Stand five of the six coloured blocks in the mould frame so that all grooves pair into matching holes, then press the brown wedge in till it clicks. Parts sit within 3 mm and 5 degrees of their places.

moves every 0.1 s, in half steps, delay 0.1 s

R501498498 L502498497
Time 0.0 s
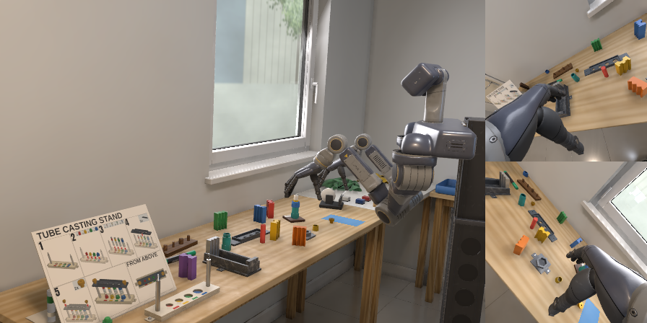C510 R604617797500600500405500532096t515488623i521606624m504606625r487607622l472604602e681620776 L562608715500600500595500468096t515512623i521394624m504394625r487393622l472396602e637611686

R501494498 L501494498
R502480497e500482500 L501482498e500482500
R502464497e501466498 L500464497e500466500
R502452497e499454502 L501452496e499454502
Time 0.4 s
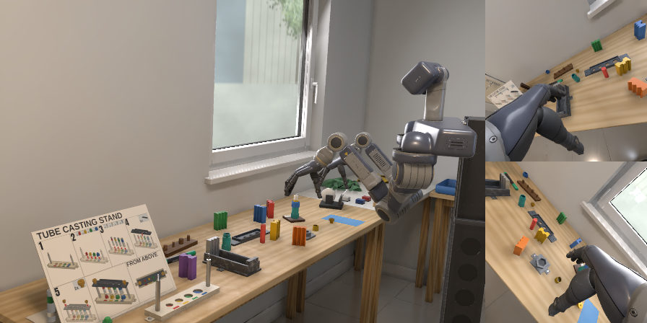C510 R604614798500600500405500532096t515488623i521606624m504606625r487607622l472604602e681618776 L562605715500600500595500468096t515512623i521394624m504394625r487393622l472396602e637609686

R501448496e498454506 L502448497e498452503
R500448497e498454506 L502450497e498454503
R501456498e499458502 L501458498e500458500
R501460498e501460498 L501460498e500460500
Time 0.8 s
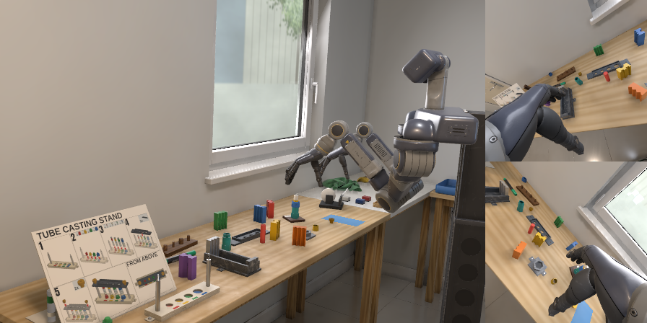C510 R604603797500600500405500532096t515488623i521606624m504606625r487607622l472604602e681608777 L562595715500600500595500468096t515512623i521394624m504394625r487393622l472396602e637599687

R501464496e501462496 L502464497e501462498
R501474496e502470491 L501474496e502470494
hold
hold
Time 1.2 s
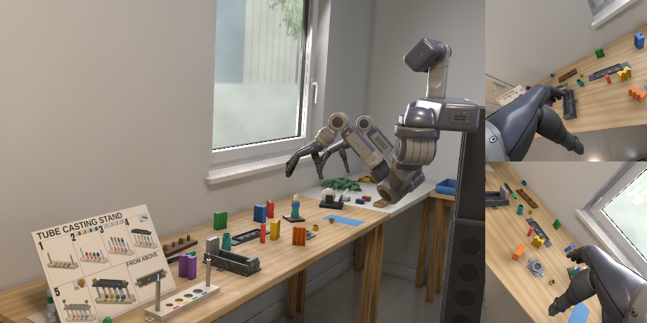C510 R604597797500600500405500532096t515488623i521606624m504606625r487607622l472604602e681600776 L562588715500600500595500468096t515512623i521394624m504394625r487393622l472396602e637591686

R501498498
hold
hold
L502482488
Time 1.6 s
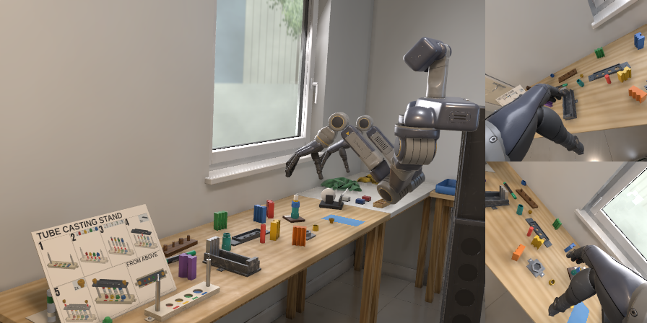C510 R604597797500600500405500532096t515488623i521606624m504606625r487607622l472604602e681600776 L562588715500600500595500468096t515512623i521394624m504394625r487393622l472396602e637591686

L503466474
L502462443
L501466412e496482512
L500476393e512466520
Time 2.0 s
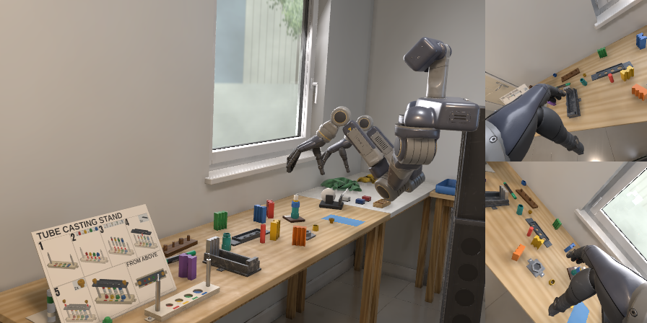C510 R604597797500600500405500532096t515488623i521606624m504606625r487607622l472604602e681600776 L562582706500600500595500468096t515512623i521394624m504394625r487393622l472396602e635589688

L503488387e522454527
L501496386e515444530
L503498387e498442529
L501500386e480436528
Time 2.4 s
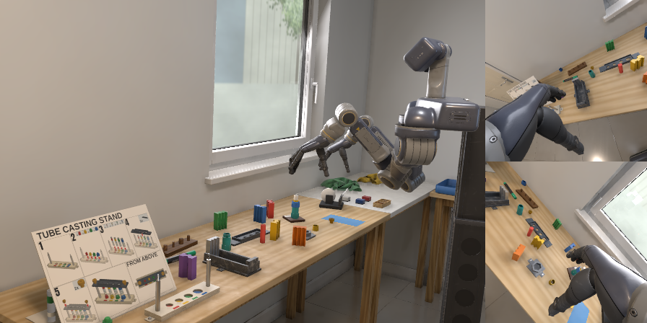C510 R604597797500600500405500532096t515488623i521606624m504606625r487607622l472604602e681600776 L562580683500600501595500468096t515512623i521394624m504394625r487393622l472396602e638580693

L499500385e458426528
L501498386e445408528
L500498388e424400519
L500500388e403392503
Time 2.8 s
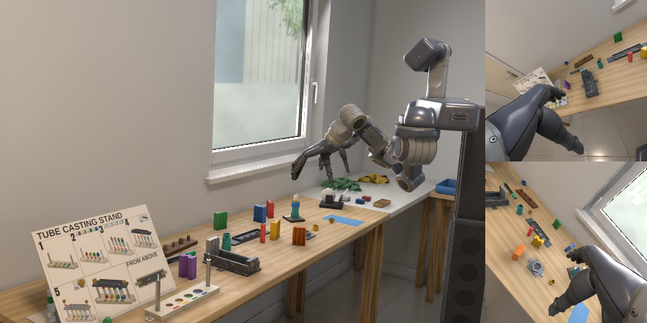C510 R604597797500600500405500532096t515488623i521606624m504606625r487607622l472604602e681600776 L562580658500600501595500469096t515512623i521394624m504394625r487393622l472396602e630563699

L501500386e387390485
L501500386e374392459
L502500384e373392435
L501498386e375412413
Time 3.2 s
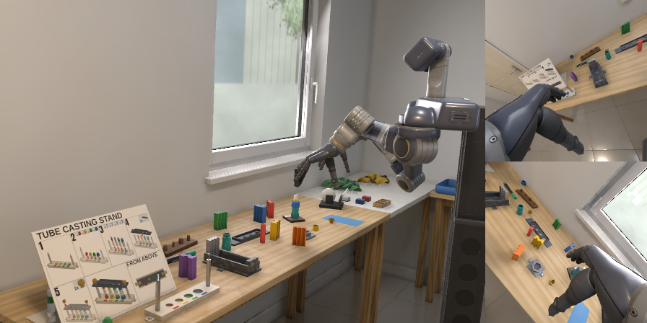C510 R604597797500600500405500532096t515488623i521606624m504606625r487607622l472604602e681600776 L562580634500600501595500469096t515512623i521394624m504394625r487393622l472396602e605538696

L501498386e377446398
L502500384e385466384
L501500386e405474379
L501498389500500500500
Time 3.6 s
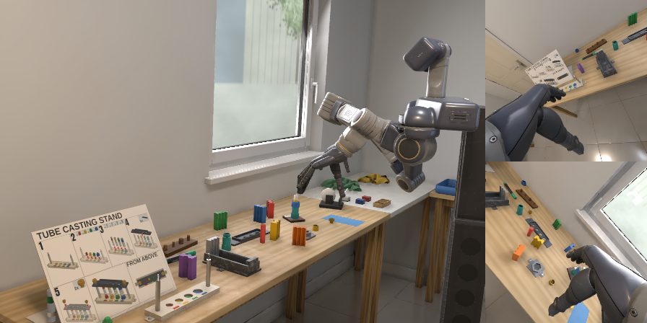C510 R604597797500600500405500532096t515488623i521606624m504606625r487607622l472604602e681600776 L561580610500600500595500468096t515512623i521394624m504394625r487393622l472396602e578524674

L502498397
L502500423
L503500451
L503498477
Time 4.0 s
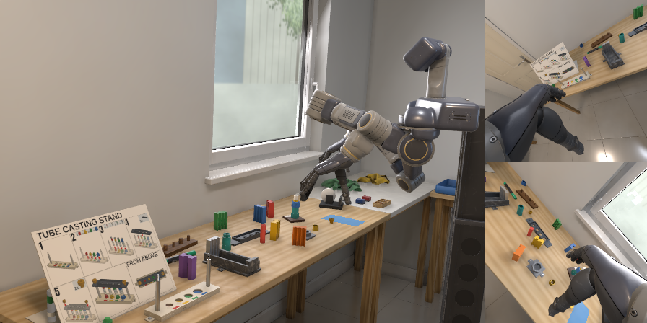C510 R604597797500600500405500532096t515488623i521606624m504606625r487607622l472604602e681600776 L561580591500600501595500468096t515512623i521394624m504394625r487393622l472396602e565521650

hold
hold
hold
hold
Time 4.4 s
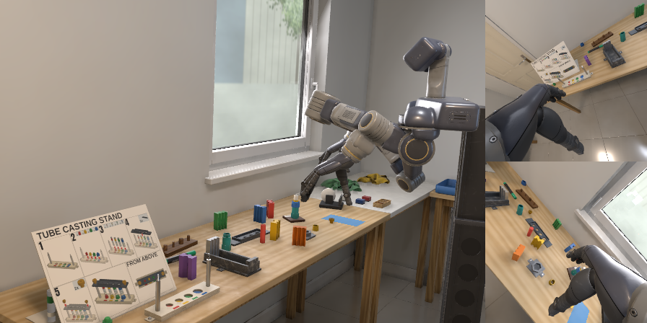C510 R604597797500600500405500532096t515488623i521606624m504606625r487607622l472604602e681600776 L561580589500600500595500468096t515512623i521394624m504394625r487393622l472396602e564521647

hold
hold
L504500498
hold
L502500497
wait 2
B502501499
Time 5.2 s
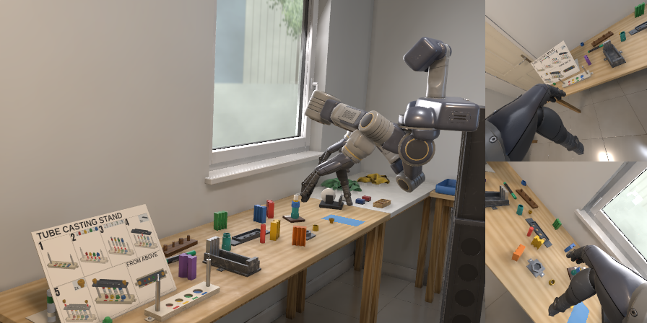C510 R604597797500600500405500532096t515488623i521606624m504606625r487607622l472604602e681600776 L561580589500600500595500468096t515512623i521394624m504394625r487393622l472396602e563521647

B508503496
B516505492
B524508488
B532511485
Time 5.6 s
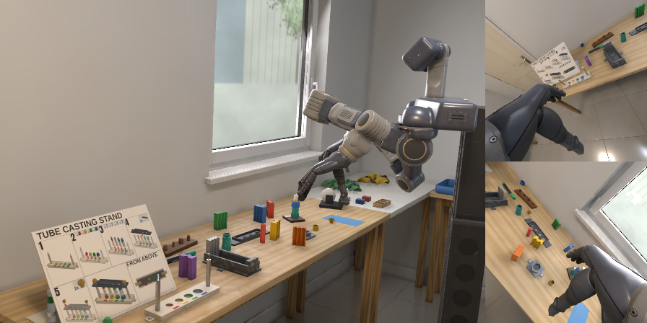C510 R603596798500600500406500533096t515488623i521606624m504606625r487607622l472604602e679600775 L558580590500600500594500467096t515512623i521394624m504394625r487393622l472396602e560521648

B540513481
B546514478
B550516476
B553517474
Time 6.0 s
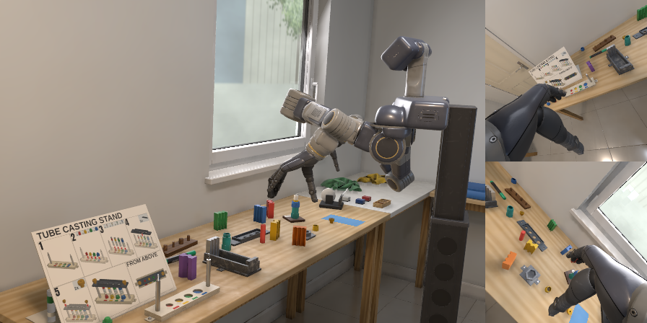C510 R592597802500600500408500538096t515488623i521606624m504606625r487607622l472604602e667600775 L535580597500600500592500462096t515512623i521394624m504394625r487393622l472396602e541521654

B556518472
B558518472
B559519472
B558518472
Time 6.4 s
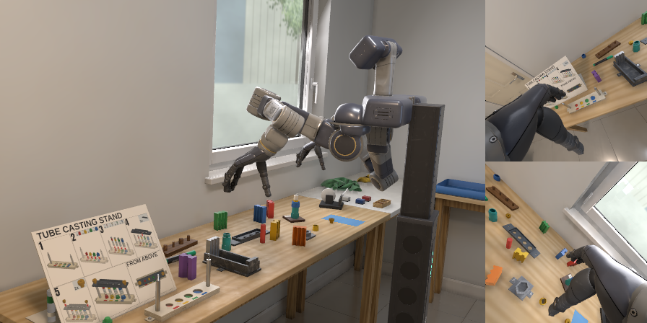C510 R578597808500600500411500546096t515488623i521606624m504606625r487607622l472604602e651600775 L504580608500600500589500454096t515512623i521394624m504394625r487393622l472396602e515521666

B555517473
B551516475
B547515477
B541514480
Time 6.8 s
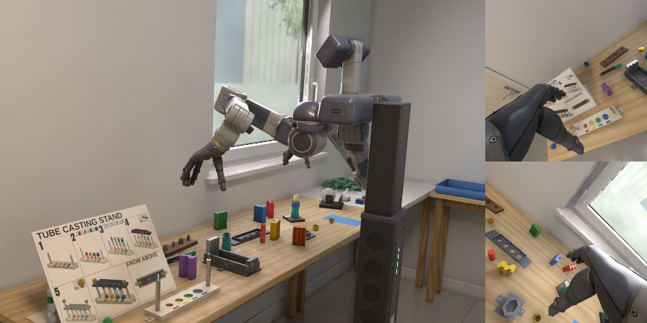C510 R563597816500600500415500553096t515488623i521606624m504606625r487607622l472604602e634600777 L474580623500600500585500447096t515512623i521394624m504394625r487393622l472396602e489521679

B535512483
B527509487
B519506491
B511504495
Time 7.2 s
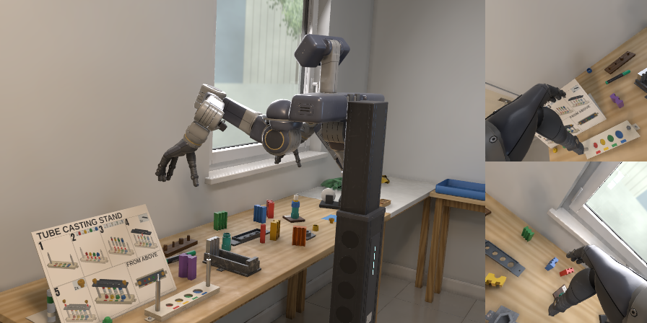C510 R555597821500600500418500557096t515488623i521606624m504606625r487607622l472604602e623600779 L455580634500600500582500443096t515512623i521394624m504394625r487393622l472396602e473521688

hold
hold
hold
hold
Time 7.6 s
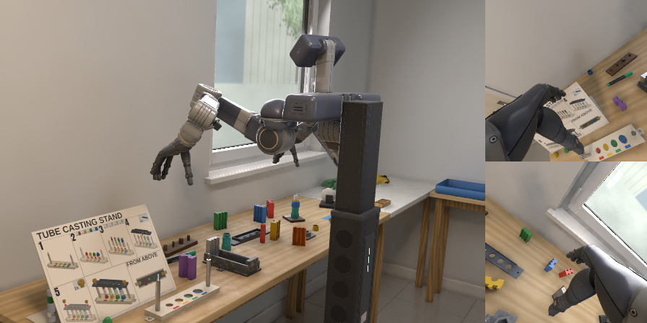C510 R554597822500600500418500558096t515488623i521606624m504606625r487607622l472604602e621600779 L452580635500600500581500442096t515512623i521394624m504394625r487393622l472396602e471521690

hold
hold
hold
hold
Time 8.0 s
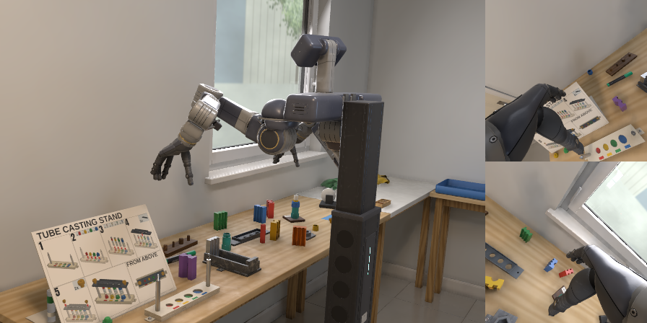C510 R554597823500600500418500558096t515488623i521606624m504606625r487607622l472604602e621600779 L452580636500600500581500442096t515512623i521394624m504394625r487393622l472396602e471521690

hold
R492508507
R481520518500502500500
R467538535500504500500
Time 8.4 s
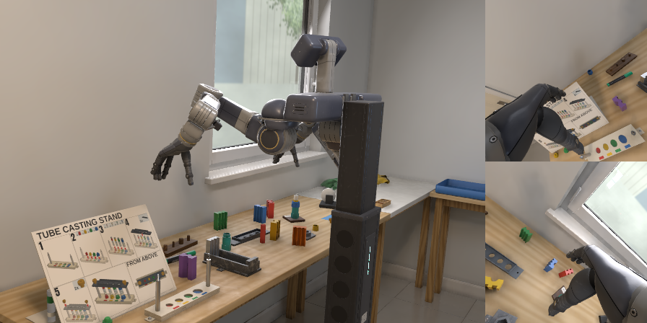C510 R553597823500600500419500558096t515488623i521606624m504606625r487607622l472604602e621600779 L452580635500600500581500442096t515512623i521394624m504394625r487393622l472396602e471521690

R454552548500504500500
R448560553500506500500
R448562553502506501500 L501500498
R451568553502506501500e474504510
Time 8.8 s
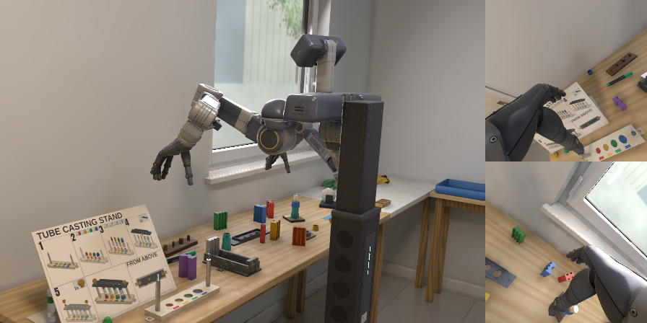C510 R544608833500600499421501561096t515488623i521606624m504606625r487607622l472604602e615602781 L452580636500600500581500442096t515512623i521394624m504394625r487393622l472396602e471521690

R453572550502506501500e474502510
R458576546503506500500e471506505
R462580539503506500500e472508500
R471582530502506501500e477512494
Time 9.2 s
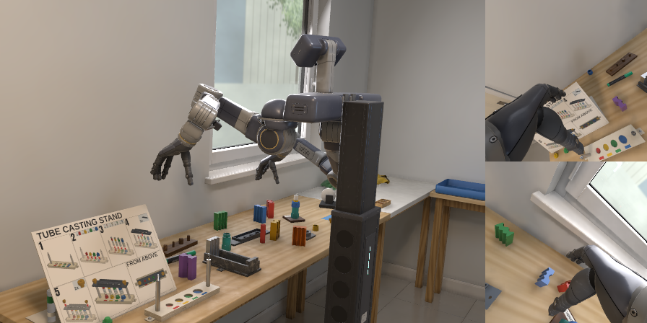C510 R533624844501600499423501564096t515488623i521606624m504606625r487607622l472604602e609602783 L452580636500600500581500442096t515512623i521394624m504394625r487393622l472396602e471521690

R480580522502506501500e480514489
R488560511e487512490
R498536503502502501500e495508491
R501516498
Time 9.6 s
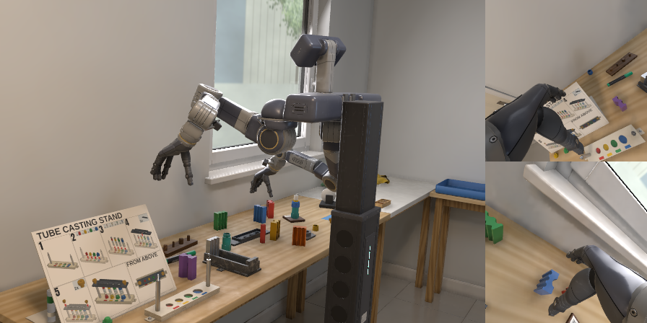C510 R528640849501600499425501567096t515488623i521606624m504606625r487607622l472604602e605605782 L452580636500600500581500442096t515512623i521394624m504394625r487393622l472396602e471521690

hold
hold
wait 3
R501496498
hold
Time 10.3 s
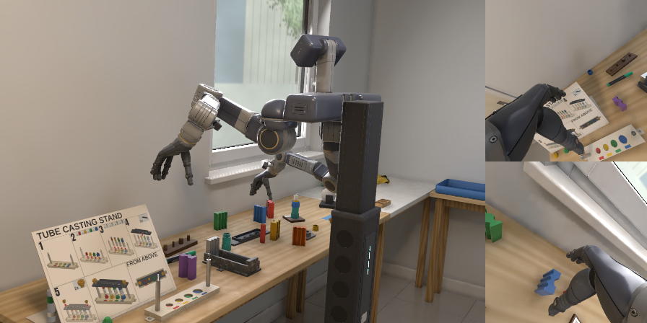C510 R528643850500600500426500567096t515488623i521606624m504606625r487607622l472604602e605605781 L452580636500600500581500442096t515512623i521394624m504394625r487393622l472396602e471521690

hold
hold
Re511490509
Re527472524
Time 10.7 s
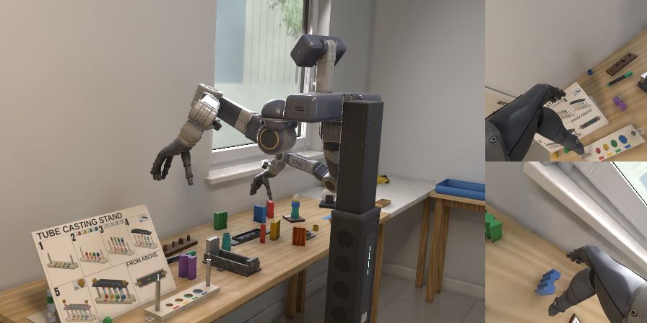C510 R528642849500600500426500567096t515488623i521606624m504606625r487607622l472604602e605605781 L452580636500600500581500442096t515512623i521394624m504394625r487393622l472396602e471521690

R501498498e538458535
Re539448541
Re536442541
Re530436542
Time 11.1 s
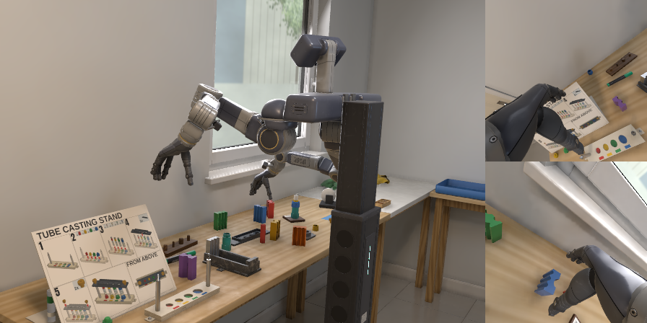C510 R528642850500600500426500567096t515488623i521606624m504606625r487607622l472604602e612597788 L452580636500600500581500442096t515512623i521394624m504394625r487393622l472396602e471521690

Re525432540
Re517428539
Re510424539
Re504422537
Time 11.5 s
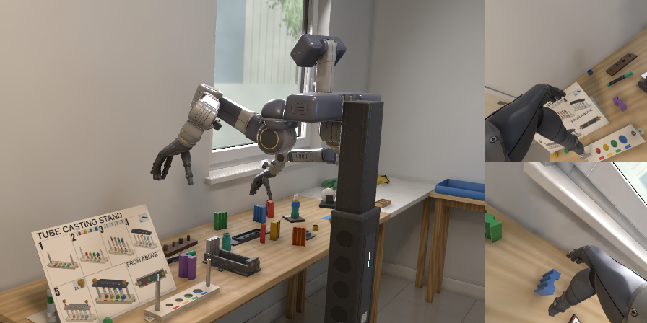C510 R528642850500600500426500567096t515488623i521606624m504606625r487607622l472604602e617582797 L452580636500600500581500442096t515512623i521394624m504394625r487393622l472396602e471521690

R501498496e494418536
Re487420533
Re476420530
Re470424525
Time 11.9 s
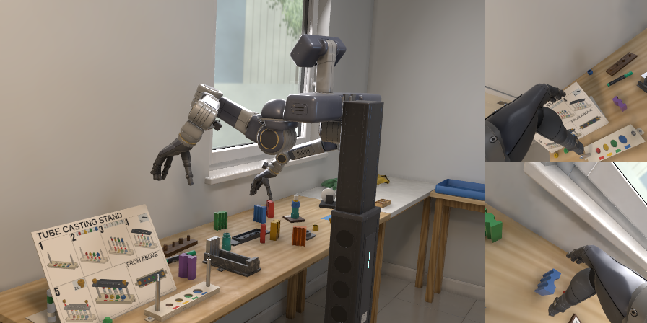C510 R528643849500600500426500567096t515488623i521606624m504606625r487607622l472604602e617565804 L452580636500600500581500442096t515512623i521394624m504394625r487393622l472396602e471521690

Re463426521
Re457426519
R501498498e450432514
Re464452507
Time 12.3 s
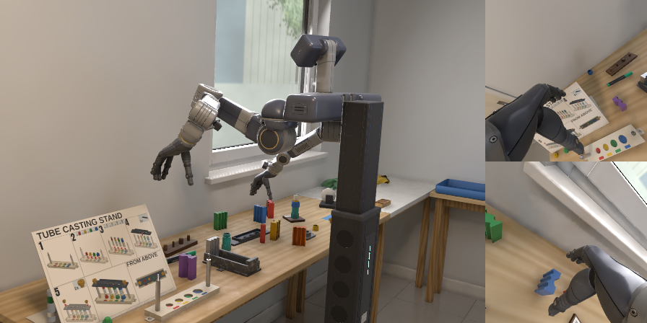C510 R528643849500600500426500567096t515488623i521606624m504606625r487607622l472604602e610548809 L452580636500600500581500442096t515512623i521394624m504394625r487393622l472396602e471521690

hold
hold
hold
R501498498
hold
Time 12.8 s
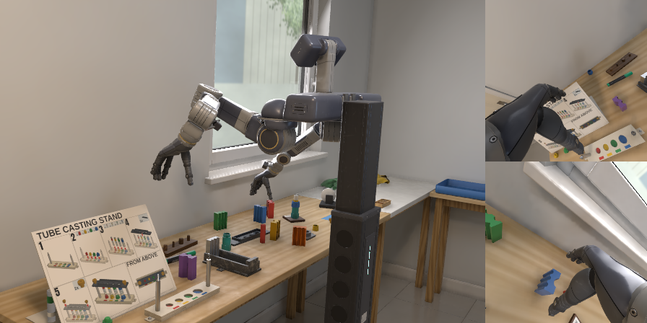C510 R528642849500600500426500567096t515488623i521606624m504606625r487607622l472604602e605542810 L452580636500600500581500442096t515512623i521394624m504394625r487393622l472396602e471521690

Rr500499500
Ri501500500m501500500r500482501l500495503
Ri502500500r501452490l503467506
Ri502500500m502500500r502438461l507440489
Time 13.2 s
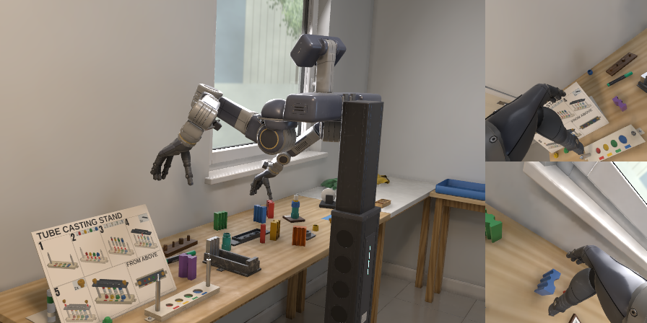C510 R528642850500600500426500567096t515488623i521606624m504606625r487601622l472603603e605542810 L452580636500600500581500442096t515512623i521394624m504394625r487393622l472396602e471521690

Rr502458450l507444460
Rr501484463l502472455
Rr501498481l501495473
hold
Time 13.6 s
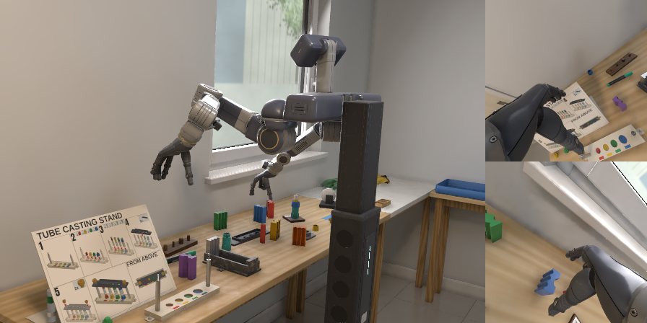C510 R528642850500600500426500567096t515488623i523606624m506606625r490541574l479537571e605542810 L452580636500600500581500442096t515512623i521394624m504394625r487393622l472396602e471521690

R500500497t500503501i500494501m500497500r500500495l501501495
R500512497t500511501i500485501m500488500
R501528496t500511501i501486501m500488500e508544499 Le502500501
R501546496t500512500i501489500m500488500e517572495
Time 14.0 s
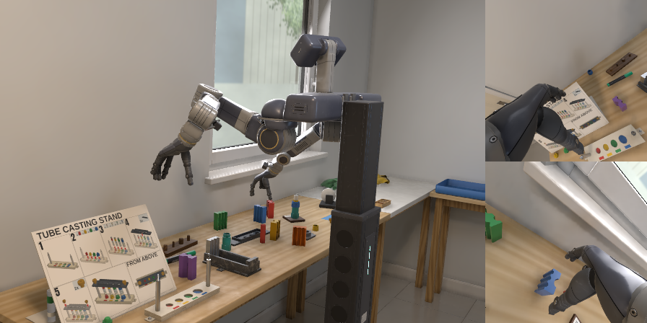C510 R528644849500600500426500567093t515492624i523598626m506602625r490540566l479539560e605543810 L452580636500600500581500442096t515512623i521394624m504394625r487393622l472396602e471521690

R502560497t500511500i500489500m500488500e508578493
R501556498t500512500i500489500m500488500e494560495
R500544497503500500500t500513500i500489500m500488500e490540497
R500528497t500511500i500501500m500489500
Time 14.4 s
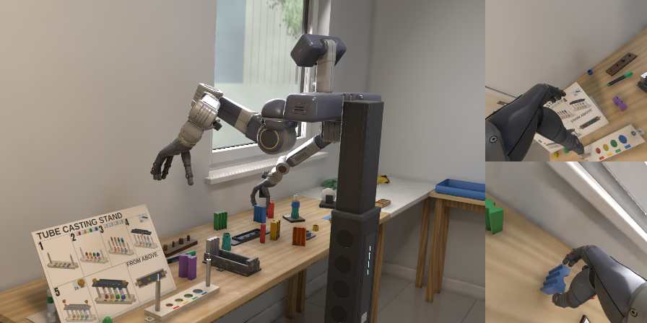C510 R528655849500600499426501567061t515507624i524582626m506585625r490540566l479539560e607557809 L452580636500600500581500442096t515512623i521394624m504394625r487393622l472396602e471521690

R502516497t500498500m500495500
Rt501514499i499491499m500494499r500500499l500500499
Rt502533493i498481497m500486496r500500497l500500497
R501502498t504548484i498474494m499478492
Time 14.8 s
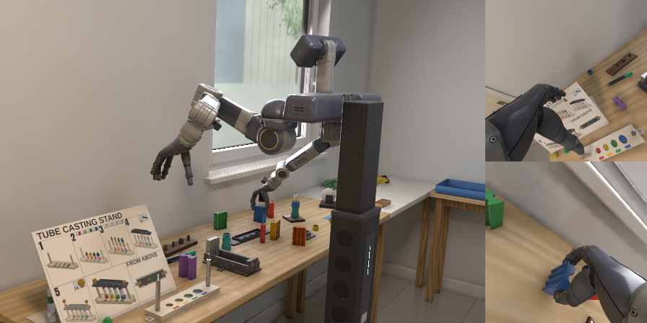C510 R528659849500600501426500567053t516512625i524580626m506579626r490540566l479539559e606561808 L452580635500600500581500442096t515512623i521394624m504394625r487393622l472396602e471521690

Ri498476494r500500497l501500497
R501500498t504548482i498473493m499476492r500500497
Rt503546484i498474494m500477493l501501498
Rt503541487i498476495m500479494r500500497l500500498
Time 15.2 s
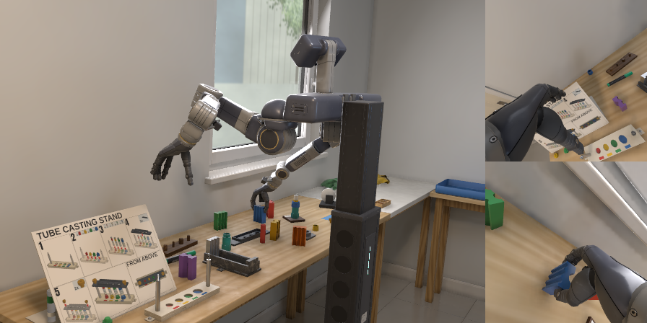C510 R528659849500600501426500567049t516514625i523579625m505578625r490540562l479540556e606561808 L452580635500600500581500442096t515512623i521394624m504394625r487393622l472396602e471521690

Rt502536490i498479496m500482495l500500498
Rt501530493i499483497m500485496r500501497l500500498
Rt501525495i499485498m500487497l500501498
Rt500522496i499487498m500489497l500501498
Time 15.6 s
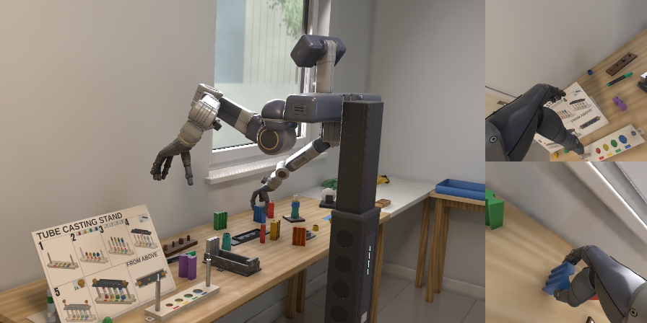C510 R528659849500600501426500567050t515514625i524579625m507579625r490540558l478540553e606561808 L452580635500600500581500442096t515512623i521394624m504394625r487393622l472396602e471521690

Rt500520497m499489498r500501499
R501498498t501524495i499486498m499488497l500501499
R501484498t502531493i499484497m499485496r500501499
R501462498500502500500t503538490i498480496m499482495r500501499
R498428493499510502500t504540488i498479495m499481494r500502499
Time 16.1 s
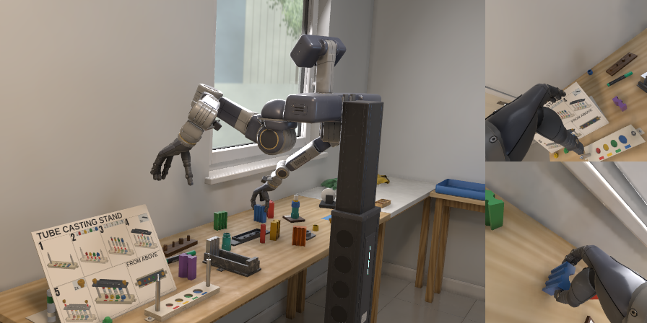C510 R528658849501600500426500567050t515513624i524578625m506578625r490542556l478542551e606560808 L452580636500600500581500442096t515512623i521394624m504394625r487393622l472396602e471521690

R494402485499520502500e527458498
R486394466500526500500t503539489i498479496e518458499
R475402447500526500500t503537490i498480496m500482495e500464503
R465424429500526500500t503534492i498482497m500484496e482476506
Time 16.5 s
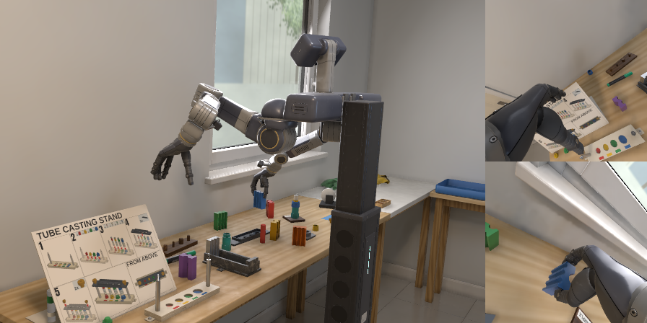C510 R526638844500600500437500578050t515513624i524578625m506578625r490543556l478542551e612552808 L452580636500600500581500442096t515512623i521394624m504394625r487393622l472396602e471521690

R456444414500528500500t503530493i499484497m500485496e464490510
R452462406500528500500t502528494i499485497m500487496e444506512
R450476402500526500500t502526495i499486498m500487497e424518512
R450486399500526500500t502525495m500488497e413520510
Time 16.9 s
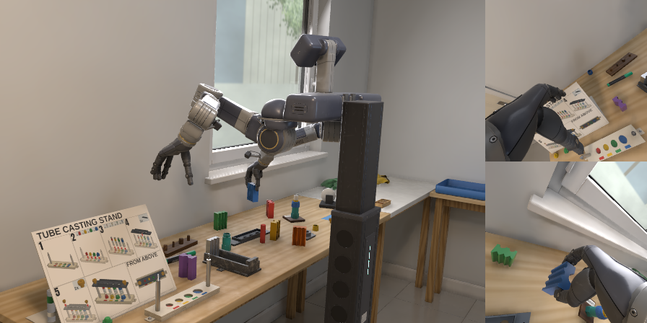C510 R516627826500600500454500589050t515513624i524578625m506578625r490543556l478542551e606550810 L452580636500600500581500442096t515512623i521394624m504394625r487393622l472396602e471521690

R450488399500528500500e399522505
R451490397498528499500t502527495m499487497e388524496
R451490400498528499500t502531493i498484497m499485496e387526487
R451492400500528500500t503533493i498482497m499484496e383526476
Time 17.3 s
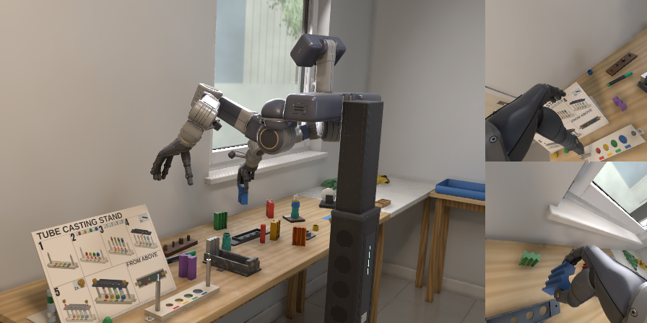C510 R505625804500600500474500596050t515513624i524578626m506578625r490543556l478542551e585554811 L452580636500600500581500442096t515512623i521394624m504394625r487393622l472396602e471521690

R451490400500526500500t503533492e381522464
R451490400500526500500t503534492e388526455
R453490402500528500500t503533492e389522443
R454492400498528499500e391508434
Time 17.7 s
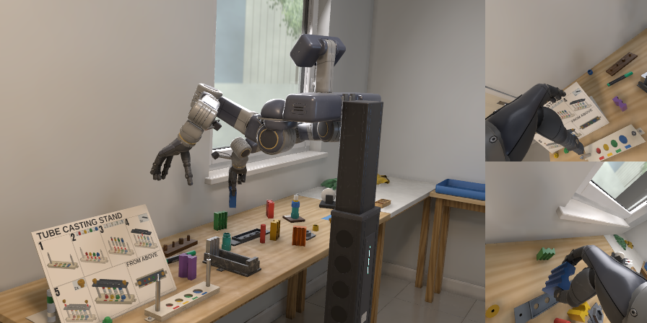C510 R494623783500600500494500600050t515513624i524578626m506578625r490543556l478542551e560560804 L452580635500600500581500442096t515512623i521394624m504394625r487393622l472396602e471521690

R451490400500526500500e395478430
R453490404500524500500t502532493i499483497m500485496e400458421
R457490410500524500500e412452415
R468490431499518502500e436464429
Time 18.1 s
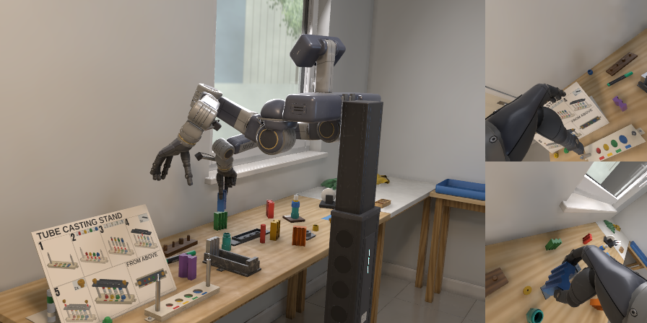C510 R483622762501600500514499599050t515513624i524578626m506578625r490543556l478542551e537557788 L452580635500600500581500442096t515512623i521394624m504394625r487393622l472396602e471521690

R481492457499512502500t502531493i498484497m500486496e463482453
R492496481t502530493e483494476
hold
Ri499484497
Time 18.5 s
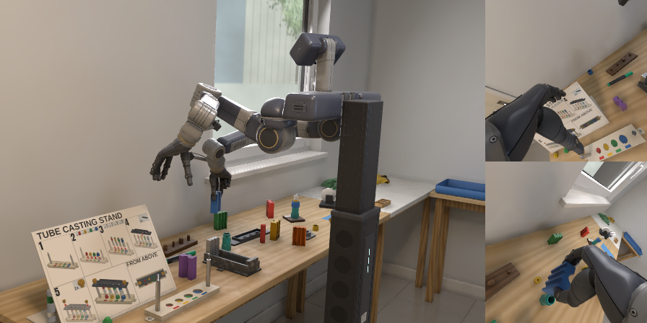C510 R479621753500600500522500598050t515513624i523578626m506578625r490543556l478542551e528552777 L452580635500600500581500442096t515512623i521394624m504394625r487393622l472396602e471520690

hold
hold
hold
hold
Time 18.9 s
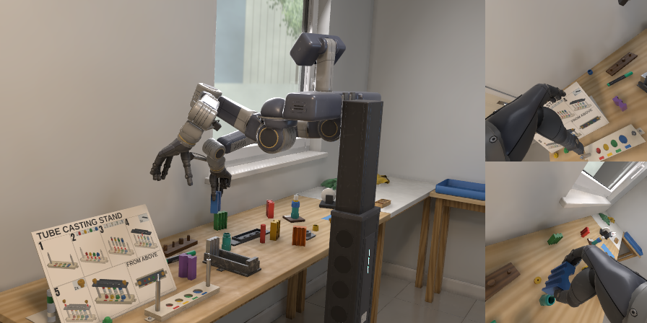C510 R479621753500600500522500598050t515513624i524578626m507578625r490543556l478542551e528552777 L452580635500600500581500442096t515512623i521394624m504394625r487393622l472396602e471521690

R506498502
hold
hold
hold
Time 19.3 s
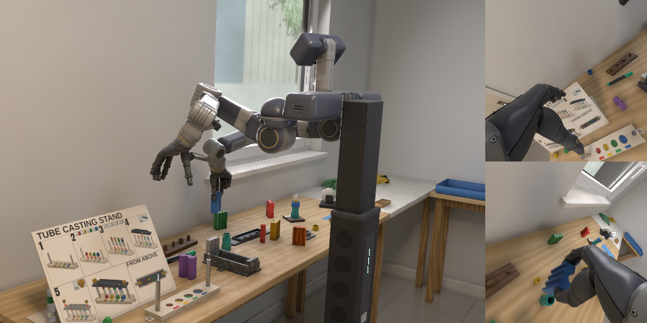C510 R479621754500600500522500598050t515513624i524578626m507578625r490543556l478542551e528552778 L452580635500600500581500442096t515512623i521394624m504394625r487393622l472396602e471521690

Rt502529494i498485497
B498505496
B494513489
B489524480
Rt502531493i499484497 B485534473
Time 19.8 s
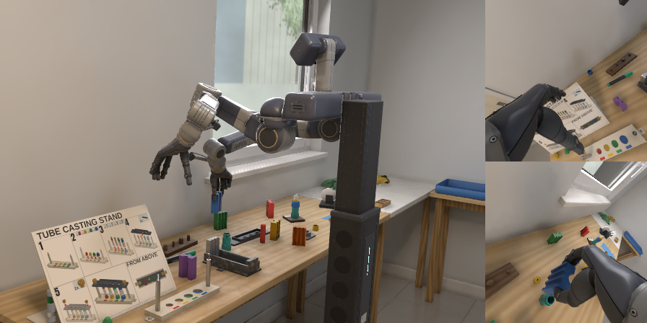C510 R480622753500600500523500597050t515513624i524578625m507578625r490543556l478542551e529552776 L451580636500600500581500441096t515512623i521394624m504394625r487393622l472396602e470521689

B481543466
B479550461
B477555456
B476559453
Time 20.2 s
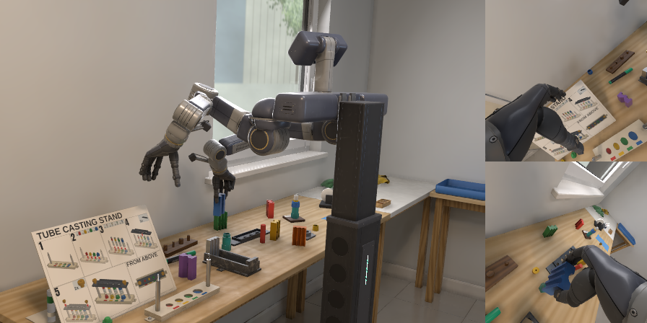C510 R483621743500600500532500595050t515513624i524578625m507578625r490543556l478542551e534552761 L443580628500600500574500433096t515512623i521394624m504394625r487393622l472396602e467520680

B475560452
Rt502530493 B475560452
B476558453
B478554456
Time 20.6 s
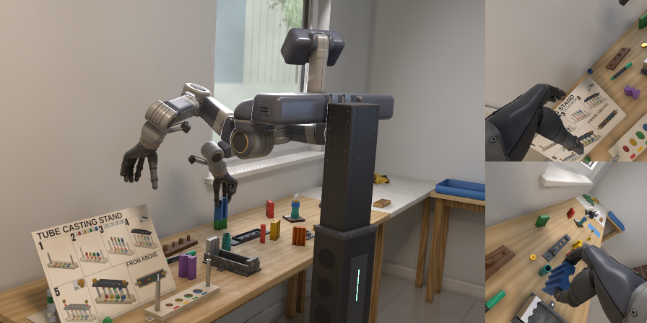C510 R485621728500600500546500589050t515513624i524578625m507578625r490543556l478542551e539552739 L429580621500600500564500423096t515512623i521394624m504394625r487393622l472396602e461521669

R502498501 B480548461
B483541467
B486533474
B490523482
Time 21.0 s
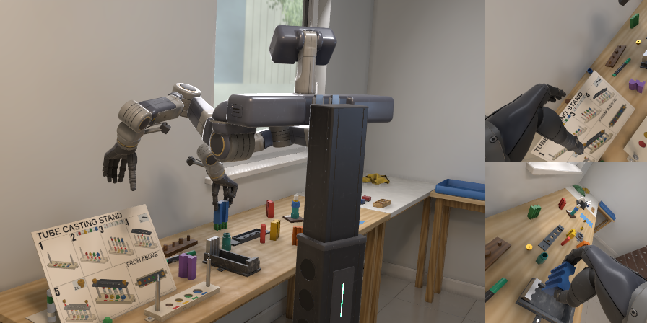C510 R486621716500600500556500583050t515513624i524578625m507578625r490543556l478542551e540552720 L416580616500600500554500416096t515512623i521394624m504394625r487393622l472396602e455521661

B494512490
hold
hold
Rt503529494i498485497
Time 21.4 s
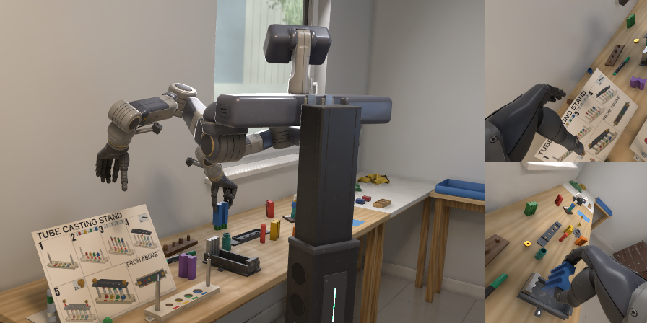C510 R485621712500600500559500581050t515513624i524578625m507578625r490543556l478542551e541552715 L413580615500600500551500414096t515512623i521394624m504394625r487393622l472396602e453521658

hold
hold
Rt502531493m499486496
hold
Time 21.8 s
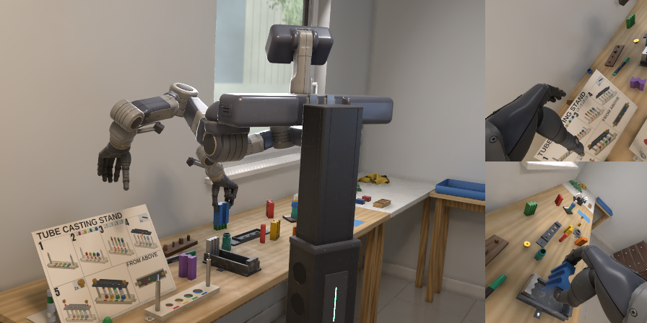C510 R486622713500600500559500581050t516513624i524578625m507578625r490543556l478542551e540552715 L413580616500600500551500414096t515512623i521394624m504394625r487393622l472396602e453521658

hold
hold
R504512498
R502530494500498500500
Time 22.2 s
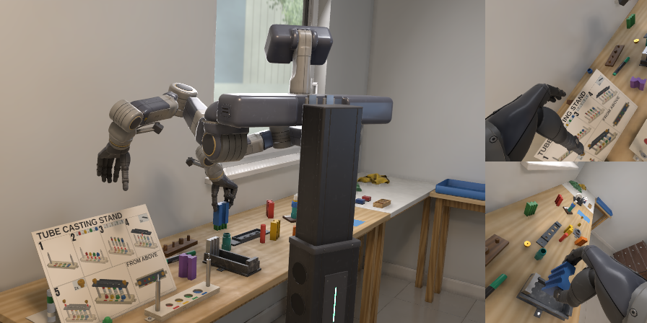C510 R486621713500600500559500581050t516513624i523578625m506578625r490543556l478542551e540552715 L413580616500600500551500414096t515512623i521394624m504394625r487393622l472396602e453521658

R499552492500496500500t502532493i499484497
R501570493500496500500
R501576496e491538485
R501574498499498502500e491534485
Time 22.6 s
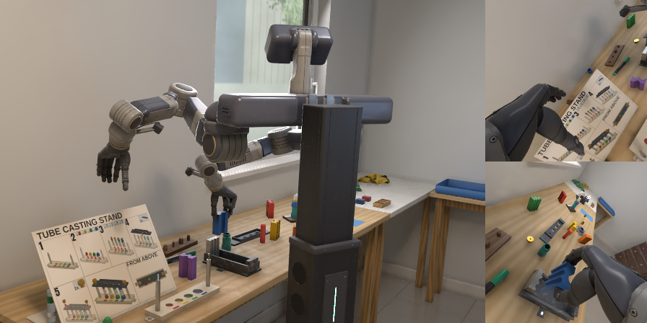C510 R485633712500600500558500582050t516513624i524578625m506578625r490543556l478542551e539559713 L413580615500600500551500414096t515512623i521394624m504394625r487393622l472396602e452521658

R500564500e491532485
R501554498e491530485
R503542500e493524487
R503534500e494520488
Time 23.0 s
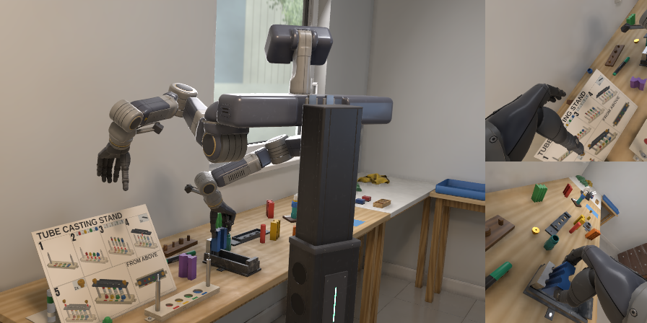C510 R485648712500600499557501582050t516513624i524578625m506578625r490543556l478542551e537566710 L413580616500600500551500414096t515512623i521394624m504394625r487393622l472396602e453521658

R502528501t501531493e493516489
R499524502
R498516503
R498510503
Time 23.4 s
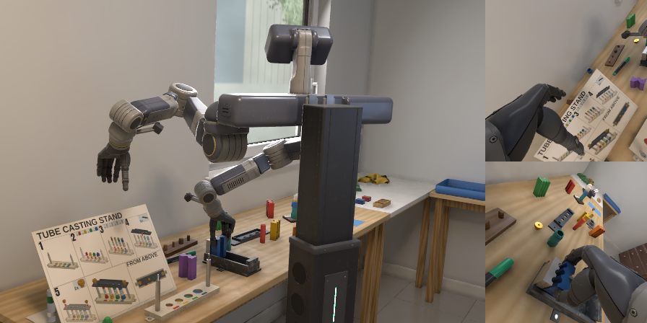C510 R485655712500600499557501582050t515513624i524578625m506578625r490543556l478542551e536569707 L413580615500600500551500414096t515512623i521394624m504394625r487393622l472396602e452521658

R499506502
R500504500
hold
hold
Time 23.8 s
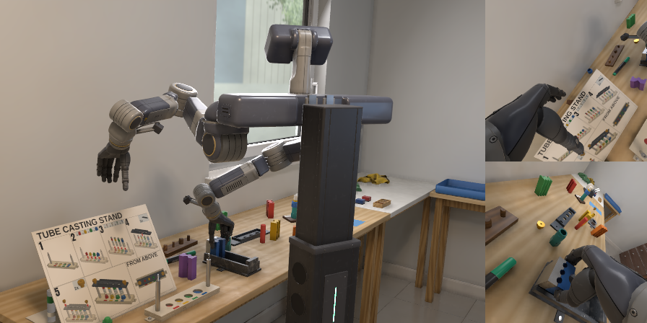C510 R484657712500600499557501582050t515513624i524578625m506578625r490543556l478542551e535571706 L413580615500600500551500414096t515512623i521394624m504394625r487393622l472396602e452521658

Rt501524496i499488498m500489497
R504496501t500508499i500496499m500496499
R506482499t500499500i500501500m500501500
R503462500t500498500i500502500m500502500
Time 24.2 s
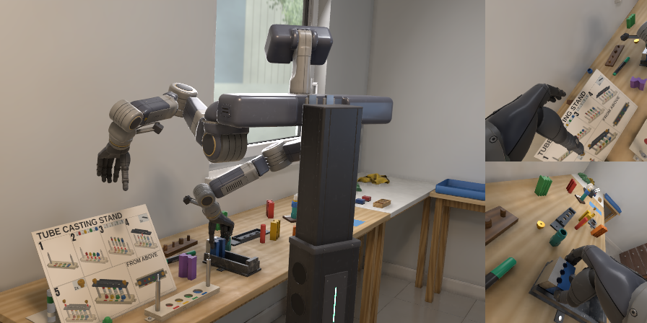C510 R484657712500600499557501582052t515512624i524578625m506579625r490543556l478542551e535571706 L413580615500600500551500414096t515512623i521394624m504394625r487393622l472396602e453521658

R504428501t500498500i500503500m500503500
R509406505500498500500t500497500i500504500m500504500e516446531
R519402521500494500500t500490500i500511500m500511500r500498504l501498502e529438538
R533408539500494500500t500484500i500518500m500518500l501497503e543442542
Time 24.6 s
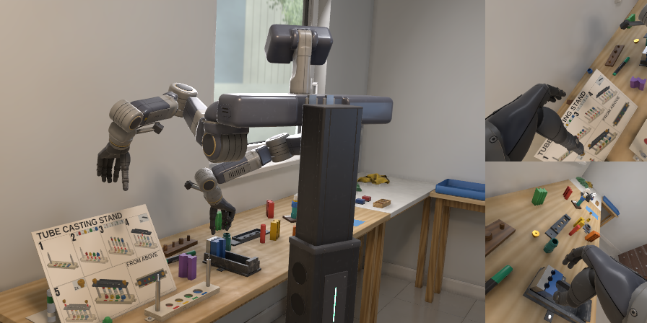C510 R485641714500600500556501583059t515508624i524583625m506583625r490543556l478542551e538563711 L413580615500600500551500414096t515512623i521394624m504394625r487393622l472396602e452521658

R548428558500494500500t500484500m500518500r500498507l500499504e562452544
R560450573498494499500r500500504l500499503e572460542
R566470581498494499500t500497500i500504500r500500504e578468536
R567484583501494498500m500501500l500500502e579480529
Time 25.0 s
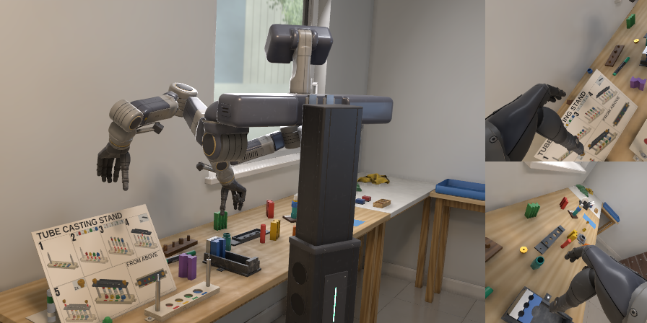C510 R495627727500600499552501586095t515491624i524600625m506602625r490541563l478539556e551552720 L413580616500600500551500414096t515512623i521394624m504394625r487393622l472396602e453520658

R568492585503494500500r500500502l501500502e581484523
R568496585500494500500r500500502e578484518
R568500585500492500500l500500502e574484513
R568500585500492500500r500499501l500500502e569486509
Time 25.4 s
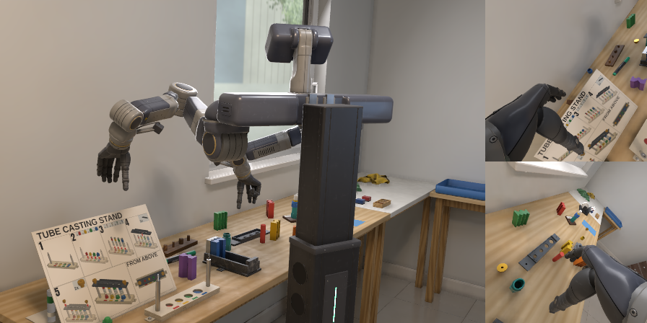C510 R510625746500600499548501588096t515492624i524602625m506603625r490541565l479539558e569548726 L413580615500600500551500414096t515512623i521394624m504394625r487393622l472396602e452520658

R570498586502494501500e567488505
R568500585502494501500e563496501
R568504585501494498500e552500498
R567512583501494498500e542502498
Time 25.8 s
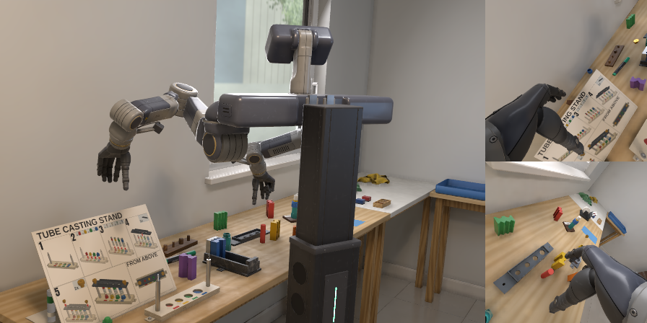C510 R525626765500600499543501590096t515492624i524602626m506603625r490540566l479539559e584545727 L413580616500600500551500414096t515512623i521394624m504394625r487393622l472396602e453520658

R565520582502494501500e539514495
R562532577502494501500e532520495
R553552565502494501500
R540562549502494501500
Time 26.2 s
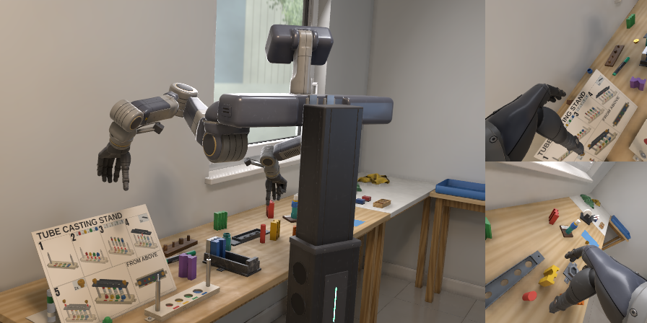C510 R539632783500600499538500592096t515492624i524602625m506603625r490540566l479539559e593547726 L413580616500600500551500414096t515512623i521394624m504394625r487393622l472396602e452521658

R523556526
R509538507501498498500
R501520498
hold
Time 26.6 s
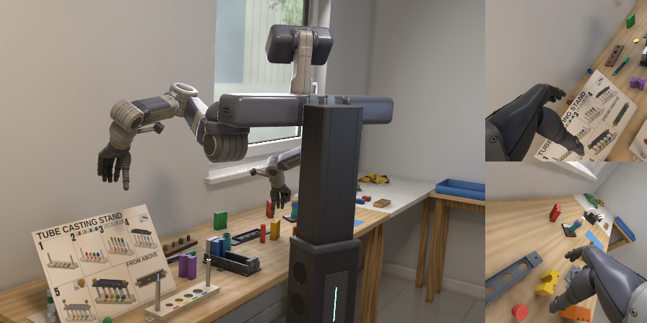C510 R543643789501600499536500593096t515492624i524602626m506603625r490540566l479539559e593555725 L413580616500600500551500414096t515512623i521394624m504394625r487393622l472396602e453521658

hold
hold
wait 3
R497498498
hold
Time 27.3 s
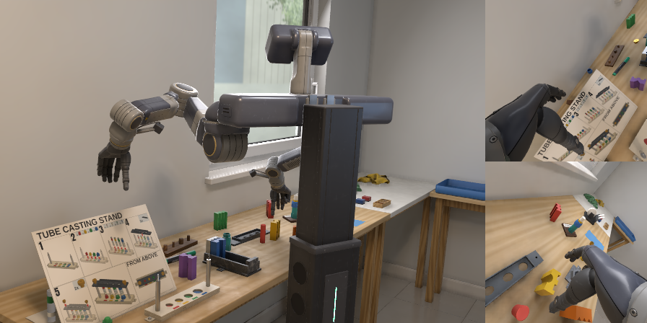C510 R543643788501600500536500593096t515492624i524602626m506603625r490540566l479539559e593556725 L413580616500600500551500414096t515512623i521394624m504394625r487393622l472396602e453521658

R500498497
hold
hold
R501512498t500509500i500492500m500492500
R500530497t500512500i500489500m500488500e486516499
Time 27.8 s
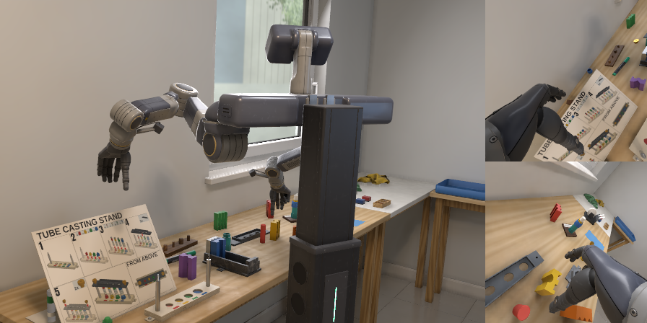C510 R543643788501600500536500593095t515492624i524601626m506602625r490540566l479539559e593556725 L413580616500600500551500414096t515512623i521394624m504394625r487393622l472396602e453521658

R500548497t500511500i500490500m500489500e478526498
R500558497500500503500t500511500i500490500m500488500e481536495
R502554497t500512500i500490500m500488500e484536495
R502540497t500512500i500490500m500488500
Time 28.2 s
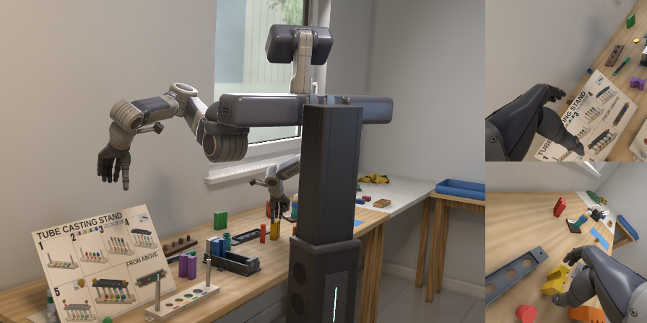C510 R542654788499600500536501593064t515507625i524586626m506586626r490540566l479539559e590561725 L413580616500600500551500414096t515512623i521394624m504394625r487393622l472396602e452521658

R500524497t500510500i500490500m500495500
R500514497t501506499i499498499m500497499
Rt502525495i499490498m500488496r500500498l500501498
Rt504541488i498481497m499480494r500500497l501500497
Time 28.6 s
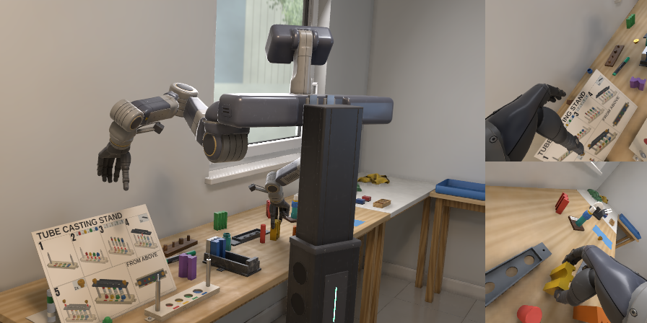C510 R543659788499600500536500593052t515513624i524581625m506581625r490540566l479539559e588565724 L413580615500600500551500414096t515512623i521394624m504394625r487393622l472396602e453521658

Rt505545485i498478496m499478493l501500497
Rt505547483i498475495m499474493r500500497l501500498
Ri498474494m500474492r500500497l500500498
Rt505545484i498475495m500475493l500500498
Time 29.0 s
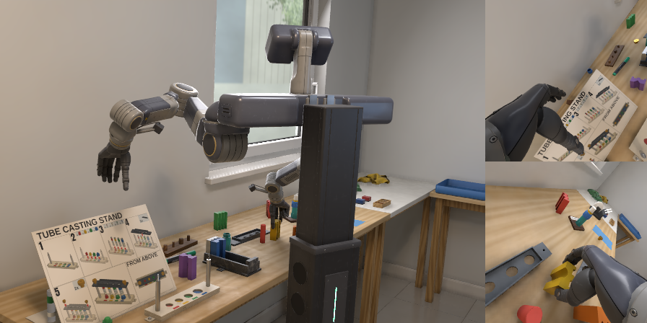C510 R543659788499600500536500593049t515515624i523580625m506580625r491540562l479539556e588566724 L413580616500600500551500414096t515512623i521394624m504394625r487393622l472396602e453521658

Rt504541487i499478496m500478494r500500497l500500498
Rt503536490i499481497m499481495l500501498
Rt503531492i499484498m500483496r499500497l500501498
Rt502527494i499486498m500485497r499501498l500501498
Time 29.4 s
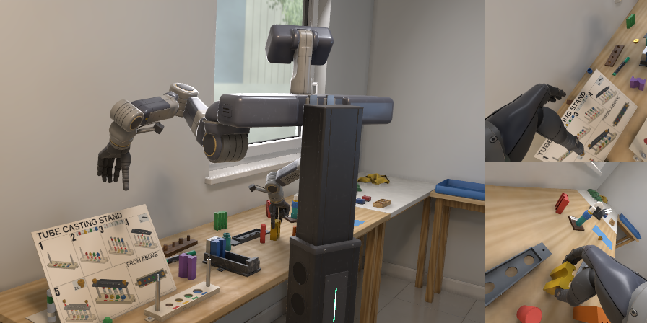C510 R543659788499600500536500593050t515515624i524580625m506580625r491540559l479540553e588566724 L413580616500600500551500414096t515512623i521394624m504394625r487393622l472396602e453521658

R500498497t502524495i499487498m500486497
R500482497t502523495i499488498r500501499l500501499
R500460497t502525495i499487498r500501499
R498424493501504498500t502530493i499485498m499484496l500501499e518454506
R494400482500506500500t503535491i498483497m499482495r500501499e514438511
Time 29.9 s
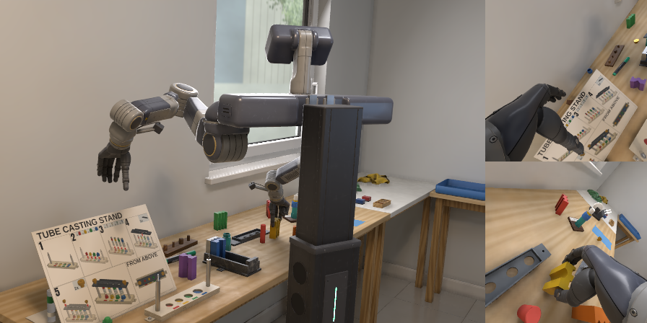C510 R542656788499600500536500593050t515514624i524580625m507580625r490541557l478541551e589563724 L413580616500600500551500414096t515512623i521394624m504394625r487393622l472396602e453521658

R480396464500506500500t503536490i498482497m499481495r500502499
R467408445500508500500
R453430427500508500500e482462506
R447452415498508499500e473472504
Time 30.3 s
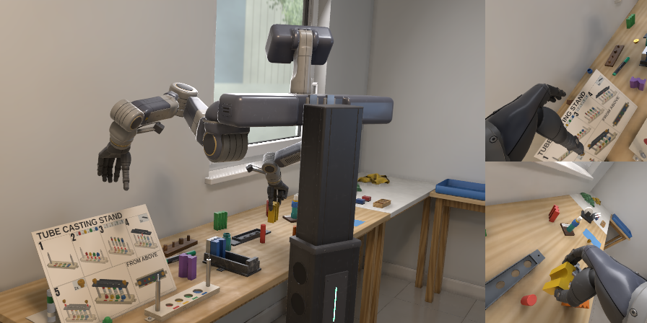C510 R538635781499600500541500591050t515514624i524579625m506579625r490543556l478542551e593551726 L413580616500600500551500414096t515512623i521394624m504394625r487393622l472396602e452520658

R441472407498506499500t503535491i499483497m500482495e463490504
R441486404500506500500t503533491e448500505
R440496402500508500500t502532492i499484498m500483496e439508503
R441496404500508500500e436510500
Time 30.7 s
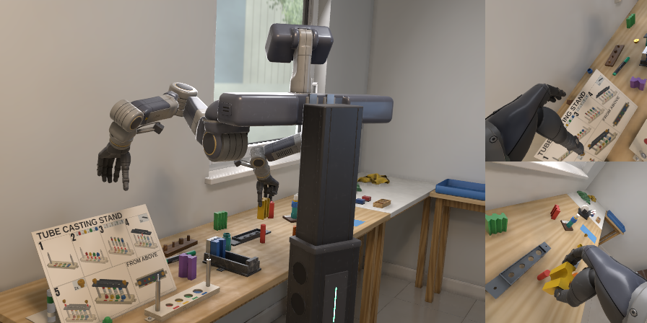C510 R526629762500600500545500589050t515514624i524579625m507579625r490543556l478542551e586547727 L413580616500600500551500414096t515512623i521394624m504394625r487393622l472396602e452520658

R441498404498508499500t502530493i498485498m499484496e431518497
R442498403498508499500i498486498e429522493
R441498404500506500500t502529494e423520488
R441500404499506502500m500485496e420518482
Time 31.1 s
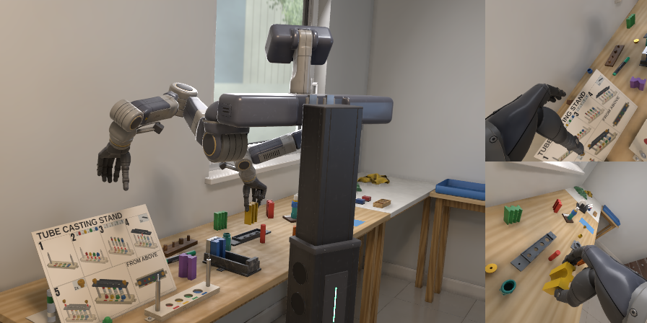C510 R513629741500600500551499586050t515514624i524579626m506579626r490543556l478542551e571550726 L413580616500600500551500414096t515512623i521394624m504394625r487393622l472396602e452520658

R442500406499508502500e419520477
R442498406500508500500e417520470
R445502408500506500500e420522465
R450504415498506499500t503531492i499485497m499484495e426520462
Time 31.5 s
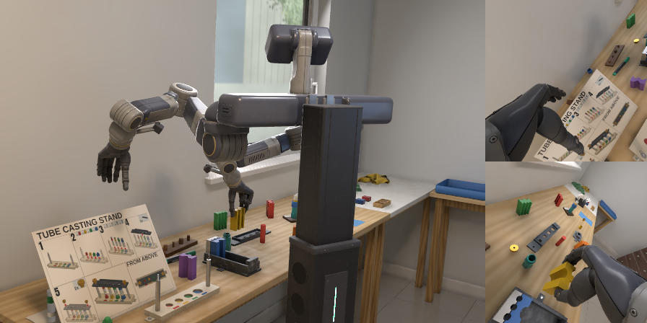C510 R499629721500600501556499583050t515514624i524579626m507579626r490543556l478542551e554555721 L413580616500600500551500414096t515512623i521394624m504394625r487393622l472396602e453520658

R464508439500506500500t503532492m499483495e448518469
R479508463e466510478
R492504484t503535491i499484497m499482495e489506491
R501500496499500502500i499483497e497504498
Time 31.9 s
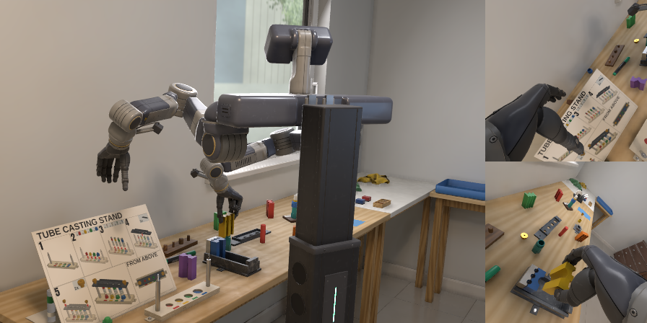C510 R490631707501600501559499581050t515514624i524579625m506579625r490543556l478542551e541558714 L413580615500600500551500414096t515512623i521394624m504394625r487393622l472396602e453521658

hold
Rt502535491
hold
Rt502533491i499484497m500483495
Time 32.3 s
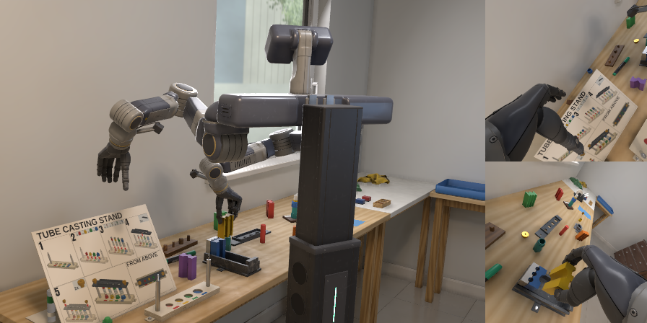C510 R490631707500600500559500581050t515514624i524579625m506579625r490543556l478542551e541559714 L413580616500600500551500414096t515512623i521394624m504394625r487393622l472396602e453521658

hold
hold
R506498499
Rt502532493i498485498m500484496
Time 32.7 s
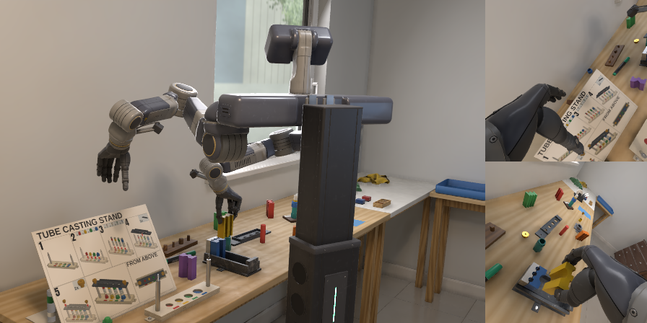C510 R490631707500600500559500581050t515514624i524579625m506579625r490543556l478542551e541559714 L413580615500600500551500414096t515512623i521394624m504394625r487393622l472396602e453521658

hold
R503498500
Rt502531493i499486498
Rt502530493m499485496
R504506501498500499500t502529493
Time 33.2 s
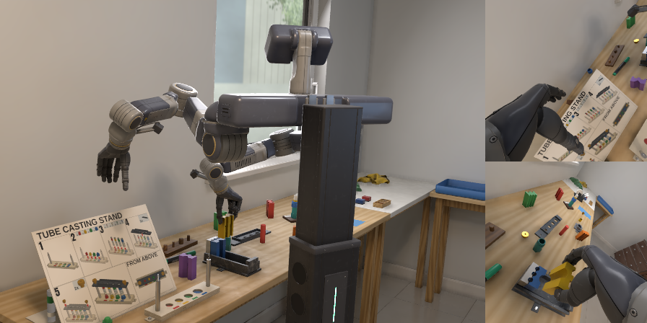C510 R490631707500600500559500581050t515514624i524579625m507579625r490543556l478542551e541559714 L413580615500600500551500414096t515512623i521394624m504394625r487393622l472396602e453521658

R506520502
R506538502498500499500t502531493m499484496
R503558502t502532492
R502564501498498499500e491530485
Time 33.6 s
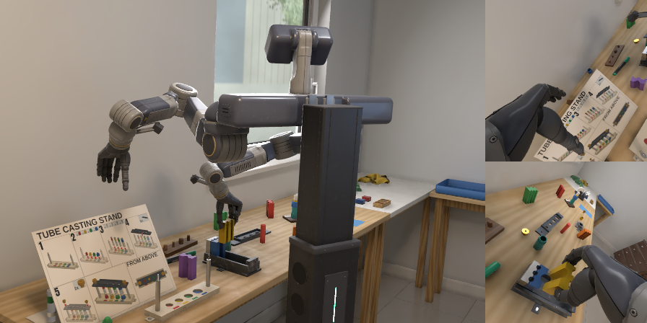C510 R491638707501600499559500581050t515514624i524579625m506579625r490543556l478542551e542562714 L413580616500600500551500414096t515512623i521394624m504394625r487393622l472396602e453521658

R500556500e491524485
R500546500e494522488
R501538498e497520490
R502530501e495516491
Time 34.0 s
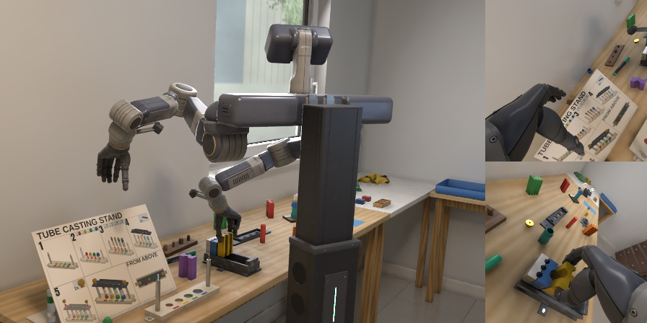C510 R490650707502600498558500581050t515514624i524579625m506579626r490543556l478542551e540568711 L413580615500600500551500414096t515512623i521394624m504394625r487393622l472396602e452520658

R500524503e495512491
R498518503e496510492
R496510505e495506493
R496506505e497506495
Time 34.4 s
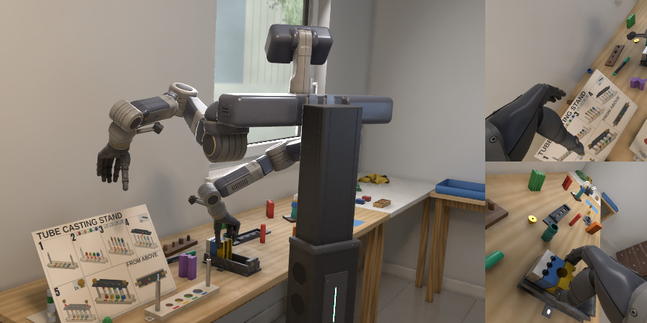C510 R490656708502600498558500582050t515514624i524579625m506579626r490543556l478542551e539571709 L413580615500600500551500414096t515512623i521394624m504394625r487393622l472396602e453520658

R500506503e495502496
R503504500
R503500500
hold
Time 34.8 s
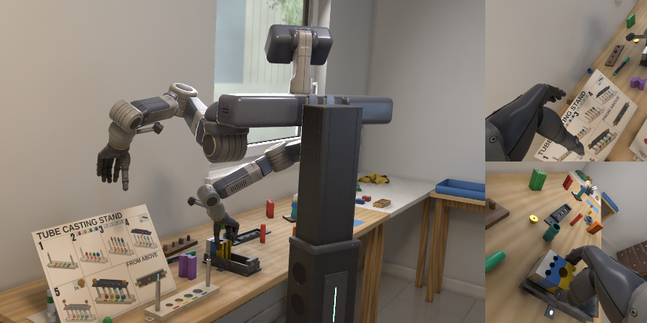C510 R489657708502600499558500581050t515514624i524579625m506579626r490543556l478542551e538571708 L413580615500600500551500414096t515512623i521394624m504394625r487393622l472396602e453521658

hold
Rt501516498i499492499m500492498
R503496500t500501500i500500501m500499500
R503482500t500499500i500502500m500501500
R503462500t500498500i500503500m500503500
R503430502499496502500t500497500i500504500m500504500
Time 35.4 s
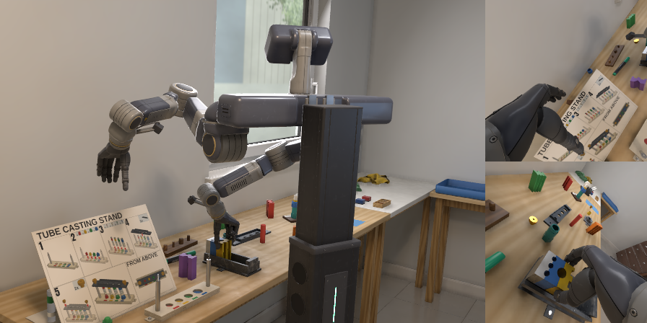C510 R489655708502600498558500582054t515511624i524581626m506580626r490543556l478542551e538571708 L413580616500600500551500414096t515512623i521394624m504394625r487393622l472396602e453521658

R504406508499490502500t500493500i500507500m500507500r500499502l500499501e516446531
R507402526500482500500t500486500i500514500m500514500r500497503l501497503e524436534
R508410547500476500500t500482499i500518499m500519499r500498506l500499504e534440535
R511430573500474500500i500513499m500514499r500499504l500499503e548446536
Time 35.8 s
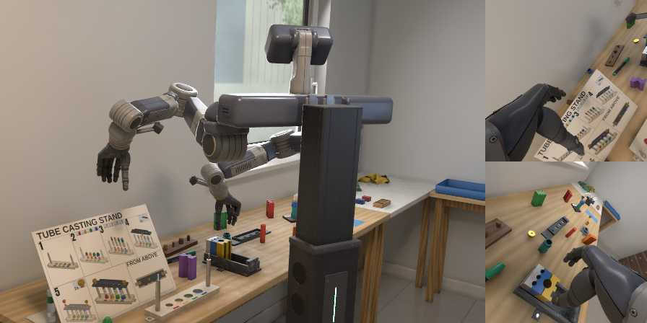C510 R490635713501600499550501587077t515500625i524593626m506592626r490541558l478540553e542560715 L413580615500600500551500414096t515512623i521394624m504394625r487393622l472396602e453521658

R515450591502474501500l500499505e554456532
R516470599502474501500t500499500i500501500r500500502e559462529
R515482604500474500500l501500504
R516492605500476500500r500500502l501500502
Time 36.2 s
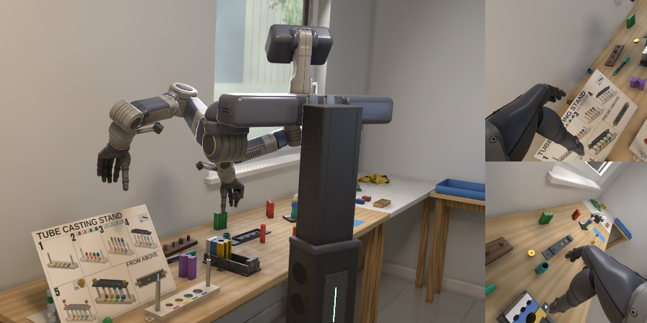C510 R492626733501600499531501595096t515491624i524603625m506603625r490540563l478539558e554550722 L413580616500600500551500414096t515512623i521394624m504394625r487393622l472396602e452521658

R518498606500476503500r500500502
R515502606500474503500r500500502e547494512
R515502606502474501500r500500502e535496507
R515506606502474501500e529508505
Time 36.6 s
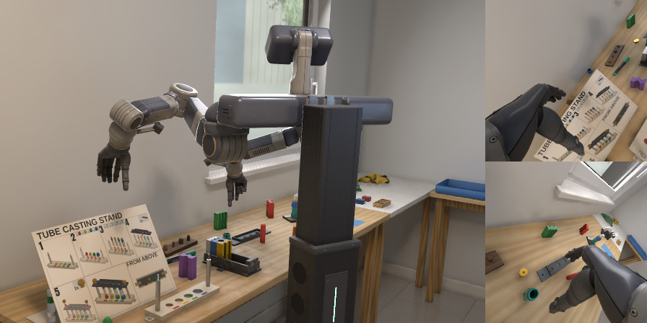C510 R495626756501600499513501599096t515491624i524603625m506603625r490540565l479539560e565548725 L413580616500600500551500414096t515512623i521394624m504394625r487393622l472396602e453521658

R515514604502474501500e519514502
R514526595502476501500
R512534581500478503500
R509538550500484503500
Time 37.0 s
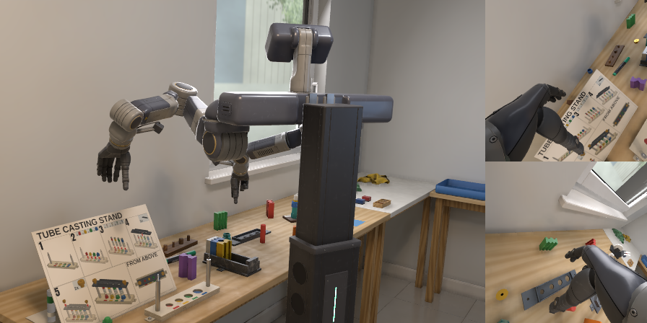C510 R498630779501600499494501600096t515491624i524603625m506603625r490540566l479539560e570550726 L413580616500600500551500414096t515512623i521394624m504394625r487393622l472396602e452520658

R504532524502490501500
R501518506
hold
hold
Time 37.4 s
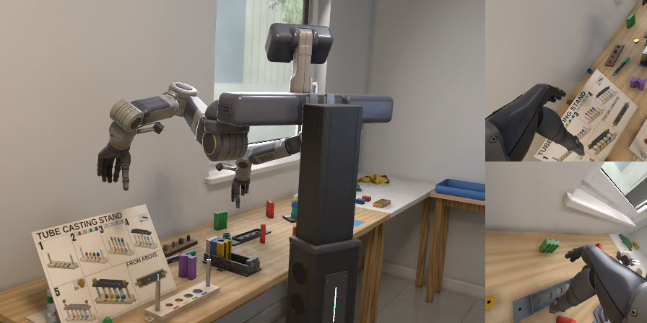C510 R499635784500600499487501599096t515491624i524602625m506603625r490540566l479539560e570556725 L413580616500600500551500414096t515512623i521394624m504394625r487393622l472396602e452520658

R501500496
hold
R501500496
R499500494
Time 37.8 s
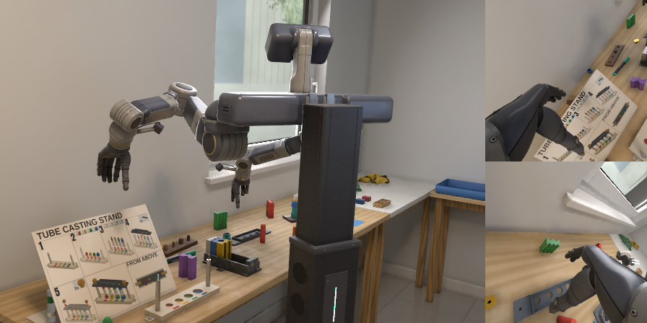C510 R499635784500600499487501599096t515491624i524602625m506603625r490540566l479539560e570556725 L413580616500600500551500414096t515512623i521394624m504394625r487393622l472396602e452520658

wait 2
R501498498
hold
B501498500
B505492500
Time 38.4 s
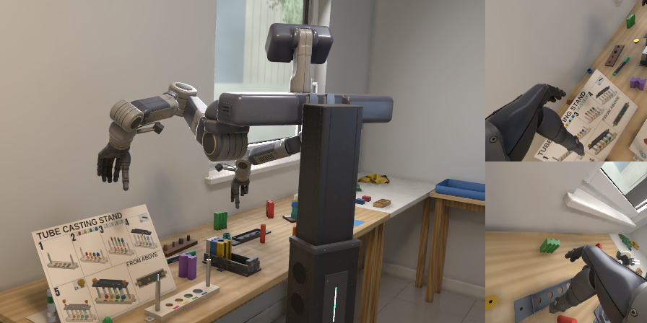C510 R499636784500600499487501599096t515491624i524602625m506603625r490540566l479539560e569556725 L413580616500600500551500414096t515512623i521394624m504394625r487393622l472396602e452520658

B510484501
B516476501
B521468501
B525461501
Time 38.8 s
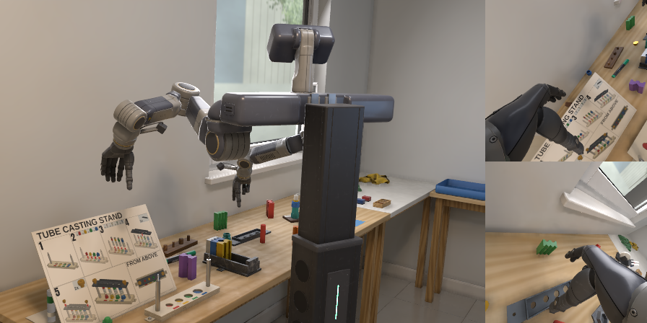C510 R501635789500600500487500599096t515491624i524602625m506603625r490540566l479539560e572556732 L416580621500600501551500414096t515512623i521394624m504394625r487393622l472396602e456520665

B528455501
B531451502
B534447502
B536445502
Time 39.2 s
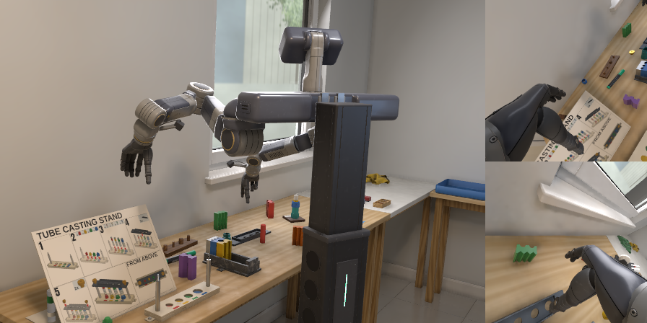C510 R511636810500600499487501599096t515491624i524602625m506603625r490540566l479539560e582556752 L427580642500600500551500414096t515512623i521394624m504394625r487393622l472396602e466520684

B537443502
B536443502
B536444502
B534447501
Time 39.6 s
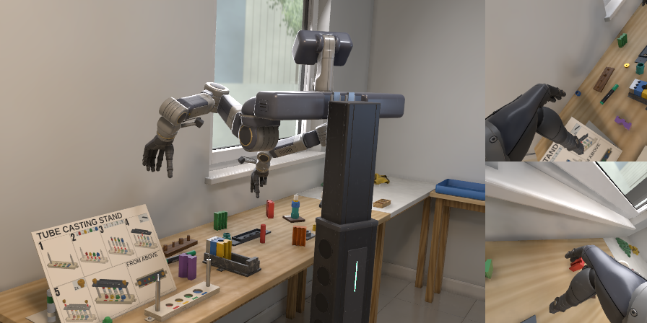C510 R523636836500600499486501599096t515491624i524602625m506603625r490540566l479539560e594556779 L439580667500600500552500415096t515512623i521394624m504394625r487393622l472396602e478520710

B532450501
B529455501
B525461502
B521468501
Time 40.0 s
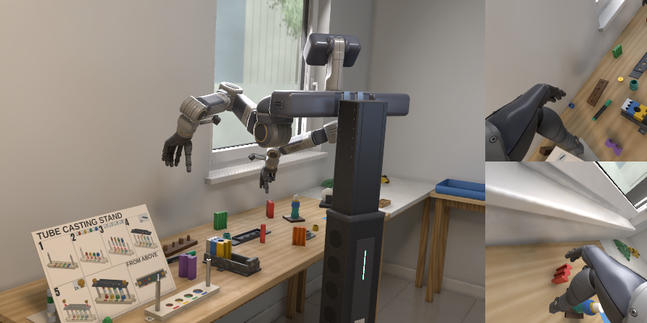C510 R534636860500600499486501599096t515491624i524602625m506603625r490540566l479539560e606556803 L451580691500600500552500415096t515512623i521394624m504394625r487393622l472396602e489520733

B516475501
B511482501
B506490500
hold
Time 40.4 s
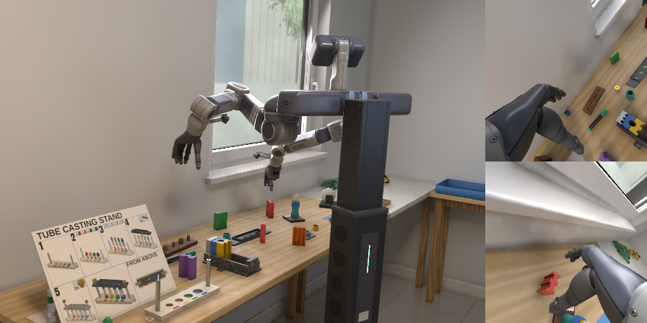C510 R539636872500600499485501599096t515491624i524602625m506603625r490540566l479539560e611556815 L457580703500600500553500415096t515512623i521394624m504394625r487393622l472396602e495520745

hold
hold
hold
hold
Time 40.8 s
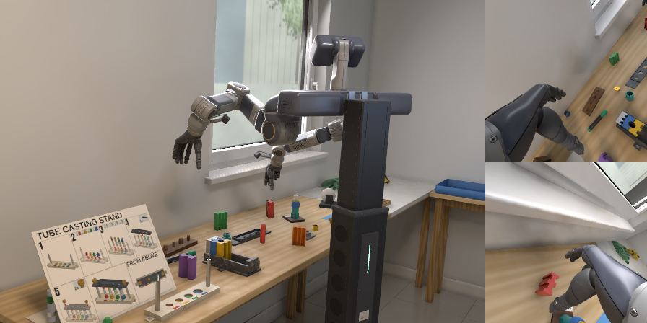C510 R540635873500600500486500599096t515491624i524602625m506603625r490540566l479539560e612556816 L457580703500600500553500415096t515512623i521394624m504394625r487393622l472396602e495520746

hold
hold
hold
hold
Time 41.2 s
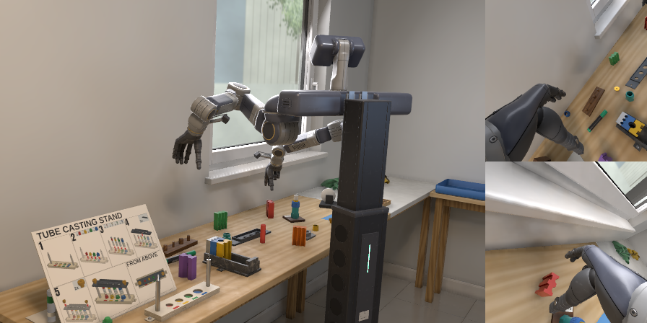C510 R540636873500600499486501599096t515491624i524602625m506603625r490540566l479539560e611556816 L457580704500600500553500415096t515512623i521394624m504394625r487393622l472396602e496520746

hold
R506520499t500510500i500491500m500491500 Le506510502
R510544500t500514500i500487500m500487500
R513570500t500512500i500489499m500487500
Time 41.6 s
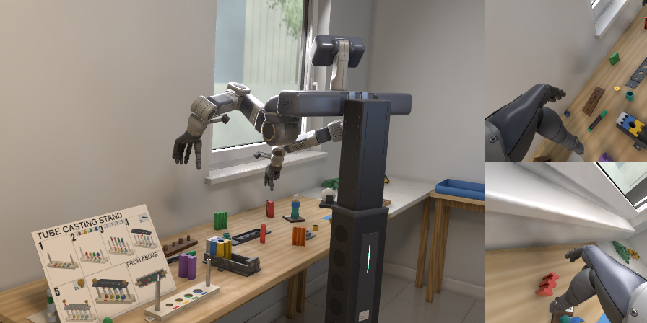C510 R540637873500600500486500599091t515494624i524600626m506601625r490540566l479539560e612557816 L457580703500600500553500415096t515512623i521394624m504394625r487393622l472396602e496521746

R512582502502502501500t500512500i500489500m501488500
R508578499t500514500i500487500m501488500
R504560498t500513500i500487500m500488500e475534483
R500538497t500505500i500498500m500498500
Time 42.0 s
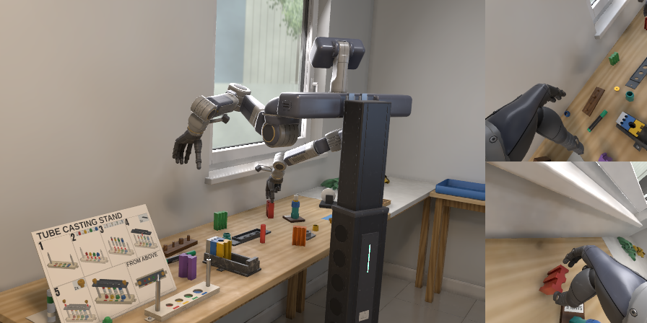C510 R542654874500600500486500599056t515511624i524583625m507583625r490540566l479539560e609568813 L457580703500600500553500415096t515512623i521394624m504394625r487393622l472396602e496521746

R501522496t502521496i499491499m499492498r500500498l500501498
Rt504539489i498483497m499484495r500500497l501500497
R502504497t505546484i498477495m499479493l501500497
Rt505544485m500479494r500500497l501500497
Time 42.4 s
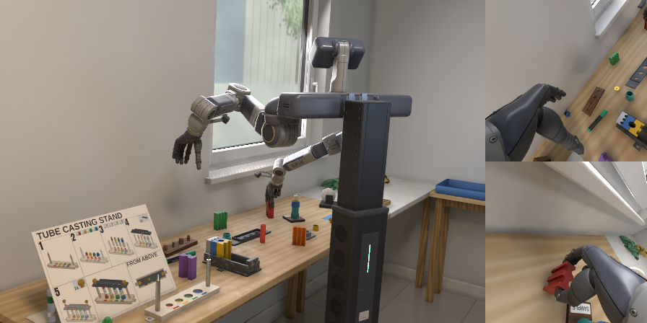C510 R542659873500600500486500599050t514515624i524581625m506581625r490540564l479539558e606571811 L457580703500600500553500415096t515512623i521394624m504394625r487393622l472396602e496521746

Rt505547483i498474494m500476493r500500497
Rt505545483r500500497l500500498
Rt505542485i498477495m499478494r500500497l500500498
Rt504538488i498479496m499481495l500500498
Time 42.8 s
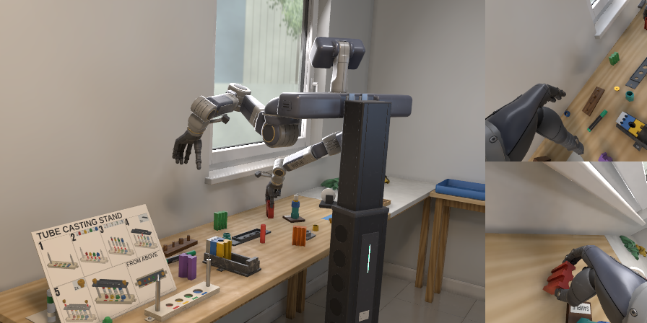C510 R542659873500600500486500599049t515516624i524580625m507580624r491540560l479539554e606571811 L457580703500600500553500415096t515512623i521394624m504394625r487393622l472396602e496521746

Rt503535490i498481497m499482496r500501497l500501498
R504502498t503531493i498483498m500484497
R504488498t503530493i499484498m500485497l500501499
R502468497500502500500t503529494r499501499l500501499
R501434496500512500500t503528494i499485498m499486497
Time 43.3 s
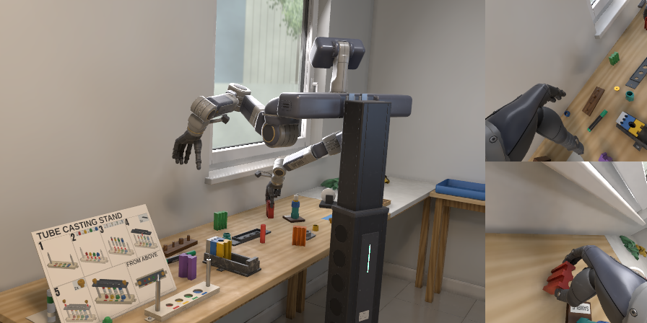C510 R542659873500600500486500599050t515515624i524580625m507580625r491541557l479540552e607570812 L457580703500600500553500415096t515512623i521394624m504394625r487393622l472396602e496521746

R500406487500522500500r499501499l500501499e508444516
R499398469500530500500t503530493r500502499e500438516
R496404451500532500500t503533492i498483497m500485496e494446511
R491422431500532500500t503535491i498482497m500483496e489458504
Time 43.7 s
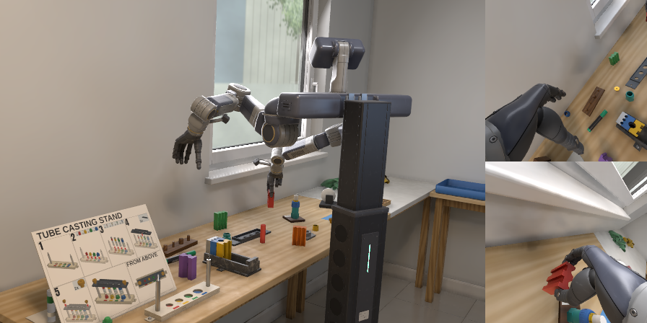C510 R542642870500600500501500600050t515515624i524580626m506580625r490542556l478541551e609560815 L457580703500600500553500415096t515512623i521394624m504394625r487393622l472396602e496521746

R490440416500534500500t503536490e477468500
R487460403498534499500e471482495
R487474398498532499500t503535490e463490491
R486484395498534499500e452500487
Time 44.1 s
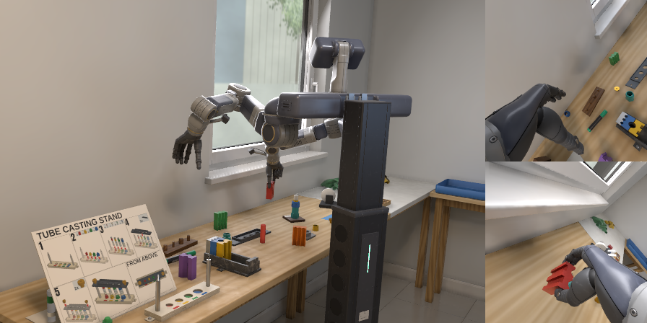C510 R539629854500600500526500597050t515515624i524580625m507580625r490543556l478542551e607552815 L457580703500600500553500415096t515512623i521394624m504394625r487393622l472396602e496521746

R488490393500534500500e451508484
R487492398500532500500t503534491e451514481
R489492407498528499500e454510481
R493494431498520499500t502532492i499483497m499484496
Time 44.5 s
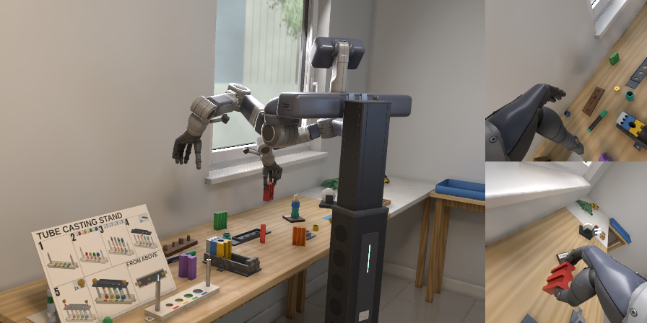C510 R536627832500600501548500587050t515515624i524580625m507580625r490543556l478542551e598553813 L457580703500600500553500415096t515512623i521394624m504394625r487393622l472396602e496521746

R498496458498514499500
R501498480t502531492i499484497m499485496
Rm500485496
Rt502530493
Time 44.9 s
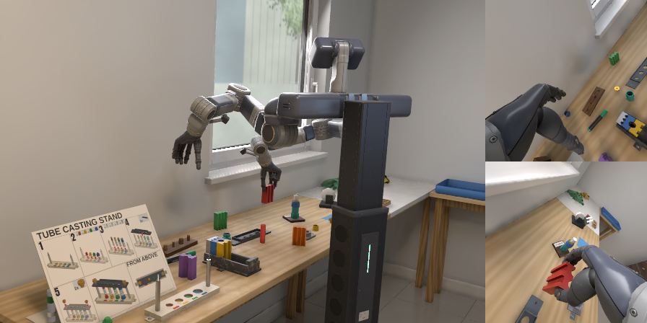C510 R534626821500600500558500581050t515515624i524580625m506580625r490543556l478542551e593555810 L457580703500600500553500415096t515512623i521394624m504394625r487393622l472396602e496521746

hold
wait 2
R503496500
R504496501
hold
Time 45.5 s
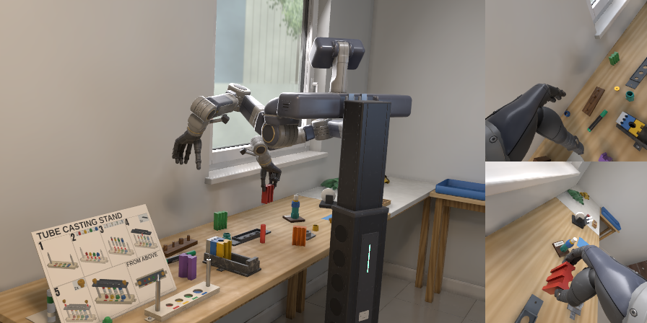C510 R534626821500600500558500582050t514515624i524580625m507580625r490543556l478542551e593555810 L457580703500600500553500415096t515512623i521394624m504394625r487393622l472396602e496521746

R503496500
hold
hold
B499501500
B495506500
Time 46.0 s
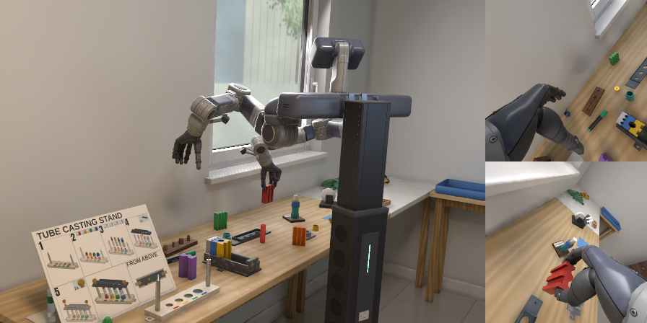C510 R535626821500600500558500582050t514515624i524580625m507580625r490543556l478542551e593555810 L457580703500600500553500415096t515512623i521394624m504394625r487393622l472396602e496521746

Rt503531493 B490512500
B484519499
B479525499
B474531500
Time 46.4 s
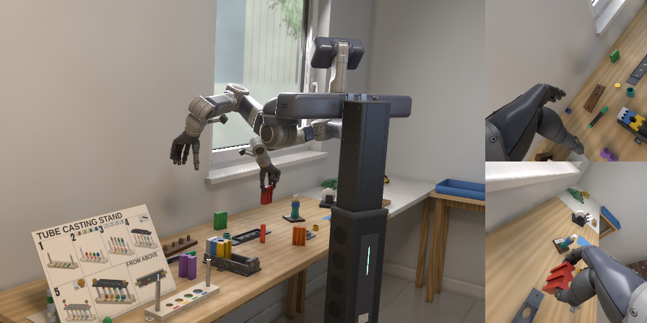C510 R533626815500600499558501581050t515515624i524580625m507580625r490543556l478542551e591555805 L455580697500600500552500415096t515512623i521394624m504394625r487393622l472396602e494521740

B470536500
Rt504532492 B466541499
B463544499
B460547499
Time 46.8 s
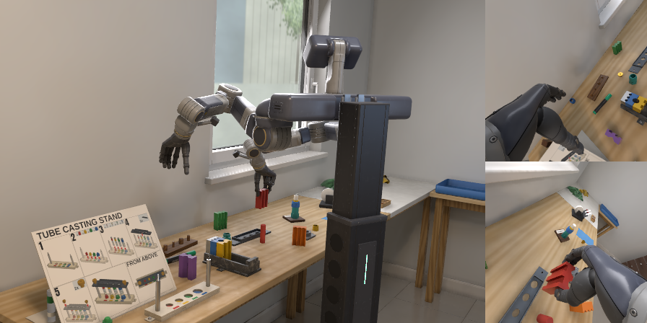C510 R526626794500600499558500581050t515515624i524580625m507580625r490543556l478542551e585555786 L448580676500600500552500415096t515512623i521394624m504394625r487393622l472396602e488521722

Rt503534491i498483497m499484495 B458550499
B456552499
B455553499
B455554499
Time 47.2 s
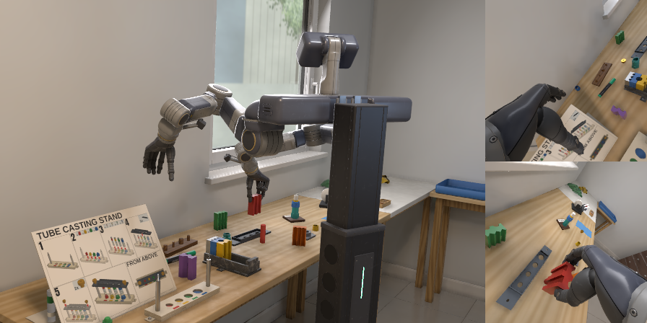C510 R517626766500600500558500581050t515515624i524580625m506579625r490543556l478542551e576555759 L439580649500600500552500415096t515512623i521394624m504394625r487393622l472396602e479521695

B456553499
B457552499
B458550499
B461547499
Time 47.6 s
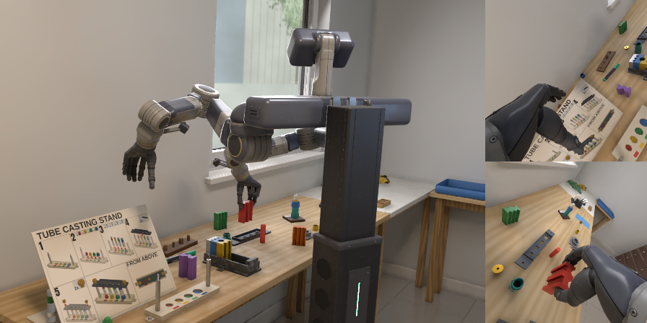C510 R508626738500600500559500581050t515515624i524580625m506579625r490543556l478542551e567555730 L429580620500600500552500414096t515512623i521394624m504394625r487393622l472396602e470521666

B464543499
B467539499
Rt502535490m500484496 B471534499
B476529500
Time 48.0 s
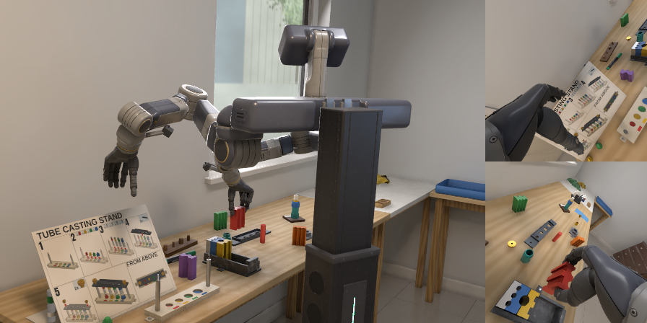C510 R500626715500600500559500581050t515515624i524580625m506579625r490543556l478542551e559555706 L421580598500600500551500414096t515512623i521394624m504394625r487393622l472396602e462521643

B481523500
B485517500
B490511499
Rt503533492m499484496
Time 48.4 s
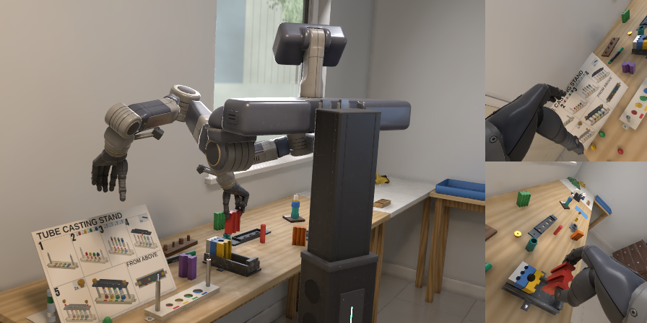C510 R496626703501600500559500581050t515515624i524580625m507580625r490543556l478542551e555555693 L417580586500600500551500414096t515512623i521394624m504394625r487393622l472396602e458521630

hold
hold
Rt502531492i498484498m500485496
hold
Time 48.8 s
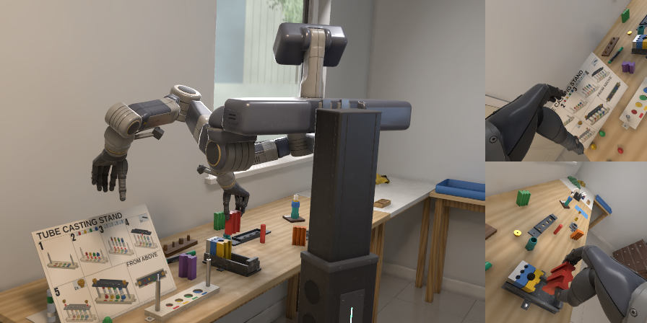C510 R497626704500600499559500581050t515515624i524580625m506580625r490543556l478542551e555555691 L418580587500600500551500414096t515512623i521394624m504394625r487393622l472396602e457521629

hold
R502514497
R503536500
R503560500498500499500
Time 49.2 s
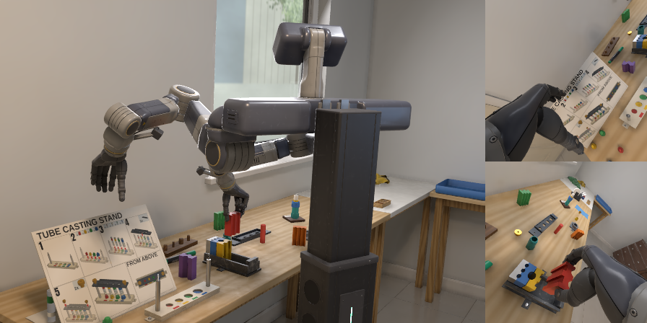C510 R496629703500600500559500581050t515515624i523580626m507580625r490543556l478542551e554555691 L417580586500600500551500414096t515512623i521394624m504394625r487393622l472396602e457521628

R502574501498498499500e486538486
R500574500e484534485
R500562500
R501548498
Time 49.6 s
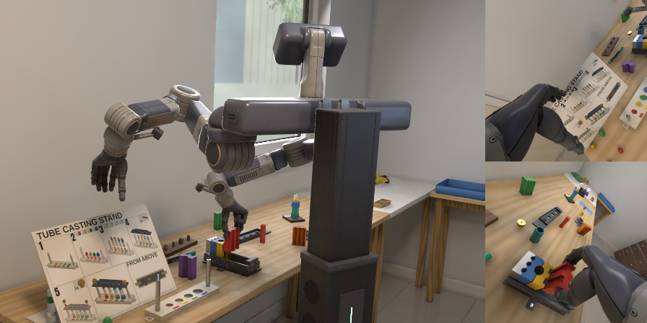C510 R496645703501600499558500581050t515515624i523580626m507580625r490543556l478542551e552563688 L417580586500600500551500414096t515512623i521394624m504394625r487393622l472396602e457521629

R501538498
R502532501
R500526503
R498518503
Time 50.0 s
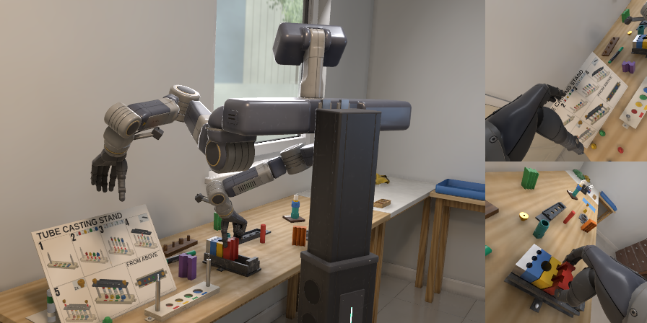C510 R496653703501600499558500581050t515515624i523580626m507580625r490543556l478542551e550569686 L417580586500600500551500414096t515512623i521394624m504394625r487393622l472396602e457521628

R496510505
R498506503
R500506500
hold
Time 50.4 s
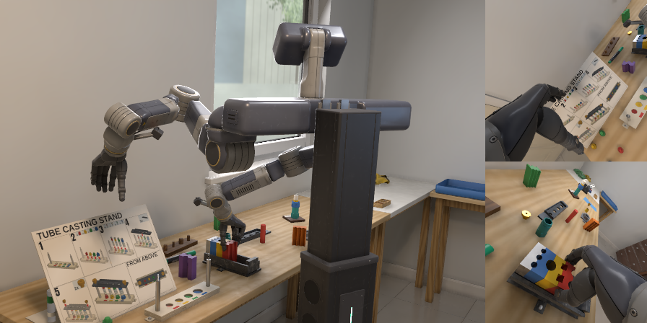C510 R495656704501600499558500581050t515515624i523580626m507580625r490543556l478542551e549571684 L417580586500600500551500414096t515512623i521394624m504394625r487393622l472396602e457521628

hold
hold
R502498501t501524495i500488498m499489497
R502494501t500508499i500496499m500496499
R503484500t500499500i500501500m500501500
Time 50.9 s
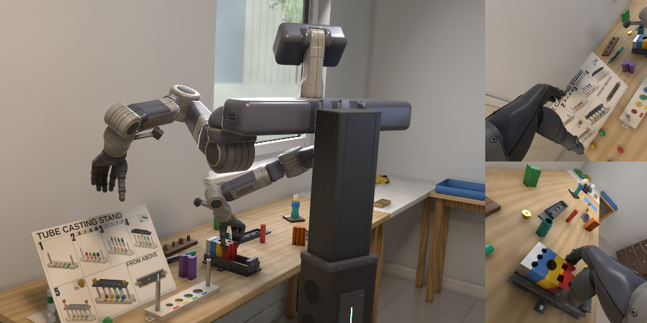C510 R495657704501600499558500581050t515514624i523580626m506580625r490543556l478542551e548572684 L417580586500600500551500414096t515512623i521394624m504394625r487393622l472396602e457521629

R503466500t500498500i499502500m500502500e503478510
R503438500t500498500i499503500m500503500e509462517
R504416498t500497500i500504500m500504500e514454521
R502412497t500489500i500511500m500511500r500498504l500499504e509456517
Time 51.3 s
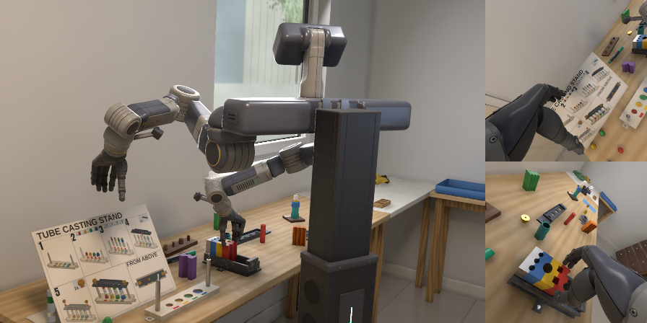C510 R495649704501600499558500581055t514512624i523582625m506582625r490543556l478542551e550567686 L417580586500600500551500414096t515512623i521394624m504394625r487393622l472396602e457521628

R501418498t501482500i501518500m500518500r500499503l500499503e507458513
R503440500t501483499m500517500r500498506l501498506
R503462500i500508500m500509500r500499504l500499503
R503482500t500497500i500502500r500500504l500500503
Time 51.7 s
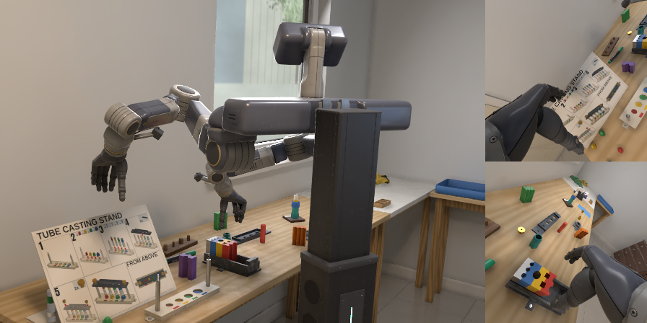C510 R495632704501600499558500581090t515494624i524600626m507600625r490541560l478540555e552558690 L417580586500600500551500414096t515512623i521394624m504394625r487393622l472396602e457521629

Rr500500502l500500502 L503498500
Rr500500502
Rr500500502l501500501
Rr500500502l501500501
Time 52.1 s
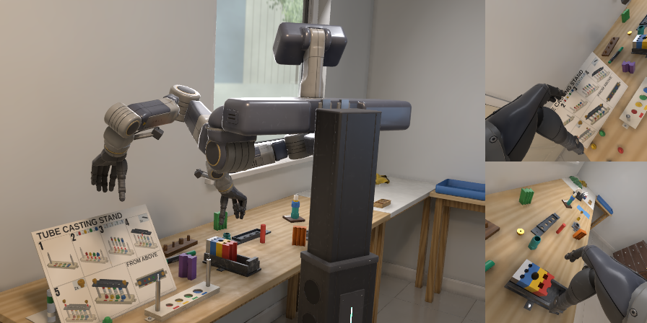C510 R495630704501600499558500581095t515491624i523600626m507602625r490541564l478539558e553557690 L417580586500600500551500414096t515512623i521394624m504394625r487393622l472396602e457521629

Rr500499501 B501496502
Rr500499501 B502491506
B504484511
B506478516
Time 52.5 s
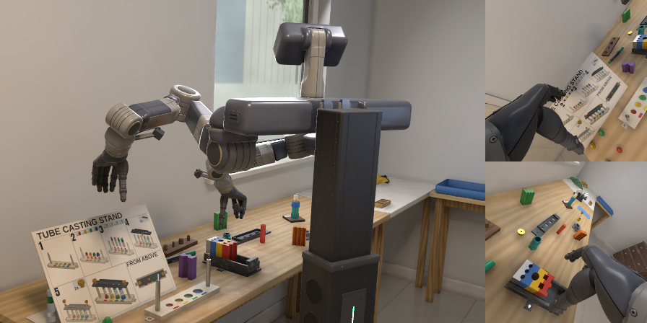C510 R495630705501600499557500582094t515491624i523600626m507602625r490540566l479539559e553557691 L419580586500600500552500415096t515512623i521394624m504394625r487393622l472396602e458521629

B507471520
B508466524
B510460528
B512455532
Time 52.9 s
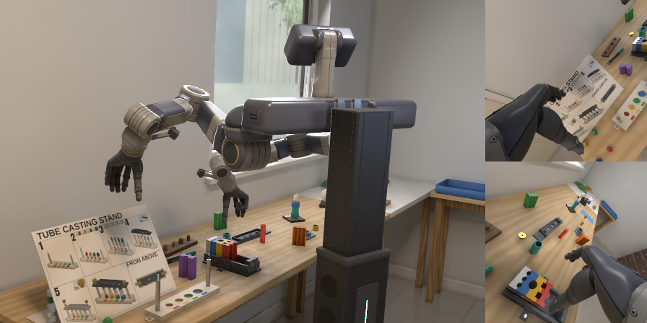C510 R497630711501600499552500586094t515491624i523600626m507602625r490540566l479539559e555557700 L429580587500600500558500418096t515512623i521394624m504394625r487393622l472396602e464521633

B514451536
B515447539
B516442541
R503498500 B516439544
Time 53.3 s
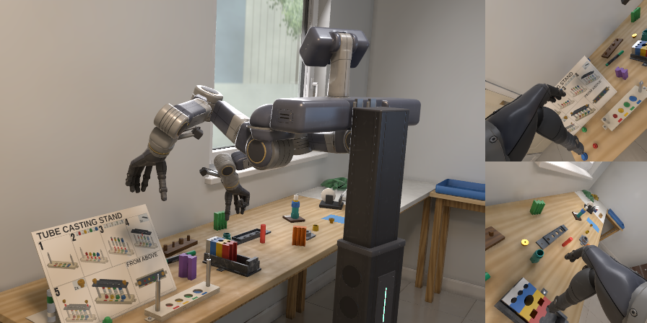C510 R497630721501600499542500591094t515491624i523600626m507602625r490540566l479539559e557557716 L444580591500600500567500425096t515512623i521394624m504394625r487393622l472396602e474521639

B517436546
B518434547
B519432549
B520431550
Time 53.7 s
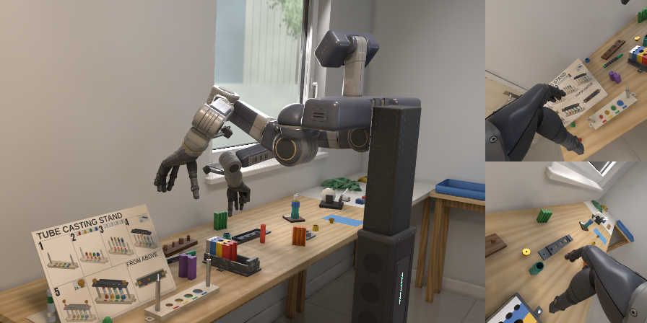C510 R498630734501600499529500596094t515491624i523600626m507602625r490540566l479539559e557557737 L463580597500600500577500436096t515512623i521394624m504394625r487393622l472396602e485521649

B520430550
B519431550
B519432550
B519432549
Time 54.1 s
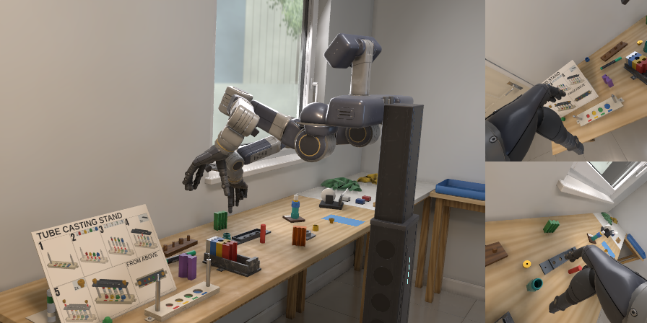C510 R495630748502600499514500599094t515491624i523600626m507602625r490540566l479539559e554557760 L482580608500600500586500448096t515512623i521394624m504394625r487393622l472396602e496521662

B519434547
B518437545
B516440543
B515443541
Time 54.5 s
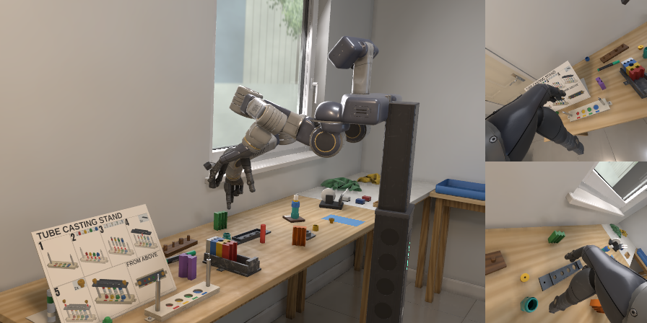C510 R491630761502600500499500600094t515491624i523600626m507602625r490540566l479539559e547557781 L499580620500600500592500461096t515512623i521394624m504394625r487393622l472396602e505521676

B514447539
B513451535
B512456531
B510461528
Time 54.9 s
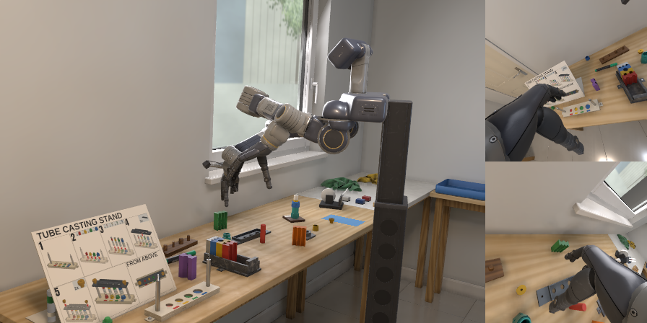C510 R487630770502600500488500599094t515491624i523600626m507602625r490540566l479539559e540557797 L511580631500600500596500472096t515512623i521394624m504394625r487393622l472396602e510521688

B508467524
B507473519
B506479515
B504485511
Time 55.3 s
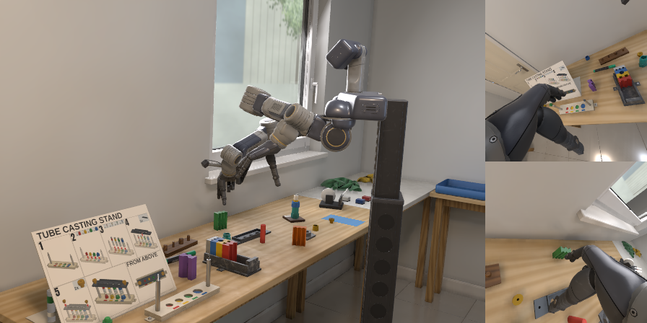C510 R484630776502600500481500598094t515491624i523600626m507602625r490540566l479539559e535557807 L517580639500600500598500478096t515512623i521394624m504394625r487393622l472396602e513521696

B501491506
hold
hold
hold
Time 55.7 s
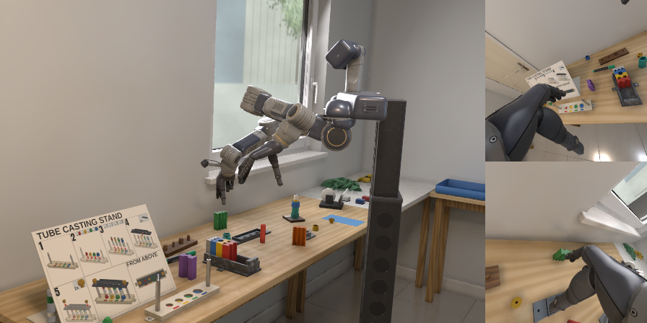C510 R483630777502600500480500598094t515491624i523600626m507602625r490540566l479539559e533557810 L518580641500600500598500480096t515512623i521394624m504394625r487393622l472396602e514521698

hold
hold
hold
hold
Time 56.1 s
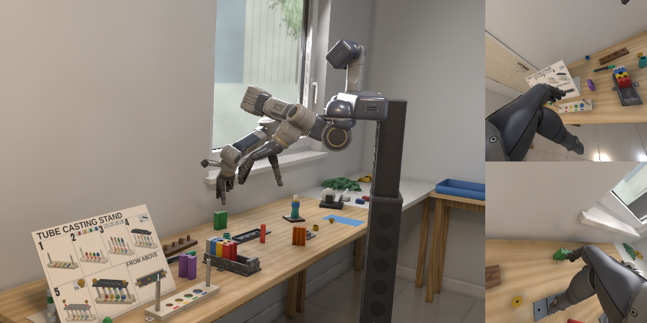C510 R483630777502600500480500598094t515491624i523600626m507602625r490540566l479539559e533557810 L518580640500600500598500480096t515512623i521394624m504394625r487393622l472396602e514521698

hold
hold
R502498504500494500500
R501500511500486500500
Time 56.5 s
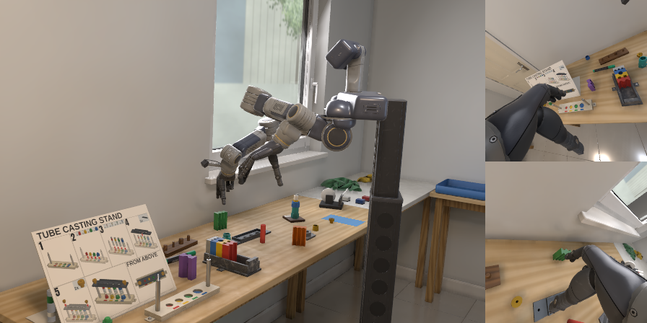C510 R483630777502600500479500598094t515491624i523600626m507602625r490540566l479539559e533557810 L518580640500600500598500480096t515512623i521394624m504394625r487393622l472396602e514521698

R502500520500476500500
R502500527499468502500
R502500530499464502500
R502500527500462500500e518480545
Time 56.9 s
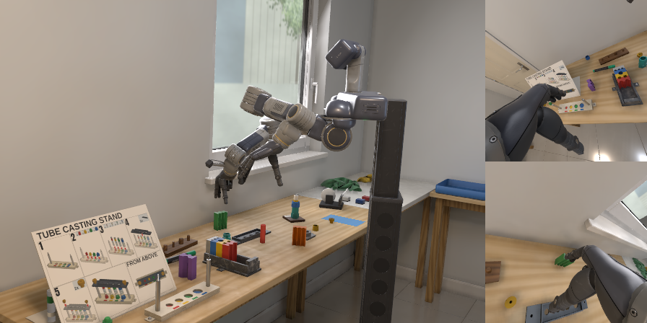C510 R483631781501600500460501592094t515491624i523600626m507602625r490540566l479539559e535556816 L518580640500600500598500480096t515512623i521394624m504394625r487393622l472396602e514521698

R502500527500462500500
R502500527500464500500
R502500527500464500500
R502502527499462502500
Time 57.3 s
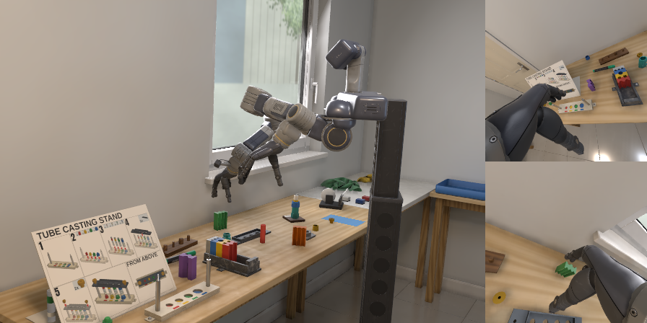C510 R483631787502600501436501577094t515491624i523600626m507602625r490540566l479539559e540552826 L518580640500600500598500480096t515512623i521394624m504394625r487393622l472396602e514521698

R500502528499462502500e529484544
R502500530500464500500e527482537
R502500527500464500500e530488536
R502504527499462502500e535488540
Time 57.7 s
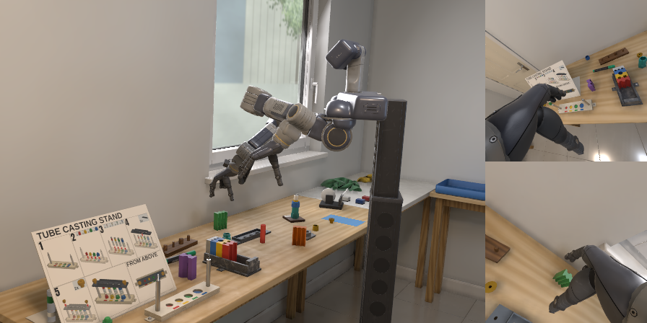C510 R483631793501600501417501556094t515491624i523600626m507602625r490540566l479539559e546549836 L518580640500600500598500480096t515512623i521394624m504394625r487393622l472396602e514521698

R502504527499462502500
R502502527500464500500
R502502527500464500500
R502504527499464502500e530486526
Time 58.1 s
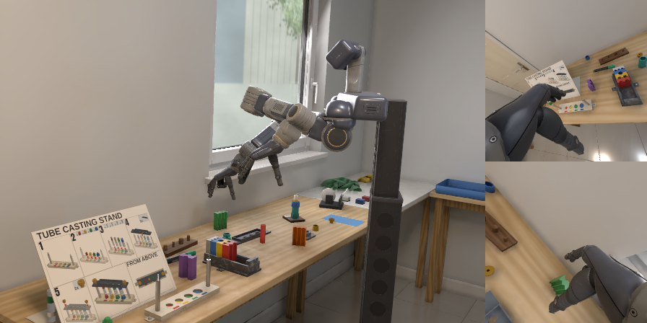C510 R483632799501600501405500530094t515491624i523600626m507602625r490540566l479539559e554546844 L518580640500600500598500480096t515512623i521394624m504394625r487393622l472396602e514521698

R502504527499464502500
R500506526500462500500
R500508526500462500500
R500506526500462500500
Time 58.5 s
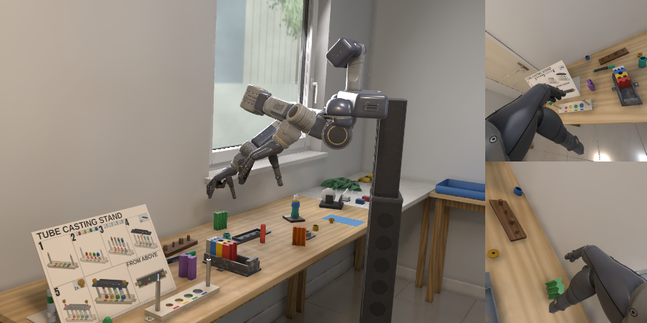C510 R483634805500600501400500502094t515491624i523600626m507602625r490540566l479539559e560543849 L518580640500600500598500480096t515512623i521394624m504394625r487393622l472396602e513520698

R502508527500464500500e506484502
R501508524500464500500e508494503
R501508521499464502500e513516510
R499508520499466502500e531556525
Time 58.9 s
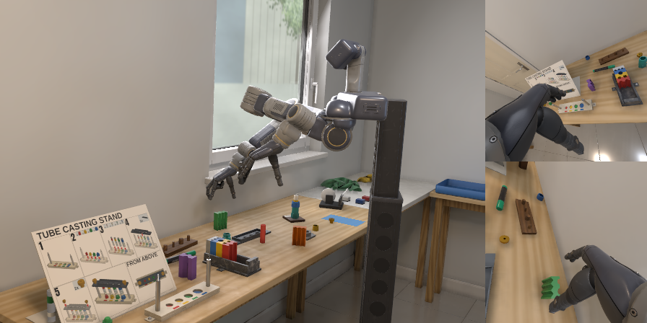C510 R482636810500600501403501475094t515491624i523600626m507602625r490540566l479539559e562539850 L518580640500600500598500480096t515512623i521394624m504394625r487393622l472396602e514521698

R504512518500466500500e537586524
R505516517500464500500
R502518514500462500500
R501520511500464500500
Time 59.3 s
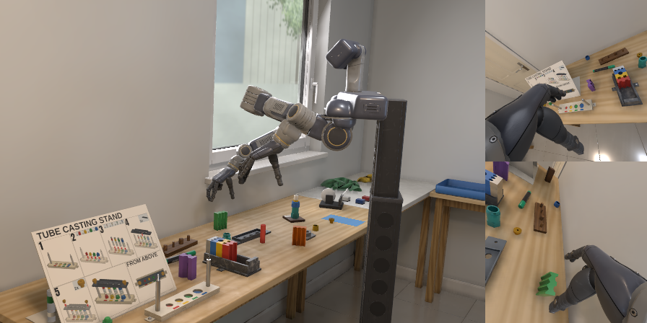C510 R482639814500600500413500451094t515491624i523600626m507602625r490540566l479539559e569554854 L518580640500600500598500480096t515512623i521394624m504394625r487393622l472396602e514521698

R502518507500470500500
R503512502500480500500
R501506498502488501500
hold
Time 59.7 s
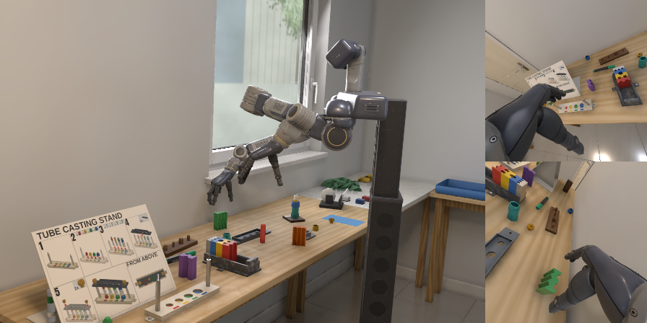C510 R482643816501600499424500435094t515491624i523600626m507602625r490540566l479539559e571565853 L518580640500600500598500480096t515512623i521394624m504394625r487393622l472396602e514521698

R503498500500500500500
R503498500
hold
hold
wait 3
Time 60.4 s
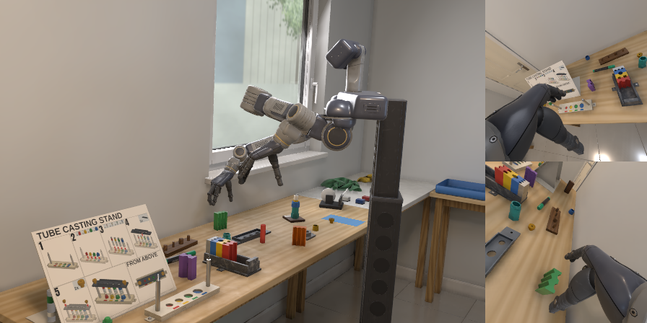C510 R482643816500600500424500435094t515491624i523600626m507602625r490540566l479539559e571565853 L518580640500600500598500480096t515512623i521394624m504394625r487393622l472396602e514521698

R501498498
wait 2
R501500498t500501500i500504499
R502514497t500510500i500495499m500491500
R501530496t500512500i500492499m500488500
R501548496t500511500i500490500m500489500e491528485
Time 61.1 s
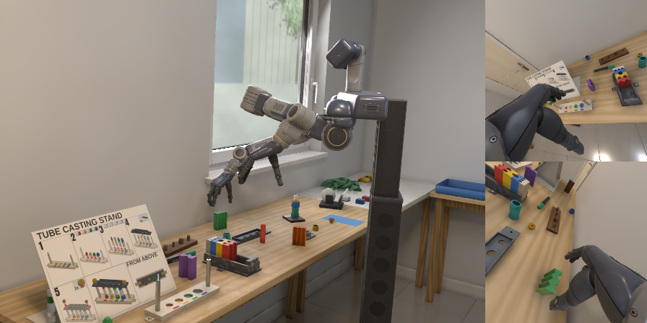C510 R482645815500600500424500435084t515498625i523597626m506597625r490540566l479539559e571566852 L518580640500600500598500480096t515512623i521394624m504394625r487393622l472396602e514521698

R501558498502500501500t500511500i500490500m500488500e491534483
R501556498t500513500i500488500m500488500e492536481
R501542498t500512500i500490500m500488500e494530482
R503526500t500509500i500489500m500495500e496520489
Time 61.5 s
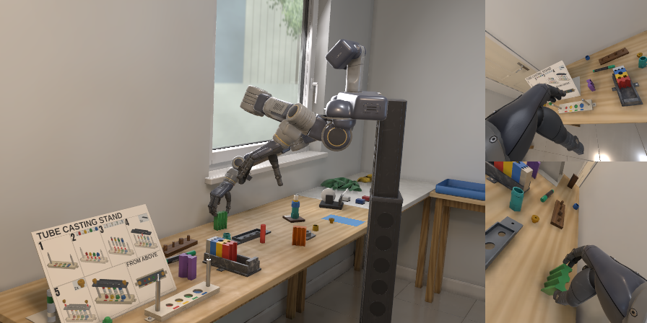C510 R482657815500600500424500434055t515512625i523583626m506582626r490540566l479539559e569573849 L518580640500600500598500480096t515512623i521394624m504394625r487393622l472396602e514521698

R503514500t500497500i500499500m500500499
R503508500t501516498i500493499m500491498r500500499l500500499
Rt503535491i499485497m499483495r500500497l500500497
Rt505548483i498477495m499477493
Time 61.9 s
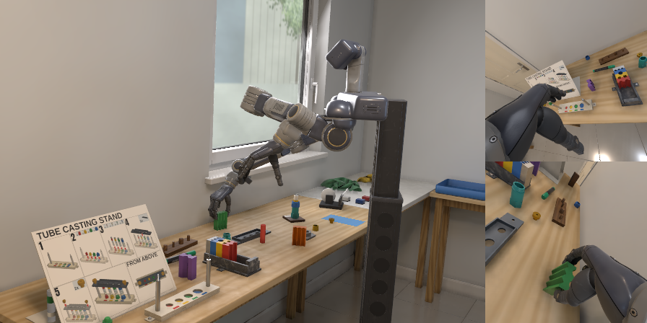C510 R482660815500600500424500435051t515513625i524579625m507579625r490540566l479539559e569576848 L518580640500600500598500480096t515512623i521394624m504394625r487393622l472396602e514521698

Rr500500497l501500497
Rt504548482i498475494m499475492r500500497
Rt504545484i498476495m499475493r500500497l501501498
Rt503540487i498478496m500478494r500500497l500500498
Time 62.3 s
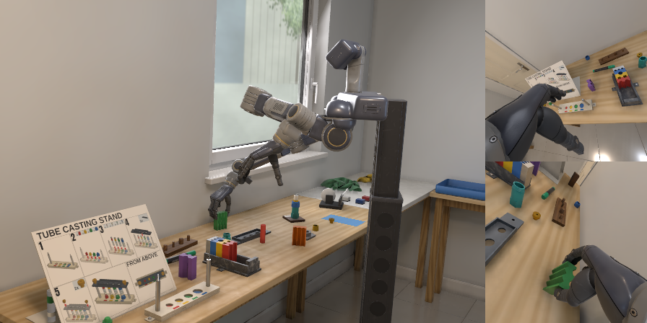C510 R482660815500600500424500435049t516515625i523579625m506579625r490540561l479540555e569576848 L518580640500600500598500480096t515512623i521394624m504394625r487393622l472396602e514521698

Rt502535490i499482496m500481495r500500497l500500498
R503496500t501528494i499486498m500485497l500500498
R503482500t501523495i499488498m499487497r500501498l500501498
R501460498t501521497i499490499m500488498
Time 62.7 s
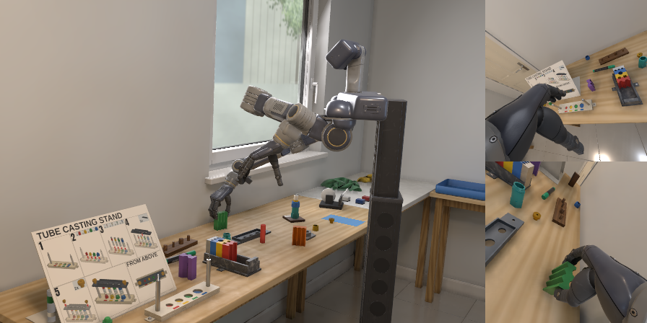C510 R482659815500600500424500435050t515514625i524579625m507579625r491540558l479540552e569576848 L518580640500600500598500480096t515512623i521394624m504394625r487393622l472396602e514521698

R502426494500498500500t500520497m500489498l500501499e502454520
R504402485500494500500t501526495i499488498m500487497r499501499l500501499e500436523
R507396465500494500500t502532493i499486498m499485496e494432518
R513408442500496500500t503537490i499483497m499482495r499501499e491436511
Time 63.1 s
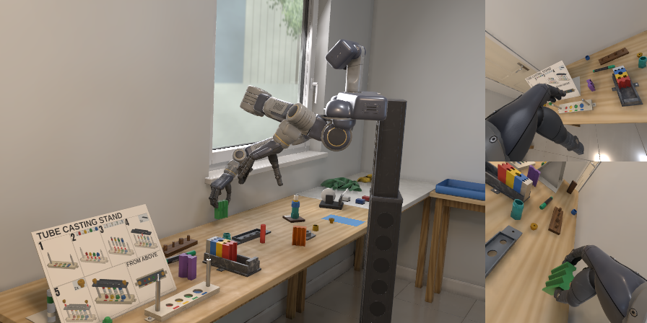C510 R482643813500600500426500433050t515513624i523579625m507579626r490541557l478541551e570567852 L518580640500600500598500480096t515512623i521394624m504394625r487393622l472396602e514521698

R516430421500496500500t503539489i499482497m499480494r500502499e482442501
R517450404500494500500e472452490
R519470395500494500500t503538489e458456479
R520484391500494500500t503536490m500481494e450460470
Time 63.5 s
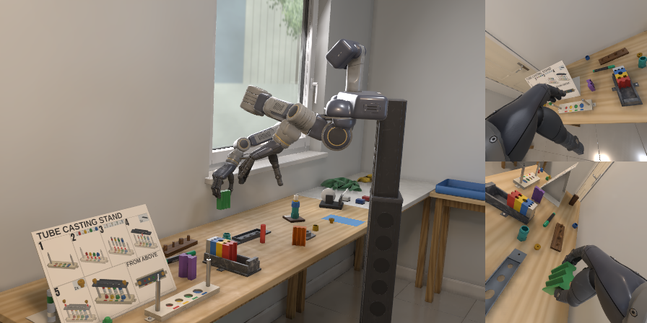C510 R485629795500600501429500430050t515514624i524579625m506579626r490543556l478542551e566554853 L518580640500600500598500480096t515512623i521394624m504394625r487393622l472396602e514521698

R520492391498494499500t502533492i498483497m500482495e446468465
R520494391497496500500t502531492i498485497m499483495
R522498392499496502500t502529494i498486498m499485496
R523500391500494500500t502527494i499487498e440472437
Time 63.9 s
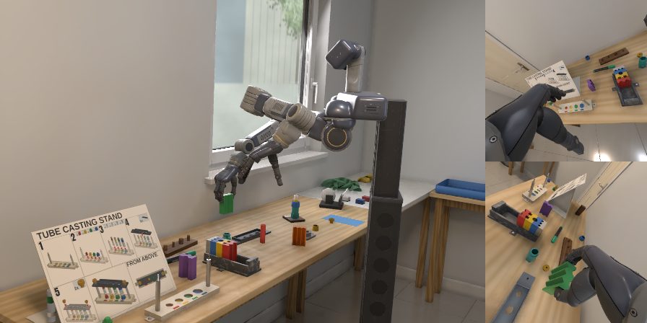C510 R489628771500600500432500427050t515514624i523579625m506579626r490543556l478542551e555545845 L518580640500600500598500480096t515512623i521394624m504394625r487393622l472396602e514521698

R523498391500494500500m500486496e441476430
R522496392500496500500t502526494e448486431
R522496392499496502500t502527494e453500430
R522498392499496502500t502530494i499486498m499484496e457506428
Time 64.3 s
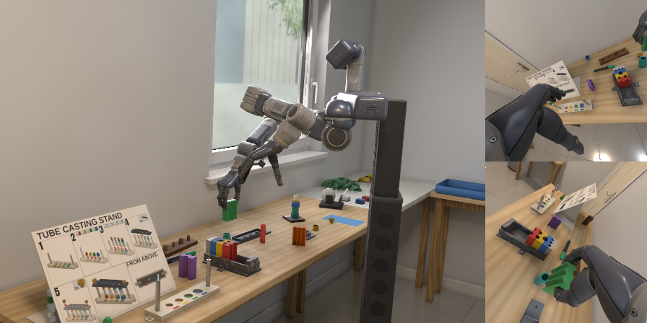C510 R493629747500600501435500424050t515513624i524579625m507579626r490543556l478542551e543540831 L518580640500600500598500480096t515512623i521394624m504394625r487393622l472396602e514521698

R522496392498496499500t502533492i499484497m499483495e462512426
R522496392498496499500e465516421
R522498392500494500500e471516418
R520500394499494502500e474518410
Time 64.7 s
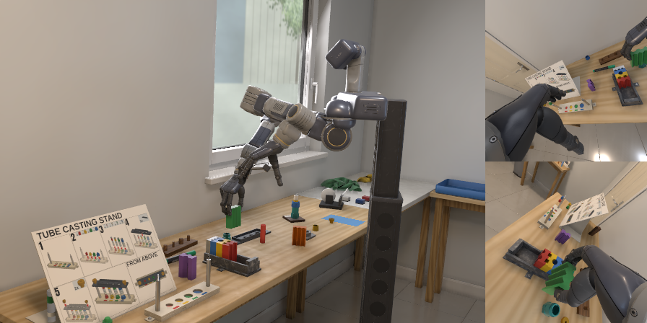C510 R497629723500600500438500422050t515514624i524579625m506579625r490543556l478542551e534542814 L518580640500600500598500480096t515512623i521394624m504394625r487393622l472396602e514521698

R520502398499496502500e482518417
R519504408499496502500e486522418
R517510434500496500500e493518438
R510508462
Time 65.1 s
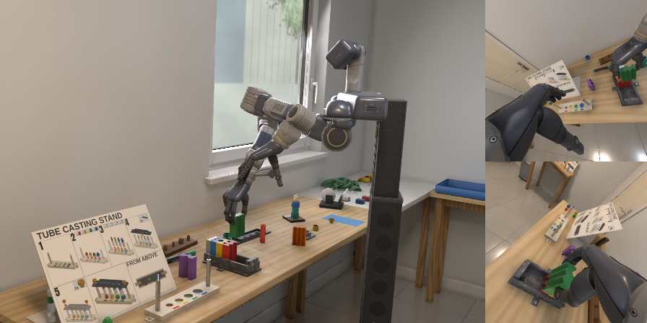C510 R501630701500600500441500419050t515514624i524579625m506578625r490543556l478542551e530546795 L518580640500600500598500480096t515512623i521394624m504394625r487393622l472396602e514521698

R506504487
R504498498
hold
hold
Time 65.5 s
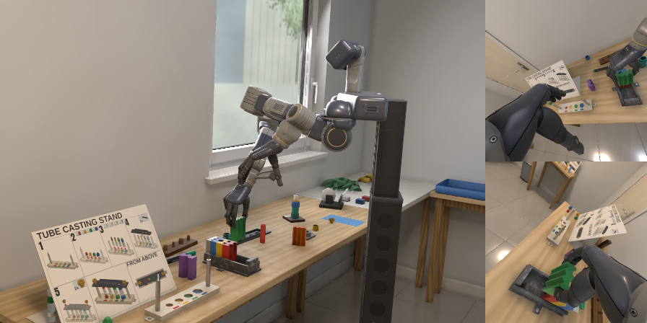C510 R502631698500600500441500419050t515514624i524579625m506578625r490543556l478542551e529548790 L518580640500600500598500480096t515512623i521394624m504394625r487393622l472396602e514521698

hold
hold
hold
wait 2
R503512505500498503500t502532493
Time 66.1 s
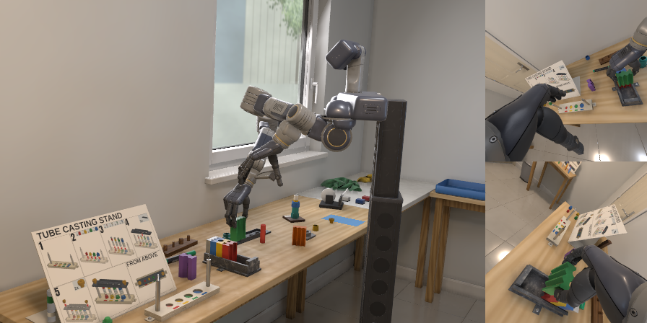C510 R502631698500600500441500419050t515514624i524579625m506578625r490543556l478542551e529548790 L518580640500600500598500480096t515512623i521394624m504394625r487393622l472396602e514521698

R503530505
R502550504502498504500
R500564503e502538481
R502562501t502531493i498486498m500484496
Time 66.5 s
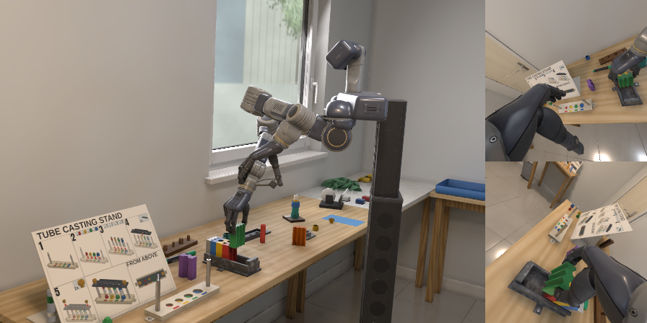C510 R501640699498600501442500418050t515513624i524578625m506578625r490543556l478542551e529552789 L518580640500600500598500480096t515512623i521394624m504394625r487393622l472396602e514521698

R500550503
R502540504
R502534504
R502528504
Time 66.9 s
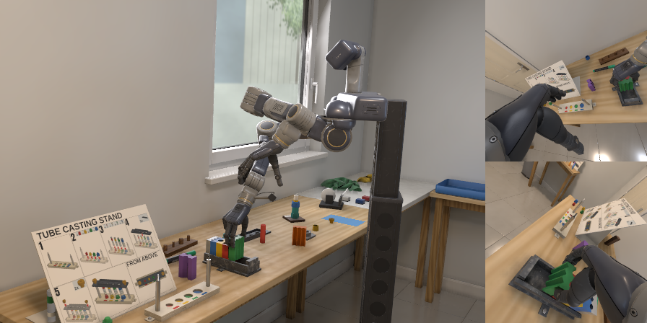C510 R501651699498600501442500418050t515513624i523579625m507578625r490543556l478542551e530560787 L518580640500600500598500480096t515512623i521394624m504394625r487393622l472396602e514521698

R500522503e503512490
R499516504e502506491
R498510506
R499506504
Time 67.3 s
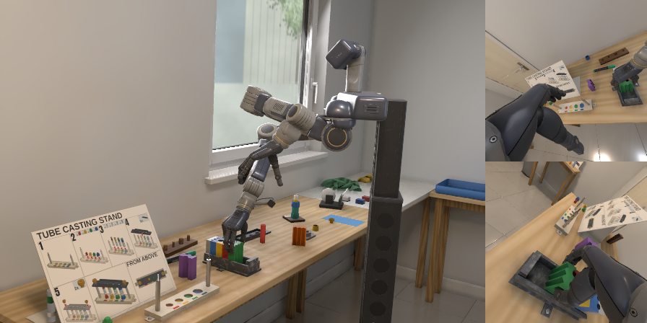C510 R500657700498600501442500418050t515513624i523579625m507578626r490543556l478542551e531563785 L518580640500600500598500480096t515512623i521394624m504394625r487393622l472396602e514521698

R500504503
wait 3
Rt500516498i500493499m500492498
R502496504t499500500i500500501m500499500
R502482504t500499500i500502500m500501500
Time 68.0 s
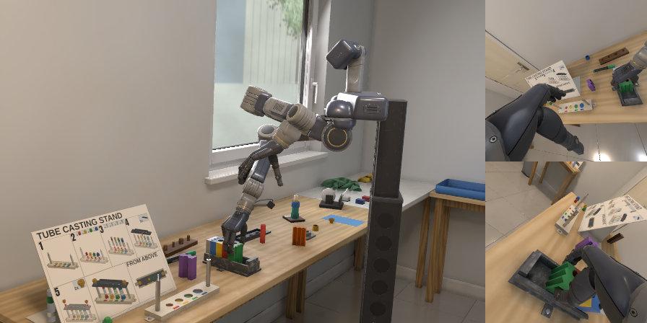C510 R500658700498600501442500418050t516513624i523579625m507578625r490543556l478542551e531564785 L518580640500600500598500480096t515512623i521394624m504394625r487393622l472396602e514521698

R503460502t500498500i499502500m500503500
R504434501500492500500t500497500i500503500m500503500e492452514
R508418503500480500500t500493500i500507500m500507500r500499502l500499501e491436521
R514418511500470500500t500487500i500515500m500514500r500497503l500498505e494442531
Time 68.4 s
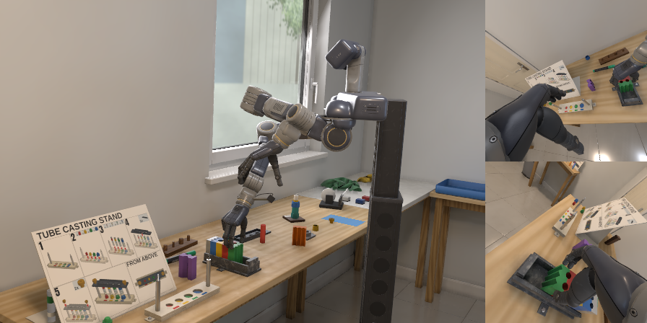C510 R500650700498600501444499417056t516510625i523582626m507582626r490543556l478542551e530559788 L518580640500600500598500480096t515512623i521394624m504394625r487393622l472396602e514521698

R522426520500466500500t499482499i500519499m500519499r500498506l500499504
R531436532500462500500t499487499i500513499r500499504l501498504
R539444541500460500500r500500503l501499504
R548458548500460497500t500499500m499502500r500500502l501499504
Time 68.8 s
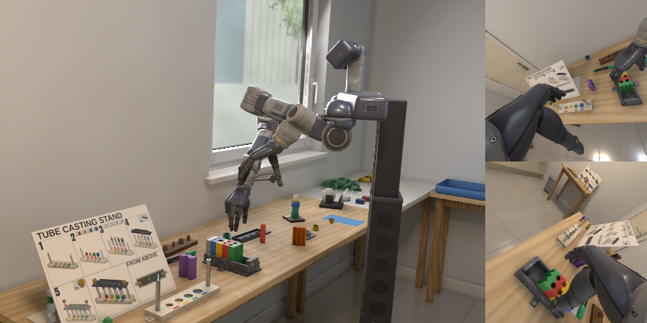C510 R504633704497600500466499406094t515492624i523601625m507600625r490540561l478540555e530549797 L518580640500600500598500480096t515512623i521394624m504394625r487393622l472396602e514521698

R552470554500462497500r500500502e517510569
R555480556500462500500r500500502
R555488556500460500500r500500502
R556494558501460498500r500500502
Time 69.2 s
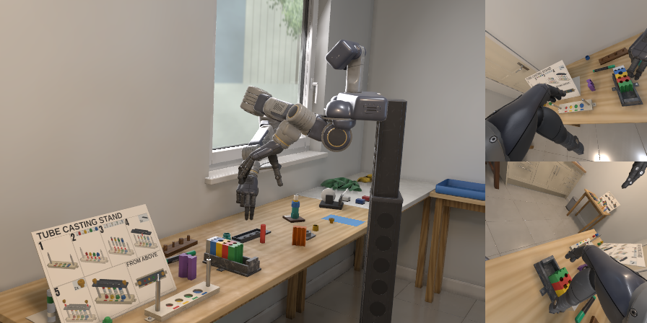C510 R514626715497600499494499400096t515491624i523602625m506602625r490540564l479539559e533550813 L518580640500600500598500480096t515512623i521394624m504394625r487393622l472396602e514521698

R555498559501462498500e524522547
R555500559501462498500e525518545
R555500559500462500500e526516544
R556500558500462500500e526516538
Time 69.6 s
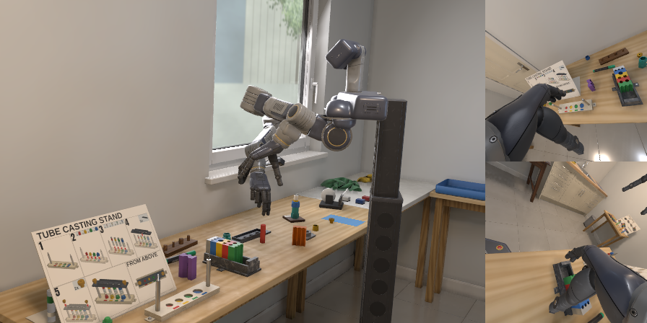C510 R526625727498600499524499403096t515491624i523602625m506602625r490540566l479539559e539555824 L518580640500600500598500480096t515512623i521394624m504394625r487393622l472396602e514521698

R555500559501462498500e525512535
R554500558501460498500e524508531
R555502556501460498500e522502530
R556502558503462500500
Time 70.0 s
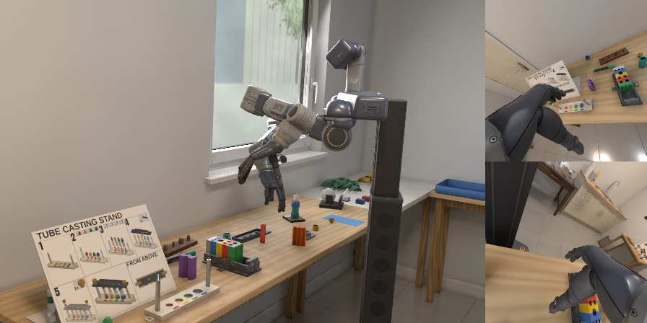C510 R538625740499600498551499414096t515491624i523602625m506602625r490540566l479539559e545557833 L518580640500600500598500480096t515512623i521394624m504394625r487393622l472396602e514521698

R555502559503462500500
R554506558501462498500
R555510556501462498500e520494523
R555514556500462500500
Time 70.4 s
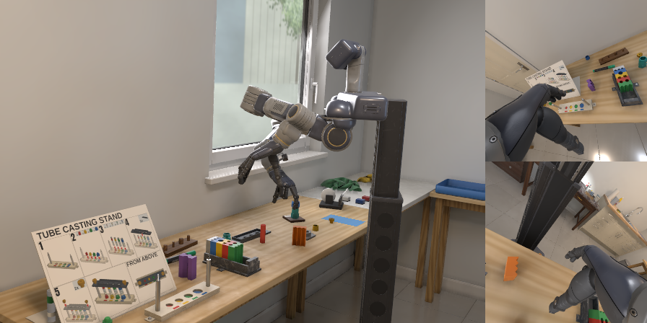C510 R550626752499600498574499432096t515491624i523602625m506602625r490540566l479539559e550558839 L518580640500600500598500480096t515512623i521394624m504394625r487393622l472396602e514521698

R552518554502462501500
R549528551503462500500
R546536549501462498500e508506506
R539548538501464498500e497510495
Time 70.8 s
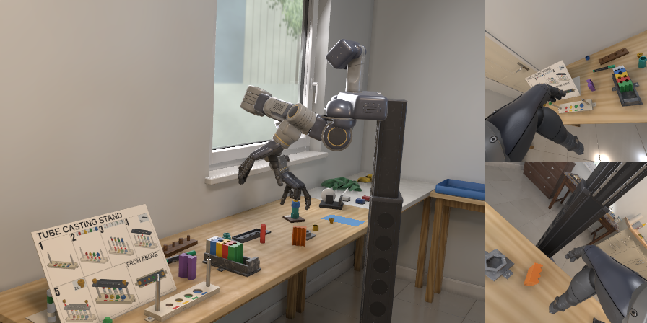C510 R561630764499600499590500456096t515491624i523602625m506602625r490540566l479539559e555558843 L518580640500600500598500480096t515512623i521394624m504394625r487393622l472396602e514521698

R529554528501466498500
R516544515502474501500
R506530505502484501500
R502514501
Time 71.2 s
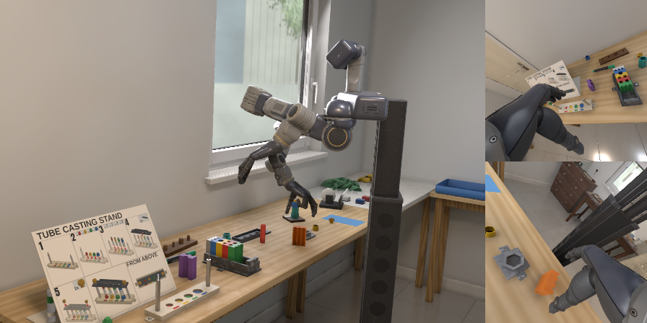C510 R567641771500600499598500480096t515491624i523602625m506602625r490540566l479539559e553561842 L518580640500600500598500480096t515512623i521394624m504394625r487393622l472396602e514521698

R502504501
R502500501500500500500
hold
hold
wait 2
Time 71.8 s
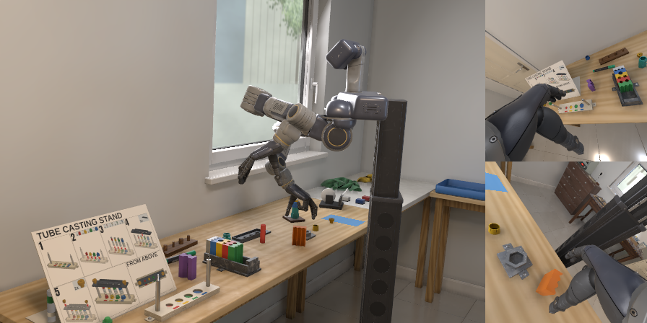C510 R567643771500600499598500483096t515491624i523602625m506602625r490540566l479539559e553562841 L518580640500600500598500480096t515512623i521394624m504394625r487393622l472396602e514521698

R501500498
hold
R501500498
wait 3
R504514498t500510500i500491500m500491500
R502530497t500513500i500487500m500488500
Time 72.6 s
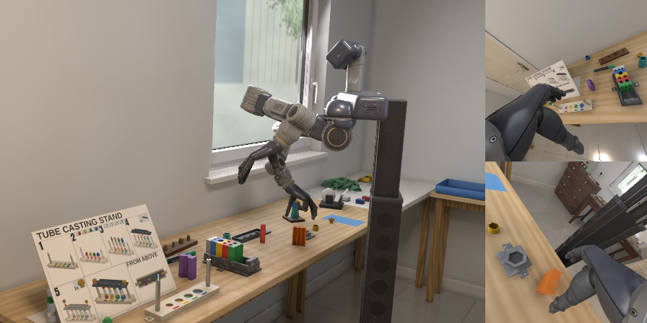C510 R567643771500600499598500483096t515491624i523602625m506602625r490540566l479539559e552562840 L518580640500600500598500480096t515512623i521394624m504394625r487393622l472396602e514521698

R502548497t500512500i501488500m500488500e496524486
R504558498t500512500i501488500m500488500e495528483
R503554500t500513500i500487500m500488500
R503542500t500513500i500488500m500488500
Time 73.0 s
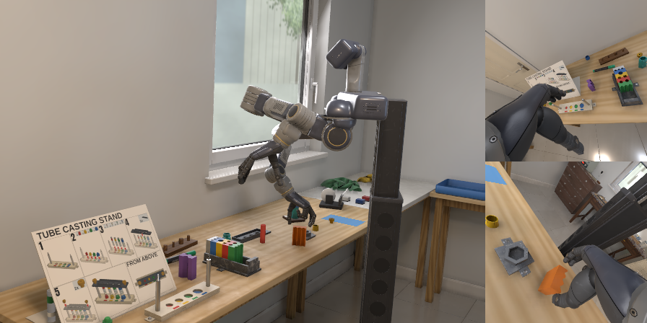C510 R567653770500600500598500483066t515506624i524586625m506588625r490540566l479539559e552568838 L518580640500600500598500480096t515512623i521394624m504394625r487393622l472396602e514521698

R502526501t500503500i500499500m500499500
R502514501t502520497i499492499m500494498r500500498l500501499
R502508501t504538490i498483497m500485496r500500497l500500497
Rt505545485i498478495m500480494l501500497
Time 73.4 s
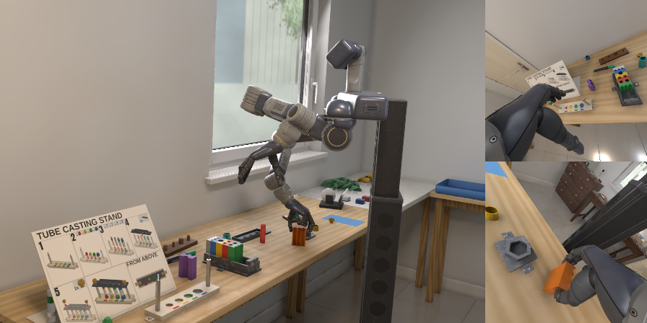C510 R567659770500600499598500483052t514513624i524580625m506581625r490540565l479539559e552571836 L518580640500600500598500480096t515512623i521394624m504394625r487393622l472396602e514521698

Rr500500497l501501497
Rt506546483i498473494m499476493r500500497l501501497
Rr500500497
Rt505542486i498475495m499477494r500500497l500500498
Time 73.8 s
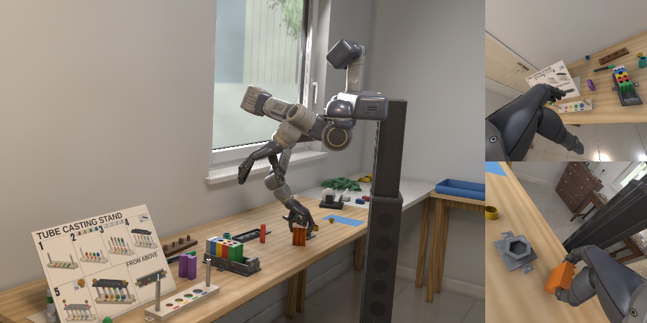C510 R567659770500600499598500483049t514516624i524580625m506581625r490540561l479540555e552572836 L518580640500600500598500480096t515512623i521394624m504394625r487393622l472396602e514521698

Rt505538488i498478496m500480495l500500498
Rt504534491i498480497m500482496r500501497
Rt504530492i498482497m500484496l500501498
Rt504527494i498483498m499485497
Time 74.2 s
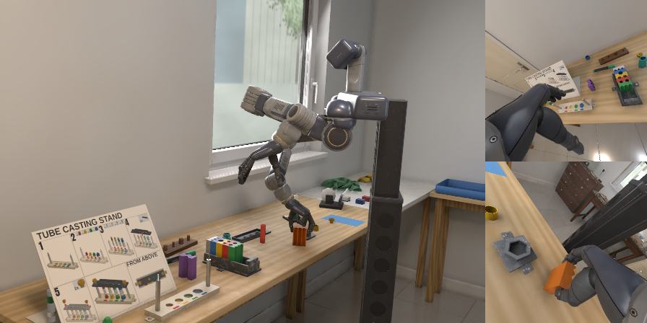C510 R567659770500600499598500483050t514516624i524580625m506581625r491540558l479540553e552572836 L518580640500600500598500480096t515512623i521394624m504394625r487393622l472396602e514521698

R499500502t503525495i498484498m499486497r499501499
R500484503t503526494l500501499
R502466501502504501500t503529493i499483497m500485497r499502499
R503452500500516500500t503532492i499482497l500501500e510472523
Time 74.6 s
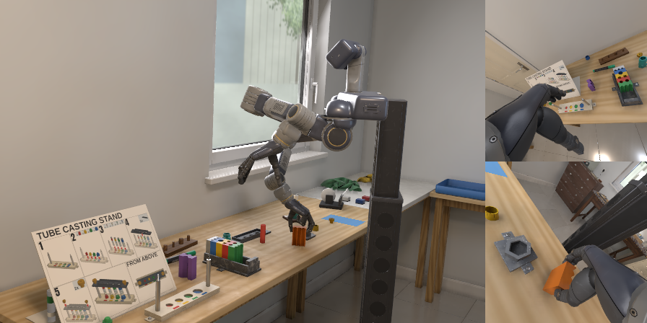C510 R567658770500600500598500483050t515514624i523580626m506580625r490542556l479541551e552571837 L518580640500600500598500480096t515512623i521394624m504394625r487393622l472396602e514521698

R501450498500528500500t503535490i499480496m500483495e519472531
R499448494500536500500t503536490e527474534
R499448492500538500500t503535490e529480531
R496452489500538500500m500484496e527482527
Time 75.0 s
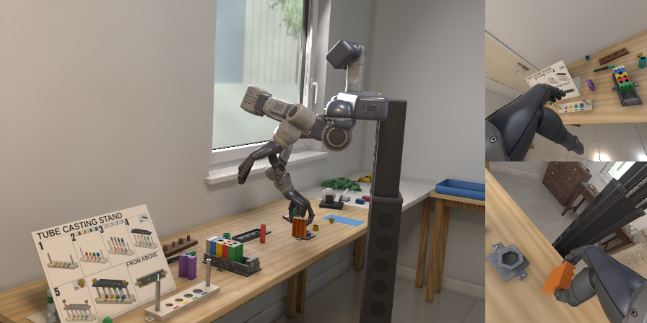C510 R567648770500600500594500465050t516515624i524579625m506580625r490543556l478542551e556565843 L518580640500600500598500480096t515512623i521394624m504394625r487393622l472396602e514521698

R494454485500538500500t502534491i498481497e524484521
R492456481500536500500e519484518
R490460477500536500500t502533492i498482497m499485496e513484513
R486462473500538500500t502531492i498483497e511486512
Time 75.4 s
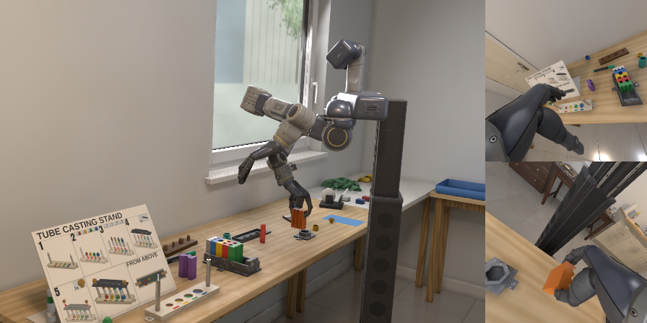C510 R565638766500600500580500440050t515515624i524579626m507580625r490543556l478542551e561561848 L518580640500600500598500480096t515512623i521394624m504394625r487393622l472396602e514521698

R485466470500538500500t502530493m499486497e506490505
R485470468500538500500e500488503
R483474464499538502500
R481476462499536502500
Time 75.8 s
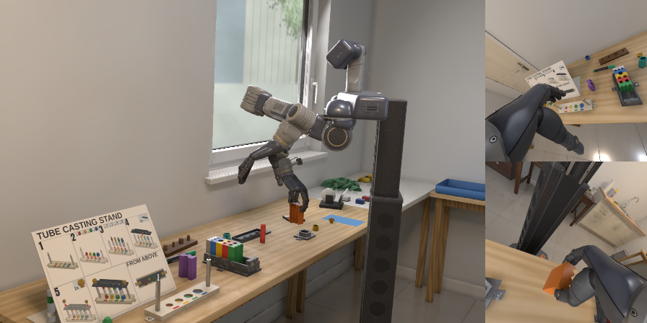C510 R561631760500600500559500420050t515515624i523579626m506580625r490543556l478542551e563558850 L518580640500600500598500480096t515512623i521394624m504394625r487393622l472396602e514521698

R481480462500536500500
R481482459500538500500
R480484458500538500500
R481484459500538500500e473486479
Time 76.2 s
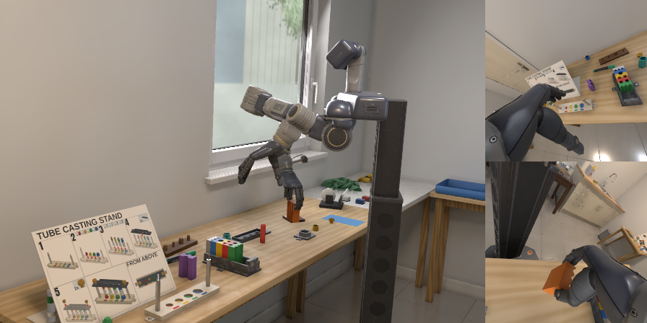C510 R557627752500600500535500406050t515514624i523579626m506580625r490543556l478542551e560557848 L518580640500600500598500480096t515512623i521394624m504394625r487393622l472396602e514521698

R481484459500538500500e471480479
R480484461500538500500
R480486461500538500500
R481486462500536500500
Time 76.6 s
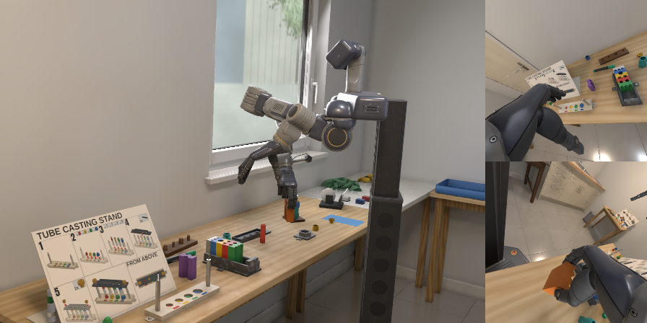C510 R552624743501600501507501400050t515514624i523579626m506580625r490543556l478542551e553554843 L518580640500600500598500480096t515512623i521394624m504394625r487393622l472396602e514521698

R485486465500534500500
R488488473499526502500
R492492484499516502500
R498496493500508500500
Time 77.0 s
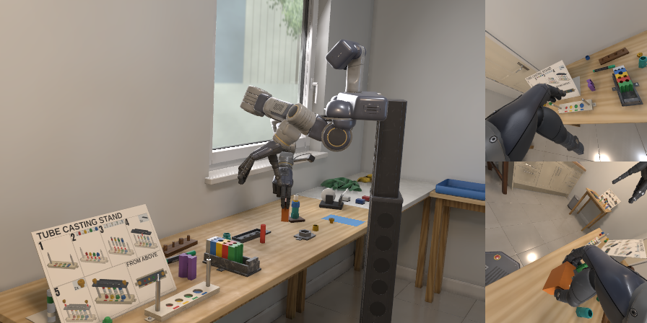C510 R548622735501600501483501401050t515514624i523579626m506580625r490543556l478542551e549556838 L518580640500600500598500480096t515512623i521394624m504394625r487393622l472396602e514521698

R501498498
hold
R504498501499500502500
hold
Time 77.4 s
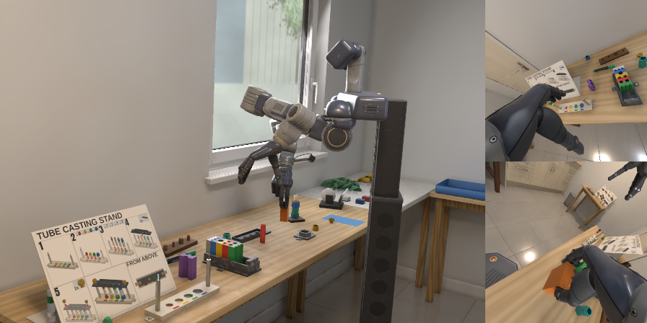C510 R547621734501600501480501402050t515515624i523579626m506580625r490543556l478542551e548557837 L518580640500600500598500480096t515512623i521394624m504394625r487393622l472396602e514521698

hold
hold
hold
hold
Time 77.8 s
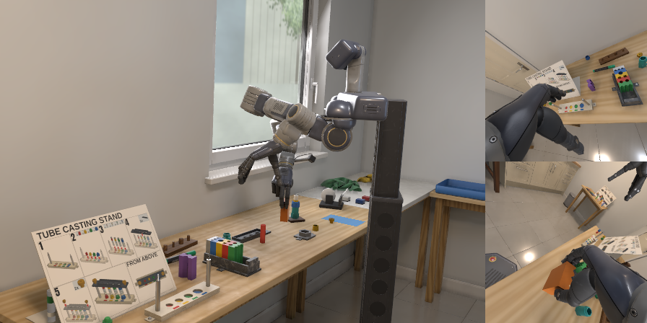C510 R547621734500600500480500402050t515514624i523579626m506580625r490543556l478542551e548558837 L518580640500600500598500480096t515512623i521394624m504394625r487393622l472396602e514521698

R503498502t501530493i499484497
hold
hold
hold
B500502498
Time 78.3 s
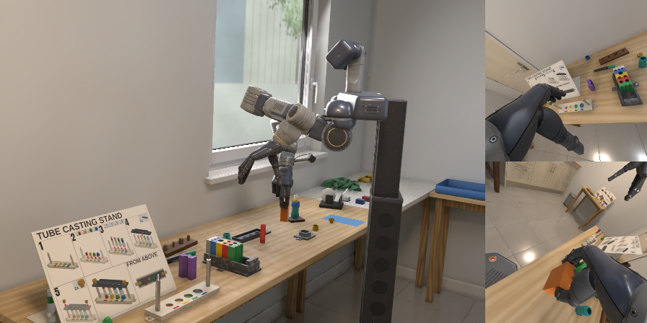C510 R547621735500600500480500402050t514514624i524579625m506580625r490543556l478542551e549558837 L518580640500600500598500480096t515512623i521394624m504394625r487393622l472396602e514521698

B502509493
B504519486
B506530479
B508539472
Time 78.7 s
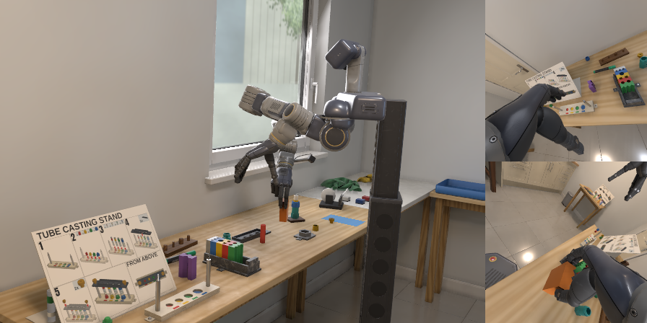C510 R546621733500600500477500403050t514514624i524579625m506580625r490543556l478542551e549558835 L514579639500600500597500477096t515512623i521394624m504394625r487393622l472396602e511521697

B510546466
R501498496501500498500 B512552462
B513557458
B514560455
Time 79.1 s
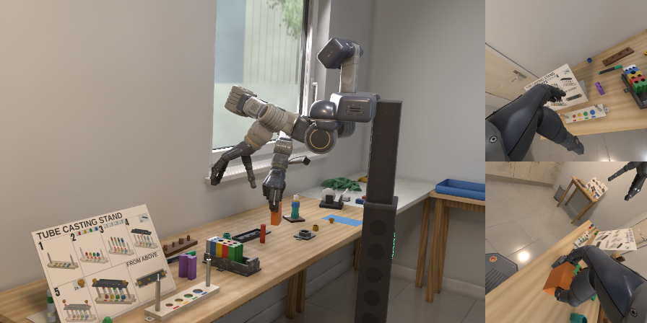C510 R536621719501600500467500406050t514514624i524579625m506580625r490543556l478542551e551558823 L495580629500600500594500467096t515512623i521394624m504394625r487393622l472396602e500521689

R501498498 B515561454
B515561455
B514560456
B513557458
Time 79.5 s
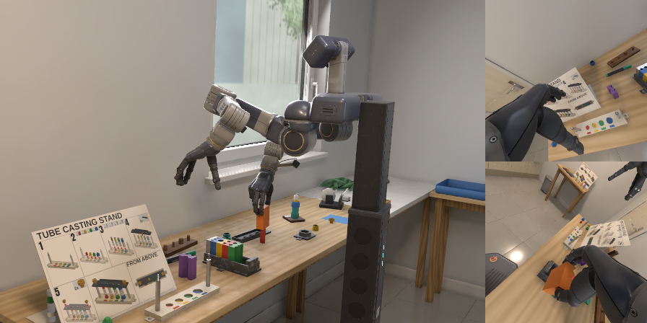C510 R523621705501600500454501411050t514514624i524579625m506580625r490543556l478542551e552557806 L469580622500600500589500454096t515512623i521394624m504394625r487393622l472396602e483521680

B512551461
B510545466
B508537472
B506528479
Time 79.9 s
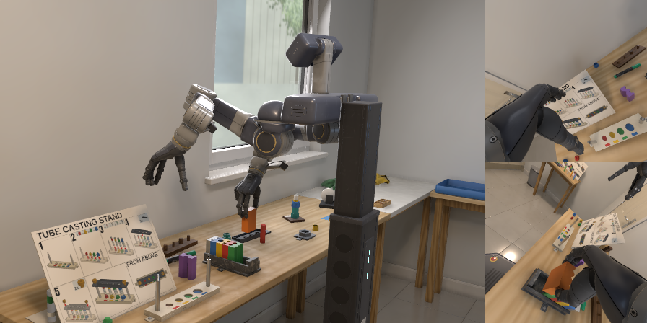C510 R510622695501600500444501417050t514514624i524579625m506580625r490543556l478542551e551558792 L447580619500600500583500444096t515512623i521394624m504394625r487393622l472396602e467521675

B504519486
B502509493
hold
hold
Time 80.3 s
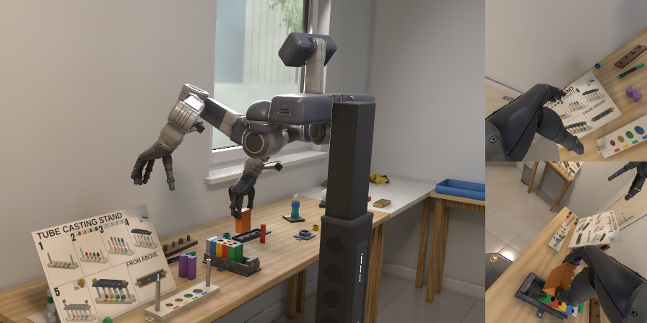C510 R506621693501600500441501419050t514514624i524579625m506580625r490543556l478542551e550557786 L440580619500600500581500441096t515512623i521394624m504394625r487393622l472396602e461521674

R506512502 B500500500
R502532501
R497554500500502503500
R500568503500504503500
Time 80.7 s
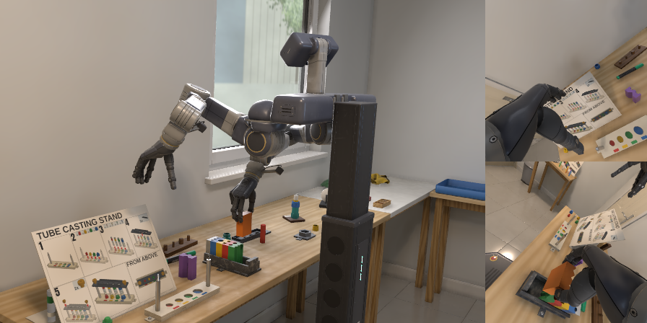C510 R507627694501600500441500419050t514514624i524579625m506580625r490543556l478542551e551560786 L441580619500600500581500441096t515512623i521394624m504394625r487393622l472396602e461521674

R503574502500504503500
R504574501e512548489
R504564501e506534489
R502552501t503530493
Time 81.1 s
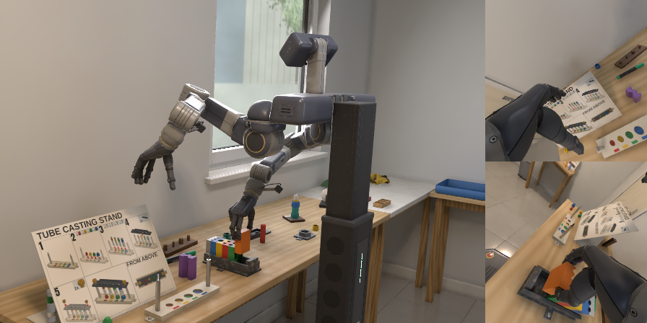C510 R507643694499600500439500421050t514514624i524579625m506580625r490543556l478542551e554572784 L441580619500600500581500441096t515512623i521394624m504394625r487393622l472396602e461521674

R500542500
R500534500
R500528500
R500526500
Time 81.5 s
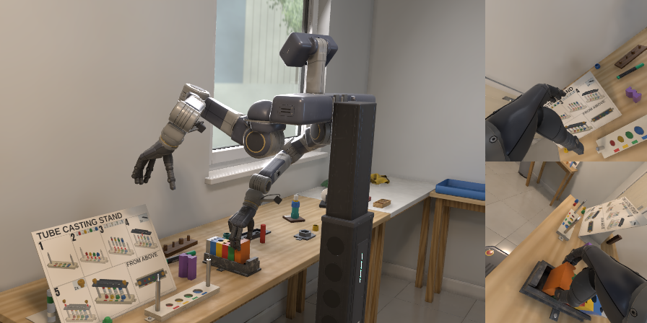C510 R506652695499600500439500421050t514514624i524579625m506579625r490543556l478542551e555577782 L441580619500600500581500441096t515512623i521394624m504394625r487393622l472396602e461521674

R497516500
R496510502
R497508500
R497506500
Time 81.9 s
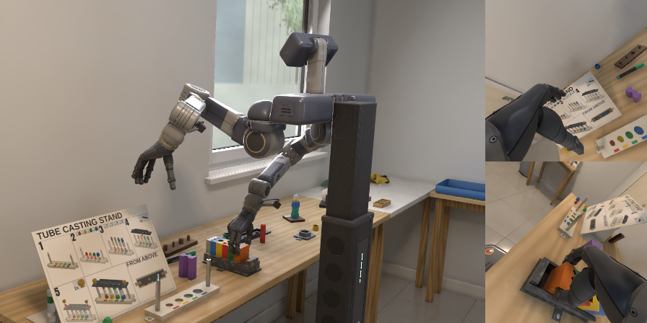C510 R506657695499600500439500420050t514514624i524579625m506579625r490543556l478542551e555579781 L441580619500600500581500441096t515512623i521394624m504394625r487393622l472396602e461521674

hold
hold
hold
Rt502516498i499493499m500493498 L483504505500498500500
R498496499t499500500i499500500m500499500 L464508513498494499500
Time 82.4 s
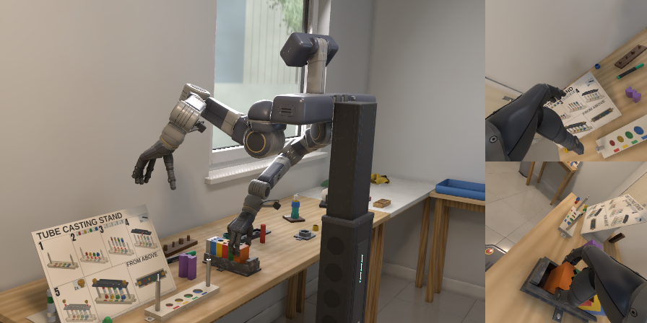C510 R506657695499600500439500420050t514513624i524578625m506579625r490543556l478542551e555579781 L441580619500600500581500441096t515512623i521394624m504394625r487393622l472396602e461521674

R498482499t500499500i500502500m500502500 L439514523498490496500
R499462502t500498500i500503500m500503500 L414518531498486496500e518522535
R502430501t500498500i500504500m500504500 L403522535498484496500e517524534
R503406500t500493499i500508500m500508500r500499502l500499501 L402522537495484496500e511528524
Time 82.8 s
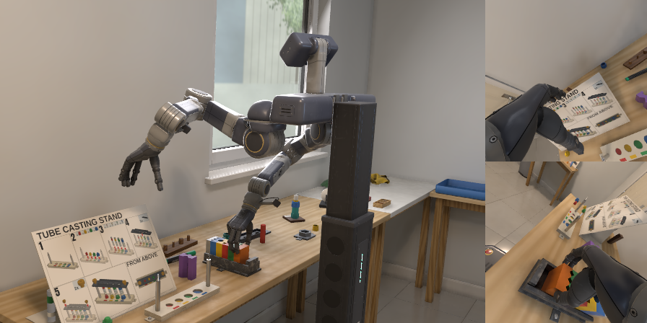C510 R505653695499600500439499421055t514510624i524580625m506581625r490543556l478542551e555577782 L428583624503600499585497447096t515512623i521394624m504394625r487393622l472396602e463525679

R505394504t500487499i500515500m500515500r501497503l501498505 L403522535495484496500e505530517
R511396512t501482499i500519500m500519500r500498506l500499503 L400522536497482498500e500530510
R524412537t501487500i500513500m500513500r500499504l501499505 L400522536497482498500e493532502
R537432563l500499504 L402522537498484496500e485530490
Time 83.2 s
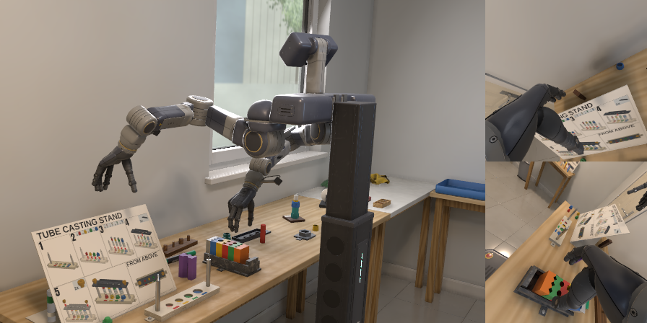C510 R506631697499600500439499421085t514497624i524597626m506596626r490540560l478540554e554563787 L406588632507600497590492458096t515512623i521394624m504394625r487393622l472396602e464531683

R545454582r500500502 L403522535498484496500e480532484
R552476589t500501500r500500502l500499502 L404526534497482498500e476534479
R554490593r500500502 L408538532497482498500e473540473
R554498596r500500502l501500501e635470494 L414552529498484496500e471544462
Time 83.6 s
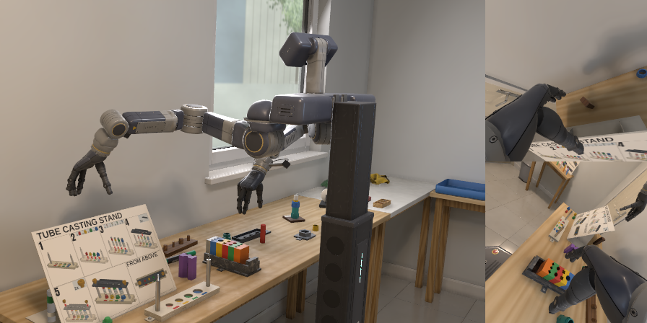C510 R515621713499600500439499421096t515491624i524602625m506602626r490540563l478539558e574544793 L385594640512599496594487470096t515512623i521394624m504394625r487393622l472396602e460538680

R552500595r500500502e640504481 L427572524500484497500e470552464
R552500592500498497500r500500502e632520472 L442586518500482497500e476558463
R552498589e613520464 L461596510498482496500e483558466
R548500584e590516464 L479604504498484496500e488560470
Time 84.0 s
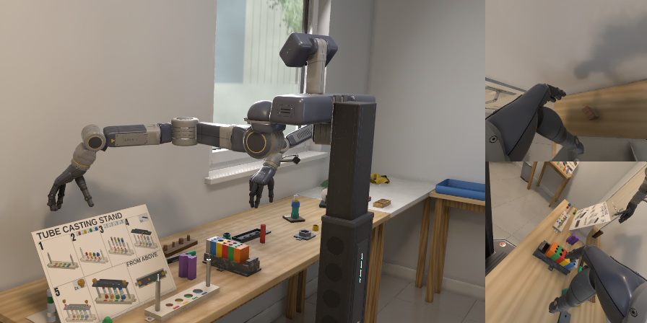C510 R526620734499600500439499421096t515491624i524602626m506602626r490540565l479539559e605541789 L368609646517599497597483482096t515512623i521394624m504394625r487393622l472396602e454549672

R536500561e557510473 L493604499500490497500e493556474
R521500537e527506486 L500596497500494500500
R509500517e508500496 L501570496
R503500505 L501544498
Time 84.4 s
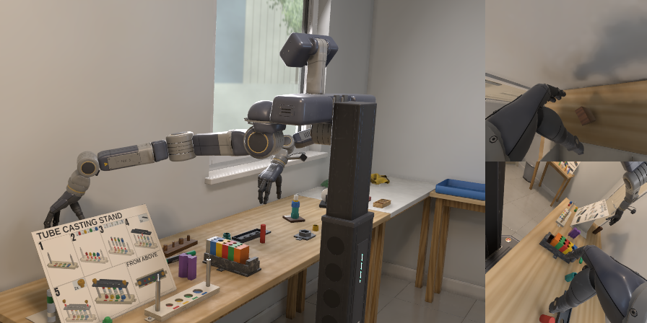C510 R534620748499600500439499421096t515491624i524602626m506602626r490540566l479539559e619544783 L366631647520598498597480490096t515512623i521394624m504394625r487393622l472396602e453560666

L501520498
hold
hold
hold
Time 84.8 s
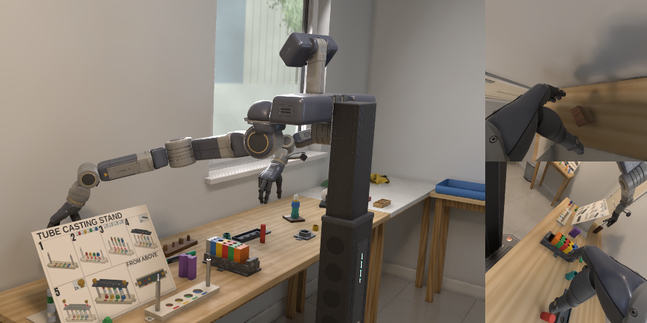C510 R534620749500600500439500420096t515491624i524602626m506602626r490540566l479539559e620544782 L366637647519598498598481490096t515512623i521394624m504394625r487393622l472396602e453564665

hold
R500500497
L503496500
hold
R501498498
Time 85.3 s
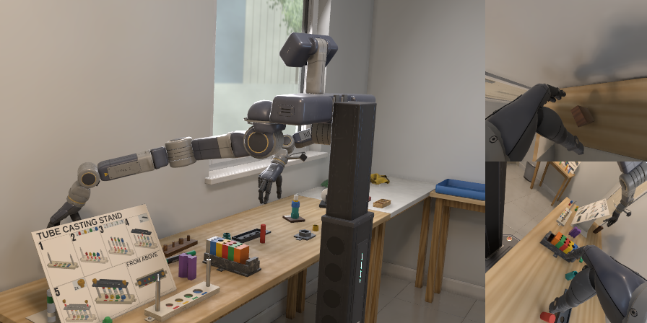C510 R534621749500600500439500420096t515491624i524602626m506602626r490540566l479539559e619544783 L366637647519598498598481490096t515512623i521394624m504394625r487393622l472396602e453564665

L501498498
hold
hold
Li501500500r500508501l500501501
Li502500500m501500500r500538496l502520507
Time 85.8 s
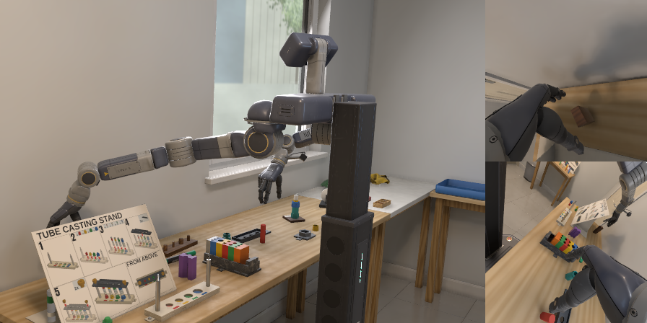C510 R534620749500600500439500420096t515491624i524602626m506602626r490540566l479539559e619544783 L365637647519598498598481490096t515512623i521394624m504394625r487393622l472396602e453564665

Li502500500m502500500r502563471l505552498
Lr502552450l507562471
Lr502525452l505540452
Lr501504474l502512464
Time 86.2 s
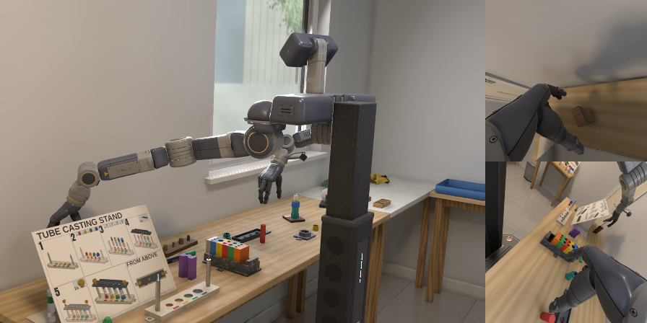C510 R534620749500600500439500420096t515491624i524602626m506602626r490540566l479539559e619544783 L365637647519598498598481490096t515512623i523394624m506394625r489459582l478458588e453564665

Ll500499483
Ll500499496
L504506498t500492501i500511501m500508500r500500499l500500497
L504520498t500488501i500515501m500512500
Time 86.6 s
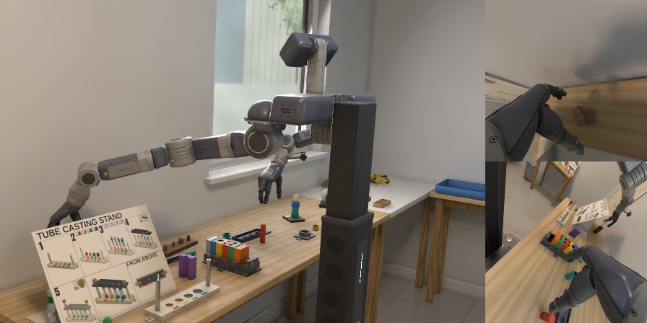C510 R534620749500600500439500420096t515491624i524602626m506602626r490540566l479539559e619544783 L365637647519598498598481490096t515512623i523395624m506394625r490460567l478461561e453564665

L504540498502502501500t500487501i501513500m500512500
L504556498t500488500i501511500m500512500
L504558498t500487500i500512500m500512500
L504548498500500500500t500488500i500512500m500512500
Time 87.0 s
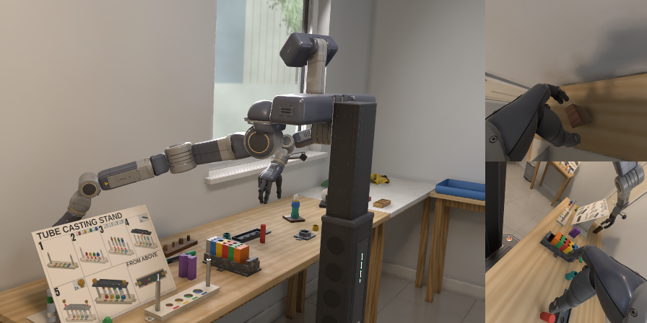C510 R534620749500600500439500420096t515491624i524602626m506602626r490540566l479539559e619544783 L366647647519598498598481489068t515495624i524414625m506410625r490460566l478461560e453568663

L503532500t500488500i500512500m500512500
L501518498t500490500i500505500m500512500
L501508498t500495500i499500500m500505500
L504504498t500501500i500501500m501500500
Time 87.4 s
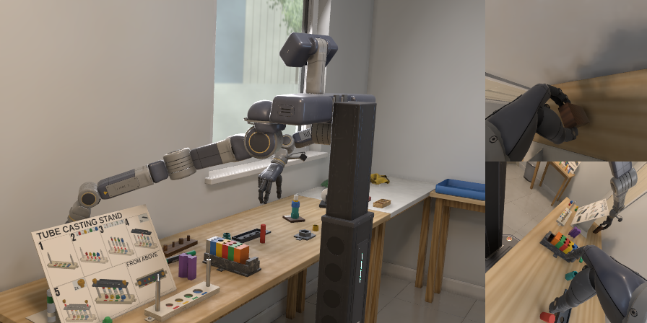C510 R534620749500600500439500420096t515491624i524602626m506602626r490540566l479539559e619544783 L366653647519598498598481489046t515485625i524424626m506424626r490460566l478461560e453572659

Lt501483497i499510498m500507498r500499498l501499499
Lt503465490i499519495m500517494r500500497l501499497
Lt505454483i498525493m499522492r500500497
Lr500500497l501500497
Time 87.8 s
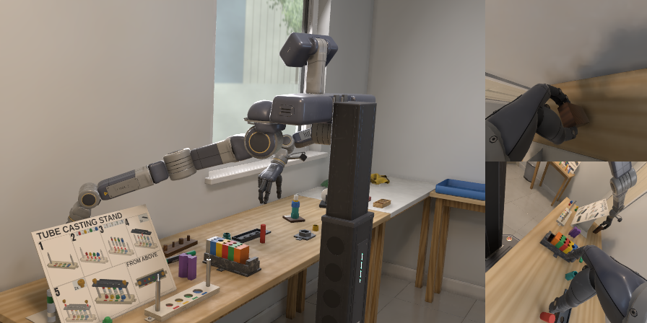C510 R534620749500600500439500420096t515491624i524602626m506602626r490540566l479539559e619544783 L366653647519598498598481489043t515483624i524426625m507425625r490460564l479460558e453573658

Lt505454482i497526493m499524492r500500497
Lr500500497l500500498
Lt504457484i497525493m499523492r500500497l500500498
Lt504461487i497523494m499520493l500500498
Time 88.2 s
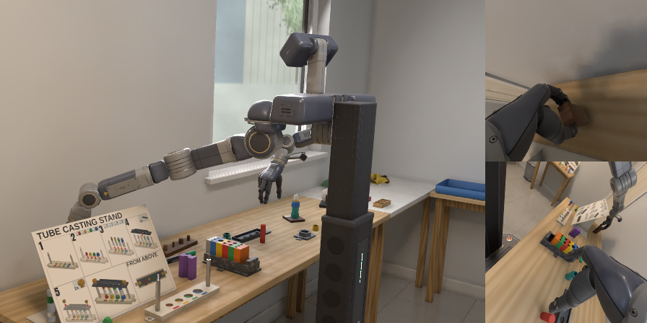C510 R534620749500600500439500420096t515491624i524602626m506602626r490540566l479539559e619544783 L366653647519598498598481489042t515483624i524426625m507425625r490460561l479460555e453573659

Lt503465489i498520495m499518494r500499497l500499498
Lt503469491i498518496m499516495l500499498
Lt502471493i498517497m499515496
Lt502473493i498516497m499514496r500499499l500499499
Ll500499499
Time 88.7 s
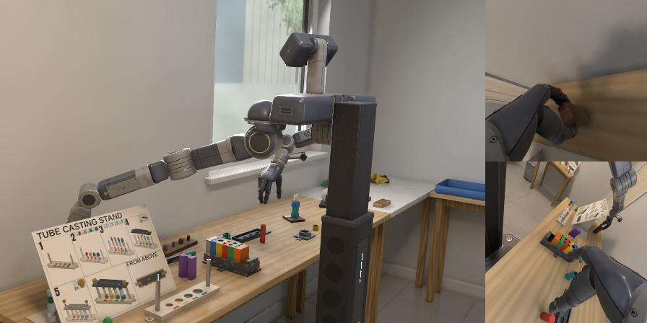C510 R534620749500600500439500420096t515491624i524602626m506602626r490540566l479539559e619544783 L366653647519598498598481489043t515484624i524426626m506425625r490459557l478459552e453573659

L504490498r499499499
L504474498t502469492i498517496m499515496r499499499
L500444500t503466490i498519495m499517494r500499499e498468522
L500414500t503464489i498520495m500518494r500499499e499454530
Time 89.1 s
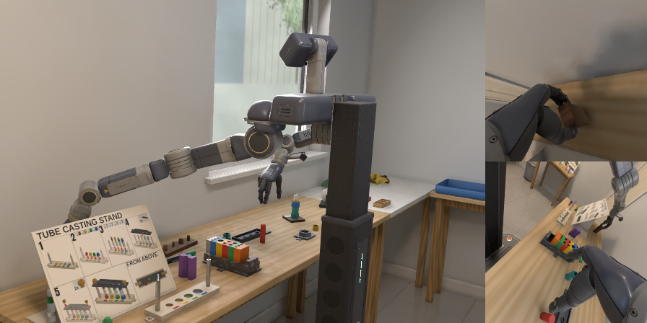C510 R534620749500600500439500420096t515491624i524602626m506602626r490540566l479539559e619544783 L366650647519598498598481489043t515483624i524426626m506425625r490458556l478458551e453572660

L503394500500498500500e501446534
L504390498500496500500e504448531
L501390498500488500500e504450527
L501390498500478500500t503465490e506452525
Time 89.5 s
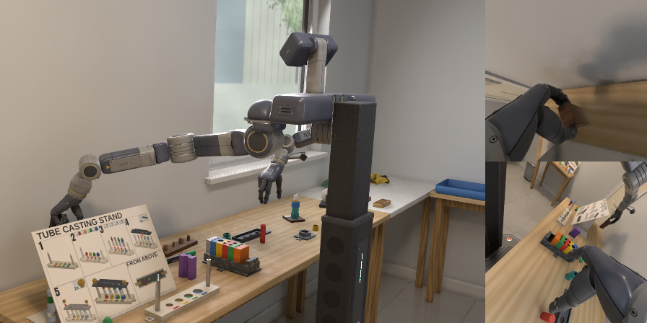C510 R534620749500600500439500420096t515491624i524602626m506602626r490540566l479539559e619543783 L366628647518598499598481492043t515483624i524426626m507425625r490457556l478458551e453561668

L502390497501472498500e504452518
L502390497501470498500t503466490i498519495m499517494e503452512
L505392497500470500500t503467491m499516495e504456514
L511392499500470500500e506456512
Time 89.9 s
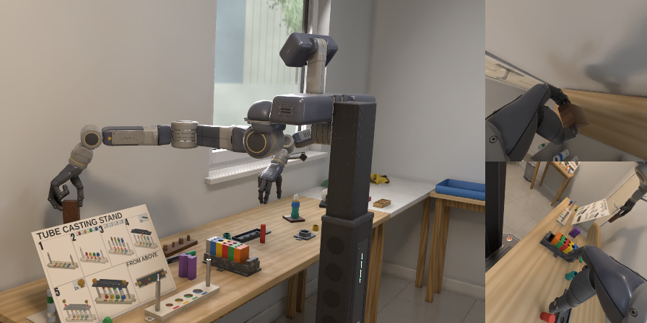C510 R534620749500600500439500420096t515491624i524602626m506602626r490540566l479539559e619544783 L366604647518598503597481512043t515483624i524426626m507425625r490457556l478458551e455550673

L527396498500470500500e512458520
L547404496500470500500t503468491i498518496e525460533
L569428496500472500500e537474547
L591456498500472500500e556486562
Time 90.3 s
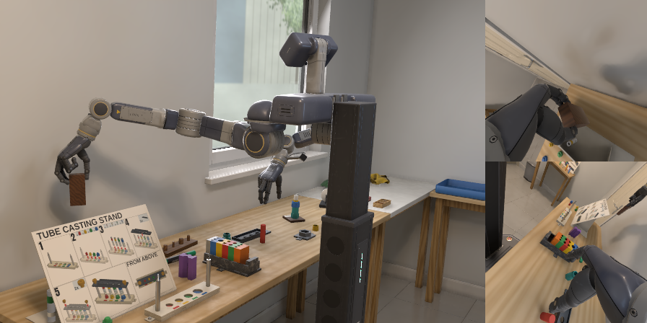C510 R534620749500600500439500420096t515491624i524602626m506602626r490540566l479539559e619544783 L373583647517598508592482534043t515484624i524426626m506425625r490457556l478458551e459541678

L604482498500470500500
L609496497500470497500
L611500496500470497500
L611506496500472497500e571516552
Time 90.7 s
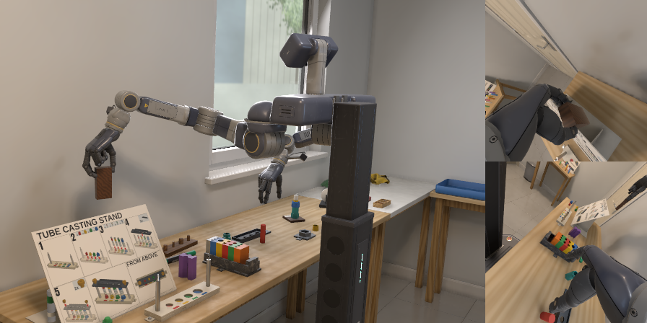C510 R534620749500600500439500420096t515491624i524602626m506602626r490540566l479539559e619544783 L396579647514598512582482554043t515484624i524426626m506425625r490457556l478458551e472540692

L610508493498472499500e574514546
L610510493500470500500
L608512496501470498500
L602514497500472497500
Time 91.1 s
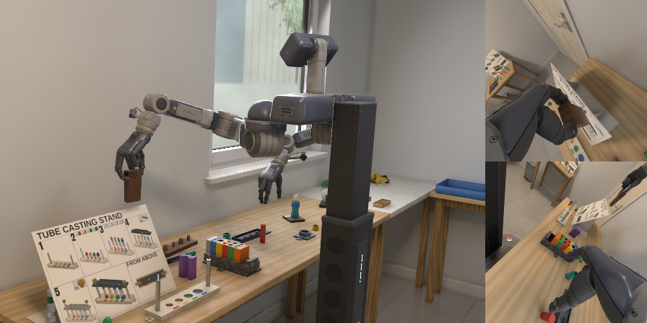C510 R534620749500600500439500420096t515491624i524602626m506602626r490540566l479539559e619544783 L419580646511598515568482571043t515484624i524426626m506425625r490457556l478458551e489544702

L583512495498478499500
L556508493498486499500e540514511
L532506495500492497500e523502506
hold
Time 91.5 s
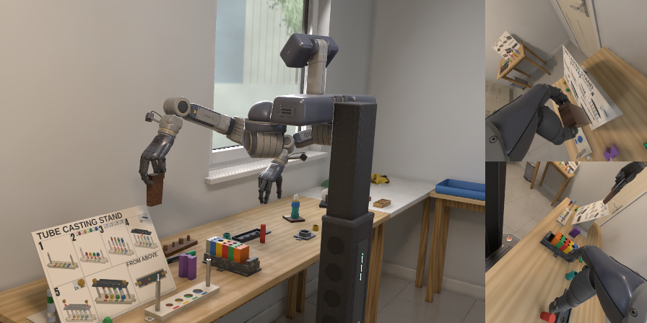C510 R534621749500600500439500420096t515491624i524602626m506602626r490540566l479539559e619544783 L435583646509598516556482581043t515484624i524426626m506425625r490457556l478458551e501549706

L502502497
L501502496
hold
hold
hold
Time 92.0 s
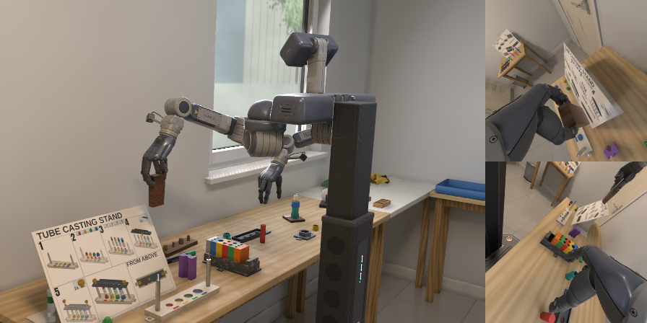C510 R534620749500600500439500420096t515491624i524602626m506602626r490540566l479539559e619544783 L436583646509598516556481581043t515484624i524426626m506425625r490457556l478458551e503549707

L499500494
hold
hold
hold
B499498500
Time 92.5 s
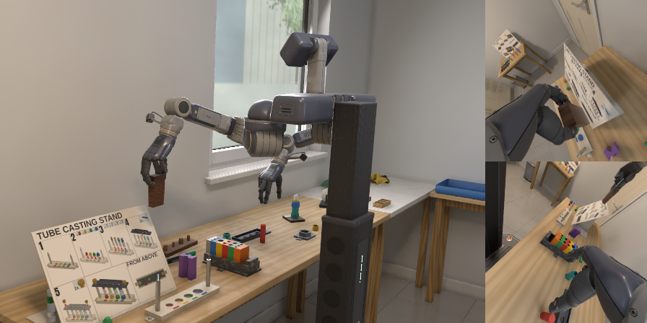C510 R534620749500600500439500420096t515491624i524602626m506602626r490540566l479539559e619544783 L436583645509598516556481581043t515484624i524426626m506425625r490457556l478458551e502549707

B496492500
B491482500
B487471500
B483462500
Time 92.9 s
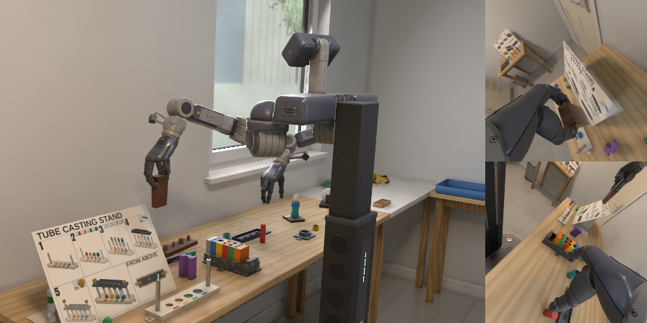C510 R538620751500600500440500420096t515491624i524602626m506602626r490540566l479539559e623544785 L439584647510598517556481581043t515484624i524426626m506425625r490457556l478458551e506549709

B479455500
B476450500
B475445500
B473442500
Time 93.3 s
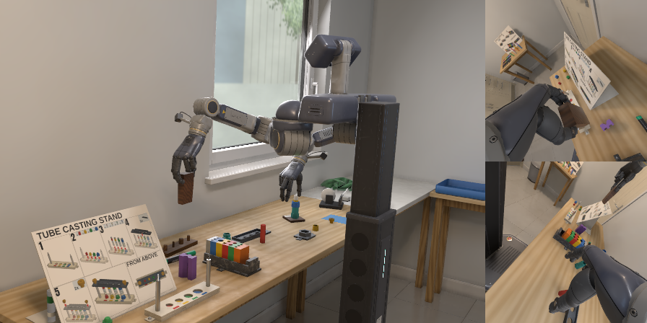C510 R559620762500600500439500420096t515491624i524602626m506602626r490540566l479539559e641543795 L460583659509598516556481581043t515484624i524426626m506425625r490457556l478458551e524549719

B472440500
B472440499
B473441499
B475444500
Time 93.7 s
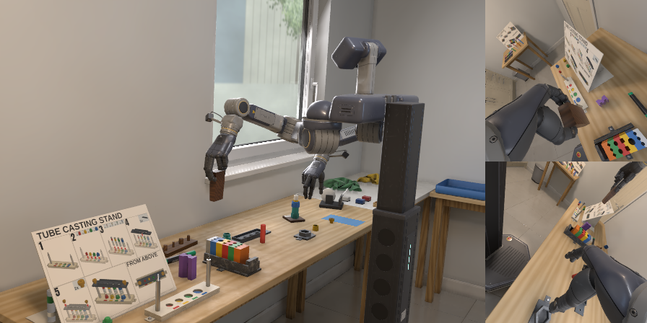C510 R585620777500600500439500421096t515491624i524602626m506602626r490540566l479539559e666544809 L486583673509598516556481581043t515484624i524426626m506425625r490457556l478458551e549549733

B477449500
L497502495 B479456500
B483463500
B487471500
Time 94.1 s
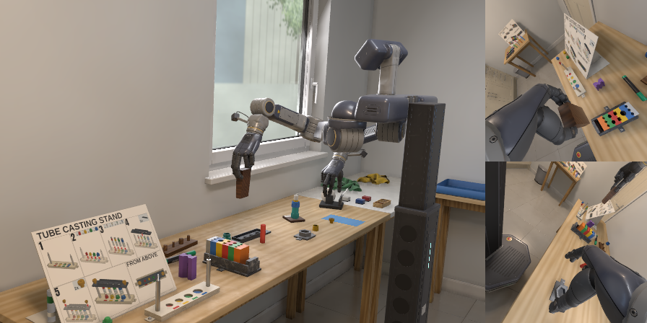C510 R605621789500600500439500421096t515491624i524602626m506602626r490540566l479539559e688544821 L507583685509598516556482581043t515484624i524426626m506425625r490457556l478458551e571549745

B491481500
B495491500
hold
hold
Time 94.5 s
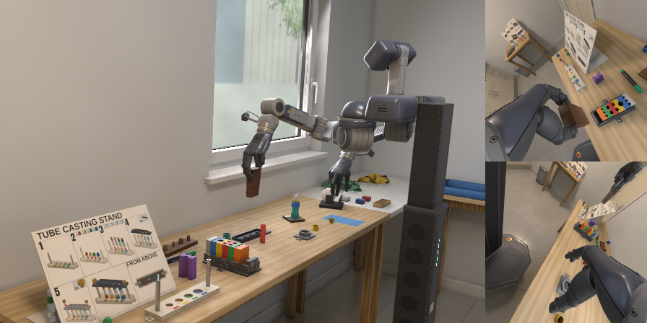C510 R612620792500600500439500421096t515491624i524602626m506602626r490540566l479539559e696544826 L514583689509598516556482581043t515484624i524426626m506425625r490457556l478458551e579549750

hold
hold
hold
hold
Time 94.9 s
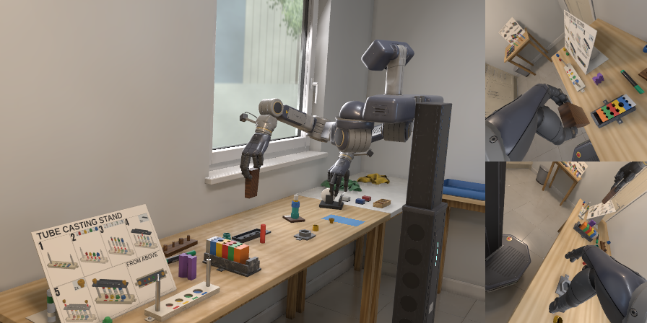C510 R611620792500600500439500421096t515491624i524602626m506602626r490540566l479539559e696544826 L513583688509598516556481581043t515484624i524426626m506425625r490457556l478458551e579549750

hold
hold
L498504496
L501518496
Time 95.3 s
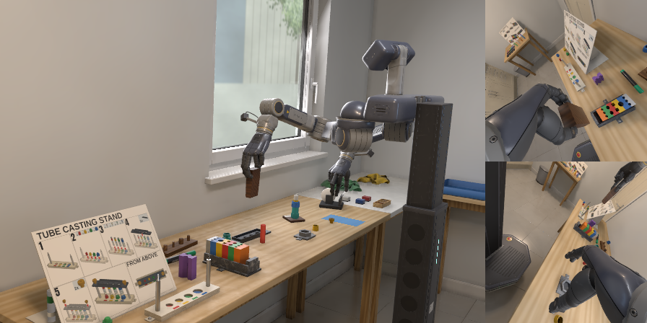C510 R612620792500600500439500421096t515491624i524602626m506602626r490540566l479539559e697544826 L513583689509598516556481581043t515484624i524426626m506425625r490457556l478458551e580549750

L504536498
L503566500
L503594500e521552499
L503606500e524556496
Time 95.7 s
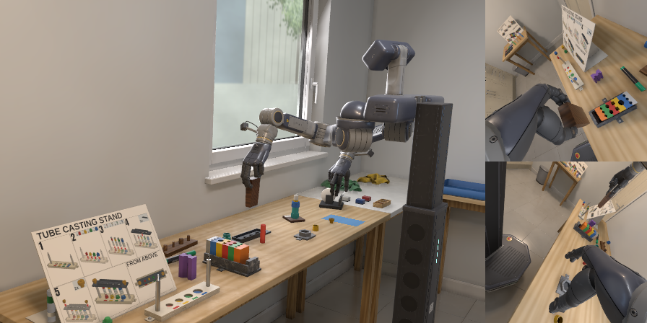C510 R612620792500600500439500421096t515491624i524602626m506602626r490540566l479539559e697544826 L513594689510598516556481581043t515484624i524426626m506425625r490457556l478458551e581554750

L501606498e522554495
L502604497e519550492
L501596498
L501570498
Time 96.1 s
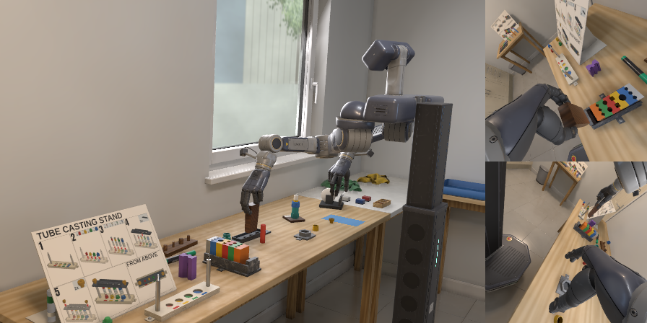C510 R612620792500600500439500421096t515491624i524602626m506602626r490540566l479539559e697544826 L514618689510598516556481581043t515484624i524426626m506425625r490457556l478458551e586566749

L501542498
L502520497
hold
hold
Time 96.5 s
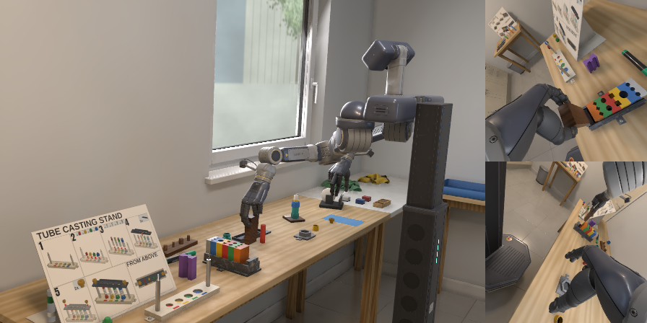C510 R612620792500600500439500420096t515491624i524602626m506602626r490540566l479539559e697544826 L514626689509598516556481581043t515484624i524426626m506425625r490457556l478458551e588572747

L500498497
L500500497
L496514499499500502500
L493532502498500503500
L493548502498500503500
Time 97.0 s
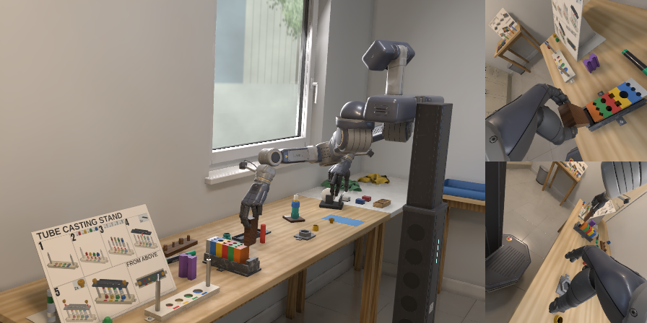C510 R612620792500600500439500420096t515491624i524602626m506602626r490540566l479539559e697544826 L513628690509598515556482581043t515484624i524426626m506425625r490457556l478458551e588573747

L497558500
L498552499499500502500e507522491
L498542499e505514494
L498534499
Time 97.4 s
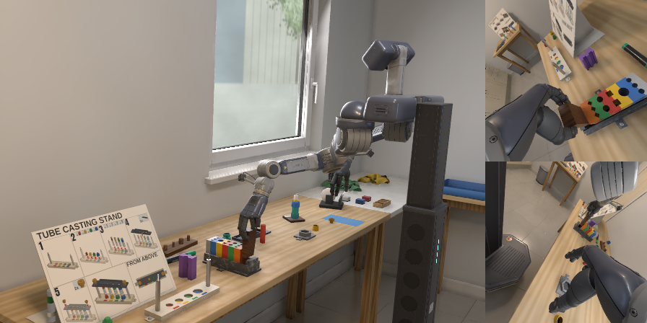C510 R612620792500600500439500420096t515491624i524602626m506602626r490540566l479539559e697544826 L512640690507599514556484581043t515484624i524426626m506425625r490457556l478458551e590579744

L500530497
L500526497
L501524498
L501522498
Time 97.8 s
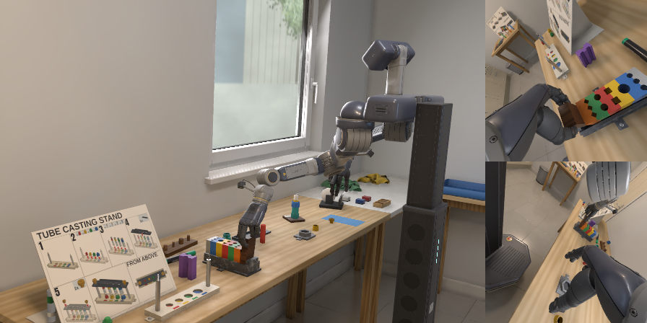C510 R612620792500600500439500421096t515491624i524602626m506602626r490540566l479539559e697544826 L512646690507599514556484581043t515484624i524426626m506425625r490457556l478458551e591581743

L500518497
L500516497
L500512497
L500506497
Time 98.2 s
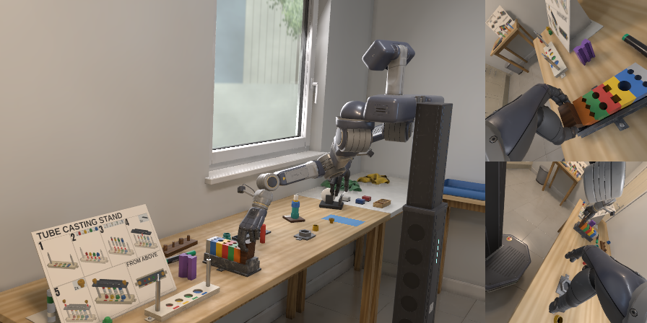C510 R612620792500600500439500421096t515491624i524602626m506602626r490540566l479539559e697544826 L512651690507599514556484581043t515484624i524426626m506425625r490457556l478458551e591583742

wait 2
Lt502476495i499513497m499512497
Lt501492499i500504499m500504499
Lt500501500i500499500m500499500
L501500498t500502500i500498500m500498500
Lt500503500i500497500m500497500
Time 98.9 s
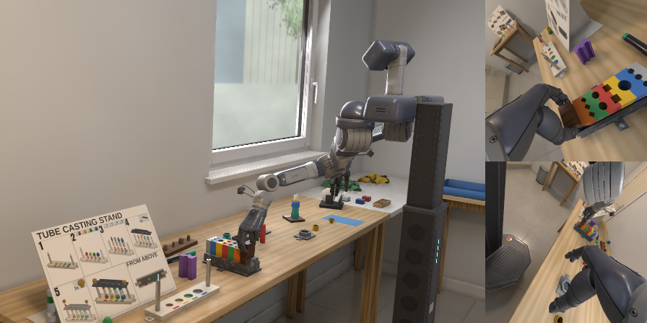C510 R612620792500600500439500420096t515491624i524602626m506602626r490540566l479539559e697544826 L512651690507599514556484581045t515485624i524425626m506424626r490457556l478458551e591584742

Lt500503500i500496500m500496500
Lt500507500i500492500m500492500r500500503l500501504
Lt500504500m500494500r500501504l500501503
Lr500502507l501502506
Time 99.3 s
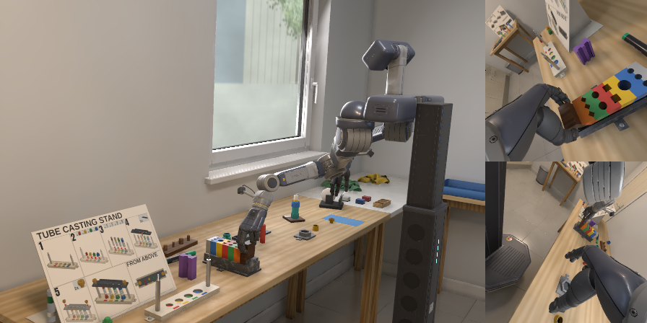C510 R612620792500600500439500420096t515491624i524602626m506602626r490540566l479539559e697544826 L512651690507599514556484581055t515489624i524420626m506419626r490458556l478459552e591584742

Lr500501504l500501503
Lt500499500r500500504l500500503
Lr500500502l500500502
Lr500500502
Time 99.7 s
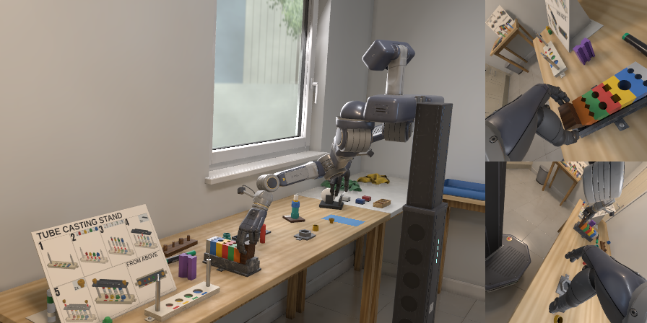C510 R612620792500600500439500420096t515491624i524602626m506602626r490540566l479539559e697544826 L512651690507599514556484581061t515491624i524415626m506416626r490459563l478460557e591584742

L500498500492502504500r500500502
L503498502485502509500l501500501
L503500505481504511500r500501501
L503500502483504509500
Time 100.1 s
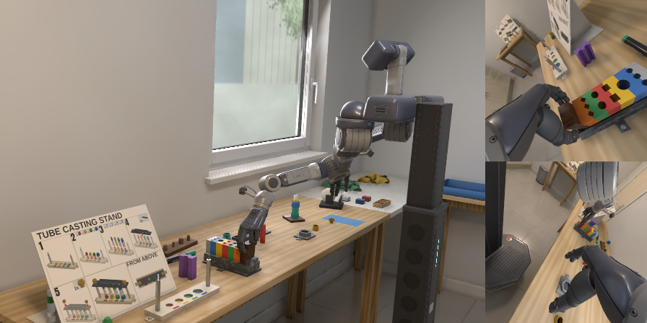C510 R612620792500600500439500420096t515491624i524602626m506602626r490540566l479539559e697544826 L512651691503600507557493582060t515491624i524415626m506416626r490459566l479461559e595585741

L502500501491502505500
hold
hold
hold
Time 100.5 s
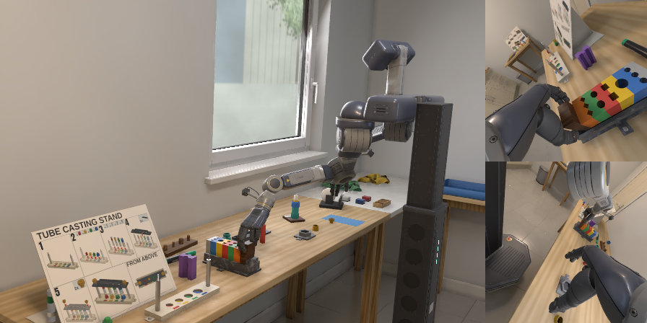C510 R612620792500600500439500420096t515491624i524602626m506602626r490540566l479539559e697544826 L512651691500600500559500581060t515491624i524415626m506416626r490460566l479461559e601587740

hold
L502500497
hold
hold
L501500498
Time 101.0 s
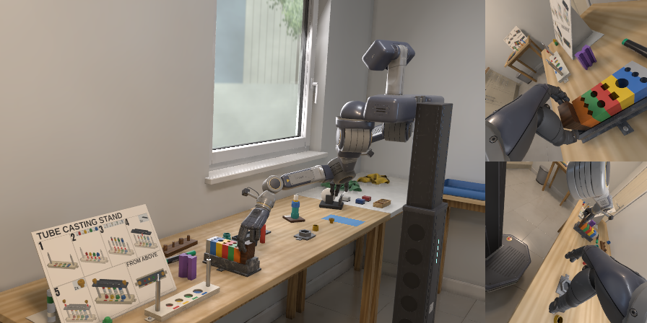C510 R612620792500600500439500421096t515491624i524602626m506602626r490540566l479539559e697544826 L512651691500600500559500581060t515491624i524415626m506416626r490460566l479461559e601587740

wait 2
L500500497t500491500i499508500m500509500
L500502497498500499500t500488500i499511500m500512500
Lt500489500i500512500m500512500
L500500497t500496499i500502499m500502499
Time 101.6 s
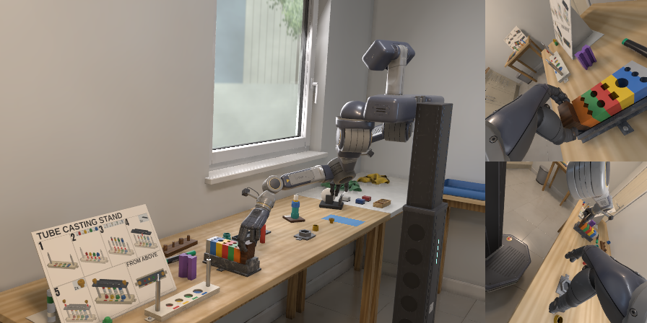C510 R612620792500600500439500420096t515491624i524602626m506602626r490540566l479539559e697544826 L512651691500600500559500581046t515484625i523422626m506423626r490460566l479461559e601587740

Lt502478495i499508498m500509496r500500498l500500498
Lt504461487i498516496m499517493r500500497
Lt504455483i498522495m499522492r500500497l501500497
Li498522494r500500497
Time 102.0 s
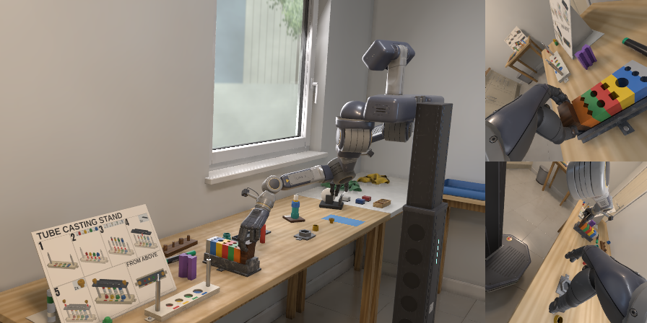C510 R612620792500600500439500420096t515491624i524602626m506602626r490540566l479539559e697544826 L512651691501600500559500581042t516481624i523424625m506424625r490460564l479461558e601587740

L500502497t504455481i498525493m499525491r500500497l501499498
L500506497t505456482r500500497l500500498
L501510496t504458484i498523494m499523492r500500497l500500498
L502516497t504460486i498522495m499522493l500500498
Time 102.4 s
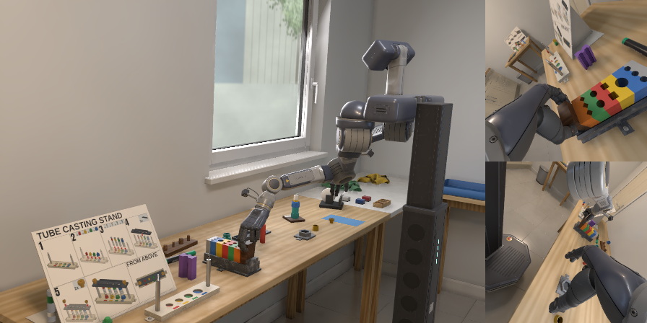C510 R612620792500600500439500421096t515491624i524602626m506602626r490540566l479539559e697544826 L512652691500600500559500581041t515481624i524424625m506424625r490460561l479460555e601588739

L501518498t504463487i498520495m500520493r500499497l500499498e498502499
L500520497t503465488i499519496m500519494l500499498e497502500
L500522497t503466489i499518496
L501522498m499518495r500499499l500499499
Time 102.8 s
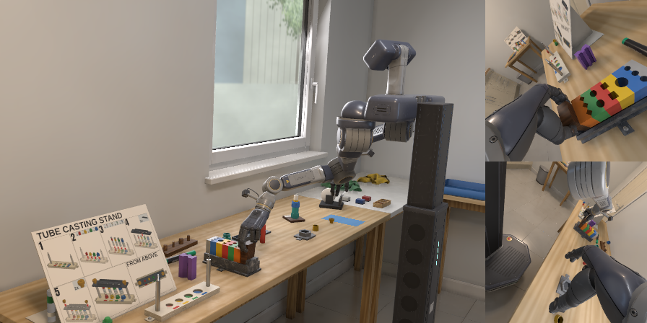C510 R612620792500600500439500420096t515491624i524602626m506602626r490540566l479539559e696544826 L512652691500600500559500581041t515481624i523425625m506425625r490459557l479459552e600587740

L501522498t504462488i498519496m499519494l500499499
Lt504461487i498520496m499520494r499499499
Lr499498499
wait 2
L502512497
L502502497
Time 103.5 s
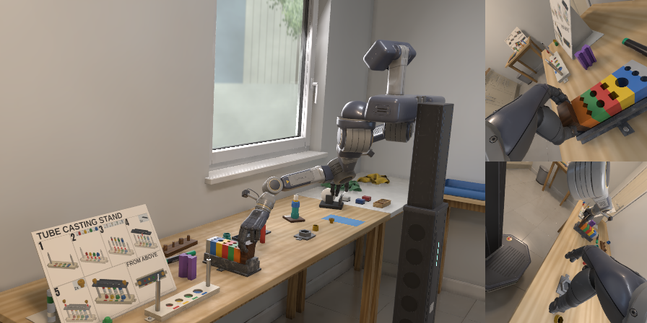C510 R612620792500600500439500420096t515491624i524602626m506602626r490540566l479539559e696544826 L512652691500600499559501581041t515482624i523425625m506425625r490457556l478458551e600588740

L501498498
L501496498t504462488i499519496m500519494
Lt504464489i499518496m500518494
Lt503465489i499517496m500517494
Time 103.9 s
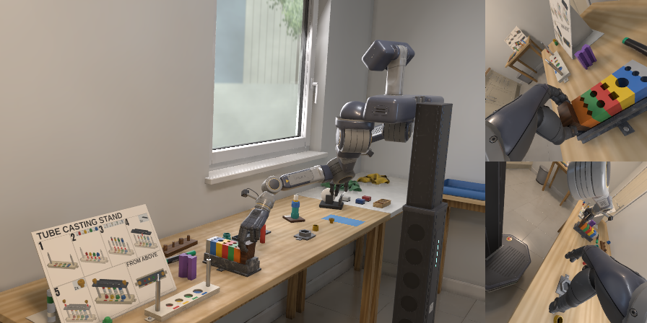C510 R611620792500600500439500420096t515491624i524602626m506602626r490540566l479539559e696544826 L512652691501600499559500581042t515482624i524425625m506425625r490457556l478458551e600587740

Lt503467490i498516496m499516495
Lt502469491
Li498515496
Li499515497
hold
Lt503467491i499516497
L501496498
L501494498
hold
Lt503469491
hold
Lt503470492i499515497
L501496498t501484497i499508499m500508498
L501500498t499500500i499500500m500501500
Lt500501500i500498500m500499500
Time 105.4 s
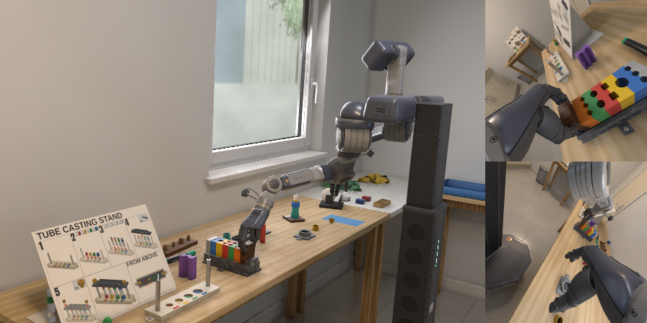C510 R612620792500600500439500420096t515491624i524602626m506602626r490540566l479539559e697544826 L512652691500600500559500581043t515482625i523424626m506424626r490457556l478458551e601587740

Lt500502500i500497500m500497500
L501490498t500503500i500497500m500496500
L501472498t500509500i500493500m500493500r500501502l500501501
L501444498t500514500i500486500m500486500r501503503l501503503
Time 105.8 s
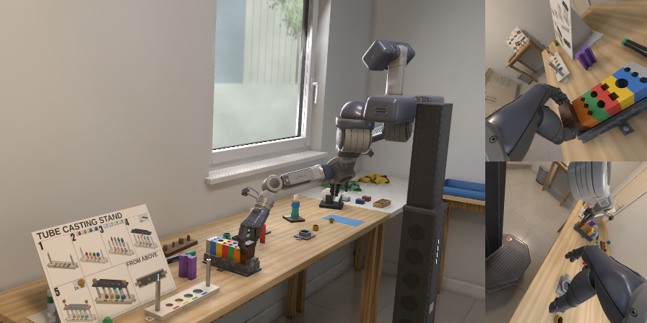C510 R612620792500600500439500421096t515491624i524602626m506602626r490540566l479539559e697544826 L512650691500600499559500581050t515486625i523420626m506420626r490457556l478458551e601587740

L501416496t500519500i500479500m500480500r500502506l500501504e495462522
L513402487t500521498i500483499m500479499r500501504l500501503e499454524
L530404475t500514498i500490498l500499504e509458520
L550418463i500496498r500500502l501501504e520466513
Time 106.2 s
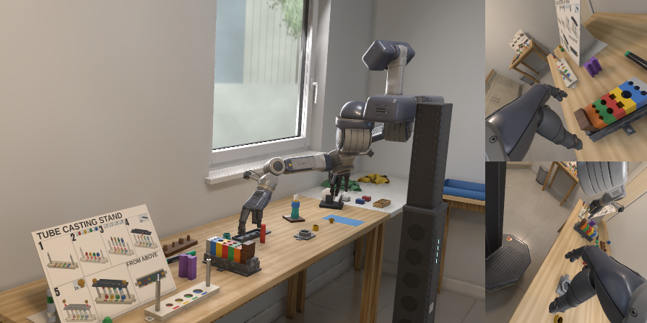C510 R612620792500600500439500420096t515491624i524602626m506602626r490540566l479539559e697544826 L514632690500600500559500581096t515509624i523399626m506397626r490460561l478460555e600580744

L564438451r500500502l501501504e528476507
L560460453r500500502e526486503
L543480465r500500502
L523492480r500500502
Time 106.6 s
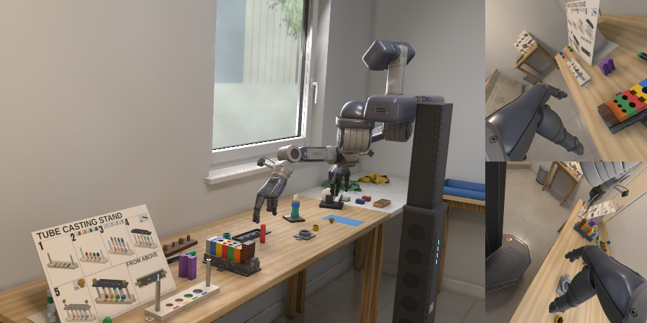C510 R612620792500600500439500420096t515491624i524602626m506602626r490540566l479539559e697544826 L526619681500600500559500581096t515513623i523399626m506394625r490460564l479461559e606574746

L510498490r500500502
hold
L500500497
hold
hold
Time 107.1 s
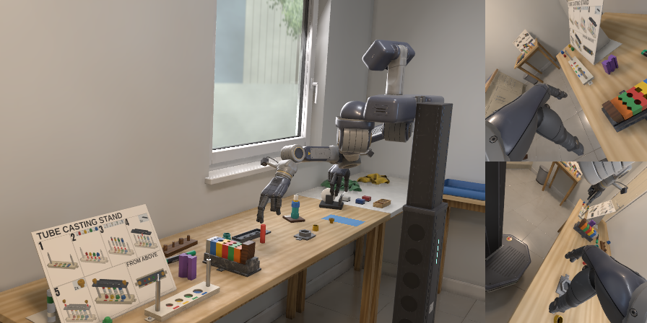C510 R612620792500600500439500420096t515491624i524602626m506602626r490540566l479539559e696544826 L528619680500600499559500581096t515513623i523399626m506394625r490460566l479461560e607574746

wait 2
L500502497
hold
L500502497
hold
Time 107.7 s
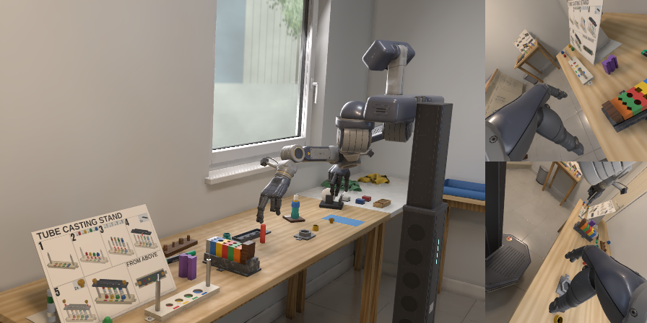C510 R612620792500600500439500420096t515491624i524602626m506602626r490540566l479539559e697544826 L528619680500600500559500581096t515513623i523399626m506394625r490460566l479461560e607574746

hold
hold
hold
hold
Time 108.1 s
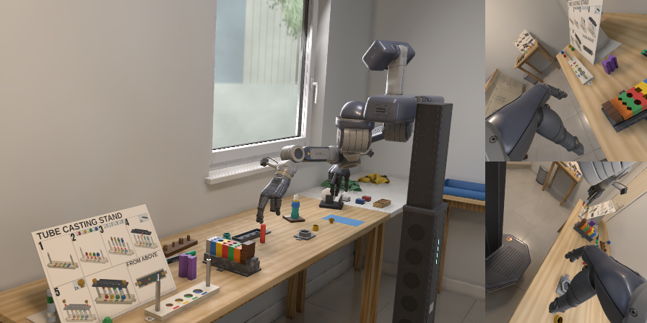C510 R612620792500600500439500420096t515491624i524602626m506602626r490540566l479539559e697544826 L528619680500600499559500581096t515513623i523399626m506394625r490460566l479461560e607574746

hold
hold
hold
hold
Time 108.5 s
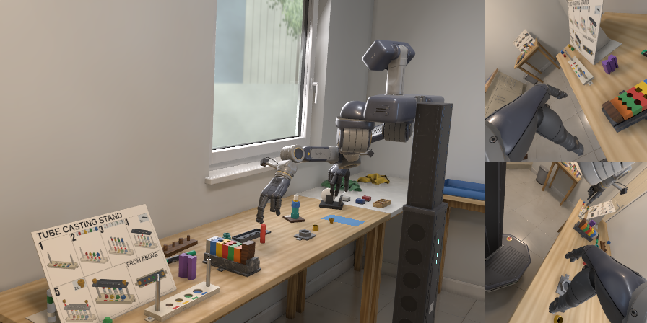C510 R612620792500600500439500420096t515491624i524602626m506602626r490540566l479539559e697544826 L528619680500600499559500581096t515513623i523399626m506394625r490460566l479461560e607574746

done
